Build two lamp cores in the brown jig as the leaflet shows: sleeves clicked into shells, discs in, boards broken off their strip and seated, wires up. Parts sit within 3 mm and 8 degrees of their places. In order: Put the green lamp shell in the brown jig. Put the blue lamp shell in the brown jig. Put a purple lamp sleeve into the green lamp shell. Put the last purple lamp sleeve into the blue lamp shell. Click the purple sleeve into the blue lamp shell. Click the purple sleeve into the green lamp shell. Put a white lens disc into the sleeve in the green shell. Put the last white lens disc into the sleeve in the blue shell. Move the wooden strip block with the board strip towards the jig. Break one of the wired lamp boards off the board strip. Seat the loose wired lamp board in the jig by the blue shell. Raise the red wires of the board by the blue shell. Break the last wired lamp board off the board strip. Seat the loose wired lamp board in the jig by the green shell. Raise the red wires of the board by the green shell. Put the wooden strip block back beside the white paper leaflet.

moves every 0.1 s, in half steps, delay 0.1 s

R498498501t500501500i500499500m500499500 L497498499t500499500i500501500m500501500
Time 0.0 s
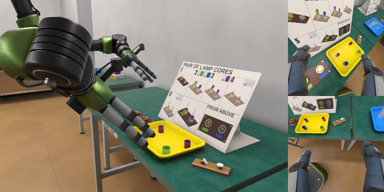C515 R486549368551575542560504420126t500425646i512574647m488574647e388503365 L501547490568566468475480405126t500575645i512426647m488426647e386506496

Rt500509500i500491500m500491500 L492492482502504499500t500491500i500509500m500509500
Rt500512500i500488500m500488500 L484480454504508500500t500488500i500512500m500512500
Rt500511500i500489500m500489500 L475468422506514499500t500489500i500511500m500511500
R497498499t500510499i500490499m500490499 L466456395508520498500t500489500i500511500m500511500
Rt500511500i500489500m500489500 L462450379508524498500t500489500i500511500m500511500
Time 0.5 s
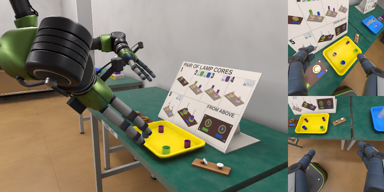C515 R486549368551575542560504420107t500437646i512561647m488561647e388503365 L499544483567567467471483406108t500563646i512438647m488438647e384506495

Rt500511500i500489500m500489500 L457448370509526500500t500489500i500511500m500511500
Rt500512500i500488500m500488500 L459446369508526498500t500489500i500511500m500511500
Rt500511500i500489500m500489500 L457446370510526497500t500489500i500511500m500511500
Rt500511500i500489500m500489500 L459446369510526497500t500489500i500511500m500511500
Rt500511500i500488500m500488500 L457444370510526497500t500489500i500512500m500512500
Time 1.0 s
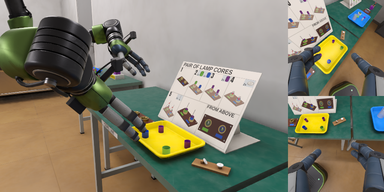C515 R486549368551575542560504420073t500454646i512544647m488544647e388503365 L491534457561568461455489411075t500546646i512455647m488455647e379508490

Rt500512500i500488500m500488500 L456446369508526498500t500489500i500512500m500512500
Rt500512500i500488500m500488500 L457446370507524496500t500488500i500512500m500512500
Rt500505499i500496499m500496499 L459446369507524496500t500496499i500503499m500503499
Rt500516496i500487497m500487497 L459446369507524496500t500484495i500512497m500512497
Rt500504499i500497499m500497499 L459448378507524496500t500497499i500502499m500502499
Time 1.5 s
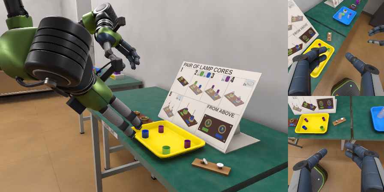C515 R486549368551575542560504420045t500469645i512530646m488530646e389503365 L483523431556570456441496419047t500532645i512469646m488469646e380508486

Rt500515496i500488498m500488498 L464454394507522496500t500485496i500512498m500512498
Rt500496502i500502502m500502502 L473468423505516497500t500503502i500499501m500499501
L484480456t500492499i500506500m500506500
Lt500507503i500496502m500496502
L495496496i500497501m500497501
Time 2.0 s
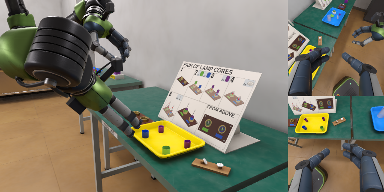C515 R486549368551575542560504420035t500474645i512526647m488526647e388503365 L478517414552571452432500427028t500522644i512477646m488477646e384506481

Ri500501500m500501500
hold
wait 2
R497498502 L497498504
hold
hold
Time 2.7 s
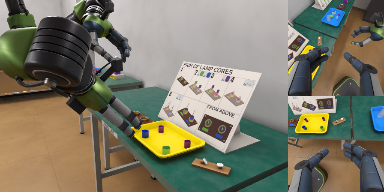C515 R486549368551575542560504420038t500472646i512527647m488527647e388503365 L477516414552571452432500427038t500528646i512473647m488473647e384506481

R497496502 L497498502
L497498502
hold
hold
B501501500
B504504499
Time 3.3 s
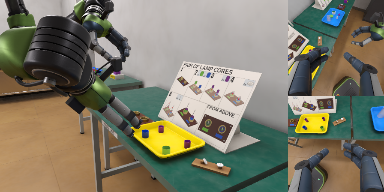C515 R486549368551575542560504420038t500472646i512527647m488527647e388503365 L477516414552571452432500427038t500528646i512473647m488473647e384506481

B510510497
B517518494
B524526492
B531532491
B537537489
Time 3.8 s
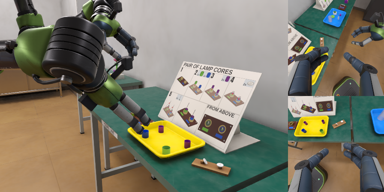C515 R492549373552575541559504419038t500472646i512527647m488527647e394503370 L485516419551571451431501428038t500528646i512473647m488473647e391506487

B541542487
B545547486
B548550485
B550551485
B551552484
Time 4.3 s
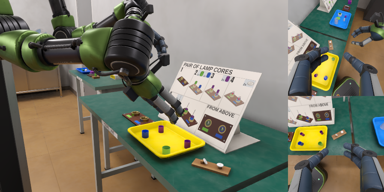C515 R513549387554575539555504416038t500472646i512527647m488527647e414503388 L508516434549571449427500431038t500528646i512473647m488473647e416506505

B551552485
B550551485
B547549486
B544545486
B540541487
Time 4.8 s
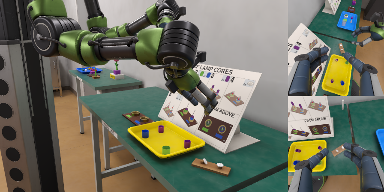C515 R538549403555575536550504414038t500472646i512527647m488527647e438503409 L535516449546571446424500435038t500528646i512473647m488473647e447506525

B535536489
B529530491
B522523493
L495498498500500500500 B516516495
B509509497
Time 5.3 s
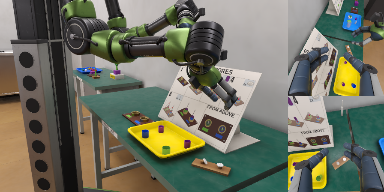C515 R553549411557575534547504412038t500472646i512527647m488527647e455503422 L552516458544571444421500438038t500528646i512473647m488473647e468507537

L494496497
hold
hold
hold
hold
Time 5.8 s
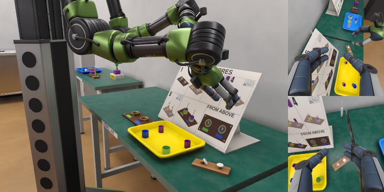C515 R553548411557575534547504412038t500472646i512527647m488527647e457503423 L552516458544571444421500438038t500528646i512473647m488473647e471506539

hold
hold
hold
hold
hold
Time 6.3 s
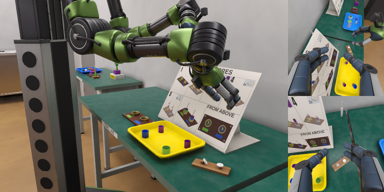C515 R554549411557575534547504412038t500472646i512527647m488527647e457503423 L553516458544571444421500438038t500528646i512473647m488473647e471506539

R498508501e503508498 L498510501e503510498
R499524503e503524498 L499526503e503524498
R499540503e503540498 L499540503e503542498
R499544503e502548499 L499544503e503548498
R498536501e502540499 L498536501e503540498
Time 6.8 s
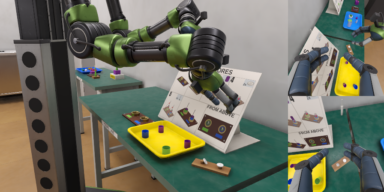C515 R554553411557575534547504412038t500472646i512527647m488527647e458506423 L553520458544571444421500438038t500528646i512473647m488473647e471509539

R498520501
hold
hold
hold
L484522493501510497500
L471546482502522495500
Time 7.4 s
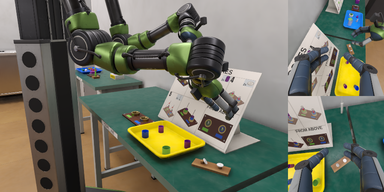C515 R554556411557575534547504412038t500472646i512527647m488527647e457511423 L553524458544571444421500438038t500528646i512473647m488473647e471514539

L453572469502534492500
L444588461504542491500
L436598456503546489500
L433602455503548489500
L432602453503550489500
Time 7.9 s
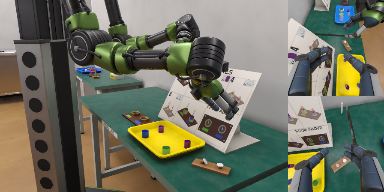C515 R554557411557575534547504412038t500472646i512527647m488527647e457511423 L545537452535570437410505456039t500528646i512473647m488473647e469515539

L432602453503550489500
L434602452503550489500
L434602452503550489500
L435602454503550489500
L434600452503550489500
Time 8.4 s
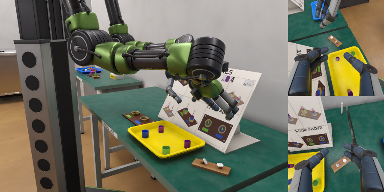C515 R554557411557575534547504412038t500472646i512527647m488527647e458511423 L532558442518569430402513488039t500528646i512473647m488473647e470514535

L433602455502548487500
L435598454502548487500
L441588460501544490500
L451574466502536492500
L468548479502524495500
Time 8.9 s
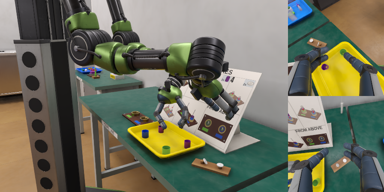C515 R554557411557575534547504412038t500472646i512527647m488527647e457511423 L519578432500569428405521521039t500528646i512473647m488473647e476511526

L481526490
hold
hold
hold
hold
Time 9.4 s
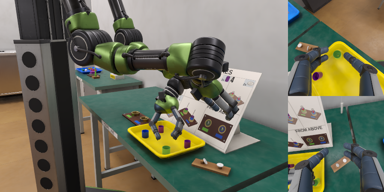C515 R554557411557575534547504412038t500472646i512527647m488527647e457511423 L515584429494570429408523531039t500528646i512473647m488473647e479509521

hold
L498512492
L496524484
L495534480
L495538482
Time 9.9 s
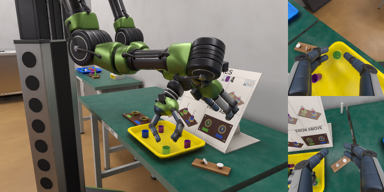C515 R554557411557575534547504412038t500472646i512527647m488527647e457511423 L515586428494570429408523531039t500528646i512473647m488473647e480508520

L496536489
L497532495
L499520498
L498510501
hold
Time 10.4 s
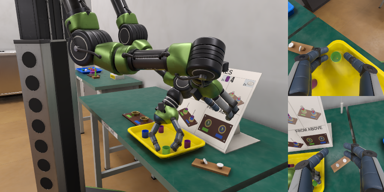C515 R554557411557575534547504412038t500472646i512527647m488527647e457511423 L514593425494570429408523531039t500528646i512473647m488473647e484504514

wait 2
Lt500495500i500504500m500504500
Lt500494500i500510500m500510500
Lt500494500i500506500m500506500
Lt500494500i500505500m500505500
Lt500498500i500501500m500501500
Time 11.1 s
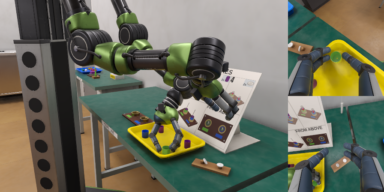C515 R554557411557575534547504412038t500472646i512527647m488527647e457511423 L514593425494570429408523531027t500523646i512480647m488480647e485503513

Lt500495498i500504499m500504499
Lt500492497i500506498m500507498
Lt500492497i500506498m500508498
Li500505499
Lm500509497
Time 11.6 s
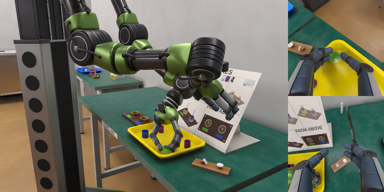C515 R554557411557575534547504412038t500472646i512527647m488527647e457511423 L514593425494570429408523531019t500518645i512485645m488480647e485503513

Lm500510497
hold
hold
L497484504
L497472504500502500500
L495464512499512498500
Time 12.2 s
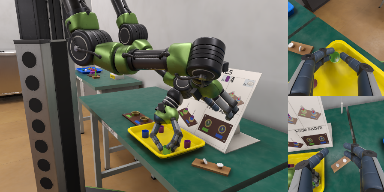C515 R554557411557575534547504412038t500472646i512527647m488527647e457511423 L514592425494570429408523531017t500518644i512488645m488480647e484504514

L495464519498524497500
L492470530494536494500
L491478537493544492500
L490484540493548492500
L489486543495552491500
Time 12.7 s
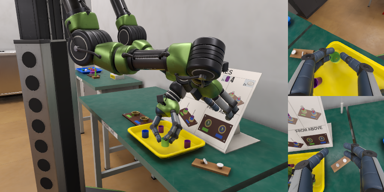C515 R554557411557575534547504412038t500472646i512527647m488527647e457511423 L513587430482569429416527547017t500518644i512488645m488480647e483505517

L488486544495552491500
L488488544494552490500
L488488544494552490500
L487488542494552490500
L487488542495552491500
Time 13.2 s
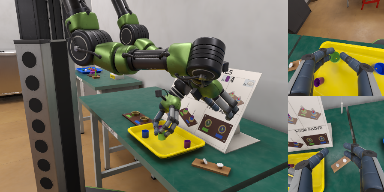C515 R554557411557575534547504412038t500472646i512527647m488527647e457511423 L510584438463568436440534572017t500518644i512488645m488480647e486504516

L487488542495552491500
L487490542495552491500t500495499m500511497
L487490542495554491500
L487490542495554491500
L487490542495554491500
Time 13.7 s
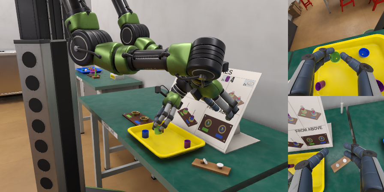C515 R554557411557575534547504412038t500472646i512527647m488527647e457511423 L508583446446568450471540587017t500518645i512488645m488481647e486503515

L485492543495552491500
L484494541497552490500
L484494541498552492500
L486494540498552492500
L488494539496552493500
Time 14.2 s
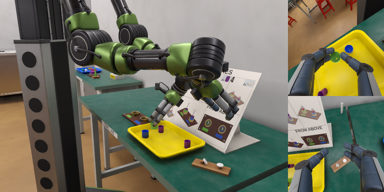C515 R554557411557575534547504412038t500472646i512527647m488527647e457511423 L505581454436570470505543590017t500519645i512488645m488481647e484504515

L486494540496552493500
L485496538497552490500
L486496540497552490500
L485498538497552490500
L485498538498554492500
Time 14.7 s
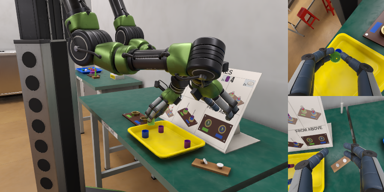C515 R554557411557575534547504412038t500472646i512527647m488527647e457511423 L503581462433574491538544581017t500519645i512488645m488481647e480506516

L485498538500554491500
L485498538500554491500
L485498538500552491500
L485500538499552494500
L485500538499552494500
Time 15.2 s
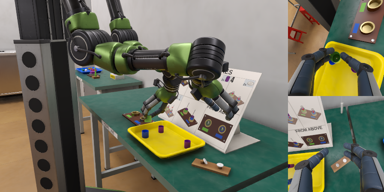C515 R554557411557575534547504412038t500472646i512527647m488527647e457511423 L500581470438577515567542561017t500519645i512488645m488481647e474509519

L485500538499552494500
L485500538500552491500
L483500539500552491500
L483500539500552491500
L483502539501552493500
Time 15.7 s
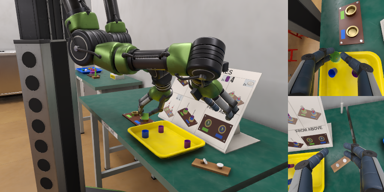C515 R554557411557575534547504412038t500472646i512527647m488527647e458511423 L498581478451580534586538533017t500519645i512488645m488481647e467513525

L483502539502552492500
L483502539502554492500
L483500539502554492500
L484500541502552492500
L484502541502552492500i500501500m500511496
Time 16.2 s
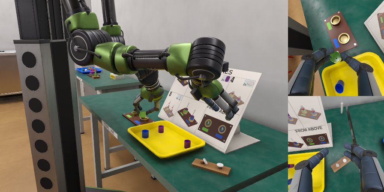C515 R554557411557575534547504412038t500472646i512527647m488527647e458511423 L495581485471582549594533500017t500519645i512488645m488481647e459516534

L484502541502552492500
L484502541502552492500
L484502541502552492500
L485504543502552492500
L485504543502552492500
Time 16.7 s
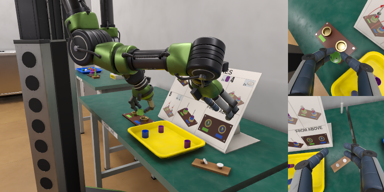C515 R554557411557575534547504412038t500472646i512527647m488527647e458511423 L493582493495582557590528467017t500519645i512489645m488481647e453517547

L485504543502552492500
L485502543504552491500
L483502544504552491500
L483502544504552491500
L482504542504552491500
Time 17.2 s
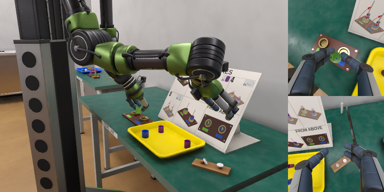C515 R554557411557575534547504412038t500472646i512527647m488527647e458511423 L491582501520580556575524438017t500519645i512489645m488481647e449516562

L484504541504552491500
L484504541504552491500
L485504543504552491500
L485504543502552492500
L485504543504552491500
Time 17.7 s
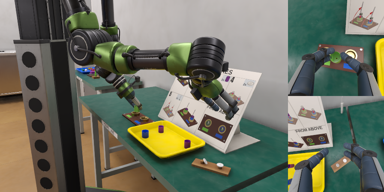C515 R554557411557575534547504412038t500472646i512527647m488527647e458511423 L489583509544577547550523416017t500519645i512489645m488481646e449512579

L486504540502552492500
L486506540504552491500
L486506540502552492500
L488506539502550492500
L488506536502546492500
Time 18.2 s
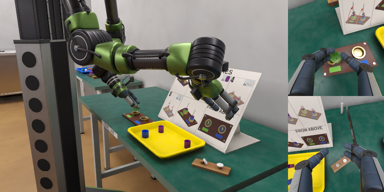C515 R554557411557575534547504412038t500472646i512527647m488527647e458511423 L487584517562573529519522404017t500519645i512489645m488481646e456506594

L492504530503540494500
L494502522502526495500
L497500511501514497500
hold
hold
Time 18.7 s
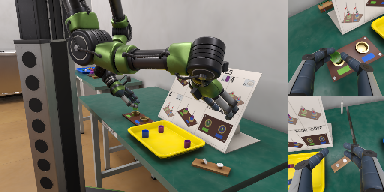C515 R554557411557575534547504412038t500472646i512527647m488527647e458511423 L486585521570570516499523403017t500519645i512489645m488481646e465500602

hold
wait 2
L497510499
L498520497
L498526497
L498526497
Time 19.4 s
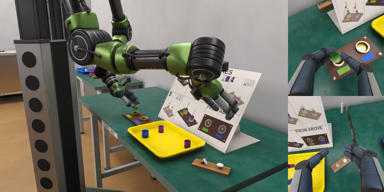C515 R554557411557575534547504412038t500472646i512527647m488527647e458511423 L486586521570570516499523403017t500519645i512489645m488481646e465500602

L499524498
L497522499
L498516501
hold
hold
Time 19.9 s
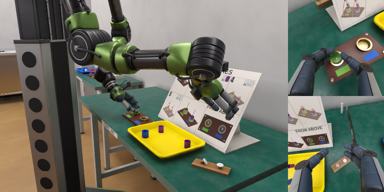C515 R554557411557575534547504412038t500472646i512527647m488527647e458511423 L486591520570570516499523403017t500519645i512489645m488482646e464502599

hold
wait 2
Lt500497499m500505498
Lt500499500m500501500
Lt500502500i500498500m500499500
Lt500503500i500497500m500498500
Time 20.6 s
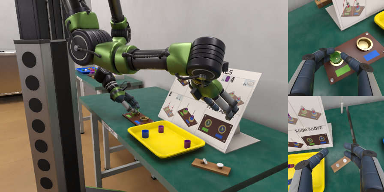C515 R554557411557575534547504412038t500472646i512527647m488527647e458511423 L486591520570570516499523403018t500519645i512489645m488480647e464502599

Lt500505500i500495500m500497500
Lt500505500i500492501m500496500
Lt500503500i500492501m500497500
Li500493501
Li500495501
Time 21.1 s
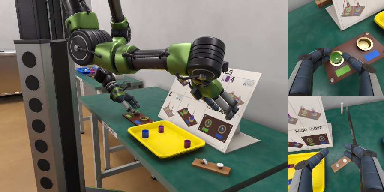C515 R554557411557575534547504412038t500472646i512527647m488527647e458511423 L486591521570570516499523403030t500525645i512480645m488476647e464502599

hold
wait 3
L498484501t500504500i500496500m500497500
L497470499
L500462496499490503500t500503500
L501466490497480504500
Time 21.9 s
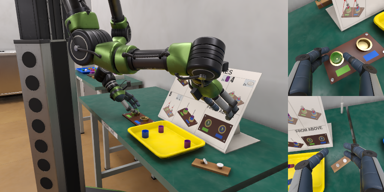C515 R554557411557575534547504412038t500472646i512527647m488527647e458511423 L486590520570570516499523403036t500527645i512474646m488474647e464501600

L502476483497466506500
L502486478495458507500
L502494476495452507500
L504498475495450507500
L504500475495450507500
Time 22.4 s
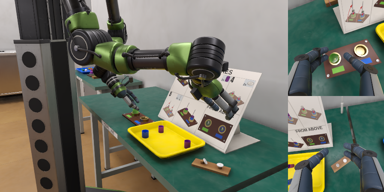C515 R554556411557575534547504412038t500472646i512527647m488527647e458511423 L486585518562573528518521404038t500528645i512473646m488473647e457504597

L504500475495448507500
L504498475495448507500
L506498474495448507500
L507498475495450507500
L507500475495450507500
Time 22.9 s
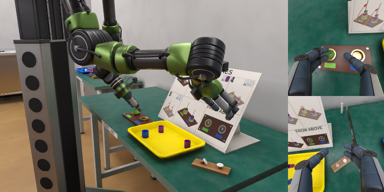C515 R554557411557575534547504412038t500472646i512527647m488527647e458511423 L487585513545577544549520415038t500528645i512473646m488473647e451510585

L505500476495450507500
L505500476495450507500
L505498476495450507500
L505498476493448508500
L505498476493448508500
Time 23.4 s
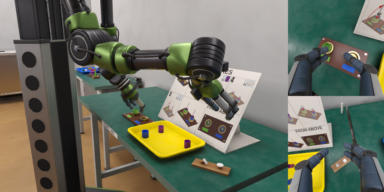C515 R554557411557575534547504412038t500472646i512527647m488527647e458511423 L488586509524581554574521436038t500528645i512473646m488473647e448514572

L506500478493448508500
L506500478495450507500
L506500478495450507500
L506498478495450507500
L506498478495450507500
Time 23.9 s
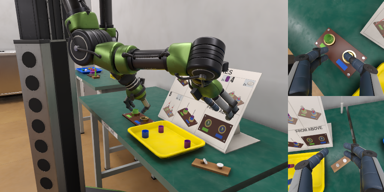C515 R554557411557575534547504412038t500472646i512527647m488527647e458511423 L489586504500584554590523464038t500528645i512473646m488473647e448516561

L506498478495450507500
L506500478495450507500
L506500478495448507500
L507500480495448507500
L507498480495448507500
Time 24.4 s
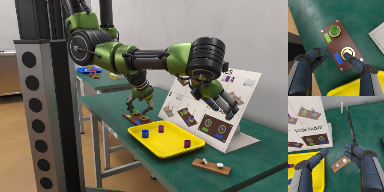C515 R554557411557575534547504412038t500472646i512527647m488527647e458511423 L490586499477585547596528496038t500528645i512473646m488473647e451517551

L505498481493450508500
L505500481493450508500
L505500481493450508500
L505500481496450509500
L505498481495450507500
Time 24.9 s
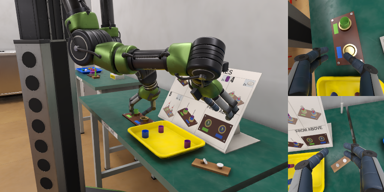C515 R554557411557575534547504412038t500472646i512527647m488527647e458511423 L490586495458585532590534528038t500528645i512473646m488473647e454517545

L505500481495450507500
L505500484495448507500
L504500482495448507500
L504500482495448507500
L504500482495450507500
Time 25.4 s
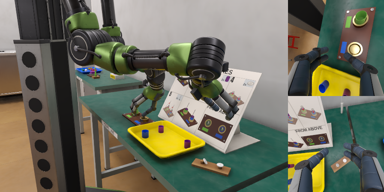C515 R554557411557575534547504412038t500472646i512527647m488527647e458511423 L491586490446583512573540556038t500528645i512473646m488473647e458517542

L504498482495450507500
L504498482495450507500
L504498482496448509500
L504500482496448509500
L502500483496448509500
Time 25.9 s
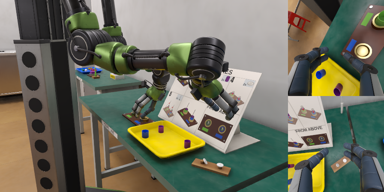C515 R554557411557575534547504412038t500472646i512527647m488527647e458511423 L492586486441580490548545575038t500528645i512473646m488473647e459516541

L502498483498450508500
L501498481498450508500
L503498480498450508500
L503498480499450510500
L504496482500450509500
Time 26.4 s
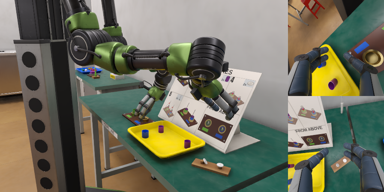C515 R554557411557575534547504412038t500472646i512527647m488527647e458511423 L493586481444576468516548586038t500528645i512473646m488473647e460516542

L504496482501448511500
L503496480501448511500
L503496480501448511500
L503496480502450512500
L503496480502450512500
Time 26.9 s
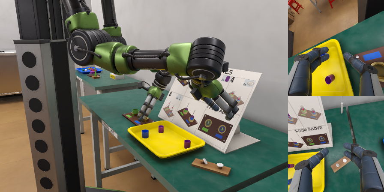C515 R554557411557575534547504412038t500472646i512527647m488527647e458511423 L494585477453573450482548586038t500528645i512473646m488473647e459517544

L503496480503450514500
L503496480503450514500
L503496480505450513500
L503496480506452515500
L503496480506452515500
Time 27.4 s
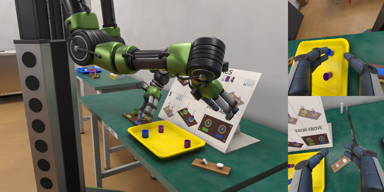C515 R554557411557575534547504412038t500472646i512527647m488527647e458511423 L495585472466571438450542576038t500528645i512473646m488473647e457517545

L504496479506452515500
L503496477506450515500
L503496477506450515500
L503496477507452517500
L503496480507452517500
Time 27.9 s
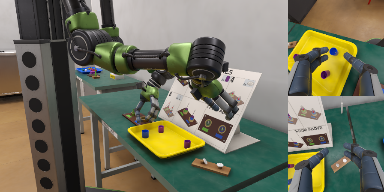C515 R554557411557575534547504412038t500472646i512527647m488527647e458511423 L496584467481571433424533556038t500528645i512473646m488473647e455517547

L502498483506458515500
L501498486505464513500
L501498490502476508500
hold
hold
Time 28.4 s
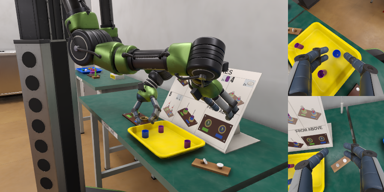C515 R554557411557575534547504412038t500472646i512527647m488527647e458511423 L497584464493573432409522534038t500528645i512473646m488473647e453517548

hold
hold
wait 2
L494520490
L493540479
L493552476
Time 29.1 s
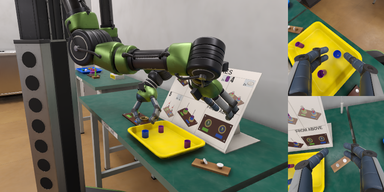C515 R554557411557575534547504412038t500472646i512527647m488527647e458511423 L497584463494573432408522532038t500528645i512473646m488473647e453517549

L495550482
L498536492
hold
L498506501
hold
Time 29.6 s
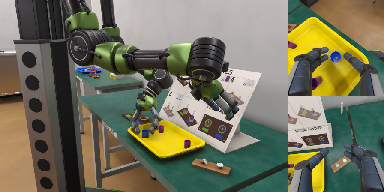C515 R554557411557575534547504412038t500472646i512527647m488527647e458511423 L497593460494573432408522532038t500528645i512473646m488473647e456517545

hold
Lt500492500i500508500m500506500
Lt500490500i500510500
Lt500495500i500506500
Lt500495500i500505500m500506500
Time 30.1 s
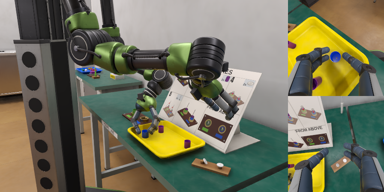C515 R554557411557575534547504412038t500472646i512527647m488527647e458511423 L497593460494573432408522532029t500523645i512478646m488477647e456517545

Lt500498500i500501500m500502500
Lt500495498i500503499m500504498
Lt500492497i500505498m500506497
Lm500507497
Li500504499m500508498
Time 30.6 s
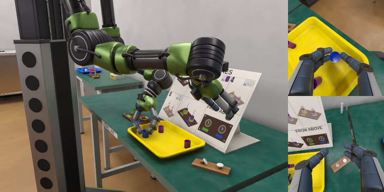C515 R554557411557575534547504412038t500472646i512527647m488527647e458511423 L497593460494573432408522532020t500518645i512483646m488480646e456517545

hold
hold
L498486501m500509498
L500472504
L498458522497494499500
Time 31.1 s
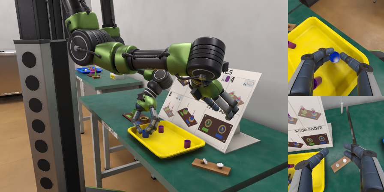C515 R554557411557575534547504412038t500472646i512527647m488527647e458511423 L497593460494573432408522532017t500517644i512487645m488479647e456517546

L499452544494488497500
L498452579492480498500
L498456607492472498500
L495470626495464498500
L492484633500458500500
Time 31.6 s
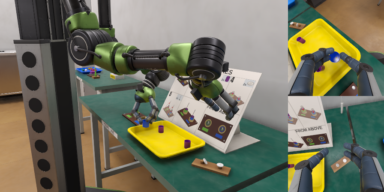C515 R554557411557575534547504412038t500472646i512527647m488527647e458511423 L497584469500571429406524523017t500517644i512487645m488479647e446517553

L490500629503454501500
L489510623505452502500
L489516607506456503500
L490516588506462503500
L493510557
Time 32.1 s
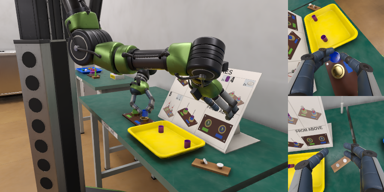C515 R554556411557575534547504412038t500472646i512527647m488527647e458511423 L496583494520572433403523495017t500517644i512487645m488479647e424513559

L496506530
hold
L500500504502498499500
hold
hold
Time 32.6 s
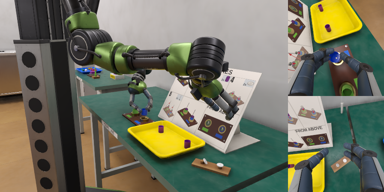C515 R554557411557575534547504412038t500472646i512527647m488527647e458511423 L496585501526573437404522486017t500517644i512487645m488479647e419511557

hold
L496510500
L495520498
L495526498
L497526499t500495499i500501500m500510497
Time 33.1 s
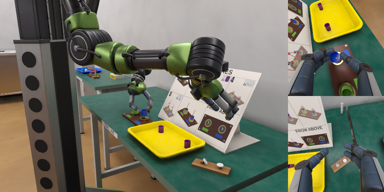C515 R554557411557575534547504412038t500472646i512527647m488527647e458511423 L496587501527573438404522485017t500517644i512487645m488479647e419511557

L498524501
L498522501
L498516501
hold
hold
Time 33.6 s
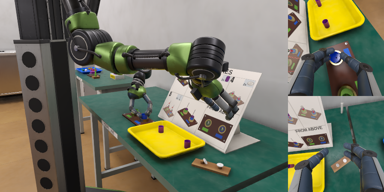C515 R554557411557575534547504412038t500472646i512527647m488527647e458511423 L496591501527573437404522485017t500517645i512488644m488480647e420511557

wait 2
Lt500497499m500505499
Lt500501500m500501500
Lt500502500i500498500m500499500
Lt500503500i500497500m500497500
Lt500504500i500495500m500496499
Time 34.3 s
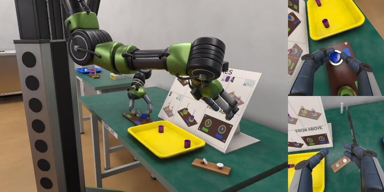C515 R554557411557575534547504412038t500472646i512527647m488527647e458511423 L495591501527573437404522485018t500518645i512488645m488478647e421512557

Lt500504500i500495500
Lt500504500i500493501m500499500
Li500494501
Li500495501
Lt500501501i500496502
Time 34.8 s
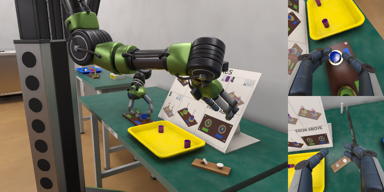C515 R554557411557575534547504412038t500472646i512527647m488527647e458511423 L495591501527573438404522485029t500524645i512480645m488475647e421512557

Li500497501
hold
hold
L498486501t500501500i500499500
L499472498
L507462487500498500500
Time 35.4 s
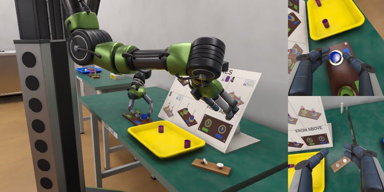C515 R554557411557575534547504412038t500472646i512527647m488527647e458511423 L495590501527573438404522485033t500525646i512476646m488476647e421512557

L517462470
L536470441501494497500
L552480413501492497500
L560488395501490497500
L564490389501488497500
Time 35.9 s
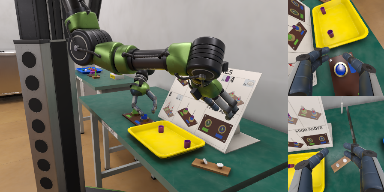C515 R554556411557575534547504412038t500472646i512527647m488527647e458511423 L501585492529574439404524482033t500526646i512476646m488476647e424512560

L558490399500490496500
L547492416498490497500
L529494445499494498500
L514496472
hold
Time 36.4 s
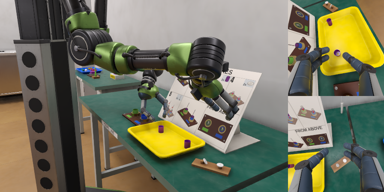C515 R554557411557575534547504412038t500472646i512527647m488527647e458511423 L511583474534573441406525476033t500526646i512476646m488476647e439516558

hold
hold
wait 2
L500500500500492500500
L501500497499484498500
L500498496499478498500
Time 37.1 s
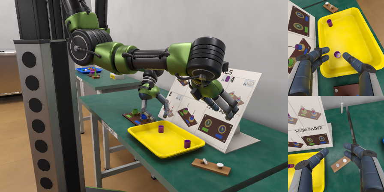C515 R554557411557575534547504412038t500472646i512527647m488527647e458511423 L512583474535573442406525476033t500526646i512476646m488476647e440516558

L500498496499476498500
L501498497
hold
L500498500498496501500
hold
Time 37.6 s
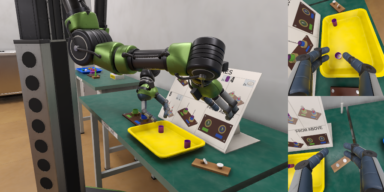C515 R554557411557575534547504412038t500472646i512527647m488527647e458511423 L512583473542573446410526464033t500526646i512476646m488476647e438516560

hold
hold
hold
L500522496502500499500
L500542488
L502556487
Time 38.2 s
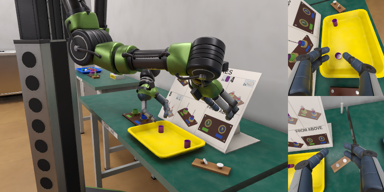C515 R554557411557575534547504412038t500472646i512527647m488527647e458511423 L512584473543573446411525463033t500526646i512476646m488476647e438516560

L501552490
L502536495
hold
hold
hold
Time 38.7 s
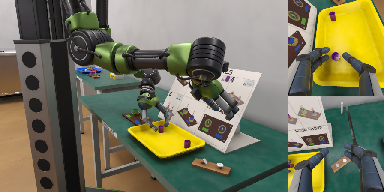C515 R554557411557575534547504412038t500472646i512527647m488527647e458511423 L513593471543573447411526463033t500526646i512476646m488476647e442516557

L498498501
hold
Lt500494500i500508500m500506500
Li500510500
Lt500494500i500505500m500506500
Lt500494500i500505500m500506500
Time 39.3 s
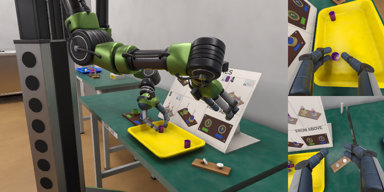C515 R554557411557575534547504412038t500472646i512527647m488527647e458511423 L513593471543573447411526463023t500521646i512482647m488480647e442516557

Lt500497499i500501500m500502499
Lt500494498i500505499m500505499
Lt500492497i500506498m500507498
Li500506498m500508497
Lt500493498i500505499m500509497
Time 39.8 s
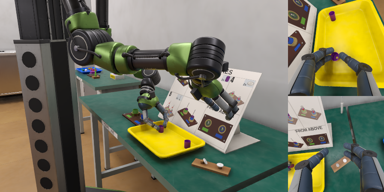C515 R554557411557575534547504412038t500472646i512527647m488527647e458511423 L513593471543573447411526463014t500515645i512488645m488482647e442516557

Li500503499m500510497
hold
hold
L498486501i500501500
L498472501499502498500
L496464505502510495500
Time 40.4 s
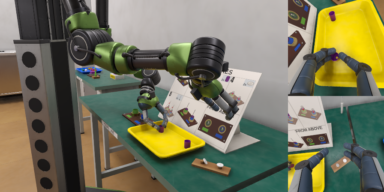C515 R554557411557575534547504412038t500472646i512527647m488527647e458511423 L513593471543573447411526463011t500515645i512492644m488482647e442516557

L491466509504520491500
L490474515506530485500
L486480517506538483500
L486486519507544480500
L486488519506546478500
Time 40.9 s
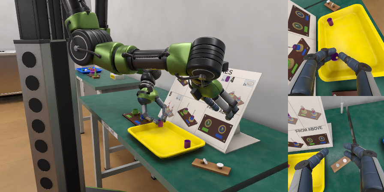C515 R554557411557575534547504412038t500472646i512527647m488527647e458511423 L512587472540572443408532476011t500515645i512492644m488482647e440516558

L486490519506548478500
L486490519507548480500
L486490519507548480500
L486490519507548480500
L485492522507546480500
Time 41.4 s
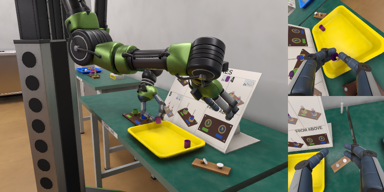C515 R554557411557575534547504412038t500472646i512527647m488527647e458511423 L509585476530569434411546507011t500515645i512492644m488482647e439516558

L485492522507546480500
L485492522507546480500
L487490521507548480500
L487492521505548481500
L487492521506548483500t500495499m500511496
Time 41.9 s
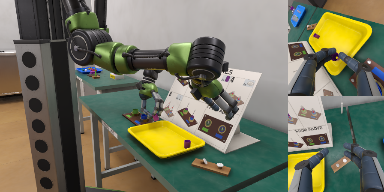C515 R554557411557575534547504412038t500472646i512527647m488527647e458511423 L506583479518569430426556536011t500515645i512492644m488482647e438516558

L487492521506548483500
L487492521508548482500
L485492522508548482500t500495498i500499500m500509497
L487494521508548482500t500496499i500498501m500508498
L487494521506548483500t500497499
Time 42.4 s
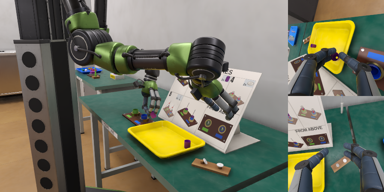C515 R554557411557575534547504412038t500472646i512527647m488527647e458511423 L503582483503571429449562560011t500515645i512492644m488483647e439516558

L488494520506548483500i500498501m500507498
L488494520506548483500t500498499
L488494520509550483500i500498501m500506498
L488494520509550483500
L488496520509550483500i500499500m500507498
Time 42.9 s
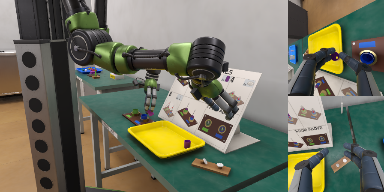C515 R554557411557575534547504412038t500472646i512527647m488527647e458511423 L501581488489574434479563575013t500516645i512490645m488483647e439516558

L488496520507548484500t500496498i500501499m500508497
L488496520507548484500
L488496520508548486500t500494498i500502499m500509497
L488496520510548485500t500493498i500503499m500509497
L490498519510550485500t500492498m500510497
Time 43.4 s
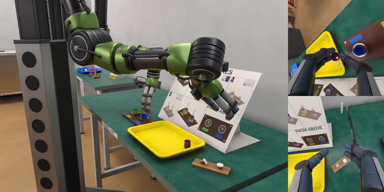C515 R554557411557575534547504412038t500472646i512527647m488527647e458511423 L499580492476580444512559580013t500516645i512490645m488483647e439516558

L490498519510550485500
L490498519510550485500t500493498
L489498518508548486500t500495498m500510496
L489496518509548488500t500496499i500499501m500509497
L489498518509548488500t500497499i500498501m500508497
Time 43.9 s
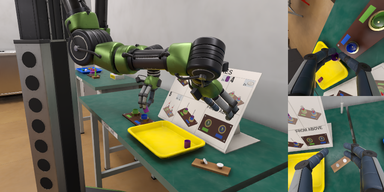C515 R554557411557575534547504412038t500472646i512527647m488527647e458511423 L497580496468586460544551574011t500515645i512492644m488483647e440516559

L490498519511550487500t500497499
L489498518511550487500t500497499i500498500m500507497
L489498518511550487500t500497499m500506498
L491498517511548487500i500499500m500507498
L491500517511548487500t500494498i500501500m500509497
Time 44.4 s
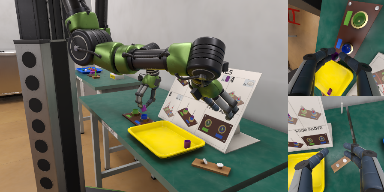C515 R554557411557575534547504412038t500472646i512527647m488527647e458511423 L495580499464591477570542558013t500516645i512490645m488483647e439516561

L491500517511548487500t500493498i500502500m500510497
L488500516512550489500t500492497i500503499
L490498515512550489500t500493498
L490498515512550489500t500495498i500500499m500509497
L490498515512548489500t500496499i500499501m500508497
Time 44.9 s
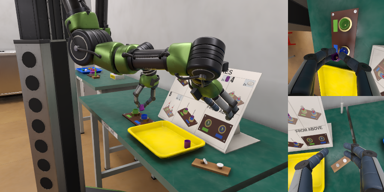C515 R554557411557575534547504412038t500472646i512527647m488527647e458511423 L493580503468595497589531533011t500515645i512492644m488483647e439515564

L490500515512548489500t500497499i500498501
L490500515512548489500
L490500515514548488500
L490500515514548488500i500499500m500507498
L488500516514548488500m500508497
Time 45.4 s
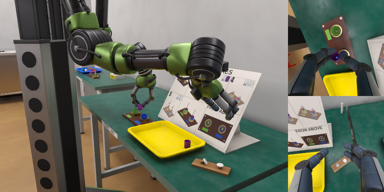C515 R554557411557575534547504412038t500472646i512527647m488527647e458511423 L492580506477596514597523504012t500516645i512491645m488483647e439514568

L490500515514548488500
L490500515512550489500t500495499i500501500m500509497
L490500515514550488500t500494498
L490500515515548489500t500493498m500510497
L490500515515548489500t500494498m500509497
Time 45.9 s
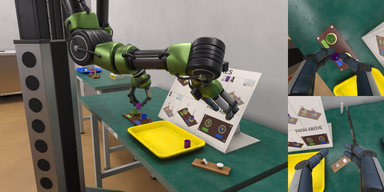C515 R554557411557575534547504412038t500472646i512527647m488527647e458511423 L490580509492596528595516474012t500516646i512491645m488483647e439513574

L488500516515548489500t500495499m500508498
L488500516514548488500t500497499i500499500m500507498
L488500516514548488500i500498500m500506498
L488500516515548489500t500498499i500497501
L488502516515548489500m500505498
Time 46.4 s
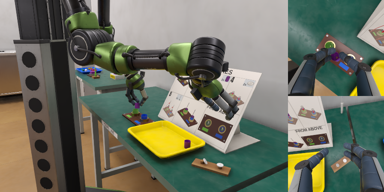C515 R554557411557575534547504412038t500472646i512527647m488527647e458511423 L489580512511592538583513445013t500516646i512491645m488483647e441511581

L489502518516548488500
L489502518516548488500t500495499i500501500m500507498
L489502518516548488500t500494498i500502499m500508498
L488502516515548489500t500493498i500503499
L489502518515548489500t500494498i500502499
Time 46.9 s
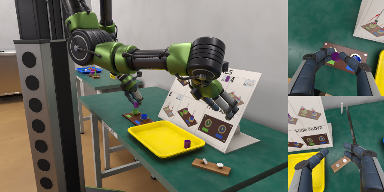C515 R554557411557575534547504412038t500472646i512527647m488527647e458511423 L488580515531586541562514423013t500516646i512489646m488483647e445508588

L491502517515548489500t500496499i500501500m500507498
L491504517516548488500t500498500i500499501m500507498
L491504517516548488500t500499500i500498501m500506498
L489504518515548489500m500505498
L490502515513542490500i500498500
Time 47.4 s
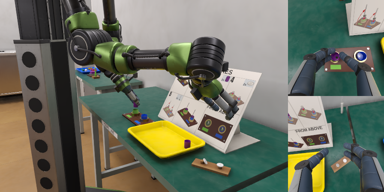C515 R554557411557575534547504412038t500472646i512527647m488527647e458511423 L487581518550579536535520408013t500516646i512490646m488483647e451505596

L492502514511536491500t500498499m500504499
L493502508509524495500i500498500
hold
hold
Lt500496499i500501500m500506498
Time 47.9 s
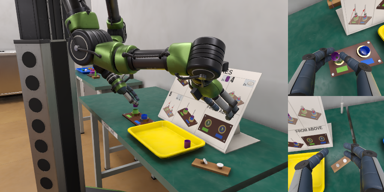C515 R554557411557575534547504412038t500472646i512527647m488527647e458511423 L486581520561573529515526404015t500517646i512488646m488483647e457502600

Lt500495498i500502500m500507498
hold
hold
L499510498t500497499m500506498
L499520498
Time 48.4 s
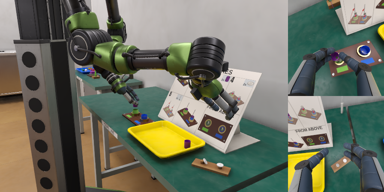C515 R554557411557575534547504412038t500472646i512527647m488527647e458511423 L486581520562573529514526404013t500516645i512489646m488483647e457502600

L499526498
L497528499t500498499i500499500m500505498
L497526499
L497526499
L498518501t500495499i500501500m500507498
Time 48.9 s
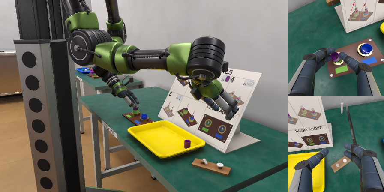C515 R554557411557575534547504412038t500472646i512527647m488527647e458511423 L486586520561573529514526405014t500516645i512489646m488483647e457503598

Lt500492498i500504499m500509497
Lt500491497i500504498m500510496
Lt500493498i500503499m500509497
Lt500496499i500499500m500508498
Lt500497499m500507498
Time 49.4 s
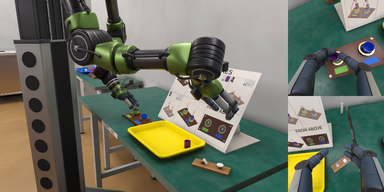C515 R554557411557575534547504412038t500472646i512527647m488527647e458511423 L486588520562573529514526404011t500515645i512492645m488482647e457504597

Lt500498499i500499500m500504499
Lt500499500i500501500m500500499
Lt500501500i500499500m500499500
Lt500502500i500498500m500497500
Lt500504500i500496500m500497500
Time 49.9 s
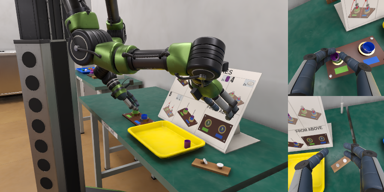C515 R554557411557575534547504412038t500472646i512527647m488527647e458511423 L486588520561573529514526404013t500516646i512491645m488481647e457504597

Lt500506500i500491501m500495500
Li500491501m500498500
Li500492501m500500499
Li500495501
hold
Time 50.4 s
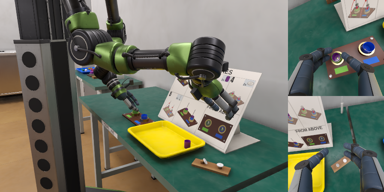C515 R554557411557575534547504412038t500472646i512527647m488527647e458511423 L486588520561573529514526404026t500522646i512482646m488477647e457504597

hold
hold
L497484499t500503500i500496500m500497500
L497470499498498501500
L502462495497490502500
L506464490497480502500
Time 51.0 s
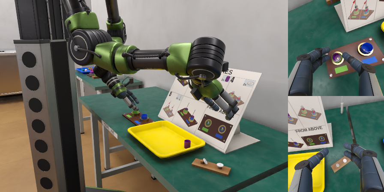C515 R554557411557575534547504412038t500472646i512527647m488527647e458511423 L486585520561574529514526404032t500525646i512476646m488476646e457503598

L508476482496468505500
L511486475494458506500
L514494472493452508500
L514496472491450509500
L515498473491448509500
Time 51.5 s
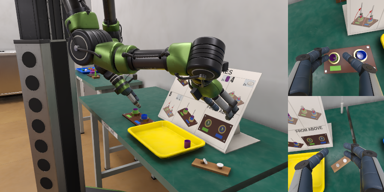C515 R554557411557575534547504412038t500472646i512527647m488527647e458511423 L488582516550577540536523410033t500526646i512476646m488476646e451506593

L515498473491448509500
L517500472493448508500
L517500472492450507500
L518498471492450507500
L517498472491450508500
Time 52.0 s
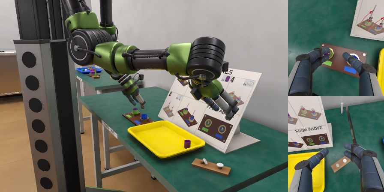C515 R554557411557575534547504412038t500472646i512527647m488527647e458511423 L490582511529582549564522426033t500526646i512476646m488476646e446512580

L517498472491450509500
L517498472491450509500
L517498472491450509500
L518498474491450509500
L518498474491448509500
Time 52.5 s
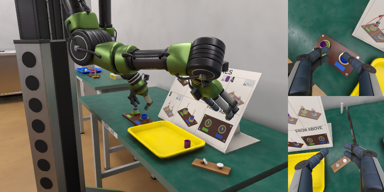C515 R554557411557575534547504412038t500472646i512527647m488527647e458511423 L493582506506586550584523451033t500526646i512476646m488476646e445515567

L518498474491448509500
L517498472493450508500
L517498472493450508500
L516498475493450508500
L516498475491450509500
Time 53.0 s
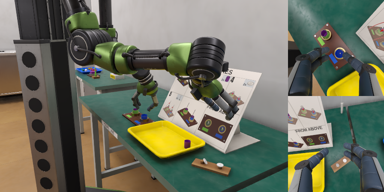C515 R554557411557575534547504412038t500472646i512527647m488527647e458511423 L496582500484588544594527481033t500526646i512476646m488476646e448517556

L517498477491450509500
L518498474491450509500
L517500477493448508500
L516500475493448508500
L517498477493448508500
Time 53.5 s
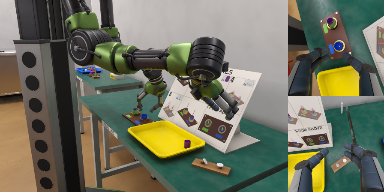C515 R554557411557575534547504412038t500472646i512527647m488527647e458511423 L499582494465589530594533513033t500526646i512476646m488476646e453517547

L517498477493450508500
L517498477491450509500
L515500478493450508500
L517498477491450509500
L515500478494450510500
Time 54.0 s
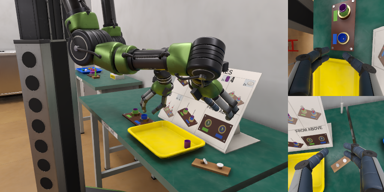C515 R554557411557575534547504412038t500472646i512527647m488527647e458511423 L502582489452587511582540542033t500526646i512476646m488476646e458516541

L517498477494448510500
L515500478494448510500
L516498475493448508500
L514500476491450509500
L513500479493450508500
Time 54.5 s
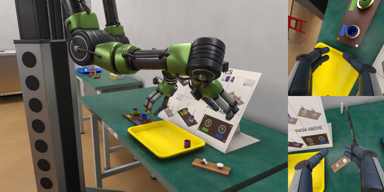C515 R554557411557575534547504412038t500472646i512527647m488527647e458511423 L506582483446584489560547565033t500526646i512476646m488476646e463516538

L513500479494450510500
L513500479494450510500
L512500477492448511500
L512502477492448511500
L511502478494448510500
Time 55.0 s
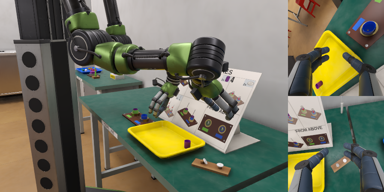C515 R554557411557575534547504412038t500472646i512527647m488527647e458511423 L509582478448579467531553579033t500526646i512475646m488476646e466515537

L512500477493450508500
L511500478493450508500
L511500478494450510500
L511502478494448510500
L512502477494448510500
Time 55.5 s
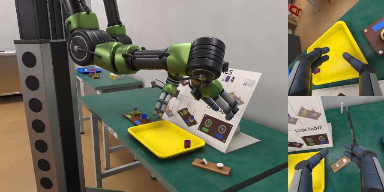C515 R554557411557575534547504412038t500472646i512527647m488527647e458511423 L511582473458574447499558582033t500526646i512475646m488476646e466515539

L511502478494448510500
L512500477494450510500
L511500475494450510500
L511500475494450510500
L510500474495448512500
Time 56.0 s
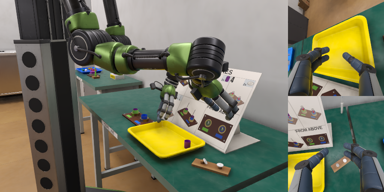C515 R554557411557575534547504412038t500472646i512527647m488527647e458511423 L514583467475570433467559574033t500526646i512475646m488476646e465516540

L511500475495448512500
L510500474493448513500
L512500473494450510500
L512500473494450510500
L512498473494450510500
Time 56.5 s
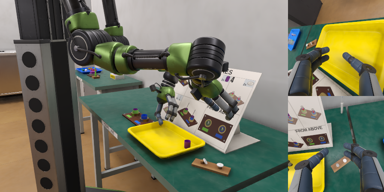C515 R554557411557575534547504412038t500472646i512527647m488527647e458511423 L517583462494566425440557555033t500526646i512475646m488476646e462516542

L512498473495450512500
L512498473495448512500
L511498471495448512500
L511498471492448511500
L511498471492450511500
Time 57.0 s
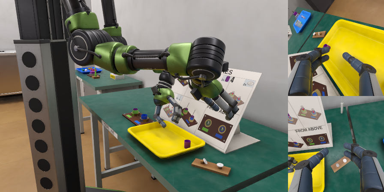C515 R554557411557575534547504412038t500472646i512527647m488527647e458511423 L520583456516565425420553529033t500526646i512475646m488476646e459517544

L512498473492450511500
L513498470495450512500
L514498472495450512500
L512500473495450512500
L512500473493450513500
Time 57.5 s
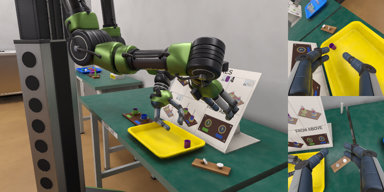C515 R554557411557575534547504412038t500472646i512527647m488527647e458511423 L524583450536564432412547498033t500526646i512475646m488476646e457517544

L510500474493450513500
L511498475493450513500
L513498474493450513500
L513498474493450513500
L513500474492450514500
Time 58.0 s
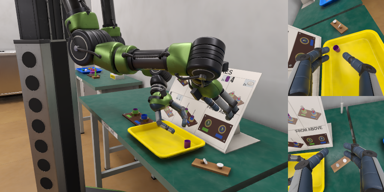C515 R554557411557575534547504412038t500472646i512527647m488527647e458511423 L527583445551566445414538466033t500526646i512475646m488476646e457517543

L513500474492450514500
L513500474492452514500
L511500478493456513500
L509498479494464510500
L505498488495476507500
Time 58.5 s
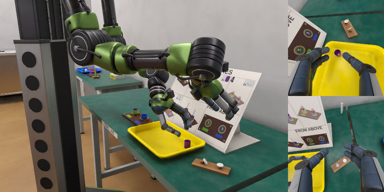C515 R554557411557575534547504412038t500472646i512527647m488527647e458511423 L530583440561569460427529438033t500526646i512475646m488476646e459516540

L502498495
hold
L498498501500498500500
L498498501
hold
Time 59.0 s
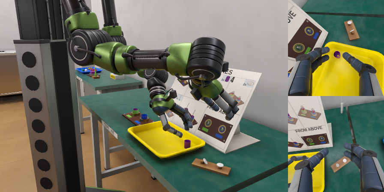C515 R554557411557575534547504412038t500472646i512527647m488527647e458511423 L531583439562570464432526432033t500526646i512475646m488476646e460516538

hold
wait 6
L508512498
L515526494
L518536492
L517540493
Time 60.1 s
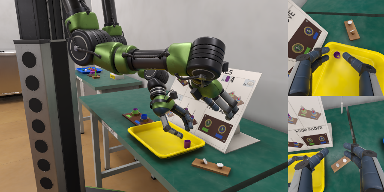C515 R554557411557575534547504412038t500472646i512527647m488527647e458511423 L532585438562570464432526432033t500526646i512475646m488476646e461516537

L511538496
L506532499
L501522502
hold
hold
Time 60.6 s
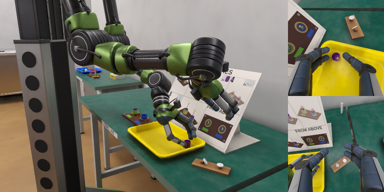C515 R554557411557575534547504412038t500472646i512527647m488527647e458511423 L534592437562570464432526432033t500526646i512475646m488476646e464515533

hold
hold
Lt500495500i500504500m500504500
Lt500494500i500510500m500510500
hold
Lt500494500i500505500m500505500
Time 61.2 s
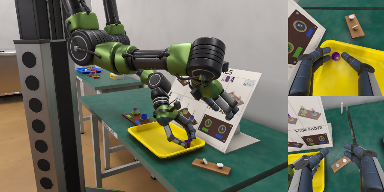C515 R554557411557575534547504412038t500472646i512527647m488527647e458511423 L534593437562570464432526432024t500521646i512481647m488481647e464515532

Lt500498500i500501500m500501500
Lt500495498i500502499m500502499
Lt500493497i500505498m500506498
Lt500492497m500507497
Li500505499m500508497
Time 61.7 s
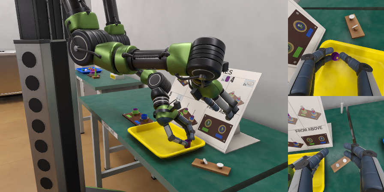C515 R554557411557575534547504412038t500472646i512527647m488527647e458511423 L534593437562570464432526432015t500516645i512487645m488483647e464515532

Lm500509497
hold
hold
L498484501m500510497
L497470504
L487458526497504504500
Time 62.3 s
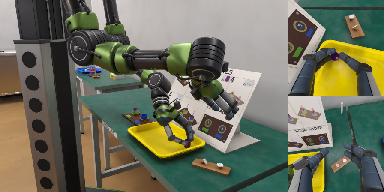C515 R554557411557575534547504412038t500472646i512527647m488527647e458511423 L534592437562570464432526432012t500516644i512490645m488483646e464515533

L473452554493510508500
L456456589491516512500
L444460614486520512500
L435468630485520511500
L432474637486520508500
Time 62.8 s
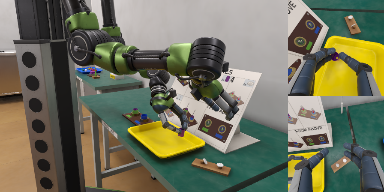C515 R554557411557575534547504412038t500472646i512527647m488527647e458511423 L529584447555572458426520436012t500516644i512490645m488483647e456517545

L427482635490516503500
L421488634496514500500
L418492631502510495500
L414494629507506492500
L411494628510504490500
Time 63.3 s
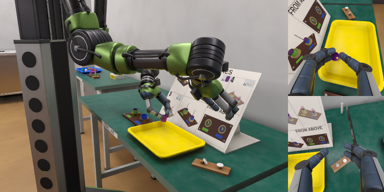C515 R554557411557575534547504412038t500472646i512527647m488527647e458511423 L515581473548570448419514444012t500516644i512490645m488483647e435515562

L412496625512502489500
L419500614511502487500
L432504595509502488500
L455504562
L475502533504500495500
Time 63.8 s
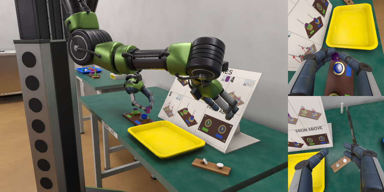C515 R554556411557575534547504412038t500472646i512527647m488527647e458511423 L499580497552570451419524447012t500516644i512490645m488483647e412506569

hold
hold
hold
hold
hold
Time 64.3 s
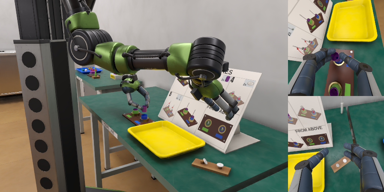C515 R554557411557575534547504412038t500472646i512527647m488527647e458511423 L496581501553570452419526447012t500516644i512490645m488483647e407504569

L500510500t500495499m500511496
L500520500
L500528500
L498530501
L498528501
L497526499
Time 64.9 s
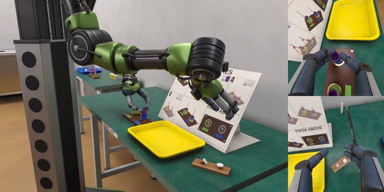C515 R554557411557575534547504412038t500472646i512527647m488527647e458511423 L496584501554570452419526447013t500516645i512490645m488484646e409505568

hold
L498510501
L498502501
hold
hold
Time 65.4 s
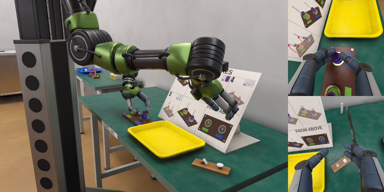C515 R554557411557575534547504412038t500472646i512527647m488527647e458511423 L496588501554570452419526447013t500516645i512490645m488484646e410505568

Lt500495499i500501500m500508498
Lt500498500i500501500m500503499
Lt500501500i500499500m500499500
Lt500502500i500497500m500498500
Lt500504499i500495500m500497499
Lt500504499i500495500m500496499
Lt500503500i500494501m500497500
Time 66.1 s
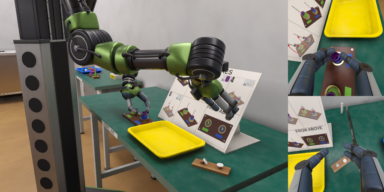C515 R554557411557575534547504412038t500472646i512527647m488527647e458511423 L496588501554570452419526447017t500519645i512489645m488481647e410505568

Lt500502500i500493501
hold
Li500495501
hold
hold
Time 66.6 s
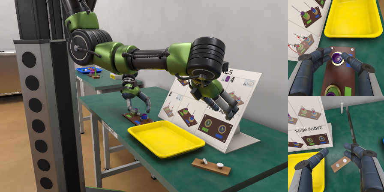C515 R554557411557575534547504412038t500472646i512527647m488527647e458511423 L496588501554570452419526447026t500522645i512480646m488478647e410505568

L498484501t500496500i500504500m500505500
L498470501501500502500
L500462500505496509500i500504500m500505500
L499466498510490517500t500496500i500504500m500505500
L501478497515484526500i500504500m500505500
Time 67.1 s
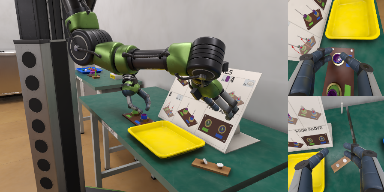C515 R554557411557575534547504412038t500472646i512527647m488527647e458511423 L496584501552572454419525447018t500518645i512483646m488483647e409505568

L501488497519480533500t500496500i500504500m500505500
L501496497521478537500t500496501i500504501m500505500
L501500497522478540500i500504501
L501502497522476540500t500498499i500502499m500503499
L501502497522476540500t500489495i500509496m500510496
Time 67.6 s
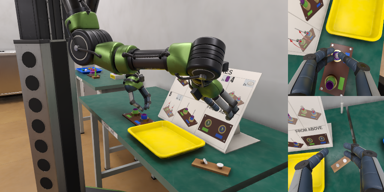C515 R554557411557575534547504412038t500472646i512527647m488527647e458511423 L496583501539587470422514439007t500513646i512489647m488489647e415507571

L501502497522476540500t500498500i500501500m500501500
L501502497523476542500
L503502496523476542500m500496502
L503502496522478540500t500502501
L503502498521480537500
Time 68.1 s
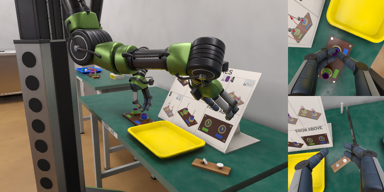C515 R554557411557575534547504412038t500472646i512527647m488527647e458511423 L496583500516598490431504428003t500510645i512490647m488491646e426512566

L502502499518484531500m500499500
L500500500512488521500
hold
hold
hold
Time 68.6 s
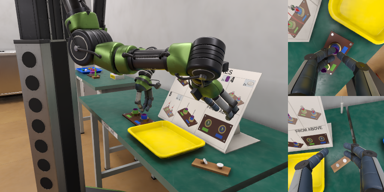C515 R554557411557575534547504412038t500472646i512527647m488527647e458511423 L496584500500600500437500422004t500511645i512490647m488490646e435515560

L498500501
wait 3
L498512501
L498522501
L497528499
L497524499
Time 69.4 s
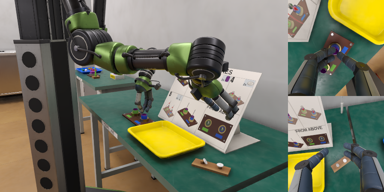C515 R554557411557575534547504412038t500472646i512527647m488527647e458511423 L496585500500600500438500422004t500511645i512490647m488490646e435515560

L498520501
L498516501
L498520501m500499501
L497524502i500498501
Lm500497503
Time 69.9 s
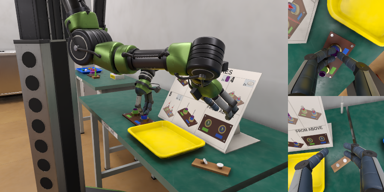C515 R554556411557575534547504412038t500472646i512527647m488527647e458511423 L496588500500600500438500422002t500511645i512492645m488492645e436515560

Li500496502
L496520500i500495503m500495504
Li500495504
Lt500501500i500494504m500494504
Lm500493505
L497516502i500493504
L498506501i500492505m500492505
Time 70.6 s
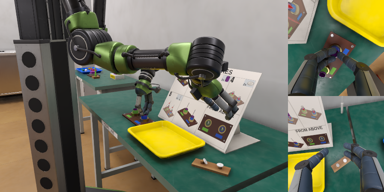C515 R554556411557575534547504412038t500472646i512527647m488527647e458511423 L496588500500600500438501422002t500511645i512493645m488493645e436515559

L498494501m500491505
L498480501500500500500i500492505m500491505
L493472513
L484468529i500495502m500495502
L469474554i500502498m500503498
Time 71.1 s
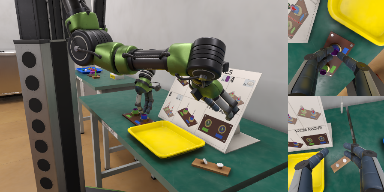C515 R554557411557575534547504412038t500472646i512527647m488527647e458511423 L496586501500600501437501422010t500512645i512485650m488485650e436515560

L452488582500502500500i500505497m500505497
L444498596i500505497m500505497
L444504593500502500500m500503498
L458506572
L473504542
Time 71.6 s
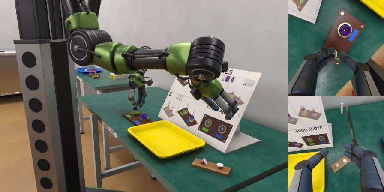C515 R554556411557575534547504412038t500472646i512527647m488527647e458511423 L487584516500600500437500422005t500512645i512489647m488489647e422511563

hold
hold
hold
hold
hold
hold
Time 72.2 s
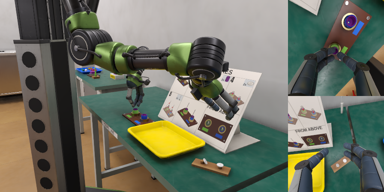C515 R554557411557575534547504412038t500472646i512527647m488527647e458511423 L485584520500600500437500423005t500512645i512490647m488490647e417510562

L497512504
L497522504
L497526504
L499524503
L497520502
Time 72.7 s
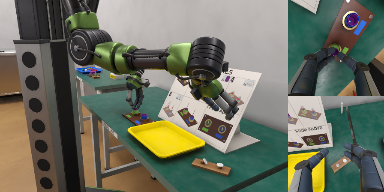C515 R554557411557575534547504412038t500472646i512527647m488527647e458511423 L485587520500600500437500423005t500512645i512490647m488490647e417510562

L498518501
L497520502
L496524500498502501500
Lm500498502
L496520500t500497499i500499501m500498502
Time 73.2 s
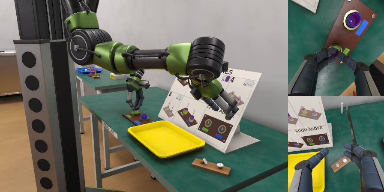C515 R554556411557575534547504412038t500472646i512527647m488527647e458510423 L485588520501600500436501423003t500512645i512492645m488492644e418510561

L496520500t500492497i500502500m500501500
Lt500488495i500505499m500504499
Lt500487494i500506499m500505499
Lt500486493i500505498m500507498
R496510497497502499500t500505500i500494500m500494500 L497512504m500508498
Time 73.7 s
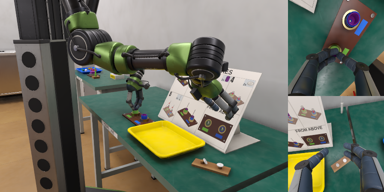C515 R554557411557575534547504412038t500472646i512527647m488527647e458511423 L485589520500600500436500423000t500509644i512498643m488492643e418510561

R492532491493506495500 L499504503i500502499m500508499
R487558482488510491500t500505500 L499492503t500486493i500502499
R483582473481514487500t500504499i500496499m500496499 L499478503t500486493i500503499m500509498
R480598468478516485500t500511496i500491497m500491497 L510466510499500498500t500488494i500502499m500503499
R477606467475518484500t500501500i500499500m500499500 L527462519498500497500t500493497i500501500m500502500
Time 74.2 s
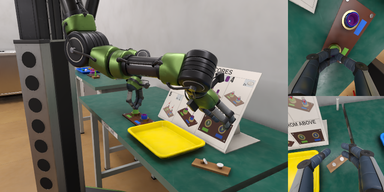C515 R553566408562574526542496409025t500478645i512520647m488520647e455512424 L485587520500600500436500423000t500505642i512498643m488497643e418510561

R477602467476518486500 L554468531495498496500t500507504i500492504m500493504
R480586472480516488500 L582478544494494494500
R487558480 L572488538494494494500
Ri500501500m500501500 L547496526t500503501
Lt500501500
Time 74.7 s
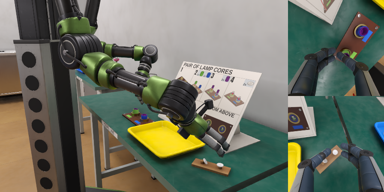C515 R550583402570571510532481407024t500479645i512520647m488520647e449514427 L497582526503600496438499422003t500511646i512491647m488491647e421512554

hold
hold
R496502500499500498500 L525496520496496493500
R495506498 L554494539493494488500
R496506497499502498500 L584492563487488477500
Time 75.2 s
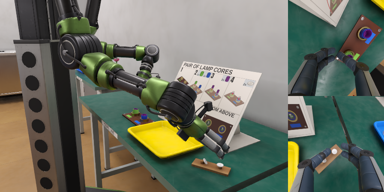C515 R549584401570571509532480407024t500479645i512520647m488520647e449514427 L500582528505600495439499421004t500511646i512490647m488491647e423512553

L596492581483484470500
R498500501 L596490593482480464500
L590490599480478461500
L585488602481478458500
L581488604480478456500
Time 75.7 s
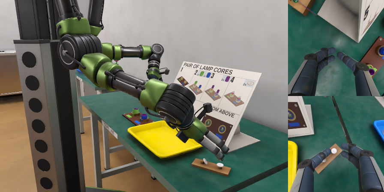C515 R549585401570571508531480407024t500479645i512520647m488520647e448514428 L519580543526595485448500414004t500511646i512490647m488491647e430514544

L584488604480476456500
L582490605481476458500
L577490597483476461500
L565492583485480469500
L543494556490486478500
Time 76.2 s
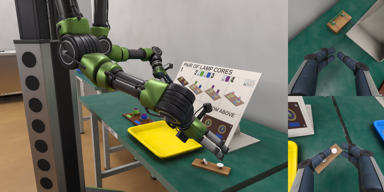C515 R549585401570571508531480407024t500479645i512520647m488520647e448514428 L536578563554581478462500407004t500511646i512490647m488491647e441516543

hold
hold
L499498503
hold
hold
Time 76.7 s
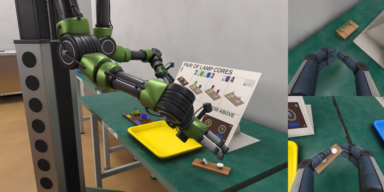C515 R549585401570571508531480407024t500479645i512520647m488520647e448514428 L540577568561576478467500406004t500511646i512490647m488491647e446517545

hold
hold
hold
L497500499
hold
L499500498
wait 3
R508514502
R517530506497498499500
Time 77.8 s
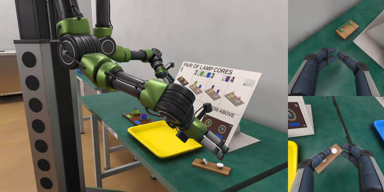C515 R549585401570571508531480407024t500479645i512520647m488520647e448514428 L540577568561577479467500406004t500511646i512490647m488491647e446517545

R520542507
R517544506
R509538504
R504528503
R501516502
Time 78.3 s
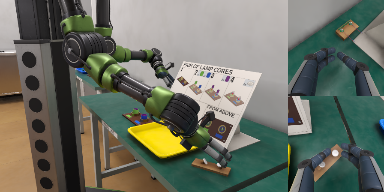C515 R552592402571570508531479407024t500479645i512520647m488520647e453512425 L540577568561577479467500406004t500511646i512490647m488491647e446517545

hold
hold
hold
hold
Rt500505500i500495500m500495500
hold
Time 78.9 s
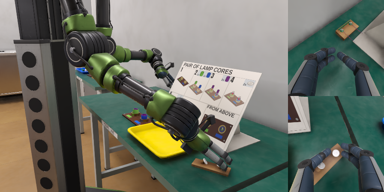C515 R553594402571570508531479408024t500479645i512520647m488520647e454512424 L540577568561577479467500406004t500511646i512490647m488491647e446517545

Rt500505500i500495500m500495500
Rt500501500i500499500m500499500
Rt500503499i500497499m500497499
hold
Rt500503499
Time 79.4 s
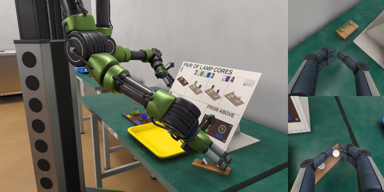C515 R553594402571570508531479408014t500484645i512515646m488516647e454512424 L540577568561577479467500406004t500511646i512490647m488491647e446517545

hold
Rm500497499
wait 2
R498486501
R496472505
R482460526497496504500
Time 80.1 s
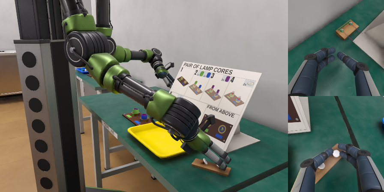C515 R553594402571570508531479408013t500485645i512513646m488516646e454512424 L540577568561577479467500406004t500511646i512490647m488491647e446517545

R469458554497490506500
R450460587494484510500
R438466610493480513500
R429474627491476517500
R426480631491476517500
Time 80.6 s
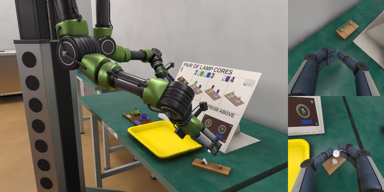C515 R547586413566574510539478410013t500485645i512513646m488516646e444515432 L540577568561577479467500406004t500511646i512490647m488491647e446517545

R426486633491476517500
R426490633491476517500
R424492634492476518500
R424494634492476518500
R423496633490476519500
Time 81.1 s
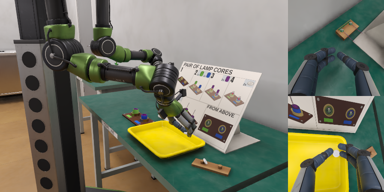C515 R532584440555582515555478419013t500485645i512513646m488516646e430517441 L540577568561577479467500406004t500511646i512490647m488491647e446517545

R423498633490474519500
R425498632491474521500
R426498633491476521500
R426498633491476521500
R425496636491476521500
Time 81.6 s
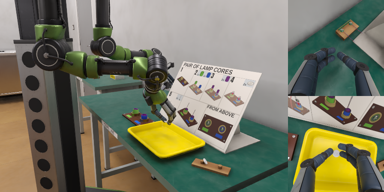C515 R517584466541590516570481431013t500485645i512513646m488516646e422517441 L540577568561577479467500406004t500511646i512490647m488491647e446517545

R425498636491476521500
R425498636490476524500
R425498636490476524500
R425500636490476524500
R425500636489476525500
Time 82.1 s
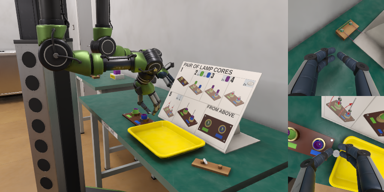C515 R503583493524596514582487445013t500485645i512513646m488516646e425517440 L540577568561577479467500406004t500511646i512490647m488491647e446517545

R426502633489476525500
R433502622490478524500
R444502605493482520500
R463502569496488514500 L497498499
R479500537
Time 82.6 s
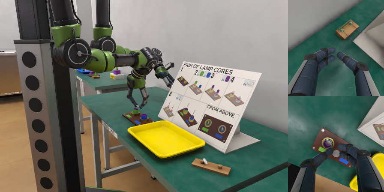C515 R489584518508599509591496458013t500485645i512513646m488516646e437516449 L540578568561577479467500406004t500511646i512490647m488491647e446517545

hold
hold
hold
hold
hold
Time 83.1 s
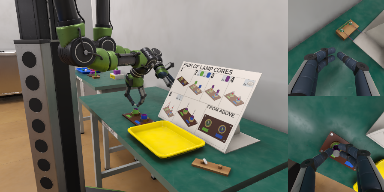C515 R486584523504600508592499461013t500485645i512513646m488516646e439516451 L540577568561577479467500406004t500511646i512490647m488491647e446517545

hold
hold
R498500497
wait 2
R499510498
R497520499
R497524499
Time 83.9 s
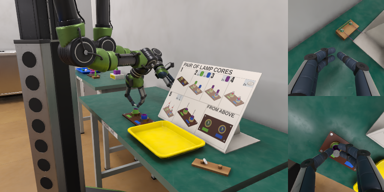C515 R487585522504600508592499461013t500485645i512513646m488516646e439516451 L540577568561577479467500406004t500511646i512490647m488491647e446517545

R497522499
hold
hold
R497502499
hold
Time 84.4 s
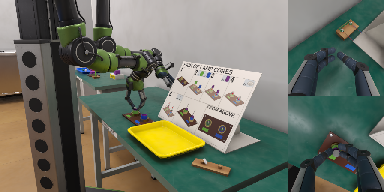C515 R487589522504600508592499461013t500485645i512513646m488516646e440516452 L540577568561577479467500406004t500511646i512490647m488491647e446517545

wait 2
Rt500501500m500498500
Rt500499500m500499500
Rt500498500i500502500m500502500
Rt500497500i500503500m500503500
Rt500497500i500504500m500503500
hold
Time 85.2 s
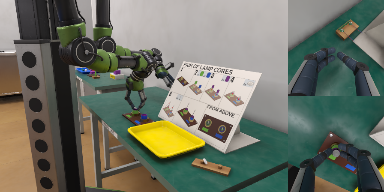C515 R487589523504600508592499461016t500483645i512514646m488517647e440516452 L540577568561577479467500406004t500511646i512490647m488491647e446517545

Rt500498500i500503501
hold
Ri500502501
hold
Ri500501500
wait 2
Rt500497502i500503501m500503501
Rt500484505i500516504m500516504
Rt500465505i500535504m500532504
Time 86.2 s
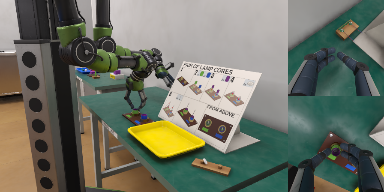C515 R486589523504600508592499461023t500479645i512519647m488519647e440516452 L540577568561577479467500406004t500511646i512490647m488491647e446517545

Rt500455500i500543501m500546500
Rt500460496i500540496m500537497
Rm500527495
Ri500513496
Rt500496498
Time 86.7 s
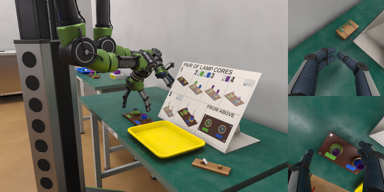C515 R486589523504600508592499461123t500429647i512569648m488568649e440516452 L540577568561577479467500406004t500511646i512490647m488491647e446517545

Rm500502499
R499490498t500508500i500492500m500492500
R499476498t500512500i500488500m500488500
R505466488500502500500t500511500i500488500m500489500
R518466467499508503500t500510499i500489499m500490499
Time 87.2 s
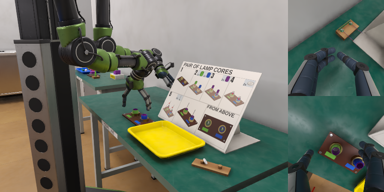C515 R487587522504600508592499461113t500434646i512564647m488564647e439516452 L540577568561577479467500406004t500511646i512490647m488491647e446517545

R536476438500514504500t500510500i500489500m500490500
R555490410500522509500t500511500i500489500m500489500
R568500388501526511500t500511500i500488500m500488500
R574506378501530511500t500511499i500488496m500489498
R576508375501530511500t500511494i500488491m500489493
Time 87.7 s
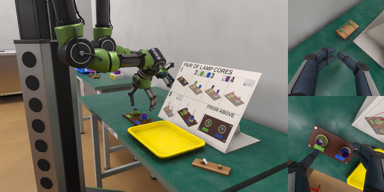C515 R496583508500600509587504450082t500450646i512548647m488548647e439516448 L540577568561577478467500406004t500511646i512490647m488491647e446517545

R576510375499530510500t500512489i500487484m500488487
R577508372499530510500t500513485i500489488m500488486
R575508373499532510500t500512488i500489492m500489490
R576506370499532510500t500511494i500489498m500489496
R574506371498532508500t500510498i500494499m500490498
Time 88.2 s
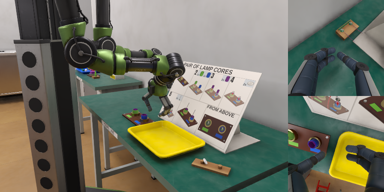C515 R511585484495599510574511433044t500469630i512528631m488530631e443516446 L540577568561577479467500406004t500511646i512490647m488491647e446517545

R574504369498532508500t500505500i500495500m500494500
R571502369497532506500t500501500i500499500m500499500
R568500368497534506500t500505498i500495499m500497499
R565496367496534505500t500501500i500499500m500499500
R563496366496534505500t500505498i500497499m500496499
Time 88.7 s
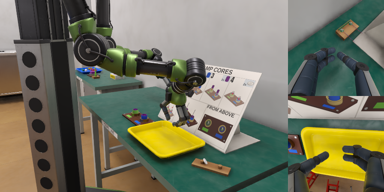C515 R525586458491599511556514419028t500477629i512521630m488522631e455513441 L540577568561577479467500406004t500511646i512490647m488491647e446517545

R559494364495534503500t500500501i500501500m500500501
R553494362494536501500m500501500
R548496361490538499500m500501500
R543504359488538495500
R539516361487540493500
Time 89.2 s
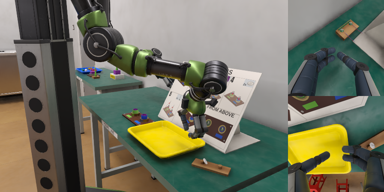C515 R536585431492599510535512407027t500478630i512522630m488522631e466509432 L540577568561577479467500406004t500511646i512490647m488491647e446517545

R532528372488538491500
R525536390488534491500
R515534420489526492500
R508522452
hold
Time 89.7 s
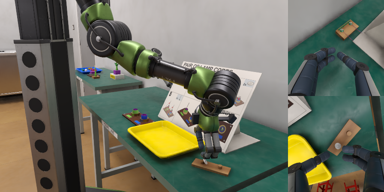C515 R542591409498600504513504401027t500478630i512522630m488521630e472505422 L540577568561577479467500406004t500511646i512490647m488491647e446517545

hold
hold
hold
hold
hold
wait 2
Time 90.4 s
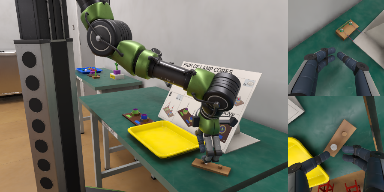C515 R542592407499600502511502401027t500478630i512522630m488521630e472504422 L540577568561577479467500406004t500511646i512490647m488491647e445517545

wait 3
R507508505500508500500
R513520511499514498500
R515528510501514497500
R509532509
R505530504
R499524503500502500500
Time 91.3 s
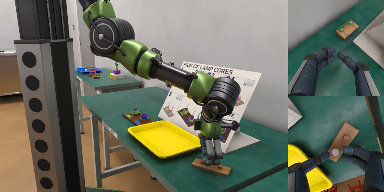C515 R545596408500600503505503400027t500478630i512522630m488521630e474503421 L540577568561577479467500406004t500511646i512490647m488491647e446517545

R497516502
hold
hold
hold
hold
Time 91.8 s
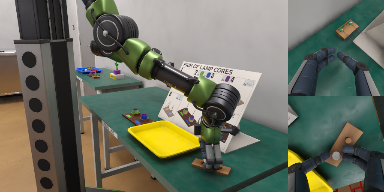C515 R545599409500600503504503400027t500478630i512522630m488521630e477501420 L540577568561577479467500406004t500511646i512490647m488491647e445517545

Rt500505499i500495500m500495500
hold
Rt500500499
Rt500498500i500495500m500495500
Ri500496500m500496500
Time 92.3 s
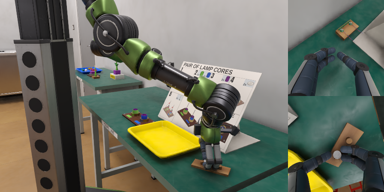C515 R545600409500600503504503400019t500481629i512517630m488517630e477501420 L540577568561577479467500406004t500511646i512490647m488491647e445517545

Rt500502500i500501500m500500499
Rt500500501i500499500m500499500
Rt500505500i500498500m500498500
Rt500505500
Rt500505500
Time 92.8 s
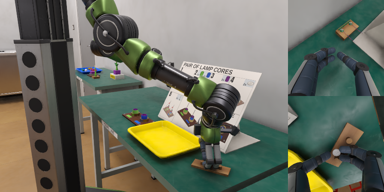C515 R545600409500600503504503400017t500480630i512515630m488514630e477501420 L540577568561577479467500406004t500511646i512490647m488491647e446517545

Rt500501500
Rt500500499
Rt500501499i500498500m500498500
hold
hold
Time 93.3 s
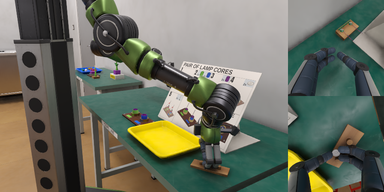C515 R545600409500600503504503400011t500484629i512513630m488512630e477501420 L540577568561577479467500406004t500511646i512490647m488491647e446517545

hold
R499500498t500501500
hold
Ri500499500m500498500
Rt500501500
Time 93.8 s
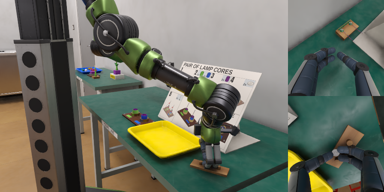C515 R545600409500600503504503400009t500485629i512511630m488511630e477501420 L540577568561577479467500406004t500511646i512490647m488491647e445517545

R497500499
hold
hold
R498500497t500502499i500498499m500498499
R497500495t500504498i500497499m500497498
Rm500496498
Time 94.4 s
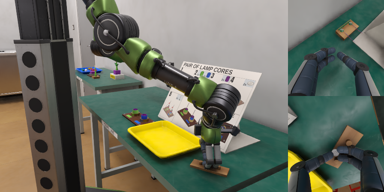C515 R545599408500600503504503400007t500486628i512510630m488510631e477501420 L540577568561577479467500406004t500511646i512490647m488491647e446517545

R498502497t500504498
Ri500497498
hold
hold
hold
R498492501497500499500
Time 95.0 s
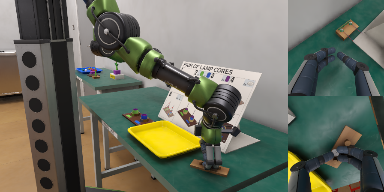C515 R545600408500600503504503400007t500487628i512510630m488510630e478500419 L540577568561577479467500406004t500511646i512490647m488491647e446517545

R498482501
R492476502496500500500
R485474502t500503499i500498499m500497498
R473480501497500499500
R467490502
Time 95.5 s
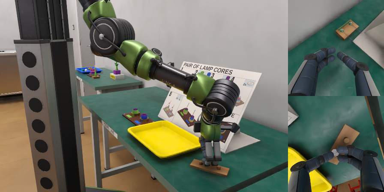C515 R544597408500600501504501400007t500486628i512510630m488510630e474503421 L540577568561577479467500406004t500511646i512490647m488491647e446517545

R470502501m500498499
R480510502
hold
hold
R498502501
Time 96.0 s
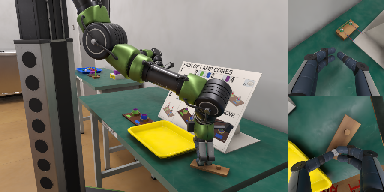C515 R540597408500600500504500400006t500487628i512510630m488510630e468506423 L540577568561577479467500406004t500511646i512490647m488491647e446517545

Rm500497499
Rt500504498
Ri500497499m500496498
Rt500502499i500498499m500498499
Rt500500501i500499500m500499500
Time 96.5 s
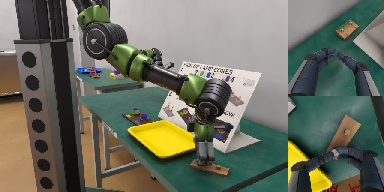C515 R540597408500600500504500400006t500487628i512510630m488510630e469506423 L540577568561577479467500406004t500511646i512490647m488491647e446517545

Rt500498500i500502500m500502500
Rt500497500i500503500m500503500
Rt500494500i500507500m500507500
Rt500492500i500510500m500510500
Rt500495501m500508500
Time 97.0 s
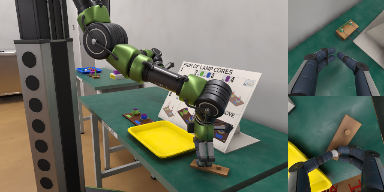C515 R540597408500600500504500400015t500483628i512514630m488514630e469506423 L540577568561577479467500406004t500511646i512490647m488491647e446517545

Rt500497501i500505501
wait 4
Lt500503501i500497501m500496501
Lt500518505i500481505m500481505
Lt500538505i500461505m500458505
Lt500551501i500452501m500449501
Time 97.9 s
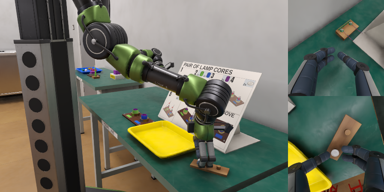C515 R540597408500600500504500400026t500478629i512521631m488521630e469506423 L540577568561577479467500406013t500516647i512486648m488486648e446517545

Lt500546496i500453496m500455496
Lt500531494i500468494m500470494
hold
hold
Li500498499
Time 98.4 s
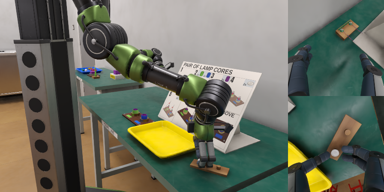C515 R540597408500600500504500400026t500478629i512521631m488521630e469506423 L540577568561577479467500406126t500573646i512428647m488428648e446517545

R498498501498500497500
R500498500494500490500
R501498502490500478500
R501498502487500468500
R501496502486502462500
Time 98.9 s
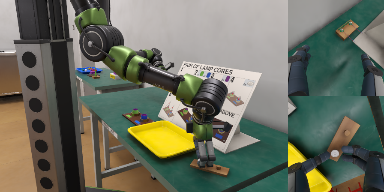C515 R540597408507600497504497400026t500478629i512521631m488521630e466508425 L540577568561577479467500406126t500575646i512426647m488426647e446517545

R503496501485502460500
R503496501483502461500
R504496503484500463500
R502500503488500470500
R501506502491500480500
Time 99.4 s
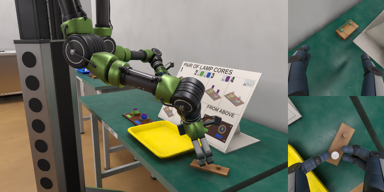C515 R542597408531594487501486401026t500478629i512521631m488521630e451514431 L540577568561577479467500406126t500575646i512426647m488426647e446517545

R500508500496500489500
hold
hold
hold
hold
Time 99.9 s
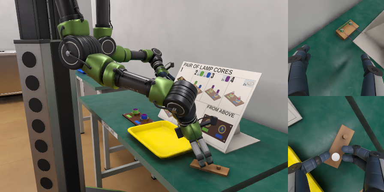C515 R542598408538591484500483401026t500478629i512521631m488521630e447515433 L540577568561577479467500406126t500575646i512426647m488426647e446517545

Rt500505500i500495500m500495500
hold
Rt500505500i500495500m500495500
Rt500505500i500495500m500495500
Rt500502499i500498499m500499499
Rm500499499
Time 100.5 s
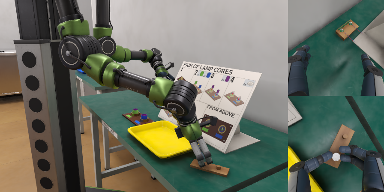C515 R542598408538591484500483401014t500484630i512514631m488515631e447515433 L540577568561577479467500406126t500575646i512426647m488426647e446517545

Rt500502499i500498499m500498499
hold
hold
R498488501 Lt500492500i500509500m500508500
R496476505m500497499 Lt500488500i500512500m500512500
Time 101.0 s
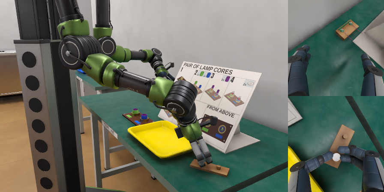C515 R542598408538591484500483401012t500485629i512512630m488516630e447515433 L540577568561577479467500406126t500575646i512426647m488426647e446517545

R486464524501494493500 Lt500489500i500511500
R472460548501486486500 Lt500489499i500511499m500510499
R457460579502476478500 Lt500489500i500511500m500510500
R445464602501468474500 Lt500489500i500511500m500511500
R438470618502462471500 Lt500488500i500512500m500511500
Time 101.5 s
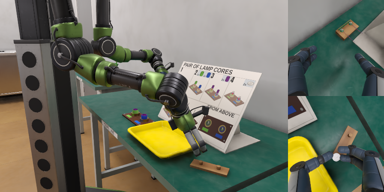C515 R538591416545588488506483402012t500485629i512512630m488515630e439516437 L540577568561577479467500406095t500557646i512445647m488444647e446517545

R435476626504460470500 Lt500489498i500512496m500511499
R434482628505460472500 Lt500489493i500512492m500511494
R434488628505460472500 Lt500488487i500513485m500512489
R434492628506460474500 Lt500487486i500512487m500513485
R434494628506460474500 Lt500488490i500511492m500511489
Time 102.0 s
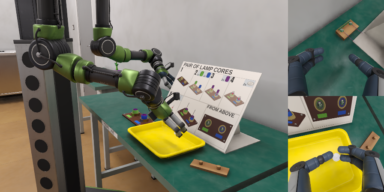C515 R527587441562578504529481406012t500485629i512512630m488515630e419517444 L540577568561577479467500406057t500538637i512466636m488463639e446517545

R434494628506458474500 Lt500489495i500510497m500510494
R435496630506458474500 Lt500490498i500512499m500510498
R437496629508458473500 Lt500487499i500512499m500513499
R437496629508460473500 Lt500488500i500512500m500512500
R437496629508460473500 Lt500493500i500505500m500510500
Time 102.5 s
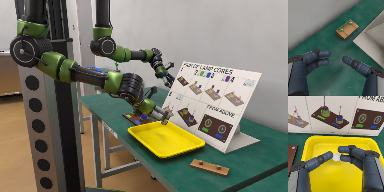C515 R515586467571566525550477416012t500485629i512512630m488515630e405514443 L540577568561577479467500406023t500520629i512482630m488480631e446517545

R437498629508460473500 Lt500495500i500504500m500505500
R439500628508458473500 Lt500498499m500501499
R439502624508458473500 Lt500493496i500506497m500504497
R445504611507462475500 Lt500498499i500502499m500502499
R453504593506468478500 Lt500494497i500504498m500505498
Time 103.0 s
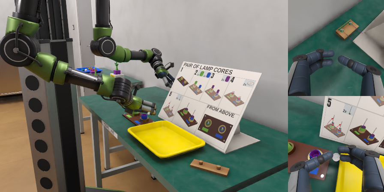C515 R503585493572551547566470431012t500485629i512512630m488515630e400512434 L540577568561577479467500406007t500512627i512489629m488488629e446517545

R469504563506478485500 Lt500502503i500498502m500500502
hold
hold
Lt500502501
hold
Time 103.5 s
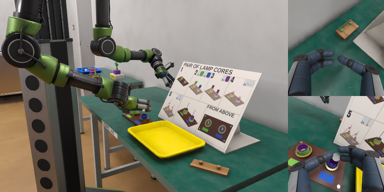C515 R498586503570544556571466438012t500485629i512512630m488515630e403513430 L540577568561577479467500406008t500513630i512488631m488489631e446517545

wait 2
R498508501
R497516502
R497520502
R498520501
R500516500
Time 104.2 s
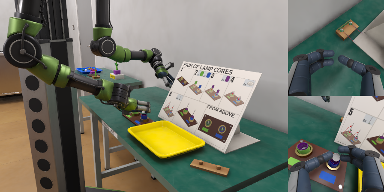C515 R498588504570544557571466438012t500485629i512512630m488515630e404513430 L540577568561577479467500406009t500513630i512488631m488488631e446517545

R500514500
hold
hold
hold
hold
Rm500498499
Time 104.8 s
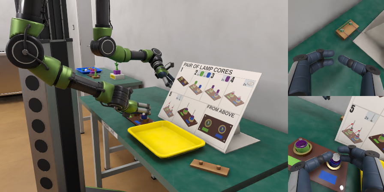C515 R498590504570544557571466438012t500485629i512512630m488515630e406514431 L540577568561577479467500406009t500513630i512488631m488488631e446517545

Rt500501500m500499500
Rt500499500i500501500m500501500
Rt500498500i500503500m500502500
Rt500496500i500504500m500504500
Rt500496500i500504500m500504500
Ri500504500m500502500
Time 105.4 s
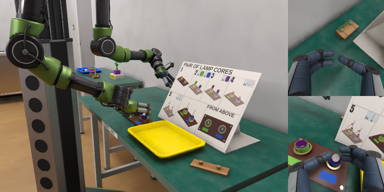C515 R498590504570544557571466438017t500482629i512515630m488518631e406514431 L540577568561577479467500406009t500513630i512488631m488488631e446517545

Ri500504501
Rt500499500
hold
hold
R497484499t500492500i500509500m500508500
R497470499t500483505i500517505m500516505
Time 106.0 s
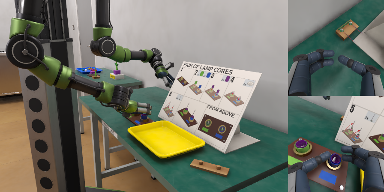C515 R498590504570544557571466438023t500479629i512519631m488520631e406514431 L540577568561577479467500406009t500513630i512488631m488488631e446517545

R495462503497504506500t500477516i500524516m500524516
R492462507495508516500t500474515i500527515m500527515
R490472510492514527500t500476509i500526509m500526509
R485482513488516536500t500473503i500526503m500526503
R483490514486518540500t500479501i500519501m500519501
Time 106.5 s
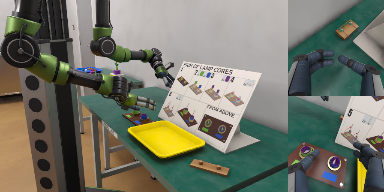C515 R497584505568552552571471436092t500446645i512555647m488554647e403513428 L540577568561577479467500406009t500513630i512488631m488488631e446517545

R484494516485520543500t500486501i500513500m500514500
R482496517485522543500t500492499i500507499m500507499
R482496517485522543500
R483498519485522543500i500502500
R483498519485522543500t500499500m500501500
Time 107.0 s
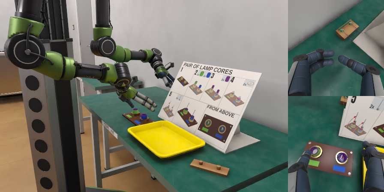C515 R494584508556574537568484429126t500426645i512573646m488573647e407513426 L540577568561577479467500406009t500513630i512488631m488488631e446517545

R484500520485522543500
R484500520482522542500
R484502520482522542500
R487502521482522542500
R487502521482524542500
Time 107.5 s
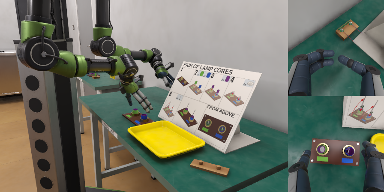C515 R490584511536591521560495420126t500425645i512574647m488574647e415515430 L540577568561577479467500406009t500513630i512488631m488488631e446517545

R487502521482524542500
R485502522480522541500
R487502521481522540500
R487502519484520537500
R490502515485516531500
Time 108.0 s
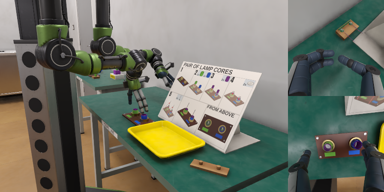C515 R487585515512599505547499412126t500425645i512574647m488574647e425517438 L540577568561577479467500406009t500513630i512488631m488488631e446517545

R492500511490510519500
R494500506494506510500
R496500500
hold
hold
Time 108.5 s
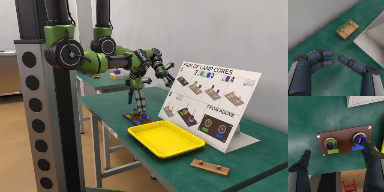C515 R486586517500600499541499409126t500425645i512574647m488574647e430517443 L540577568561577479467500406009t500513630i512488631m488488631e446517545

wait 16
R499508498
R499516498
R501520497
R501518497503500501500
R499514498
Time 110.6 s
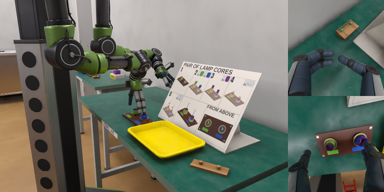C515 R486587517500600499542499409126t500425645i512574647m488574647e431517443 L540577568561577479467500406009t500513630i512488631m488488631e446517545

R499510498
hold
hold
hold
hold
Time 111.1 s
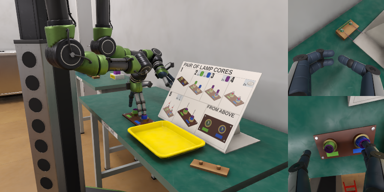C515 R486590516500600501542501409126t500425645i512574647m488574647e431517443 L540577568561577479467500406009t500513630i512488631m488488631e446517545

R497500499
R496502500
hold
R497502502499500498500
R497502502
R497502502
hold
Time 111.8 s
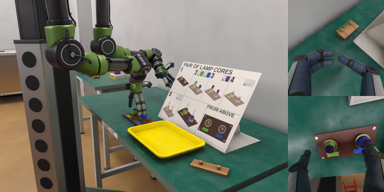C515 R486590517500600500542500409126t500425645i512574647m488574647e431517443 L540577568561577479467500406009t500513630i512488631m488488631e446517545

hold
hold
R499502498
hold
R501504497498500501500
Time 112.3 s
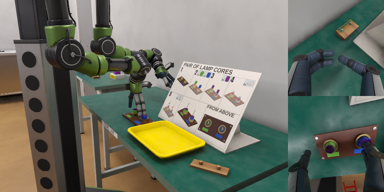C515 R486591517500600500542500409126t500425645i512574647m488574647e431517443 L540577568561577479467500406009t500513630i512488631m488488631e446517545

hold
hold
hold
hold
Lt500508500i500492500m500491500
Lt500517500i500483500m500483500
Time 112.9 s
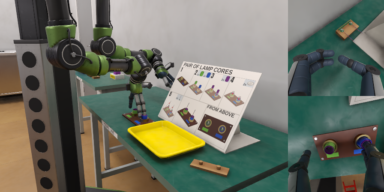C515 R486591517500600499542499409126t500425645i512574647m488574647e431517444 L540577568561577479467500406009t500514630i512488631m488488631e446517545

Lt500524507i500476507m500476507
Lt500524515i500474516m500474516
Lt500524513i500473514m500473514
Lt500526508i500477508m500476508
Lt500528503i500475502m500475502
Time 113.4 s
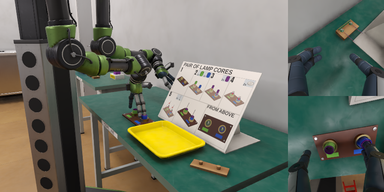C515 R486591517500600499542499409126t500425645i512574647m488574647e431517444 L540577568561577479467500406077t500547644i512453646m488453646e446517545

Lt500524501i500481501m500481501
Lt500515500
Rt500502500i500498500m500498500 Li500491500m500491500
R499496498t500510500i500490500m500490500 L505500493499496503500
R499490498t500512500i500488500m500488500 L515504487499488507500
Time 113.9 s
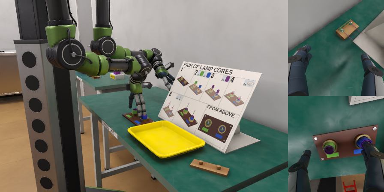C515 R486591517500600499542499409126t500426646i512572647m488572647e431517444 L540577568561577479467500406126t500575646i512427647m488427647e446517545

R499486498t500511500i500489500m500489500 L525508479499480510500
R497482499t500511500i500502500m500489500 L531510473500476512500
R497480499t500511500m500489500 L533510470499474514500
R497480499t500511500m500489500 L536510471499474514500
R499482498t500511500m500489500 L536510471499474514500
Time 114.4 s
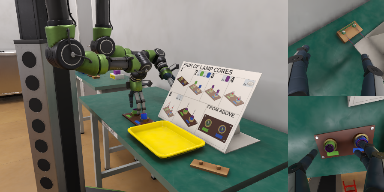C515 R486588517500600499542499409099t500445646i512567647m488554647e431517444 L545580564557581486480497402126t500575646i512425647m488425647e445517545

R499482498502500499500t500511496m500489496 L534510472499474514500
R502482492505500493500t500511492m500489492 L534508472499474514500
R506480485507500484500t500513486i500501500m500488486 L537508472497474515500
R512482477511500475500t500509495i500496501m500497500 L537508472497474515500
R516484471515502466500t500499501i500500499m500501501 L535510473498474517500
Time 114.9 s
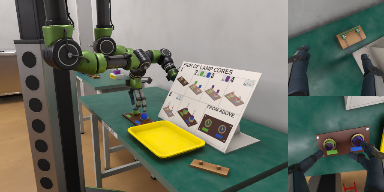C515 R487585516504600502542500409072t500463636i512568647m488535637e429517442 L553582559549587495498495400126t500575646i512425647m488425647e447517547

R517486465518502462500t500502495i500492500m500497494 L533510472498476517500
R518484462519502460500i500490499m500497493 L534508474500476516500
R520484461519502457500i500489499m500497493 L533508472498476517500
R522484462519502457500i500489500m500499497 L535508473498476517500
R522486462519502457500i500488500m500498497 L534508472498476517500
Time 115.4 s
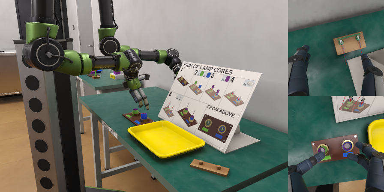C515 R492582509530595513541500409061t500466630i512556646m488534633e418516432 L560584554539592502516495401126t500575646i512425647m488425647e452517550

R524486461519502457500i500487497 L534508474498476517500
R521486463517504461500i500488493 L531508473498476517500
R516488468514504464500i500487487 L531506473498476517500
R511492478509502475500t500506498i500493500m500496499 L532506471498476517500
Rt500500499i500503503m500501500 L531506469498474517500
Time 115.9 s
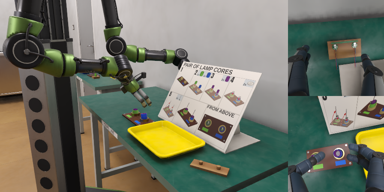C515 R497579502553581523539501408050t500467630i512536638m488532630e406513425 L566586549526596506532497405126t500575646i512425647m488425647e461517551

R502498495i500497493m500501500 L529506470497476515500
L524504473498478513500
L519502480498484508500
L509500488500490504500
hold
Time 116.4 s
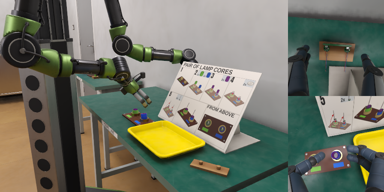C515 R498579501557579524539500408048t500467629i512532631m488532630e404512424 L571588544516598508546500411126t500575646i512425647m488425647e469515550

hold
hold
hold
L497500499
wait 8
R498510508t500506500i500494500m500494500
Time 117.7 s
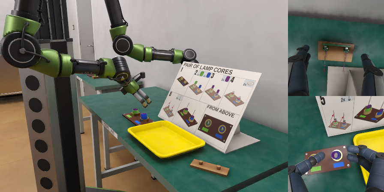C515 R498579501557579524539500408048t500467629i512532631m488532630e404512424 L572588543515598509547500412126t500575646i512425647m488425647e470515550

R499522514t500510500i500491500m500491500
R498532522t500506498i500496499m500496499
R499534523t500502500i500498500m500498500
R499532519t500504501i500495500m500495500
R500530516t500503502i500496501m500496501
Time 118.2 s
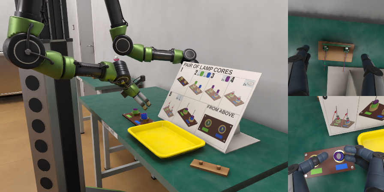C515 R498583505557579524539500408035t500474628i512526630m488526630e407513425 L572588543515598509547500412126t500575646i512425647m488425647e470515550

R500524509t500504501i500495501m500496501
R497520504t500505498i500496499m500497499
R498514501t500513493i500491496m500491496
R499510498t500503499i500497499m500497499
R501506497t500497502i500501501m500501501
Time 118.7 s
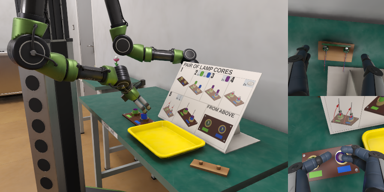C515 R498588506557579524539500408016t500484626i512517629m488518629e410514426 L572588543516598509547500412126t500575646i512425647m488425647e470515550

R500506496m500503502
R500504496
R500504496
R500504496
R501504497
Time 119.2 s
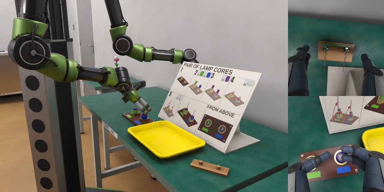C515 R498589505557579524539500408024t500479629i512520631m488519630e410514427 L572588543515598509547500412126t500575646i512425647m488425647e470515550

R501504497
hold
hold
hold
R497488499 L496506500498500501500t500497500i500504500m500504500
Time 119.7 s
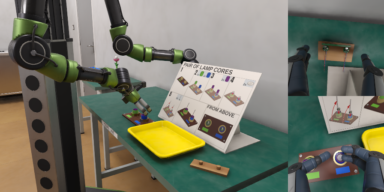C515 R499590505557579524539500408024t500479629i512520631m488519630e410514427 L572588543516598509547500412126t500575646i512425647m488425647e470515550

R497474499500502500500m500501501 L496516500t500492503i500507502m500507502
R493458495502508499500 L496522500t500498500i500503500m500502500
R488446491502516499500 L496524500t500491503i500506502m500506502
R480438481501528497500 L497520499t500502498i500498498m500499498
R476434477501536497500 L497520499t500493502i500504501m500505501
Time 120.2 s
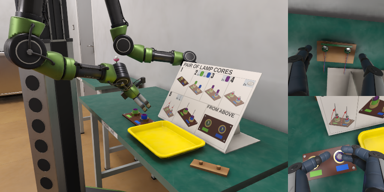C515 R498584504558579521534500406024t500479629i512520631m488520631e408513425 L571591543515599508547500412119t500568648i512432648m488432648e471515550

R471430473500542496500 L497518499t500505498i500496498m500496498
R471430473502544495500 L497518499i500497499m500497499
R473436476502540495500 L497512499
R479446482503534496500
R487464489503522496500
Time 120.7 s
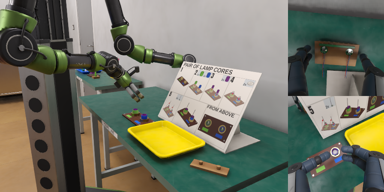C515 R493571499563577505508500400024t500479629i512520631m488520631e405510414 L571595543515599508547500412126t500572646i512429647m488430647e472515550

L498500501
hold
hold
hold
hold
Lt500492500i500508500m500508500
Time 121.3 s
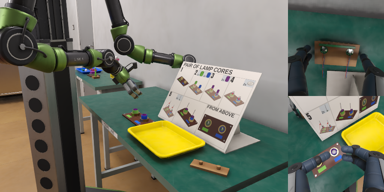C515 R492567497564576501501500400024t500479629i512520631m488520631e407509410 L571595543515599508547500412126t500572646i512429647m488430647e472515550

Lt500489500i500511500m500511500
Lt500489500i500511500m500511500
Lt500499500i500501500m500501500
Lt500495502i500502501m500503501
Lt500488503i500508502m500508502
Lt500483502i500511502m500512502
Lt500485502i500511502
Lt500484501i500513501m500513501
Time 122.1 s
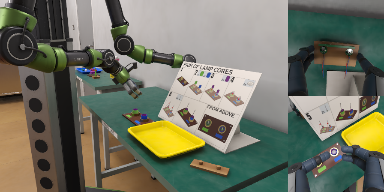C515 R492567497564576501501500400024t500479629i512520631m488520631e407509410 L571595543515599508547500412105t500561647i512439648m488439647e472515550

Lm500514501
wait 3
L499496498
L499492498
L500486500
L498484501
L498484501
hold
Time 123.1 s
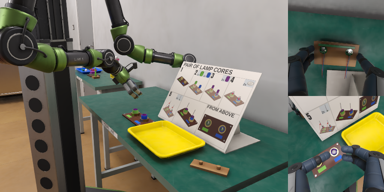C515 R492567497564576501501500400024t500479629i512520631m488520631e407509410 L571594543515599508547500412105t500561646i512439647m488439647e471515550

hold
hold
hold
L486496517
L475496537
L460494559
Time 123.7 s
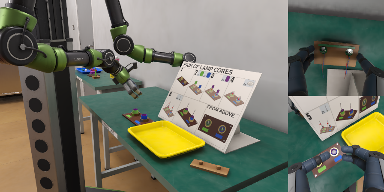C515 R492567497564576501501500400024t500479629i512520631m488520631e407509410 L571593544515599508547500412105t500561646i512439647m488439647e471515550

L452494573
L447492582
L445492586
L446492588
L443494587
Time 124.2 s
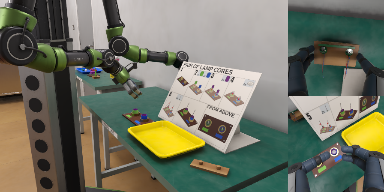C515 R492567497564576501501500400024t500479629i512520631m488520631e407509410 L562592557515599508547499412105t500561646i512439647m488439647e463516552

L442492585
L437492584
L434492578
L426492573
L421494563
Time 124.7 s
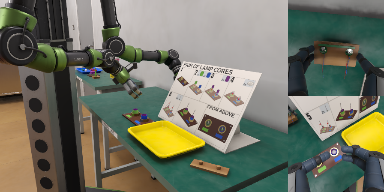C515 R492567497564576501501500400024t500479629i512520631m488520631e407509410 L551591574515599507547499412105t500561646i512439647m488439647e457517552

L415494557
L408496545
L405494535
L400496522
L397496509501498502500
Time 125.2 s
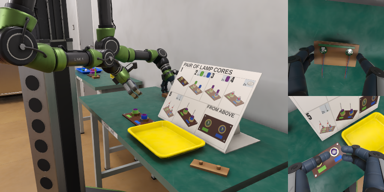C515 R492567497564576501501500400024t500479629i512520631m488520631e407509410 L535590585516599507547499412105t500561646i512439647m488439647e449517548

L396498499
L397498489
L398500482
L398500474
L399500472
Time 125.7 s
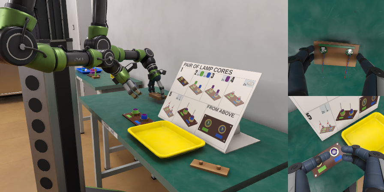C515 R492567497564576501501500400024t500479629i512520631m488520631e407509410 L515589586515599508548500412105t500561646i512439647m488439647e439515537

L401500471
L403500470
L403500470
L402500468
L404502471
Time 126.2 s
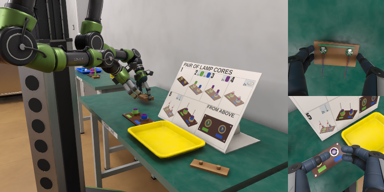C515 R492567497564576501501500400024t500479629i512520631m488520631e407509410 L495590580515599508548500412105t500561646i512439647m488439647e434511521

L415508474
L431514479
L455522486
L476528490
L491526496
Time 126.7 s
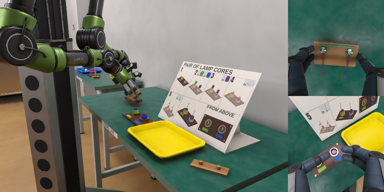C515 R492567497565576501501500400024t500479629i512520631m488520631e407509410 L479591575515598508548500412105t500561646i512439647m488439647e440507509

L497520499
hold
hold
hold
L498500501
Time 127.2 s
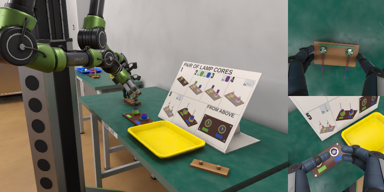C515 R492567497564576501501500400024t500479629i512520631m488520631e407509410 L478595575515599508548500412105t500561646i512439647m488439647e441507509

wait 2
Lt500492501i500506501m500507501
Lt500501500i500500501m500500501
Lt500501500i500498500m500498500
Lt500503500i500497500m500497500
Lt500503500i500497500m500497500
Lt500507500i500494500m500494500
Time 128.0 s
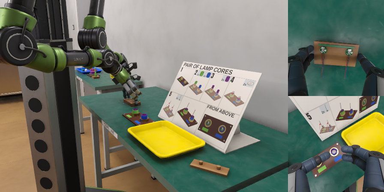C515 R492567497564576501501500400024t500479629i512520631m488520631e407509410 L478595575515599508548500412111t500564646i512437647m488437647e441507509

L500500500m500494500
hold
Lt500502500i500498500
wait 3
L500482500
L500464500
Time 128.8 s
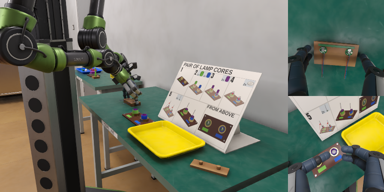C515 R492567497564576501501500400024t500479629i512520631m488520631e407509410 L478595575515599508548500412125t500571646i512430647m488430647e441507509

L510450501500504496500
L522446502501510490500
L541452504502518483500
L559460503502526476500
L574466505504530470500
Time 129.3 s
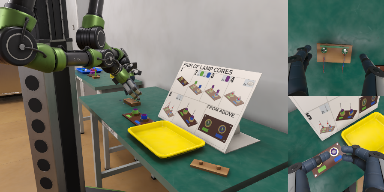C515 R492567497565576501501500400024t500479629i512520631m488520631e407509410 L481587575519598508544499410125t500571646i512430647m488430647e439506508

L580468503504534466500
L582468502504534466500
L582468502504536466500
L583466501504536466500
L585464500504536466500
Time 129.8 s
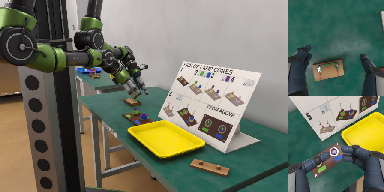C515 R492567497564576501501500400024t500479629i512520631m488520631e407509410 L497580575540592504523494403125t500571646i512430647m488430647e436509515

L585462500505536468500
L587460499505534468500
L588458497505534468500
L587456495505534468500
L578460495506532469500
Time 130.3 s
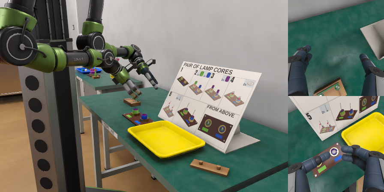C515 R492567497564576501501500400024t500479629i512520631m488520631e407509410 L514573575559581495497495400125t500571646i512430647m488430647e436512525

L564466496504526475500
L542476497502518483500
L522486499
hold
hold
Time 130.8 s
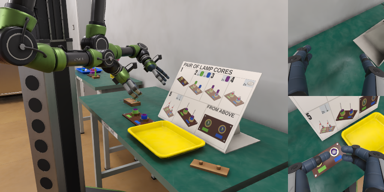C515 R492567497564576501501500400024t500479629i512520631m488520631e407509410 L526566574569571486481499402125t500571646i512430647m488430647e438515533

hold
hold
B497499506
B493498517
B487497531
B482496542
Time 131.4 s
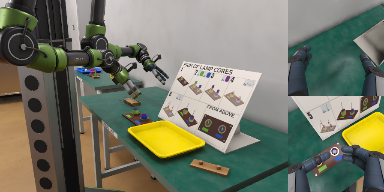C515 R491568499564577502503500400024t500479629i512520631m488520631e407509410 L525566576569571487482499402125t500571646i512430647m488430647e436515533

B476495553
B472494563
B469492571
B467491576
B466490580
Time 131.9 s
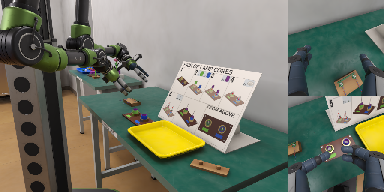C515 R477567512563576515522500403024t500479629i512520631m488520631e412509408 L495566594571571501502499400125t500571646i512430647m488430647e417515535

B465491582
B466491581
B467491578
B469491574
B471492567
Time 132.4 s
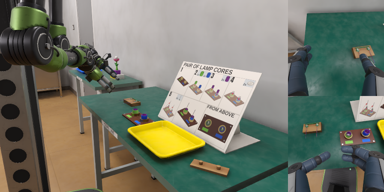C515 R453567525556576532549500413024t500479629i512520631m488520631e420509407 L447566609568571520530499404125t500571646i512430647m488430647e389515530

B475494558
B479495548
B484497536
B490498524
hold
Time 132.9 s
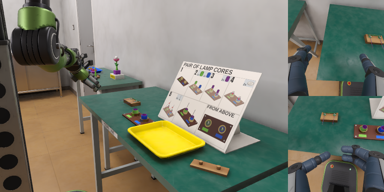C515 R435567529549576542565500424024t500479629i512520631m488520631e426509408 L413566610563570533548499412125t500571646i512430647m488430647e372515522

hold
hold
hold
hold
hold
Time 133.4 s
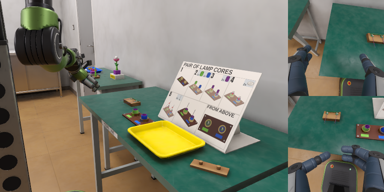C515 R434567530548577543566500425024t500479629i512520631m488520631e427509408 L410566611562571534549499413125t500571646i512430647m488430647e370515522

hold
R499508498e500510500 L499508498e500510500
R500526500e500526500 L500526500e500526500
R500546500e500544500 L500546500e500542500
R500558500e501554502 L500558500e501554502
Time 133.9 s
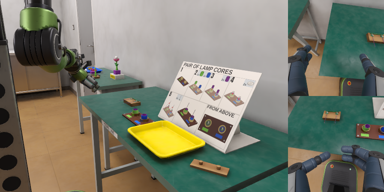C515 R434569530548576543566500425024t500479629i512520631m488520631e427510408 L410567611562571534549499413125t500571646i512430647m488430647e370516522

R500562500e501558502 L500562500e500558500
R499558498e500558500 L500556500e500558500
R499542498e500550500 L499542498e500550500
hold
hold
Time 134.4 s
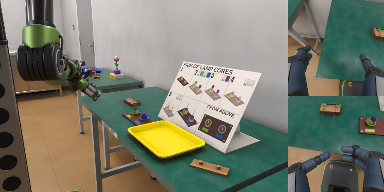C515 R434580530548576543566500425024t500479629i512520631m488520631e427521408 L410579611562571534549499413125t500571646i512430647m488430647e370527522

hold
hold
R516506516498508508500t500503500i500497500m500496500 L521504497502510499500t500497500i500502500m500502500
R536510532495516516500t500502499i500498499m500498499 L547506494502522499500t500489500i500510500m500511500
R557514553491526525500t500509495i500493497m500493496 L576508492503534498500t500489500i500511500
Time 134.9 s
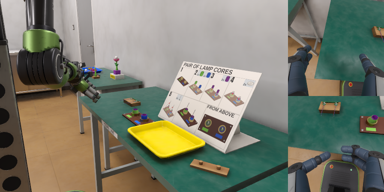C515 R435581531547577542565501424022t500480629i512519631m488519631e426523409 L411580610563570533547499412122t500569646i512431647m488431647e370528522

R570518564490532531500t500502499i500498499m500498499 L593510489503542498500t500490499i500510499m500510499
R578520569487534535500t500508497i500494498m500494498 L602510486504548495500t500490499i500510499m500510499
R579520568486534536500t500499503i500500502m500500502 L609510485504550495500t500489500i500510500m500511500
R578518566486534536500t500503499i500497499m500497499 L610510484506550494500t500489500i500511500m500511500
R575516564485532538500t500497503i500502502m500502502 L610510484506550494500t500491500i500506500m500506500
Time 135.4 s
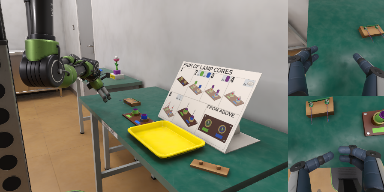C515 R448585543537589526547507412011t500486628i512514629m488514629e419528426 L430582608571569516520502402087t500552646i512448647m488449647e367530532

R574516562485532538500 L610508484506550494500t500498500i500502500m500502500
R574516562485532538500t500497502 L610506484504550495500t500494500i500505500m500505500
R573516560483530539500 L612506483504550495500t500483498i500514499m500514499
R569516558485530538500 L613506480504550495500t500496500i500502500m500503500
R562514550486526536500 L615506479506550494500t500505500m500497500
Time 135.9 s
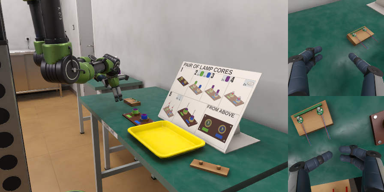C515 R463590555515598510525506403015t500484630i512515631m488515631e424531450 L452584604575566493486505401061t500537645i512460646m488460646e372531549

R551510542487522530500 L616506478505550493500
R535506526 L616506474505550493500m500496500
R517502514496508509500 L616504469505548493500
L607500465505544493500
L591496463505536493500
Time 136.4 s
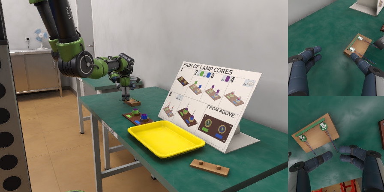C515 R470592562500600502512502401015t500483630i512515631m488515631e433528466 L475586599572563470455510411074t500546645i512455647m488455647e388526566

L561494470502524495500
hold
R499498498500500500500
hold
hold
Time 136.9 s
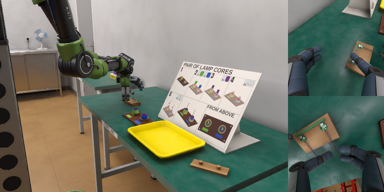C515 R470592562500600502512502401015t500483630i512515631m488515631e433528466 L485585595569562461443512418074t500546645i512455647m488455647e399521573

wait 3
L499518498502500499500
R499502498 L498532497
R498520497 L498538497
R500542496 L499530498
R499554494
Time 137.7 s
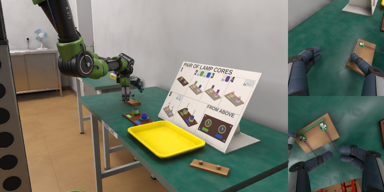C515 R470592562500600502512502401015t500483630i512515631m488515631e433528466 L485589595569561462444512418074t500546645i512455647m488455647e400520574

R501552493
R503536489
R507518484
R510500481
R511488478
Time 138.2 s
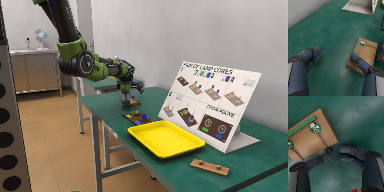C515 R471601560500600502512502401015t500483630i512515631m488515631e434528466 L485591595569561461443512418074t500546645i512455647m488455647e401519575

R515474485
R518462495
R525460507
R531460515 Lt500499501
R539470520
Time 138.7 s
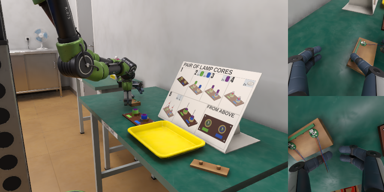C515 R474596558500600503512503401015t500483630i512515631m488515631e434528465 L485591595569561461443511418075t500546645i512455647m488455647e401519575

R540478523
R534486520
R525490516
R513494511
R502496512
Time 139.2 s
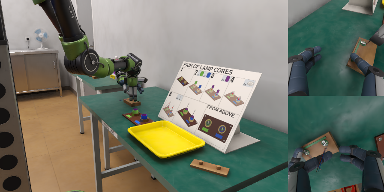C515 R481592562500600502512502401015t500483630i512515631m488515631e438526470 L485590595569561461443511418074t500546646i512455647m488455647e401519575

R496500518
R494504526
R505510529
R515512531
R516510521
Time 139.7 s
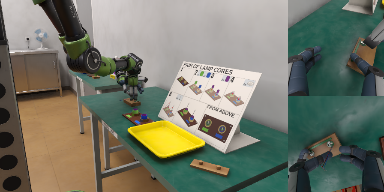C515 R481592566500600502512502401015t500483630i512515631m488515631e439525474 L485590595569561461443511418074t500546646i512455647m488455647e401519575

Lt500499500
hold
hold
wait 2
R500506500t500499500i500502500m500502500
R498512501
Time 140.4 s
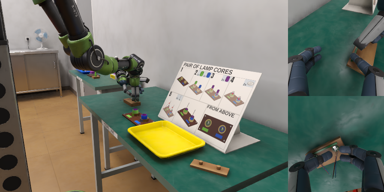C515 R483594569500600502512502401015t500483630i512515631m488515631e441524477 L485591595569561461443511418074t500546646i512455647m488455647e401519575

R498516501
R497516499t500499500
hold
hold
hold
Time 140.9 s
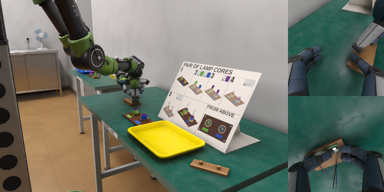C515 R483596569500600503512503401018t500482629i512517631m488517631e442523478 L485591595569561461443511418074t500546646i512455647m488455647e401519575

Rt500504500i500496500m500496500
Ri500495500m500495500
Rt500505500i500495500m500495500
Rt500504501i500498500m500495500
Rt500504501i500500499m500495500 Lt500500499
Rt500504501m500495500
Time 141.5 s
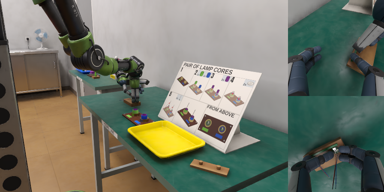C515 R483596569500600503512503401009t500487629i512514631m488512631e442523478 L485591595569561461443511418074t500546646i512455647m488455647e401519575

Rt500499500m500495500
Rt500501500m500499500
Rt500503498i500497499m500499499 Lt500499501
Rt500506497i500495498m500498498
Rt500507496i500494498m500497497
hold
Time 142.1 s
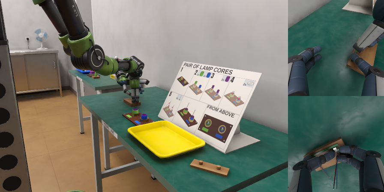C515 R483596569500600503512503401005t500489629i512515631m488506630e442523478 L485591595569561461443511418074t500546645i512455647m488455647e401519575

R498502497
Ri500493497
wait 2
L498502497t500499501
R498500497 L498498497
L498492497
L498488497
R500498496 L500486496
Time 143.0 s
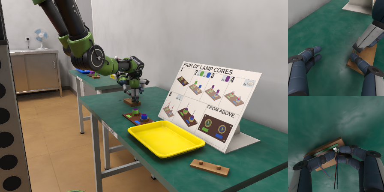C515 R483596569500600502512502401003t500489629i512515631m488504628e442523478 L485590595569561461443512418074t500546646i512455647m488455647e401519575

R501496493 L499488494
R502496483 L500492484t500501499
R504496475 L502494476
R505498468 L505496468
R505498463 L505496465
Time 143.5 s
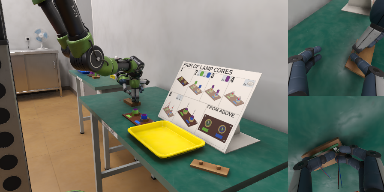C515 R483596567500600502512502401003t500490629i512516631m488504628e441524476 L485589593569562462443512418074t500546645i512455647m488455647e399521572

R506498462 L506498462500502500500
R505498463 L506500462
R505500468 L505500468
R504502475 L503500473
R504502482 L501498481
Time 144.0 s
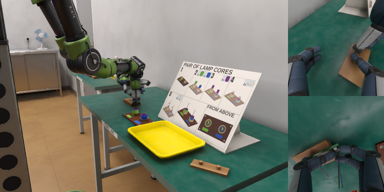C515 R484596560500600503512503401003t500490629i512516631m488504628e439526471 L487589586568562461443512419074t500546645i512455647m488455647e398523568

hold
Rt500505497i500491495m500499500
hold
hold
L499504498
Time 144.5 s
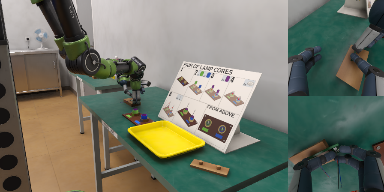C515 R485596559500600502512502401003t500490629i512516631m488504628e439526469 L487589585568562461443512419074t500546645i512455647m488455647e397523567

L498510497
L498514497
L498514497
L499510498
L499508498
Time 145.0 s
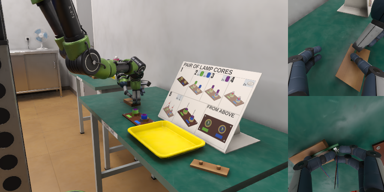C515 R485596559500600502512502401003t500490629i512515631m488504628e439526470 L487590585569561461443512419074t500546645i512455647m488455647e398523567

L499510498
L499510498502498499500
Lt500500501
hold
Lt500499501
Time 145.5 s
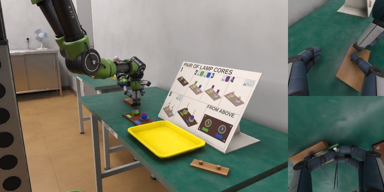C515 R485596559500600502512502401003t500490629i512515631m488504628e439526470 L487591585569561460443512419075t500547645i512455647m488455647e398522568

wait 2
Rt500503499i500496498 L499512498
Rt500501500i500499500 L499514498
R499500498t500498500i500502500m500502500 L499516498
R500502496t500497500i500503500m500503500 L499518498
R500504496t500495500i500505500m500505500 Lt500498501
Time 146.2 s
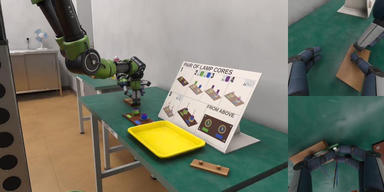C515 R485596559500600503512503401004t500489629i512516631m488504628e439526470 L487591585569560460443511418075t500547645i512455647m488455647e399522569

Rt500495500i500502500m500509502 L501520497
R501504497i500498500m500508502 L501522497
Rm500506502 L501524497
L501526497
Rt500498501 L501528497
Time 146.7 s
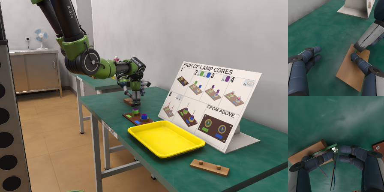C515 R485597558500600503512503401014t500484629i512517631m488513630e439526469 L487591585569560459443510418075t500547645i512455647m488455647e400521570

Rm500501500
Lt500497501
Rt500498501
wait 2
Rt500504501i500495500m500496501 L498526497
Lt500496501
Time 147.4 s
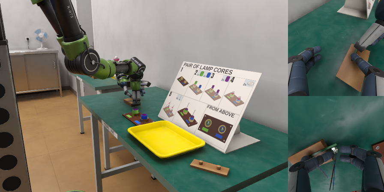C515 R485597558500600503512503401014t500484629i512516631m488514630e439526469 L487591585568560458443508418075t500547645i512455647m488455647e401521571

Rt500504500i500494499m500496500
Rt500505500i500494500m500495500
Rt500505500i500499500m500495500 L498526497
Rt500500499i500500499m500495500 Lt500496501
Rt500501499i500498498m500500499
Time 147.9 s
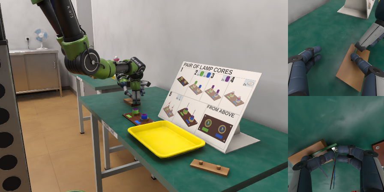C515 R485597558500600503512503401005t500489630i512512632m488508631e439526469 L487591585568560458443508418075t500547645i512455647m488455647e400521571

Rt500503498i500496498m500499499 Lt500496501
Rt500504498i500495498
Rm500499499
R503500501
R503498501
R503494501
R503490501
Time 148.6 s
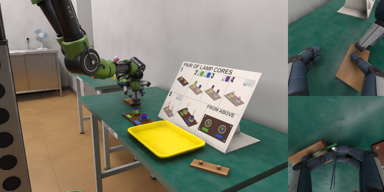C515 R485597558500600503512503401003t500489629i512511631m488506629e439526469 L487591585569560458443508418075t500547645i512455647m488455647e400521570

R503488501 Lt500495501
R501486502
R500490500i500496498
R500490500
hold
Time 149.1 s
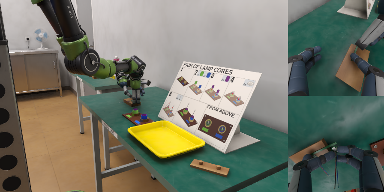C515 R485595558500600503512503401002t500489629i512511631m488506629e439527469 L487591585569560458443508418074t500546646i512455647m488455647e400521570

R500496500
Rt500503499
hold
hold
hold
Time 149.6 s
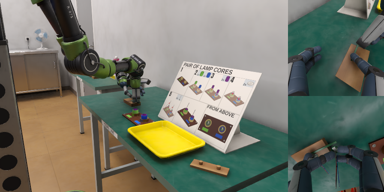C515 R485594558500600503512503401002t500490629i512511631m488506629e439527469 L487591585568560458443508418074t500546646i512455647m488455647e400521570

hold
R504502503
hold
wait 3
R501498502 L499524498
R501494502 L501522497
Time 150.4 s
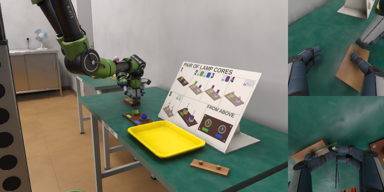C515 R485594558500600503512503401002t500490629i512512631m488506629e439527469 L487591585569560458443508418074t500546646i512455647m488455647e400521570

R501490502 L501518497
R501490502 L500516496
R501490502 L498512497
R500488500 L498510497
R500488500 L498506497
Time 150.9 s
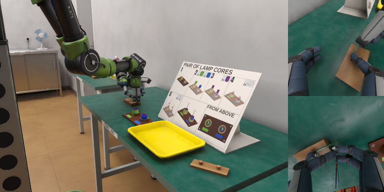C515 R485592559500600502512502401002t500490629i512512631m488506629e439527469 L487591585568560459443509418074t500546646i512455647m488455647e400522570

R499488498 L498502497
R499488498 L498500497
R499488498 L498494497t500497500
R499488498 L498478497
R499488494 L495462491t500500499
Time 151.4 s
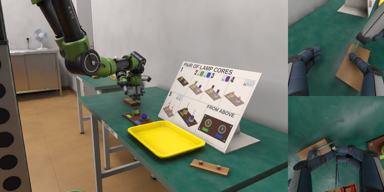C515 R485590559500600503512503401002t500490629i512512631m488506629e438527469 L487590585569561461443512418071t500543646i512455647m488455647e398523568

R505492465500502504500 L481460470499496498500t500503499
R512496431499502510500 L461470439495490496500
R520500392498504513500 L441482407490486494500t500503500
R522500368497506515500 L428486384487482489500
R521500353495506516500 L421486372484480484500
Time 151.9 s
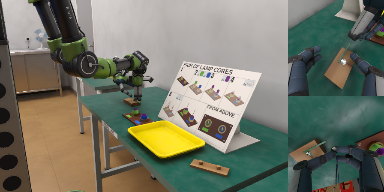C515 R487589548495600502510502401002t500490629i512512631m488506629e437528464 L481584576572559463448511415073t500545645i512455647m488455647e388527559

R513498348493508516500 L419486369482480480500
R500500349495510512500 L418488370478480473500
R487506349497512506500 L420490373475480468500
R476518351500506496500 L424492380472482463500
R474530356502498487500 L429492391473482460500
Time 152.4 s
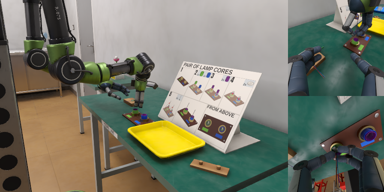C515 R488589519487599501504501400002t500490629i512512632m488506629e429531451 L466582551584543467461506408074t500546646i512455647m488455647e362530538

R484540374504488479500 L439494408477486463500
R501542399503484477500 L450496427481488467500
R508532436502486483500 L468498456487492477500
L483500478
hold
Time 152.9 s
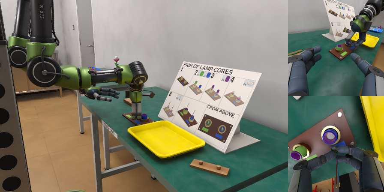C515 R487596498499600503511503401002t500490629i512512632m488506629e413530441 L456580535594519471470501404074t500546646i512455647m488455647e346527528

hold
R499500498
hold
hold
hold
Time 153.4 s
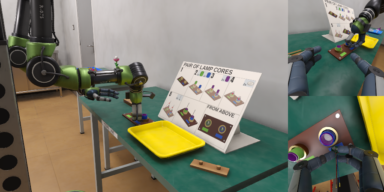C515 R487596497499600503512503401002t500490629i512512632m488506629e412530441 L456580535594517471471500404074t500546646i512455647m488455647e346526528

hold
R499498498
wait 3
R496510497
R496520497502500499500
R496524497
R499520498
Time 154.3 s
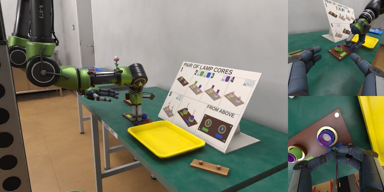C515 R487598496499600503511503401002t500490629i512512632m488506629e412530441 L456580535594517471471500404074t500546646i512455647m488455647e346527528

hold
hold
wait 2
Rt500500499i500498498m500503501
Rt500496500i500502499m500507501
Rt500493500i500505499m500510501
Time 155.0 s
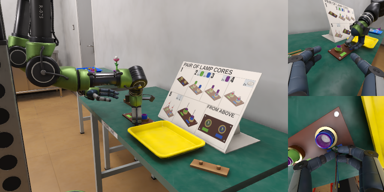C515 R487599496500600503512503401002t500490629i512512631m488506629e412530441 L456580535594517471471500404074t500546646i512455647m488455647e346527528

Rt500492501i500506500m500509501
Rt500493502
Rt500494502i500504501
Rm500501500
hold
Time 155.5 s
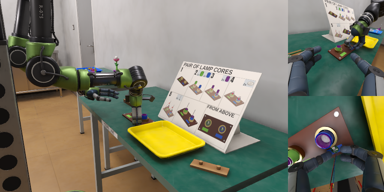C515 R487599496500600503512503401019t500481629i512518630m488517631e412530441 L456580535594517471471500404074t500546646i512455647m488455647e346527528

hold
R484490488t500492501i500506500m500505500 Lt500499500m500501500
R472480479t500482501i500516500m500514500 Li500501500
R460464470t500473509i500522509m500521510
R461448467t500480515i500522516m500523516
R474424471t500490513i500514514
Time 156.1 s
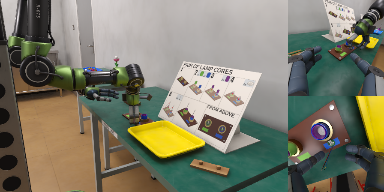C515 R483596493500600503512503401057t500460635i512535636m488532636e408529440 L456580535594517471471500404073t500545645i512456647m488456647e346527528

R493402474499500498500t500497508m500508507 L501500497
R512390477502498495500 L512506480499502503500
R527390475502494487500t500500501 L527512458498502505500
R542412472504490479500 L542518433497502506500
R553436468507486468500 L552522413494502506500
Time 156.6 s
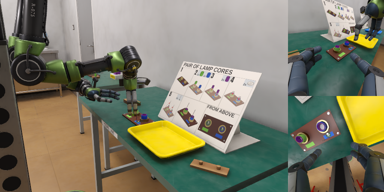C515 R484577488504600505513504401074t500454646i512545647m488545647e403528439 L458581531594519470470499405073t500545646i512456647m488456647e345527530

R559458467508482461500 L558522403493502499500
R562468468511480457500 L561522397492504493500
R564472467510480456500 L565518395493502488500
R564474467511482457500 L567514394494502485500
R564474467511482457500 L568510396496498481500
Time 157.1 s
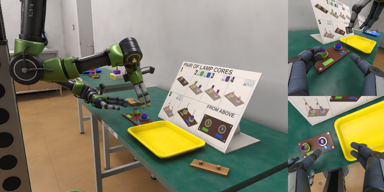C515 R496569482528595513526505404074t500454646i512545647m488545647e401528442 L470585512594515469469495405073t500545646i512456647m488456647e351529541

R563474465511482457500 L567506398498496480500
R563474465510480456500 L560504411501494481500
R561474466510482456500 L548500427503494485500
R557476470510484460500 L531500453
R548480475508486466500 L515498473502498495500
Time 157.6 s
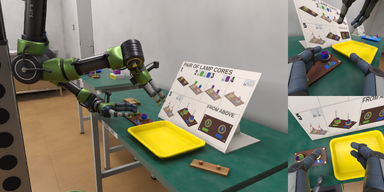C515 R509564476552582524540502408074t500454646i512545647m488545647e401528446 L482586495596503472472499404073t500545646i512456647m488456647e367531543

R531486482
hold
hold
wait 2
L498500501
hold
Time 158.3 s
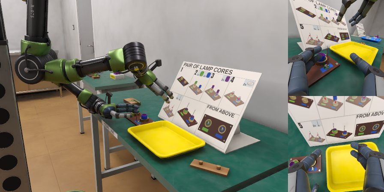C515 R515561473560574529544500410074t500454646i512545647m488545647e404529448 L483586492596501472472499404073t500545646i512456647m488456647e370531543

hold
R497498502
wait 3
R497500499 Lt500490500i500508500m500508500
Lt500479501
Lt500477499
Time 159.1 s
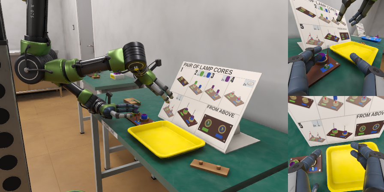C515 R515561473560574529544500410074t500454646i512545647m488545647e403529448 L483586493596501472472499404070t500543646i512457647m488457647e370531543

Lt500471493
Lt500471489
Lt500474489
Lt500479490
Lt500481491
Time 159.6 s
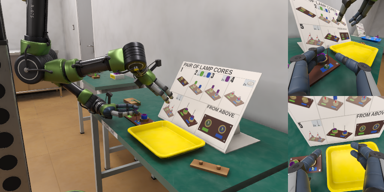C515 R515562473560574529544500410074t500454646i512545647m488545647e403529448 L483586493596501472472499404023t500503637i512463647m488463647e370531543

Lt500484491
hold
hold
hold
hold
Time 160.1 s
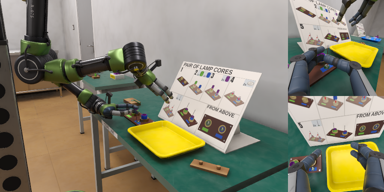C515 R515562473560574529544500410074t500454646i512545647m488545647e403529448 L483586493596501472472499404001t500481626i512463647m488463647e370531543

L498498501
hold
hold
L498498501
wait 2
L508498498497500504500
L516498496494500506500
L523498492492500507500
L521498488494500506500
L517498486
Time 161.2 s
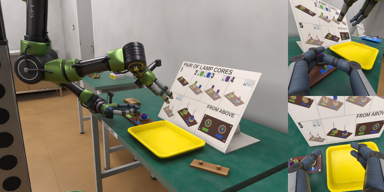C515 R515562473560574529544500410074t500454646i512545647m488545647e403529448 L485586492596503472472496404000t500481626i512463647m488463647e372531542

L512498484
L507498487
hold
hold
hold
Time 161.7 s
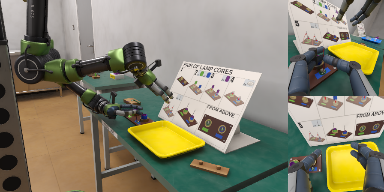C515 R515562473560574529544500410074t500454646i512545647m488545647e403529448 L488586490596504472472495404000t500481626i512463647m488463647e375531541

hold
Li500504501m500503501
hold
Li500504500m500503500
Li500505500m500504500
Li500505500m500504500
Li500504500m500504500
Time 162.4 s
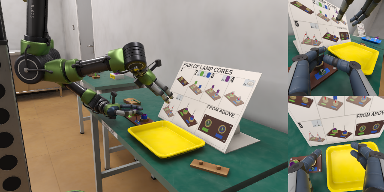C515 R515562473560574529544500410074t500454646i512545647m488545647e403529448 L488586490596504472472495404000t500481626i512468647m488467647e375531541

Li500504500m500504500
Li500504500m500504500
Li500504500m500504500
Li500504500m500504500
Li500504500m500504500
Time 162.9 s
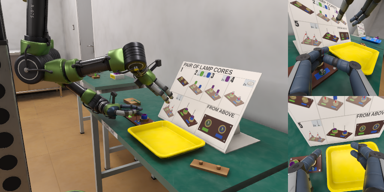C515 R515562473560574529544500410074t500454646i512545647m488545647e403529448 L488586490596504472472495404000t500481626i512475647m488473647e375531541

Li500505500m500504500
Li500504499m500504500
Lm500504499
hold
Lt500499499m500503499
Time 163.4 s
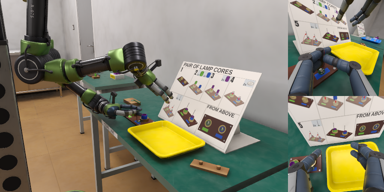C515 R515562473560574529544500410074t500454646i512545647m488545647e403529448 L488586490596504472472495404000t500481626i512480647m488478647e375531541

Lt500498499i500502500m500504500
Li500503499m500503500
hold
Li500504499m500502500
Lt500500501i500503500
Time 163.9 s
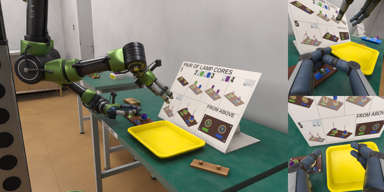C515 R515562473560574529544500410074t500454646i512545647m488545647e403529448 L488586490596504472472495404000t500479625i512481646m488481647e375531541

Lt500501501i500502500
Li500499501m500499500
Lt500502500i500498500
hold
L498496501498500501500t500501500i500499500
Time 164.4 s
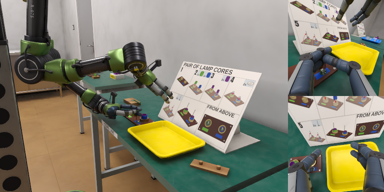C515 R515562473560574529544500410074t500454646i512545647m488545647e403529448 L488586490596504472472495404000t500481625i512481647m488480647e375531541

L498476501495502507500t500499500
L500456500493502516500t500499500
L506440503488500523500
L515440510486500528500
L530454520485500527500m500501500
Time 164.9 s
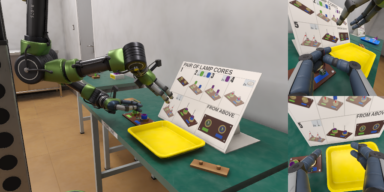C515 R515562473560574529544500410074t500454646i512545647m488545647e403529448 L489580490595511471472488405000t500481625i512480647m488480647e371531542

L543474528487500526500i500501499m500501499
L552488531488500523500t500499500m500502499
L552494531489500522500i500502499
L535498522493500516500
Li500502500
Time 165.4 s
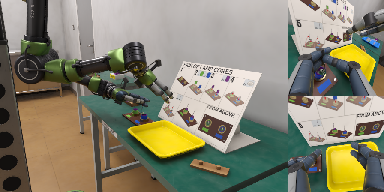C515 R515562473560574529544500410074t500454646i512545647m488545647e403529448 L498575495592525469475475406000t500480625i512480646m488480646e372531542

L505500504m500502500
Lt500500499
Lt500501499
L498498501
Lt500500501i500499500m500499500
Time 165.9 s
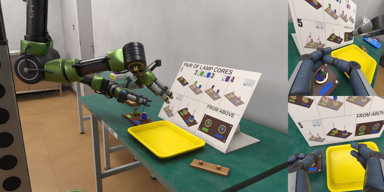C515 R515562473560574529544500410074t500454646i512545647m488545647e403529448 L499576496591527469476474407000t500480625i512481646m488482646e375531542

Lt500500501
hold
hold
hold
L500504500499498503500
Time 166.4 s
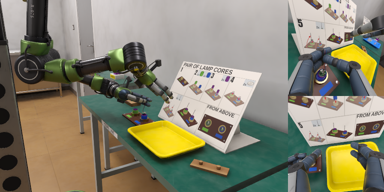C515 R515562473560574529544500410074t500454646i512545647m488545647e403529448 L499576496591527469476474407000t500480625i512480647m488481647e374531542

L503510501500496504500
L503512501
L503512501502498503500
L501512502
L501512502
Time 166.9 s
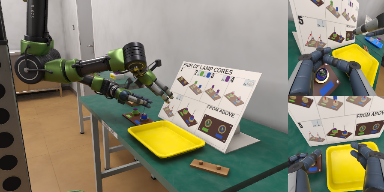C515 R515562473560574529544500410074t500454646i512545647m488545647e403529448 L500578496591529471478474406000t500480625i512480647m488480647e375531542

L498512501503500496500
L495512498504498491500
L488512495510498481500
L483514494514500472500
L479514491517500465500
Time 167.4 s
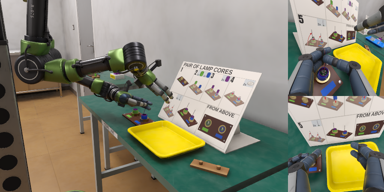C515 R515562473560574529544500410074t500454646i512545647m488545647e403529448 L500580496593524472478478405000t500481625i512480647m488480647e376531542

L478516489518500462500
L481514490518500462500
L482512492515500466500
L487510493511500475500
L491510496507500484500
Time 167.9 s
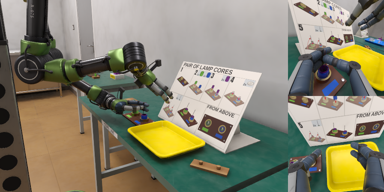C515 R515562473560574529544500410074t500454646i512545647m488545647e403529448 L496582494596504474474495404000t500481626i512480647m488480647e378530541

hold
hold
hold
hold
Lt500515505i500497492m500497492
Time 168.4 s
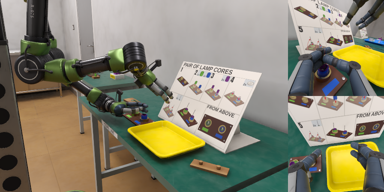C515 R515562473560574529544500410074t500454646i512545647m488545647e403529448 L496584494597500474474498404000t500481625i512480647m488480647e380530540

Lt500548506i500489488m500489488
Lt500559511i500477500m500476500
L494498501t500550514i500478506m500478506
L480494505t500527511i500487507m500487507
L465490511t500511507i500494503m500494503
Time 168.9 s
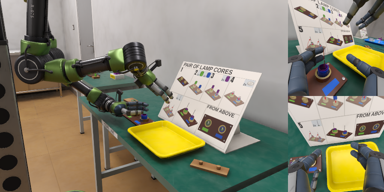C515 R515562473560574529544500410074t500454646i512545647m488545647e403529448 L495584494597501474474498404063t500539641i512460645m488459645e380530540

L457486517498500508500
L458484523496500518500
L470484528494498531500
L483486530494496538500
L493490525494496531500
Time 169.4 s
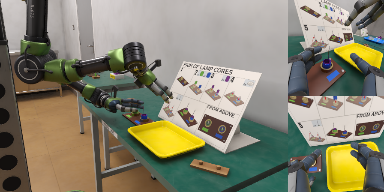C515 R515562473560574529544500410074t500454646i512545647m488545647e403529448 L489581498596510474474494404073t500545645i512456646m488456646e369531543

L497494515
hold
hold
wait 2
L496496509497496511500t500492490i500509489m500509489
L492494523495494524500t500488484i500512484m500512484
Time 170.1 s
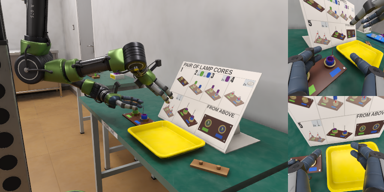C515 R515562473560574529544500410074t500454646i512545647m488545647e403529448 L488581500595520475477489403073t500545645i512456646m488456646e365531544

L489492541492488534500t500488486i500511486m500511486
R497500504502498499500 L482492558490482540500t500489492i500509493m500510493
R495506528502488499500 L477494570489476543500t500489497i500510498m500510498
R492512555503476498500 L473496579489472543500t500491499i500512499m500511499
R489520586503464496500 L470500581487470542500t500493499i500506499m500506499
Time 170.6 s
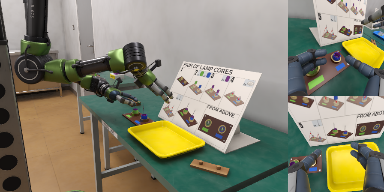C515 R515562474560574531546500411074t500454646i512545647m488545647e404529448 L486580508590539481488480403039t500528630i512473631m488473631e358530544

R487526608504456495500 L471502578487470542500t500494497i500504498m500504498
R483530622505450497500 L470506574485470543500t500497500i500503500m500503500
R480530628505448497500 L473508570485472543500t500496501i500504501m500504501
R477526630503446498500 L471510567486472545500i500504501m500504501
R475524631503446498500 L473510566486474545500t500496498i500503499m500503499
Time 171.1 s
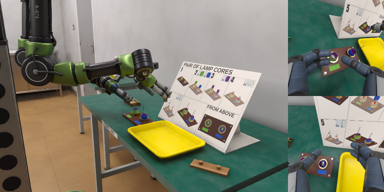C515 R512567495550572548569501427074t500454646i512545647m488545647e411530445 L481582524578562493514472405022t500520629i512481630m488481630e351529542

R470522631503446498500 L473510563486474545500t500488493i500509496m500509496
R467520633503448496500 L474510565486472545500t500496498i500503499m500503499
R467522633503448496500 L474508568489472545500t500494497i500505498m500506498
R468526635503448494500 L473508570490472544500t500506504i500497502m500497502
R470532634506448490500 L474506572490472544500
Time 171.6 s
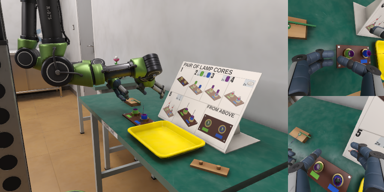C515 R507572521532570563590499456074t500454646i512545647m488545647e424531447 L475584537557582498539471413007t500511626i512488629m488488629e353529540

R472538635508448486500 L475508574490472544500
R474544634512450484500 L477510577491472546500i500498501
R476546633512452484500 L476512580493472545500
R481546621511458487500 L480516582493472545500
R486540602509466488500 L480520580493472545500
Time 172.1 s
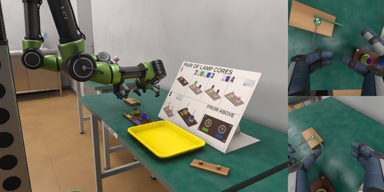C515 R501580548513565575599493489074t500454646i512545647m488545647e440529457 L470587552529596500562481424015t500517629i512485630m488485630e360530540

R490526568505478493500 L484522573493474541500
L486520561495478535500
L490514540497486523500
hold
hold
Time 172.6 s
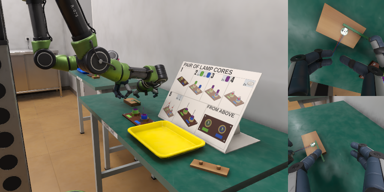C515 R499585562505562579599488504074t500454646i512545647m488545647e449525467 L467591566504600498576496436015t500517629i512485630m488485630e371531544

hold
hold
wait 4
R501498497
L498500497
hold
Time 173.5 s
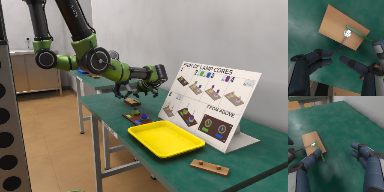C515 R499585562505562579599488504074t500454646i512545647m488545647e449525467 L466591567502600498577497436015t500517629i512485630m488485630e372531544

hold
L499498498
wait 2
R496512505
R495526512 L500500500500502500500
R495532512 L503506501500510500500
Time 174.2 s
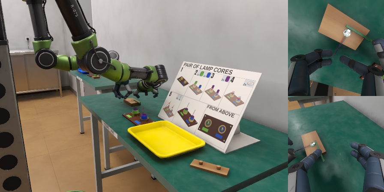C515 R499586562505562579599488504074t500454646i512545647m488545647e449525467 L466591566502600498577497436015t500517629i512485630m488485630e372531544

R498530508 L506514503500522500500
R497522504 L509524504500530500500
R498516501 L511534503500530500500
L507542501500522500500
L503544501
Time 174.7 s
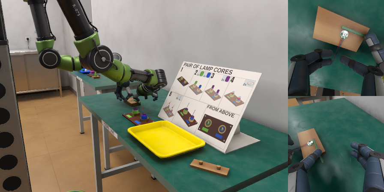C515 R499590564505561579599488504074t500454646i512545647m488545647e451523469 L468595567502600498567497426015t500517629i512485630m488485630e376530546

L499534503500506500500
R499504498 L496520509
L491508517
Rt500499500 L487500521
L487486521
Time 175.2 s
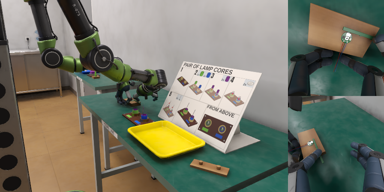C515 R499591564504561579599489504074t500454645i512545647m488545647e452523470 L468601569501600498564497423015t500517629i512485630m488485630e379530547

L491474517500498500500
L500464512500492500500
L508462509500486500500
L514466508500480500500
L519472510500478500500
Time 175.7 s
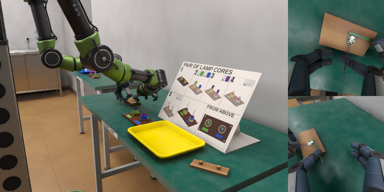C515 R499591564504561579599489504074t500454645i512545647m488545647e452523470 L467596572502600498567497426015t500517629i512485630m488485630e378530547

L522478511500476500500
L525482511500478500500
L521486509500484500500
L517490506
L511494499
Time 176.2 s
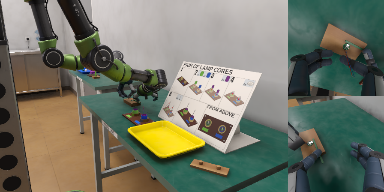C515 R499591564504561579599489504074t500454645i512545647m488545647e452523470 L471592574502600498577497436015t500517629i512485630m488485630e379530548

L511498491
L514502483
L521504481
L528508489
L533512498
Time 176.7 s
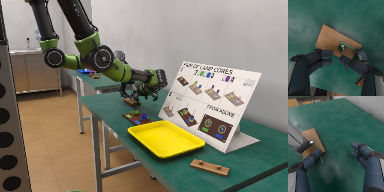C515 R499591564504561579599489504074t500454645i512545647m488545647e452523470 L475592572502600498577497437015t500517629i512485630m488485630e381530548

L526510501
hold
hold
hold
hold
R496500497 L501504502t500501500i500498500m500498500
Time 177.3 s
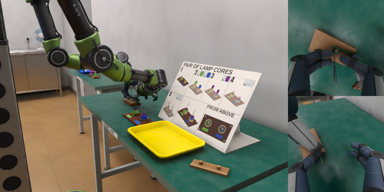C515 R499591564504561579599489504074t500454645i512545647m488545647e452523470 L479594572502600498577497437015t500517629i512485630m488485630e385529550

R498494497 L502510503502500499500
R500490491 L502510503
R506488485
R507488480 L497506499
R509490479502500499500 L497508499
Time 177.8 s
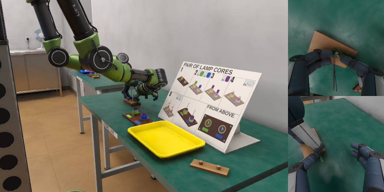C515 R500589563505562579599488504075t500453645i512545647m488545647e451524469 L479595573502600499577497437018t500518629i512483631m488483630e386529550

R505494484
L499506498
hold
L499500498
Lt500501501
hold
Lt500496501i500505500m500505500
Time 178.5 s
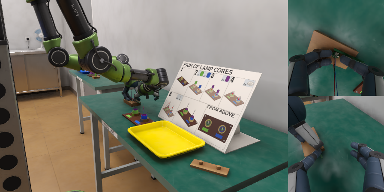C515 R501589560505561579599488504075t500453645i512545647m488545647e450524467 L479596572502600499577497437018t500517629i512483631m488483630e386529550

hold
Lt500495500i500505500m500505500
Lt500495500i500505500m500505500
Lt500495500i500505500m500505500
Lt500501500i500500499m500505500
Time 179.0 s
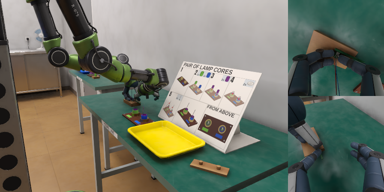C515 R501589560505561579599488504075t500453645i512545647m488545647e450524467 L479596572502600499577497437008t500513630i512487631m488489631e386529550

Li500500499m500505500
Lt500499499i500502498m500500499
Lt500496499i500504499m500501499
Lt500495498i500505498
Lt500495498
Lt500495497i500506497m500501499
Lt500494497m500501499
Li500507497m500502499
hold
Lt500493496i500508496m500502499
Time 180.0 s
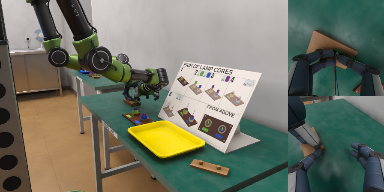C515 R501589560505561579599488504075t500453645i512545647m488545647e450524467 L479596572502600499577497437005t500512629i512487631m488495629e386529550

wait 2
R498498501 L497498502
R496498505 L494496506
R490498515 L490496515
R486498524 L484496525
R481498531 L481496531
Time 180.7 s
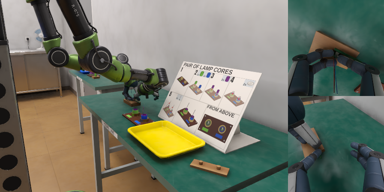C515 R500589562505561579599488503075t500453645i512545647m488545647e450524467 L478596574502600499577498437004t500512629i512486632m488496628e385529550

R480498534498500501500 L477498536
R478500535 L477498536
R478500535 L477498536
R478498535 L477498536
R478496535 L477498536
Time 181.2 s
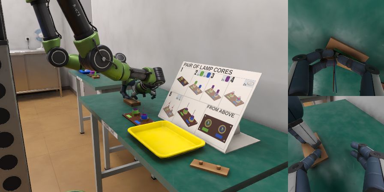C515 R496589568504562578599488504075t500453645i512545647m488545647e450523471 L474596581502600499577497437004t500512629i512486632m488496628e384529551

R478498535 L477498536
R479498532 L478498535
R483498530 L480500530
R484498525 L482502526
R489498518 L488502516
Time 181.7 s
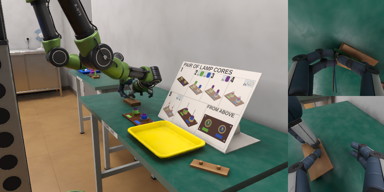C515 R493589575505562578599488504075t500453645i512545647m488545647e451522474 L470596588502600498577497437004t500512629i512486632m488496628e384529552

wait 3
Li500510495
hold
hold
R495504496501500497500
R493510495
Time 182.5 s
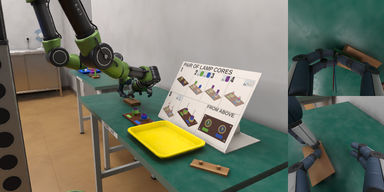C515 R492589577505562579599488504075t500453645i512545647m488545647e451522475 L469596589502600499577497437004t500512629i512486632m488496628e383529553

R493514495
R494512497
R496510497
R499510498
hold
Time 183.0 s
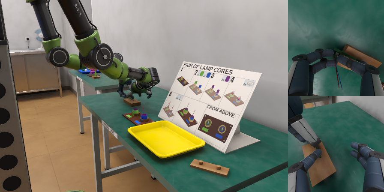C515 R491590577505561579599487504074t500454645i512545647m488545647e450522475 L469596589502600499577498437004t500512629i512486632m488496628e383529553

R499512498
R499512498
hold
hold
Rt500500501
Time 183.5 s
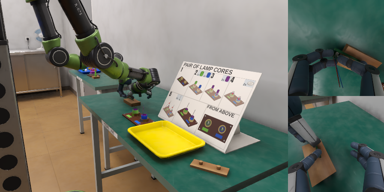C515 R491591577504561579599489504074t500454645i512545647m488545647e451521476 L469596589502600499577498437004t500512629i512486632m488496628e384529553

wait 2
R499512498 Lt500497499i500505497
R499514498 Lt500500499i500501500
R499516498 L497500499t500502500i500498500m500498500
R499518498 L498502501t500503500i500497500m500497500
R499520498 L498504501t500505500i500495500m500495500
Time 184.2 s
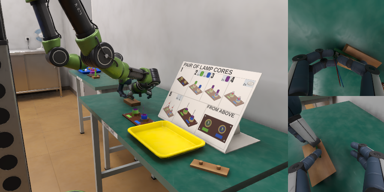C515 R491591577503561579599489504074t500454646i512545647m488545647e452521476 L469596589502600499577497437004t500512629i512486632m488496628e384529553

R499522498 L498504501i500499499m500492501
R499524498 Lt500503500m500492501
R499526498 Lt500502501m500494501
R499528498 L500502500m500497501
R499528498
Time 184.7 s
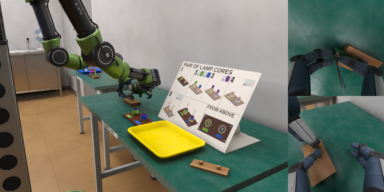C515 R491591577503560580599490504075t500453645i512545647m488545647e453520477 L469597589502600499577497437014t500516628i512483631m488487629e384529553

R499528498
Rt500501501 Lt500502502
Rt500502501
hold
hold
R496530497 Lt500496501i500506500m500504501
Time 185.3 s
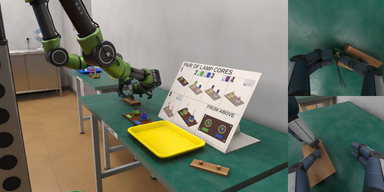C515 R492591577502560580600491504075t500453645i512545647m488545647e454520477 L469596589502600499577497437015t500516629i512484631m488486630e384529553

Rt500503501
R495532496 Lt500495501m500504501
Lt500495500i500501499m500505500
Rt500503501 Lt500501500m500505500
Rt500503501 Lm500505500
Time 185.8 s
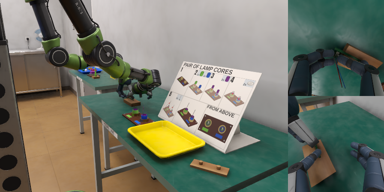C515 R492591577502560580600492504075t500453645i512545647m488545647e454520477 L469597589502600499577497437005t500511630i512487631m488491631e384529553

Lt500498499i500502499m500500499
Lt500495498i500504498m500501498
Lm500500499
Rt500504501
L499500503
L499498503
L499494503
Rt500504502 L501490502
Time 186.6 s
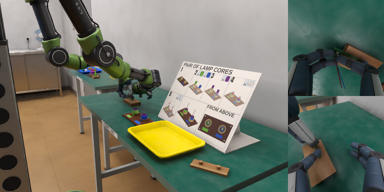C515 R492591577502560580600492504075t500453645i512545647m488545647e454520477 L469597589502600499577498437004t500511629i512488631m488494630e384529553

L501488502
L501486502
L501490502
L501492502
L501492502t500498499
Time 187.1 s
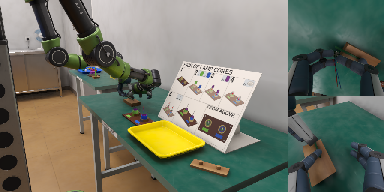C515 R491591577502560580600492504074t500454646i512545647m488545647e454520477 L468594589502600499577498437003t500510629i512487631m488494630e383529553

hold
L501498502
hold
Rt500503500
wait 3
R498530497 L504502503
hold
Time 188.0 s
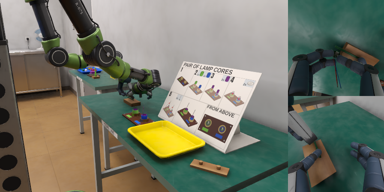C515 R491591577502560580600492504074t500454645i512545647m488545647e453520477 L468594589502600499577497437003t500510629i512487631m488494630e383529553

hold
hold
L501502502
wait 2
R498526497t500504502 L501498502
R499522498 L501494502
R499520498 L500492500
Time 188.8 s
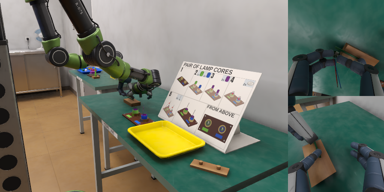C515 R492591577502560580600492504074t500454645i512545647m488545647e453520477 L469594590502600499577497437003t500510629i512487631m488494630e384529553

R496516497t500504501 L500490500
R496514497 L500490500
R496510497 L500488500
R496508497 L500488500
R496504497t500503500 L500488500
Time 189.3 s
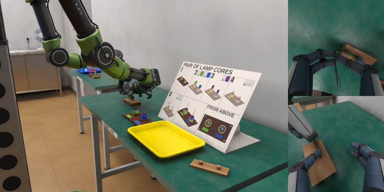C515 R491591577503561579599490504074t500454646i512545647m488545647e452521476 L469592590502600499577497437003t500510629i512487631m488494630e384529553

R496500497 L499488498
R496494497 L499488498t500499500i500505497
R496478497 L499488498
R502462495t500501500 L499488498
R514448476499506503500t500498500
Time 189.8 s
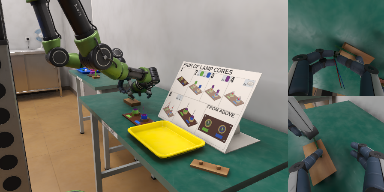C515 R491589577505562579599488504071t500457646i512545647m488545647e450522475 L469589590502600499577497437003t500510629i512487631m488494630e383529552

R532446450498514508500t500497499
R551442423496524514500
R564438405495530516500 L501500493
R566434392495536516500 L501500465
R560434386494540515500 L502502430
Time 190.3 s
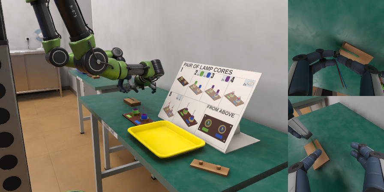C515 R499578565510564576599495491074t500454645i512545647m488545647e446525467 L469589590502600499577497437003t500510630i512487631m488494630e383529552

R549438383492546511500 L502504393
R538440380492548507500 L502506368499500498500
R529446376493550504500 L503506354
R524454372495550503500 L504508348
R526468366497548502500 L504508348499502498500t500498499
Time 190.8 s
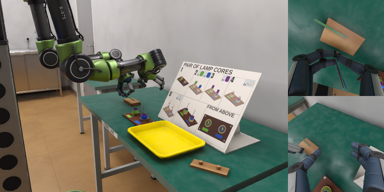C515 R509566541528568567592500461074t500454645i512545647m488545647e436529454 L470590568502600499577497437003t500510630i512487631m488494630e376530546

R528482363499544503500 L504508348
R531498359500538504500 L507508349
R533508358502536503500 L509510348
R531516359501538502500 L514514350
R528522358500540500500 L519520354
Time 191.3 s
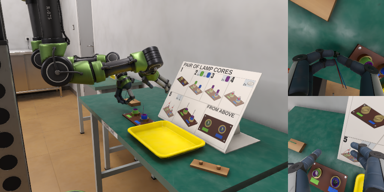C515 R515564514544570557578502437074t500454645i512545647m488545647e423531446 L472591538502600499577497436003t500510630i512487631m488494630e371531543

R526520359497544499500 L527524372498498501500
R523518361495546498500 L532526397
R518516377495544498500 L525520433
R513514396495540498500 L514512464
R508508433
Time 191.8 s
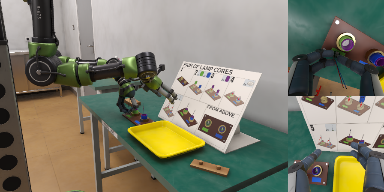C515 R520568487558570541557501418074t500454645i512545647m488545647e412530446 L477596516502600499577498437003t500510630i512487631m488494630e377530542

R503504464497516499500
hold
R500500496
hold
hold
hold
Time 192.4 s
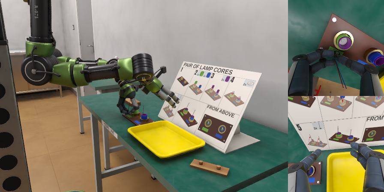C515 R521569480562571534549500413074t500454645i512545647m488545647e409530447 L477596515502600498577498437003t500510630i512487631m488494630e378530541

hold
hold
hold
R497500502 L496498500
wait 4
R498498501 L497508499
L497516499
L497520499
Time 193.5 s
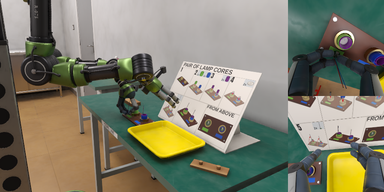C515 R521569480562571534548500413074t500454645i512545647m488545647e409530446 L477597515502600498577498437003t500510630i512487631m488494630e377530542

L498516501
L498510501
hold
hold
hold
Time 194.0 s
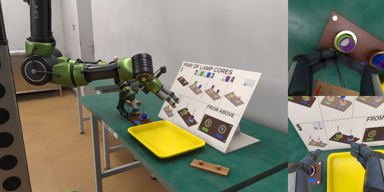C515 R521569480562571534548500413074t500454645i512545647m488545647e409530446 L477599515502600498577497437003t500510629i512487631m488494630e378530541

Lt500499500i500503499
Lt500500501i500501500
Lt500502500i500498500m500498500
Lt500503500i500497500m500497500
Lt500505500i500496500m500495500
Lt500508501i500494500m500492501
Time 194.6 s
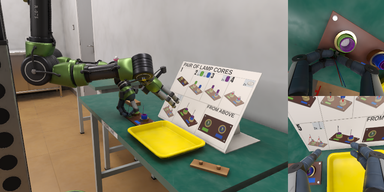C515 R521569480562571534548500413074t500454645i512545647m488545647e409530446 L477599515502600498577497437005t500511629i512486631m488492629e378530541

L497500499t500508501i500493500m500493501
Lt500507501m500494501
hold
Li500499500
Lt500501501i500503500
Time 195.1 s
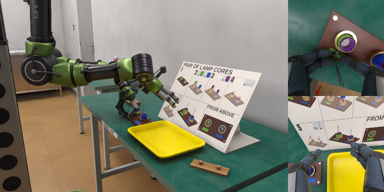C515 R521569480562571534549500413074t500454645i512545647m488545647e409530446 L477599515502600498577497437022t500520629i512479631m488483631e378530541

Lt500497499i500503499m500502499
Lt500493496i500506497m500505497
Lt500488493i500508496m500509496
Lt500501501i500501501m500498501
hold
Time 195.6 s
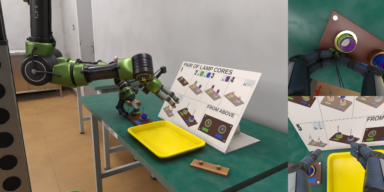C515 R521569480562571534549500413074t500454645i512545647m488545647e409530446 L477600515502600498577498437008t500512625i512485628m488489628e378530541

L495496498t500510505i500494503m500491503
L481486495t500514502i500486501m500486501
L466476489t500522508i500479507m500480507
L458468487501504493500t500523515i500477515m500477515
L458466487501510486500t500515514m500483514
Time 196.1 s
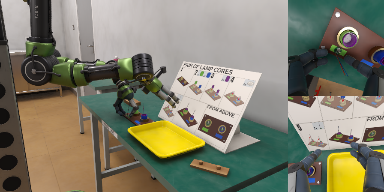C515 R521569480562571534549500413074t500454645i512545647m488545647e409530446 L474597515502600498577497437046t500532634i512469635m488470635e376531542

L470470492502518476500t500507508
L485476497505524468500t500503503i500498503m500497503
L494480501506528462500
L499484503507528459500
L499484503507530459500
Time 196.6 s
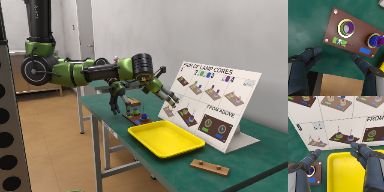C515 R521569480562571534549500413074t500454645i512545647m488545647e409530446 L470592513520598499566486427072t500545645i512456646m488456646e364531544

L499486503506530458500
R497498499 L500486504506530458500
L500488504508528457500
L500488504508528457500
L499490503509526458500
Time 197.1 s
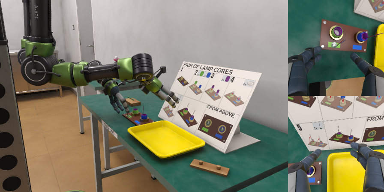C515 R521569480562571534549500413074t500454645i512545647m488545647e409530446 L471589514547588497544474414072t500545645i512456646m488456647e354530546

L499492503510526456500
L501492502510526456500
L501494502511524455500
L501494502511524455500
L501494502511522455500
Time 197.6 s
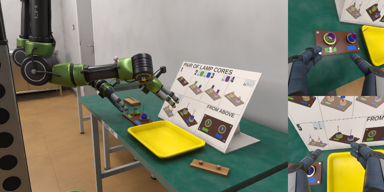C515 R521569480562571534549500413074t500454645i512545647m488545647e409530446 L472588514569572492520470407072t500545645i512456646m488456647e348528546

L500494500510522453500
L501494497510522453500
L502494499510522453500
L502496499509520451500
L503496501509520451500
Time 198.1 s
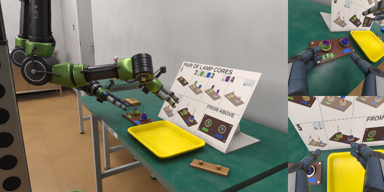C515 R521569480562571534548500413074t500454645i512545647m488545647e409530446 L473586514586548484497474404072t500545645i512456646m488456647e347528544

L502498499508520452500
L504496500508518452500
L504498500506516458500
L502498499505514465500
L502498499505510476500
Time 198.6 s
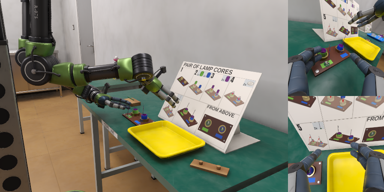C515 R521569480562571534548500413074t500454645i512545647m488545647e409530446 L474585514594521474478483404072t500545645i512456646m488456647e352529542

hold
L500498500502502495500
hold
hold
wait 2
Lt500481500i500508500m500508500
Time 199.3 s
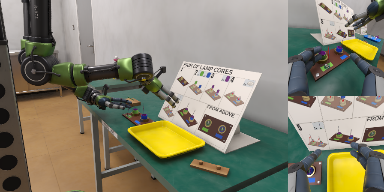C515 R521569480562571534548500413074t500454645i512545647m488545647e409530446 L474585514595514471473486405072t500545645i512456646m488456647e356530542

L497498499t500481502
Lt500474497
Lt500471490
Lt500471488i500501500
Lt500476489
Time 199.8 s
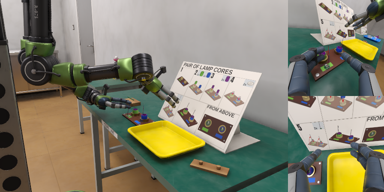C515 R521569480562571534548500413074t500454645i512545647m488545647e409530446 L474585514595514471473486405037t500517643i512464646m488463647e356530542

Lt500481491
Lt500482491
Lt500485492
hold
hold
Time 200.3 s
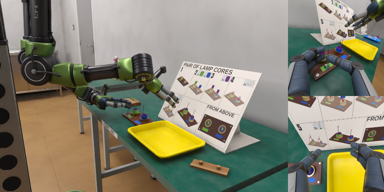C515 R521569480562571534548500413074t500454645i512545647m488545647e409530446 L474585514595514471473486405004t500485628i512464646m488464647e356530542

L507500496501500502500
L517500493500500504500
L521500488
L520500487
L516500484
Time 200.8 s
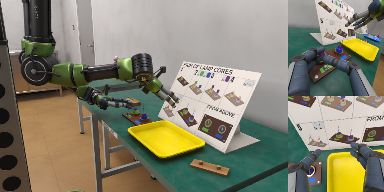C515 R521569480562571534548500413074t500454645i512545647m488545647e409530446 L476585513595515471473486405000t500480625i512464646m488464647e357530542

L512498484
L507500487
hold
hold
hold
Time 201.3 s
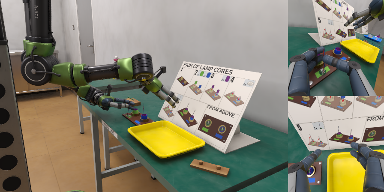C515 R521569480562571534548500413074t500454645i512545647m488545647e409530446 L478585510595516471474486405000t500480625i512464646m488464647e359530543

L498498501
hold
Li500503501m500503501
hold
Lm500503500
Li500504500m500504500
Li500504500m500504500
Li500504500m500504500
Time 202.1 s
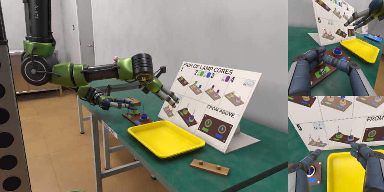C515 R521569480562571534548500413074t500454645i512545647m488545647e409530446 L478585510595516471473486405000t500480625i512468647m488468647e359530543

Li500504500m500504500
Li500504500m500504500
Li500504500m500504500
Li500504500m500504500
Li500504500m500504500
Li500504500m500504500
Li500504499m500504499
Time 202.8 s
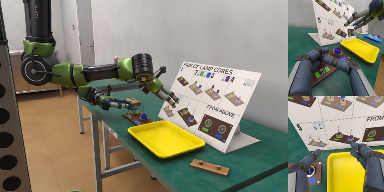C515 R521569480562571534548500413074t500454645i512545647m488545647e409530446 L478585510595516471473486405000t500480625i512476647m488475647e359530543

Li500504499m500504499
hold
Lt500501501i500504500m500503500
hold
hold
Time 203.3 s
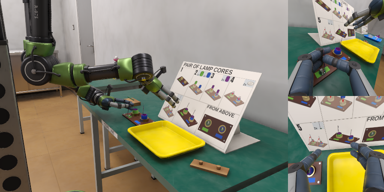C515 R521569480562571534548500413074t500454645i512545647m488545647e409530446 L478585510595516471473486405000t500480625i512479647m488479647e359530543

Li500503500m500503501
Li500503499m500503500
Lt500499500
hold
hold
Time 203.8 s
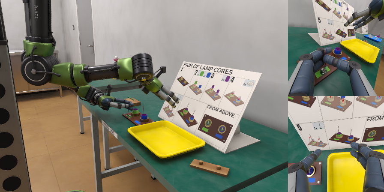C515 R521569480562571534548500413074t500454645i512545647m488545647e409530446 L478585510595516471473486405000t500481626i512482647m488481647e359530543

L497476499497500504500
L500456500496500509500t500500499i500499500m500499499
L505438504493500513500
L507444505493500513500
L507462505
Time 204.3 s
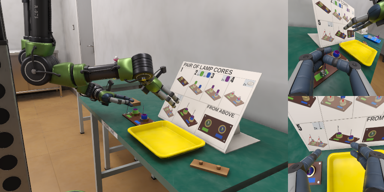C515 R521569480562571534549500413074t500454645i512545647m488545647e409530446 L479579510594520471474482405000t500480625i512481647m488481646e356530543

hold
hold
hold
hold
L517494509497500504500
L534492520493500508500
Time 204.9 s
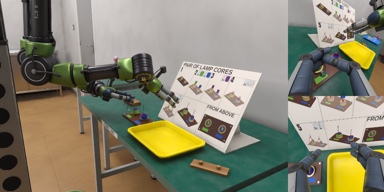C515 R521569480562571534548500413074t500454645i512545647m488545647e409530446 L480576511593522471475480405000t500480625i512481647m488480646e355530543

L548490528491500512500
L551494529491500512500
L537496521
hold
hold
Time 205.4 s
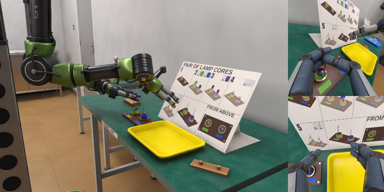C515 R521569480562571534548500413074t500454645i512545647m488545647e409530446 L488575515592526469476474407000t500480625i512481647m488480646e362530542

hold
hold
hold
hold
hold
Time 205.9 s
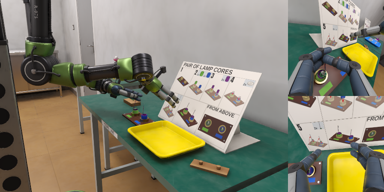C515 R521569480562571534548500413074t500454645i512545647m488545647e409530446 L489575516591526469476473407000t500480625i512481647m488480646e363531542

hold
hold
hold
hold
hold
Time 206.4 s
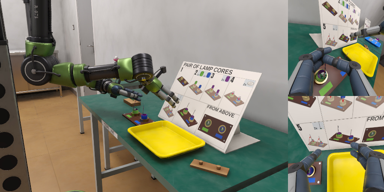C515 R521569480562571534548500413074t500454645i512545647m488545647e409530446 L489575516591526469476473407000t500480625i512481647m488480646e363531542

L504502500498498508500
L511506503494498515500
L515508503491496521500
L516510505490496524500
L514510504493498520500
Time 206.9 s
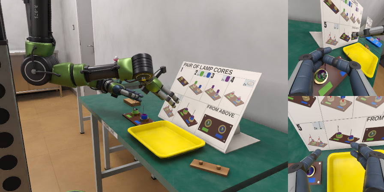C515 R521569480562571534548500413074t500454645i512545647m488545647e409530446 L490576516590531469479470407000t500480625i512481647m488480646e364531542

L508512502496498514500t500500501
L505512502
L504512503
L501512502501500497500t500500501
L496512500502500492500
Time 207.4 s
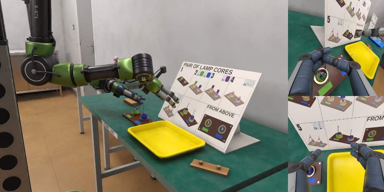C515 R521569480562571534548500413074t500454645i512545647m488545647e409530446 L492579517587539470483465408000t500480626i512480647m488480646e367531543

L488512495507500480500i500503500
L483510494512498468500t500500499i500502499
L477508492516498459500t500500498i500503499m500501501
L475508491517498454500i500504499m500502501
L474508490518498451500t500499498i500504499m500501500
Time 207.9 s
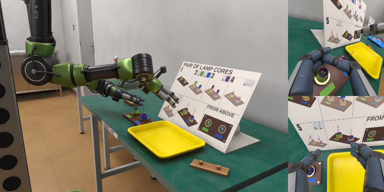C515 R521569480562571534549500413074t500454645i512545647m488545647e409530446 L491581516592528472479473406000t500481625i512480647m488480646e366531543

L474508490518498451500t500499499
L475508491517498454500t500499501m500499500
L477508492515500457500
L483508494512500468500
L489508497507500480500t500501501i500499500
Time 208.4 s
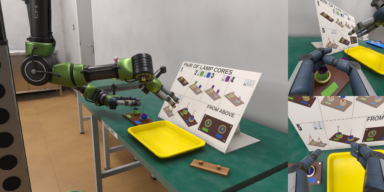C515 R521569480562571534548500413074t500454645i512545647m488545647e409530446 L486582514597500475475491404000t500480624i512481646m488481647e368531543

Lt500502502i500498501
L497502499i500498500
Lt500502502
Li500502499
Lt500500501i500504499
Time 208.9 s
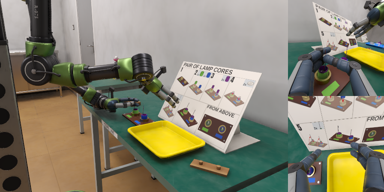C515 R521569480562571534548500413074t500454645i512545647m488545647e409530446 L485583514596493475474496403000t500481626i512478647m488480647e371531543

Lt500498499i500505499
Lt500497497
Lt500496496
Lt500496496
hold
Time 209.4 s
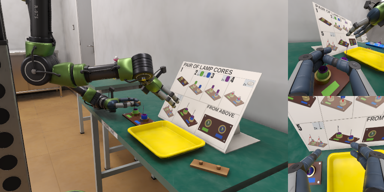C515 R521569480562571534548500413074t500454645i512545647m488545647e409530446 L485583514596493474474496403000t500480625i512481646m488480647e371531543

L497500499t500500499i500502500
L497502499t500502501
hold
L500504500t500502503i500499500
Lt500503504
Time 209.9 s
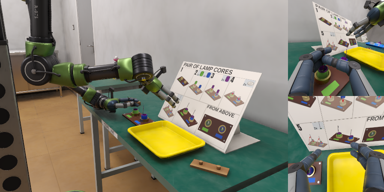C515 R521569480562571534548500413074t500454645i512545647m488545647e409530446 L485583514596493475474496403000t500479624i512481647m488480647e371531543

Li500498500
Lt500502503i500500499
Li500501499
Lt500499500i500503499
hold
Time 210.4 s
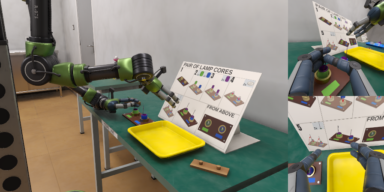C515 R521569480562571534548500413074t500454645i512545647m488545647e409530446 L485584514596493474474497403000t500482627i512478647m488480647e371531543

hold
Lt500499499i500502500
Lt500500499i500501500
Lt500501500i500499500m500499500
Lt500503501i500498500m500497500
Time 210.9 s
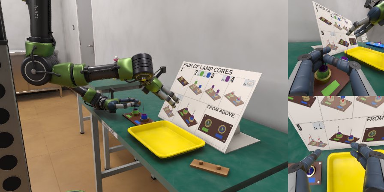C515 R521569480562571534548500413074t500454645i512545647m488545647e409530446 L485584514596493474474496403000t500481627i512478647m488480647e371531543

Lt500505502i500496501m500496501
L496498500t500508502i500494501m500494501
L483496503t500529505i500477502m500476502
L469494506t500539509i500466501m500465501
L459490509501500502500t500545516i500470499m500468499
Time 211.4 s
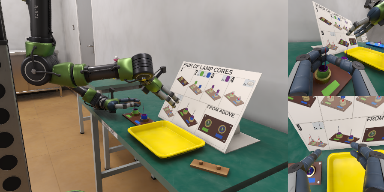C515 R521569480562571534548500413074t500454645i512545647m488545647e409530446 L485583514596493474474497403005t500492630i512470648m488472649e371531543

L457488513503500505500t500535512m500481497
L465488515505498513500t500523508i500495498m500494498
L475488516508496523500t500513502i500501498m500501498
L485488518511494533500i500504499m500504499
L489486518513492536500i500505499m500505499
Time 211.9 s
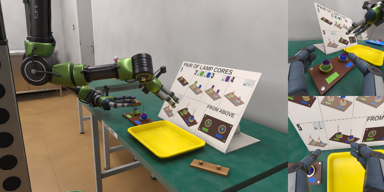C515 R521569480562571534549500413074t500454645i512545647m488545647e409530446 L478582516597499475475497403083t500542646i512442647m488442647e360530542

L492486518512490534500i500506500m500505500
L493488516511492528500i500506500m500506500
L495492512506494519500i500507500m500507500
Li500507500m500507500
Lm500506500
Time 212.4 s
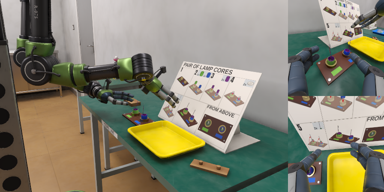C515 R521569480562571534549500413074t500454645i512545647m488545647e409530446 L476580520596522480480500402077t500545645i512450647m488450647e350529541

L498500501501500502500
Li500502500m500502500
hold
L499498498
hold
Ri500482500m500514500
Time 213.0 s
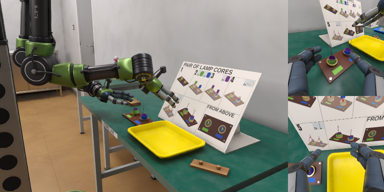C515 R521569480562571534548500413074t500454645i512545647m488545647e409530446 L476580520595524481480500402072t500545645i512456647m488456647e350529541

Ri500487502
Ri500487502m500513499
Ri500488501m500510499
Ri500486500m500508500
Ri500485499m500506500
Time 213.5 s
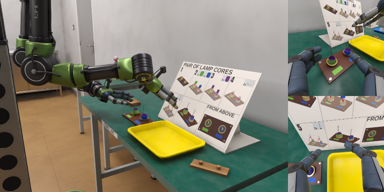C515 R521569480562571534548500413073t500454645i512527649m488561646e409530446 L476580520595524481480500402072t500545645i512456647m488456647e350529541

Ri500485498
Ri500488498
Ri500492499
hold
hold
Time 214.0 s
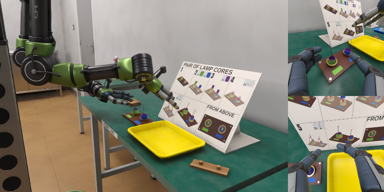C515 R521569480562571534548500413067t500454645i512509647m488565647e409530446 L476580520595524481480500402072t500545645i512456647m488456647e350529541

R485498527496500509500 L475494505
R471498558490500519500 L453492510
R455498592483500530500 L432492522501504502500
R444498612479500537500 L426496535502510503500
R438498622477500540500 L423504550501516506500
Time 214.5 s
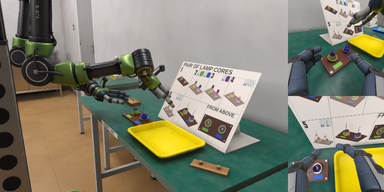C515 R517569489554579530548500412066t500454645i512508647m488565647e410530445 L470579522595525480479500402072t500545645i512456647m488456647e345528540

R438498627478500542500 L425514558502522508500
R437500629476500543500 L428518559502524508500
R437502629476500543500 L435518555502522508500
R438506627476500543500 L454514540501516506500
R438512622478500542500
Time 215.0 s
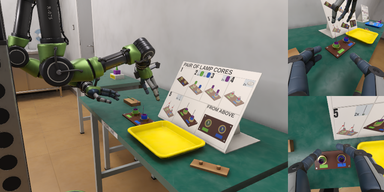C515 R505570514529594515548499412066t500454645i512508647m488565647e422531446 L456582533590529468466500406072t500545645i512456647m488456647e344526529

R440520614480500541500
R441530607481500540500
R444540596482500538500
R450548583482500533500
R464554559489500525500
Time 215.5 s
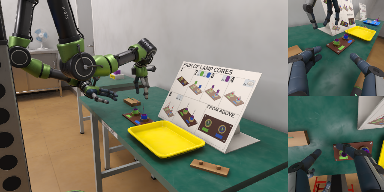C515 R493575535503600501548499412066t500454645i512508647m488565647e436529459 L454583535589531465463500407072t500545645i512456647m488456647e346527528

R477554533
R489540513
R495522503499500503500
R497508499500500500500
R499502498
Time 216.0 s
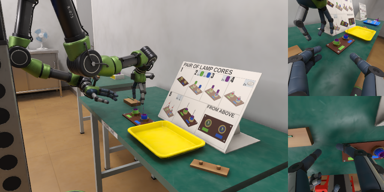C515 R489584541494600496548500412066t500454645i512508647m488565647e441527465 L454583534589531465463500407072t500545645i512456647m488456647e346527528

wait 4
L499498498
R498498497 L500498496
hold
hold
hold
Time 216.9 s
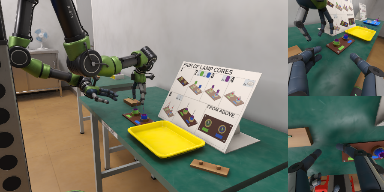C515 R489584541494600496548500412066t500454645i512508647m488565647e441527465 L454583534589531465464500407072t500545645i512456647m488456647e346527528

hold
R493508495
R485514490
R479516487
R476512486
R479508487
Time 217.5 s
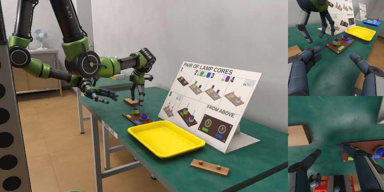C515 R487586540494600496548500412066t500454645i512508647m488565647e440528464 L454583534589531465463500407072t500545645i512456647m488456647e346527528

R480504488
R482502489
R482500489
R482502489
R482502489
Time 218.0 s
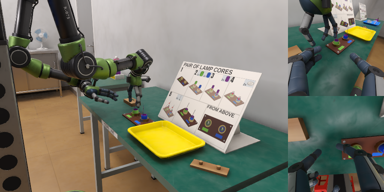C515 R483587538494600496548500412066t500454645i512508647m488565647e437529461 L454583534589531465463500407072t500545645i512456647m488456647e346527528

R486504492
R490508494
hold
hold
hold
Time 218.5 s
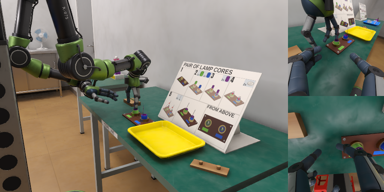C515 R481588537494600496548500412066t500454645i512508647m488565647e435529459 L454583534589531465463500407072t500545645i512456647m488456647e346527528

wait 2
R497502499502500499500
R495506498503500496500
R495510498
R496512497504500495500
R497512499
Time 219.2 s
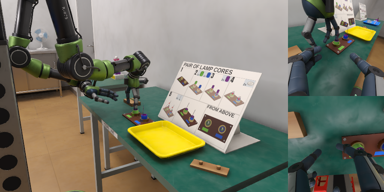C515 R481589537495600497548500412066t500454645i512508647m488565647e434529459 L454583534589531465463500407072t500545645i512456647m488456647e346527528

R497514499503500496500
R499512498
R499510498501500497500
R499506498
R497506499
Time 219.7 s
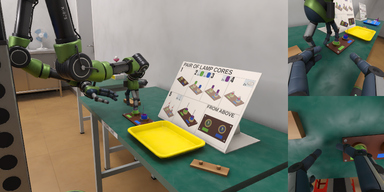C515 R481592537497600499548500412066t500454645i512508647m488565647e433529458 L454583534589531465463500407072t500545645i512456647m488456647e346527528

hold
hold
R499500498
Rm500501500
hold
hold
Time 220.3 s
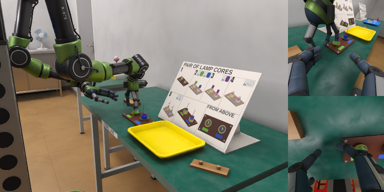C515 R481593537498600499548500412066t500454645i512508647m488566646e433529458 L454583534589531465463500407072t500545645i512456647m488456647e346527528

R499496498m500500501
R500492500499500503500
R500488500
R500484500499500503500
R500482500499500503500
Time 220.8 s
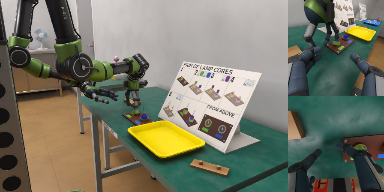C515 R481592537496600498548500412066t500454645i512508647m488566647e434529458 L454583534589531465463500407072t500545645i512456647m488456647e346527528

R500478500497500504500m500500499
R504474503
R509470504497500504500
R522464511
R535460517
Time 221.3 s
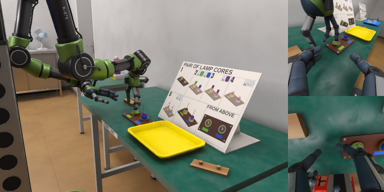C515 R482587537494600497548500412066t500454645i512508647m488566647e435529459 L454583534589530465463500407072t500545645i512456647m488456647e346527528

R542460522
R542462522
R531472515
hold
R505492502
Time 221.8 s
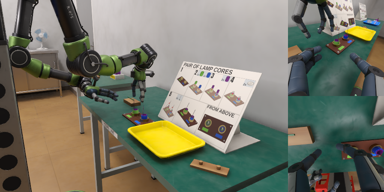C515 R489580541494600497548500412066t500454645i512508647m488566646e441527465 L454583534589531465463500407072t500545645i512456647m488456647e346527528

hold
hold
hold
R501476493507496492500t500501500i500536500m500491500 L499498514503496510500t500509500i500492500m500492500
R503452485515492482500m500488500 L500496528506492522500t500517500i500483500m500483500
R507430471521488472500m500488500 L500492546508488535500t500524500i500476500m500478500
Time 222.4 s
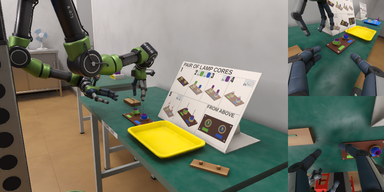C515 R490578541495600498549501413071t500454645i512523648m488562647e441527465 L454583535588533466464500407080t500549646i512453647m488453647e346527528

R512424456527484466500m500488500 L502492552509486541500t500522500i500478500m500477500
R517436436530482463500t500501500i500504499m500499500 L503492558511484544500i500485499
R523452418530480463500t500508500i500496499m500496501 L502492561512484546500t500507500
R527468405531482462500t500500501i500500499m500496500 L501492564512482546500i500498500
R530478398531482462500t500499500i500501500 L499492564510482547500t500501500
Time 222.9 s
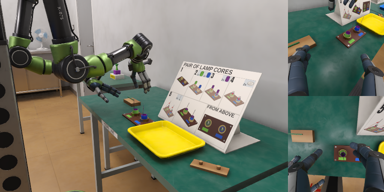C515 R493566531517597517559504419071t500458645i512542646m488551647e431530454 L454582546578558477474497404126t500574646i512427646m488426647e347527527

R531484396530482460500m500496500 L498492565510480547500
R532486393529482461500t500501499i500500501m500499500 L492494568509478545500
R531488391529482461500t500499500i500501500m500497500 L485496571508474543500
R530488394529482461500 L475498574506472543500
R527488405528484464500 L465498577504468539500
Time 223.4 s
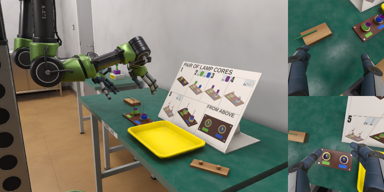C515 R500563511537584540569504428072t500456645i512543647m488546647e415530443 L452582560559581491489497401126t500575646i512426647m488426647e353528530

R523490418522486469500 L453500579500464537500
R515492446516492480500 L441504579499458531500
R508496470508496489500 L434506578496456525500
L428508577495454524500
L426508576494454522500
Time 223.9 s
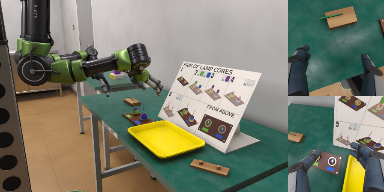C515 R504561498547571553575501434072t500455646i512544647m488545647e407529444 L442583576540592503515497401126t500575646i512426647m488426647e357529530

L424508577496454521500
L424508577496452521500
L424508577496452521500
L426508576496454521500
L432508570496458518500
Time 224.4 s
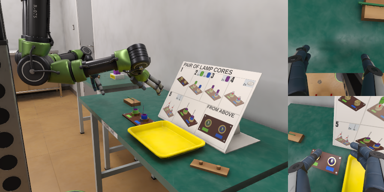C515 R504561498547571553575500434072t500455646i512544647m488545647e407529444 L427584591525596509546497411126t500575646i512426647m488426647e360529528

L441506558497466515500
L460504539497476511500
L478502522499488507500
hold
hold
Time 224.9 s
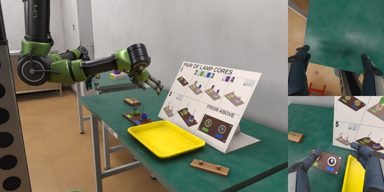C515 R504561498547571553575500434072t500455646i512544647m488545647e407529444 L418586601514598511562499422126t500575646i512426647m488426647e364530530

hold
L499498498
B503497498
B510490492
B520478483
B529467475
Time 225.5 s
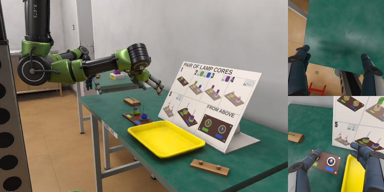C515 R506561497548571553574500433072t500455646i512544647m488545647e408529443 L420586600514598511561500421126t500575646i512426647m488426647e366530530

B537459469
B541455466
B541454465
B538458468
R492496502 B532465473
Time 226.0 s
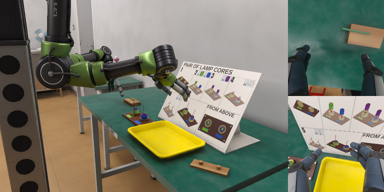C515 R533561473552571547567500425072t500455646i512544647m488545647e429529431 L459586585515598510553500415126t500575646i512426647m488426647e396530521

B523475481
B512486489
hold
hold
hold
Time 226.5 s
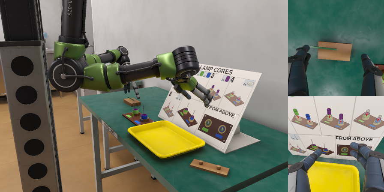C515 R547561458555571544562501422072t500455646i512544647m488545647e440529422 L479586575515598509547501412126t500575646i512426647m488426647e413530515

hold
hold
hold
hold
hold
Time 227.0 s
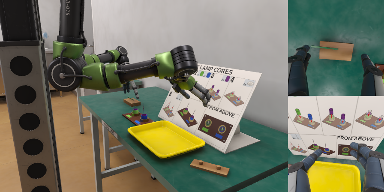C515 R546561459555571544562500422072t500455646i512544647m488545647e440529423 L479586576515598509548500412126t500575646i512426647m488426647e413530515

hold
L501510502t500497500i500502500m500502500
L506522503t500491503i500507502m500507502
L508530502t500497500i500503500m500503500
L506532503t500490503i500508502m500508502
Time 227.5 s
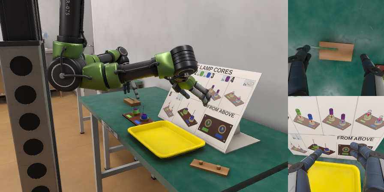C515 R546561459555571544562500422072t500455646i512544647m488545647e440529423 L479587576516598509548500412126t500572646i512429647m488429647e413530516

L505528502501498497500t500502498i500499499m500499499
L504524503t500493501i500506501m500505501
L503520501t500505497i500496498m500496498
L501518502500500500500t500504499i500497499
L501518502
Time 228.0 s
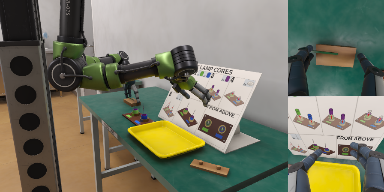C515 R546561459555571544562500422072t500455646i512544647m488545647e440529423 L480593576516598509548500412115t500566647i512434648m488434648e413530517

L501518502
hold
L500506500
hold
hold
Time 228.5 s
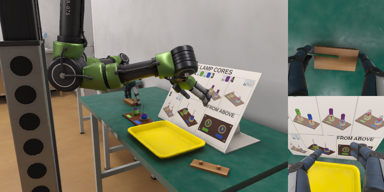C515 R546561459555571544562500422072t500455646i512544647m488545647e440529423 L481596577516598509548500412125t500571646i512430647m488430646e414530517

hold
Lt500493500i500508500m500509500
Lt500489500i500511500m500512500
Lt500490499i500510499
Lt500499500i500501500m500501500
Lt500493502i500504502m500505502
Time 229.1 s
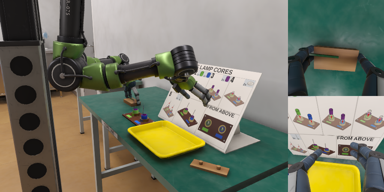C515 R546561459555571544562500422072t500455646i512544647m488545647e440529423 L481596577516598509548500412108t500563645i512439646m488439646e414530517

Lt500486503i500510502m500511502
Lt500483502i500513502m500513502
Lt500483501i500513501m500514501
Li500513501m500515501
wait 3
L499486498
L502474499
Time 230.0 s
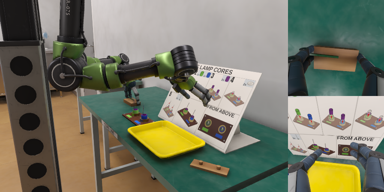C515 R546561459555571544562500422072t500455646i512544647m488545647e440529423 L481596577516598509548500412105t500561646i512440647m488440647e414530517

L518466504
L537468509
L563476518
L583486522
L595494527
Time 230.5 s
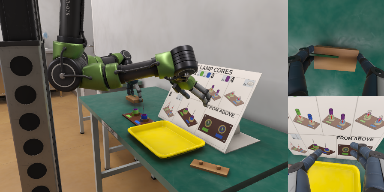C515 R546561459555571544562500422072t500455646i512544647m488545647e440529423 L485591578516598509548500412105t500561646i512440647m488440647e415530520

L602496526
L602498526
L603496525
L602498526
L602496526
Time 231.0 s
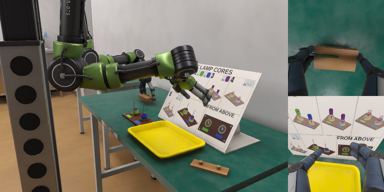C515 R546561459555571544562500422072t500455646i512544647m488545647e440529423 L505591583515598509548500412105t500561646i512440647m488440647e427530533

L602498526
L603496525
L603496520
L604496513
L601496501
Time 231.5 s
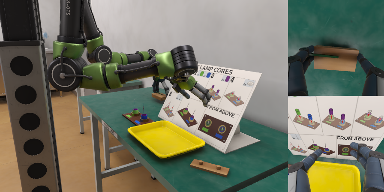C515 R546561459555571544562500422072t500455646i512544647m488545647e440529423 L526591588516598509548500412105t500561646i512440647m488440647e442527544

L601496487
L594496470
L584496458
L569496455
L554496458
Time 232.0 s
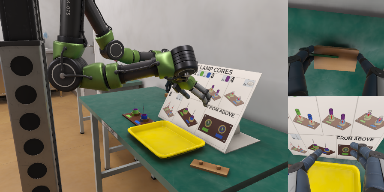C515 R546561459555571544562500422072t500455646i512544647m488545647e440529423 L545591585515598509548500412105t500561646i512440647m488440647e456521550

L534498472
hold
hold
hold
hold
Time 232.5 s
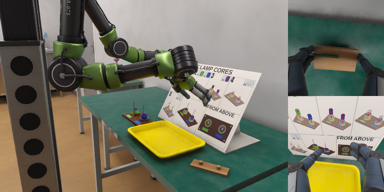C515 R546561459555571544562500422072t500455646i512544647m488545647e440529423 L553591580516598509548500412105t500561646i512440647m488440647e461518549

L509498483t500483502
L522498465500502500500
L535498444
L543500430
L548500422
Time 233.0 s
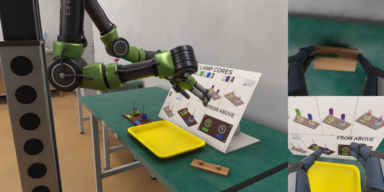C515 R546561459555571544562500422072t500455646i512544647m488545647e440529423 L556591575516598509547500412105t500561646i512440647m488440647e463518548

L550500417
L549502415499500498500
L548502414
L548502414
L546502415
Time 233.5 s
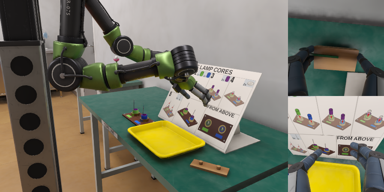C515 R546561459555571544562500422072t500455646i512544647m488545647e440529423 L566591559516598508547500412105t500561646i512440647m488440647e468516543

L541506422
L535508435
L523514455
L511518475
L504518491
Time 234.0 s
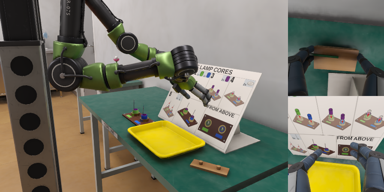C515 R546561459555571544562500422072t500455646i512544647m488545647e440529423 L574593545516598508547500412105t500561646i512440647m488440647e475512539

L499514498
hold
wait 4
L497500499t500487502i500509501m500510501
Lt500496501i500503501m500503501
Lt500501500i500499500m500499500
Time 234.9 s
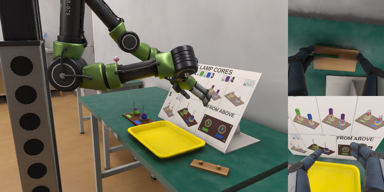C515 R546561459555571544562500422072t500455646i512544647m488545647e440529423 L574596545516598508547500412105t500561646i512439647m488439647e477511539

Lt500502500i500498500m500498500
Lt500503500i500497500m500497500
Lt500504500i500496500m500496500
Lt500506500i500495500m500494500
Li500496500
hold
Li500499500
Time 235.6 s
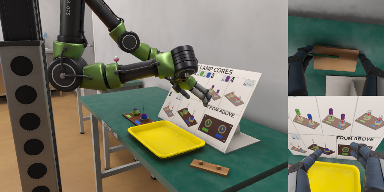C515 R546561459555571544562500422072t500455646i512544647m488545647e440529423 L574596545516598508547499412122t500570645i512432647m488431646e477511539

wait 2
L497490499
L495480498
L494474497
L494470497
L493460499
L490454506
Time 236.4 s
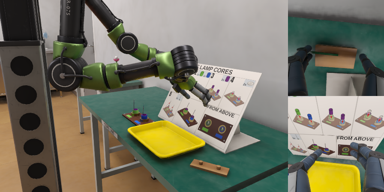C515 R546561459555571544562500422072t500455646i512544647m488545647e440529423 L574593544517598508547499412122t500570645i512431647m488431646e475513538

L474456535
L455470567
L437482597
L429488611
L427490615
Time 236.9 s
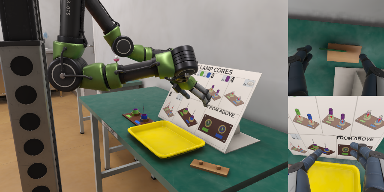C515 R546561459555571544562500422072t500455646i512544647m488545647e440529423 L568586552517598508547499412122t500570645i512431647m488431646e468517540

L424492614501500502500
L420490611503500498500
L412488604506500494500
L398478587510502485500
L381470567514504476500
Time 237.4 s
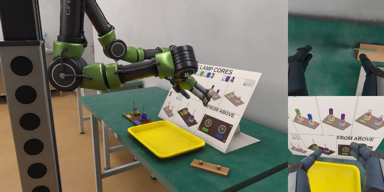C515 R546561459555571544562500422072t500455646i512544647m488545647e440529423 L553584575518598509547500412122t500570645i512431647m488431646e458521546

L370462543517506465500
L366458522520508459500
L363454510523508455500
L367454504523508455500
L379458501521508460500
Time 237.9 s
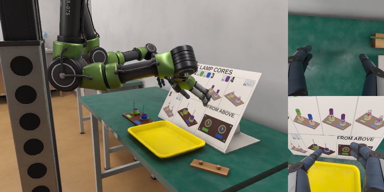C515 R546561459555571544562500422072t500455646i512544647m488545647e440529423 L530577585540590518543499410122t500570646i512431647m488431646e433530536

L400466501518506467500
L436476499512504477500
L465488499
hold
hold
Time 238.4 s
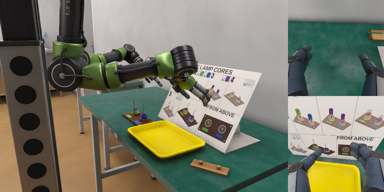C515 R546561459555571544562500422072t500455646i512544647m488545647e440529423 L512571585558577525540500408122t500570646i512431647m488431646e416531522

hold
hold
hold
hold
hold
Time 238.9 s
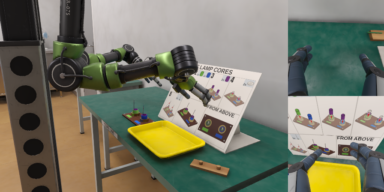C515 R546561459555571544562500422072t500455646i512544647m488545647e440529423 L512571585559577526540500408122t500570646i512431647m488431646e416531521

hold
hold
hold
hold
hold
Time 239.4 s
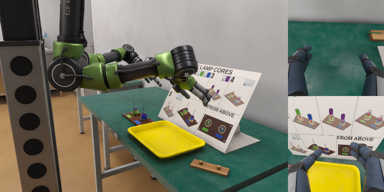C515 R546561459555571544562500422072t500455646i512544647m488545647e440529423 L512571585559577526540500408122t500570646i512431647m488431646e416531521

done
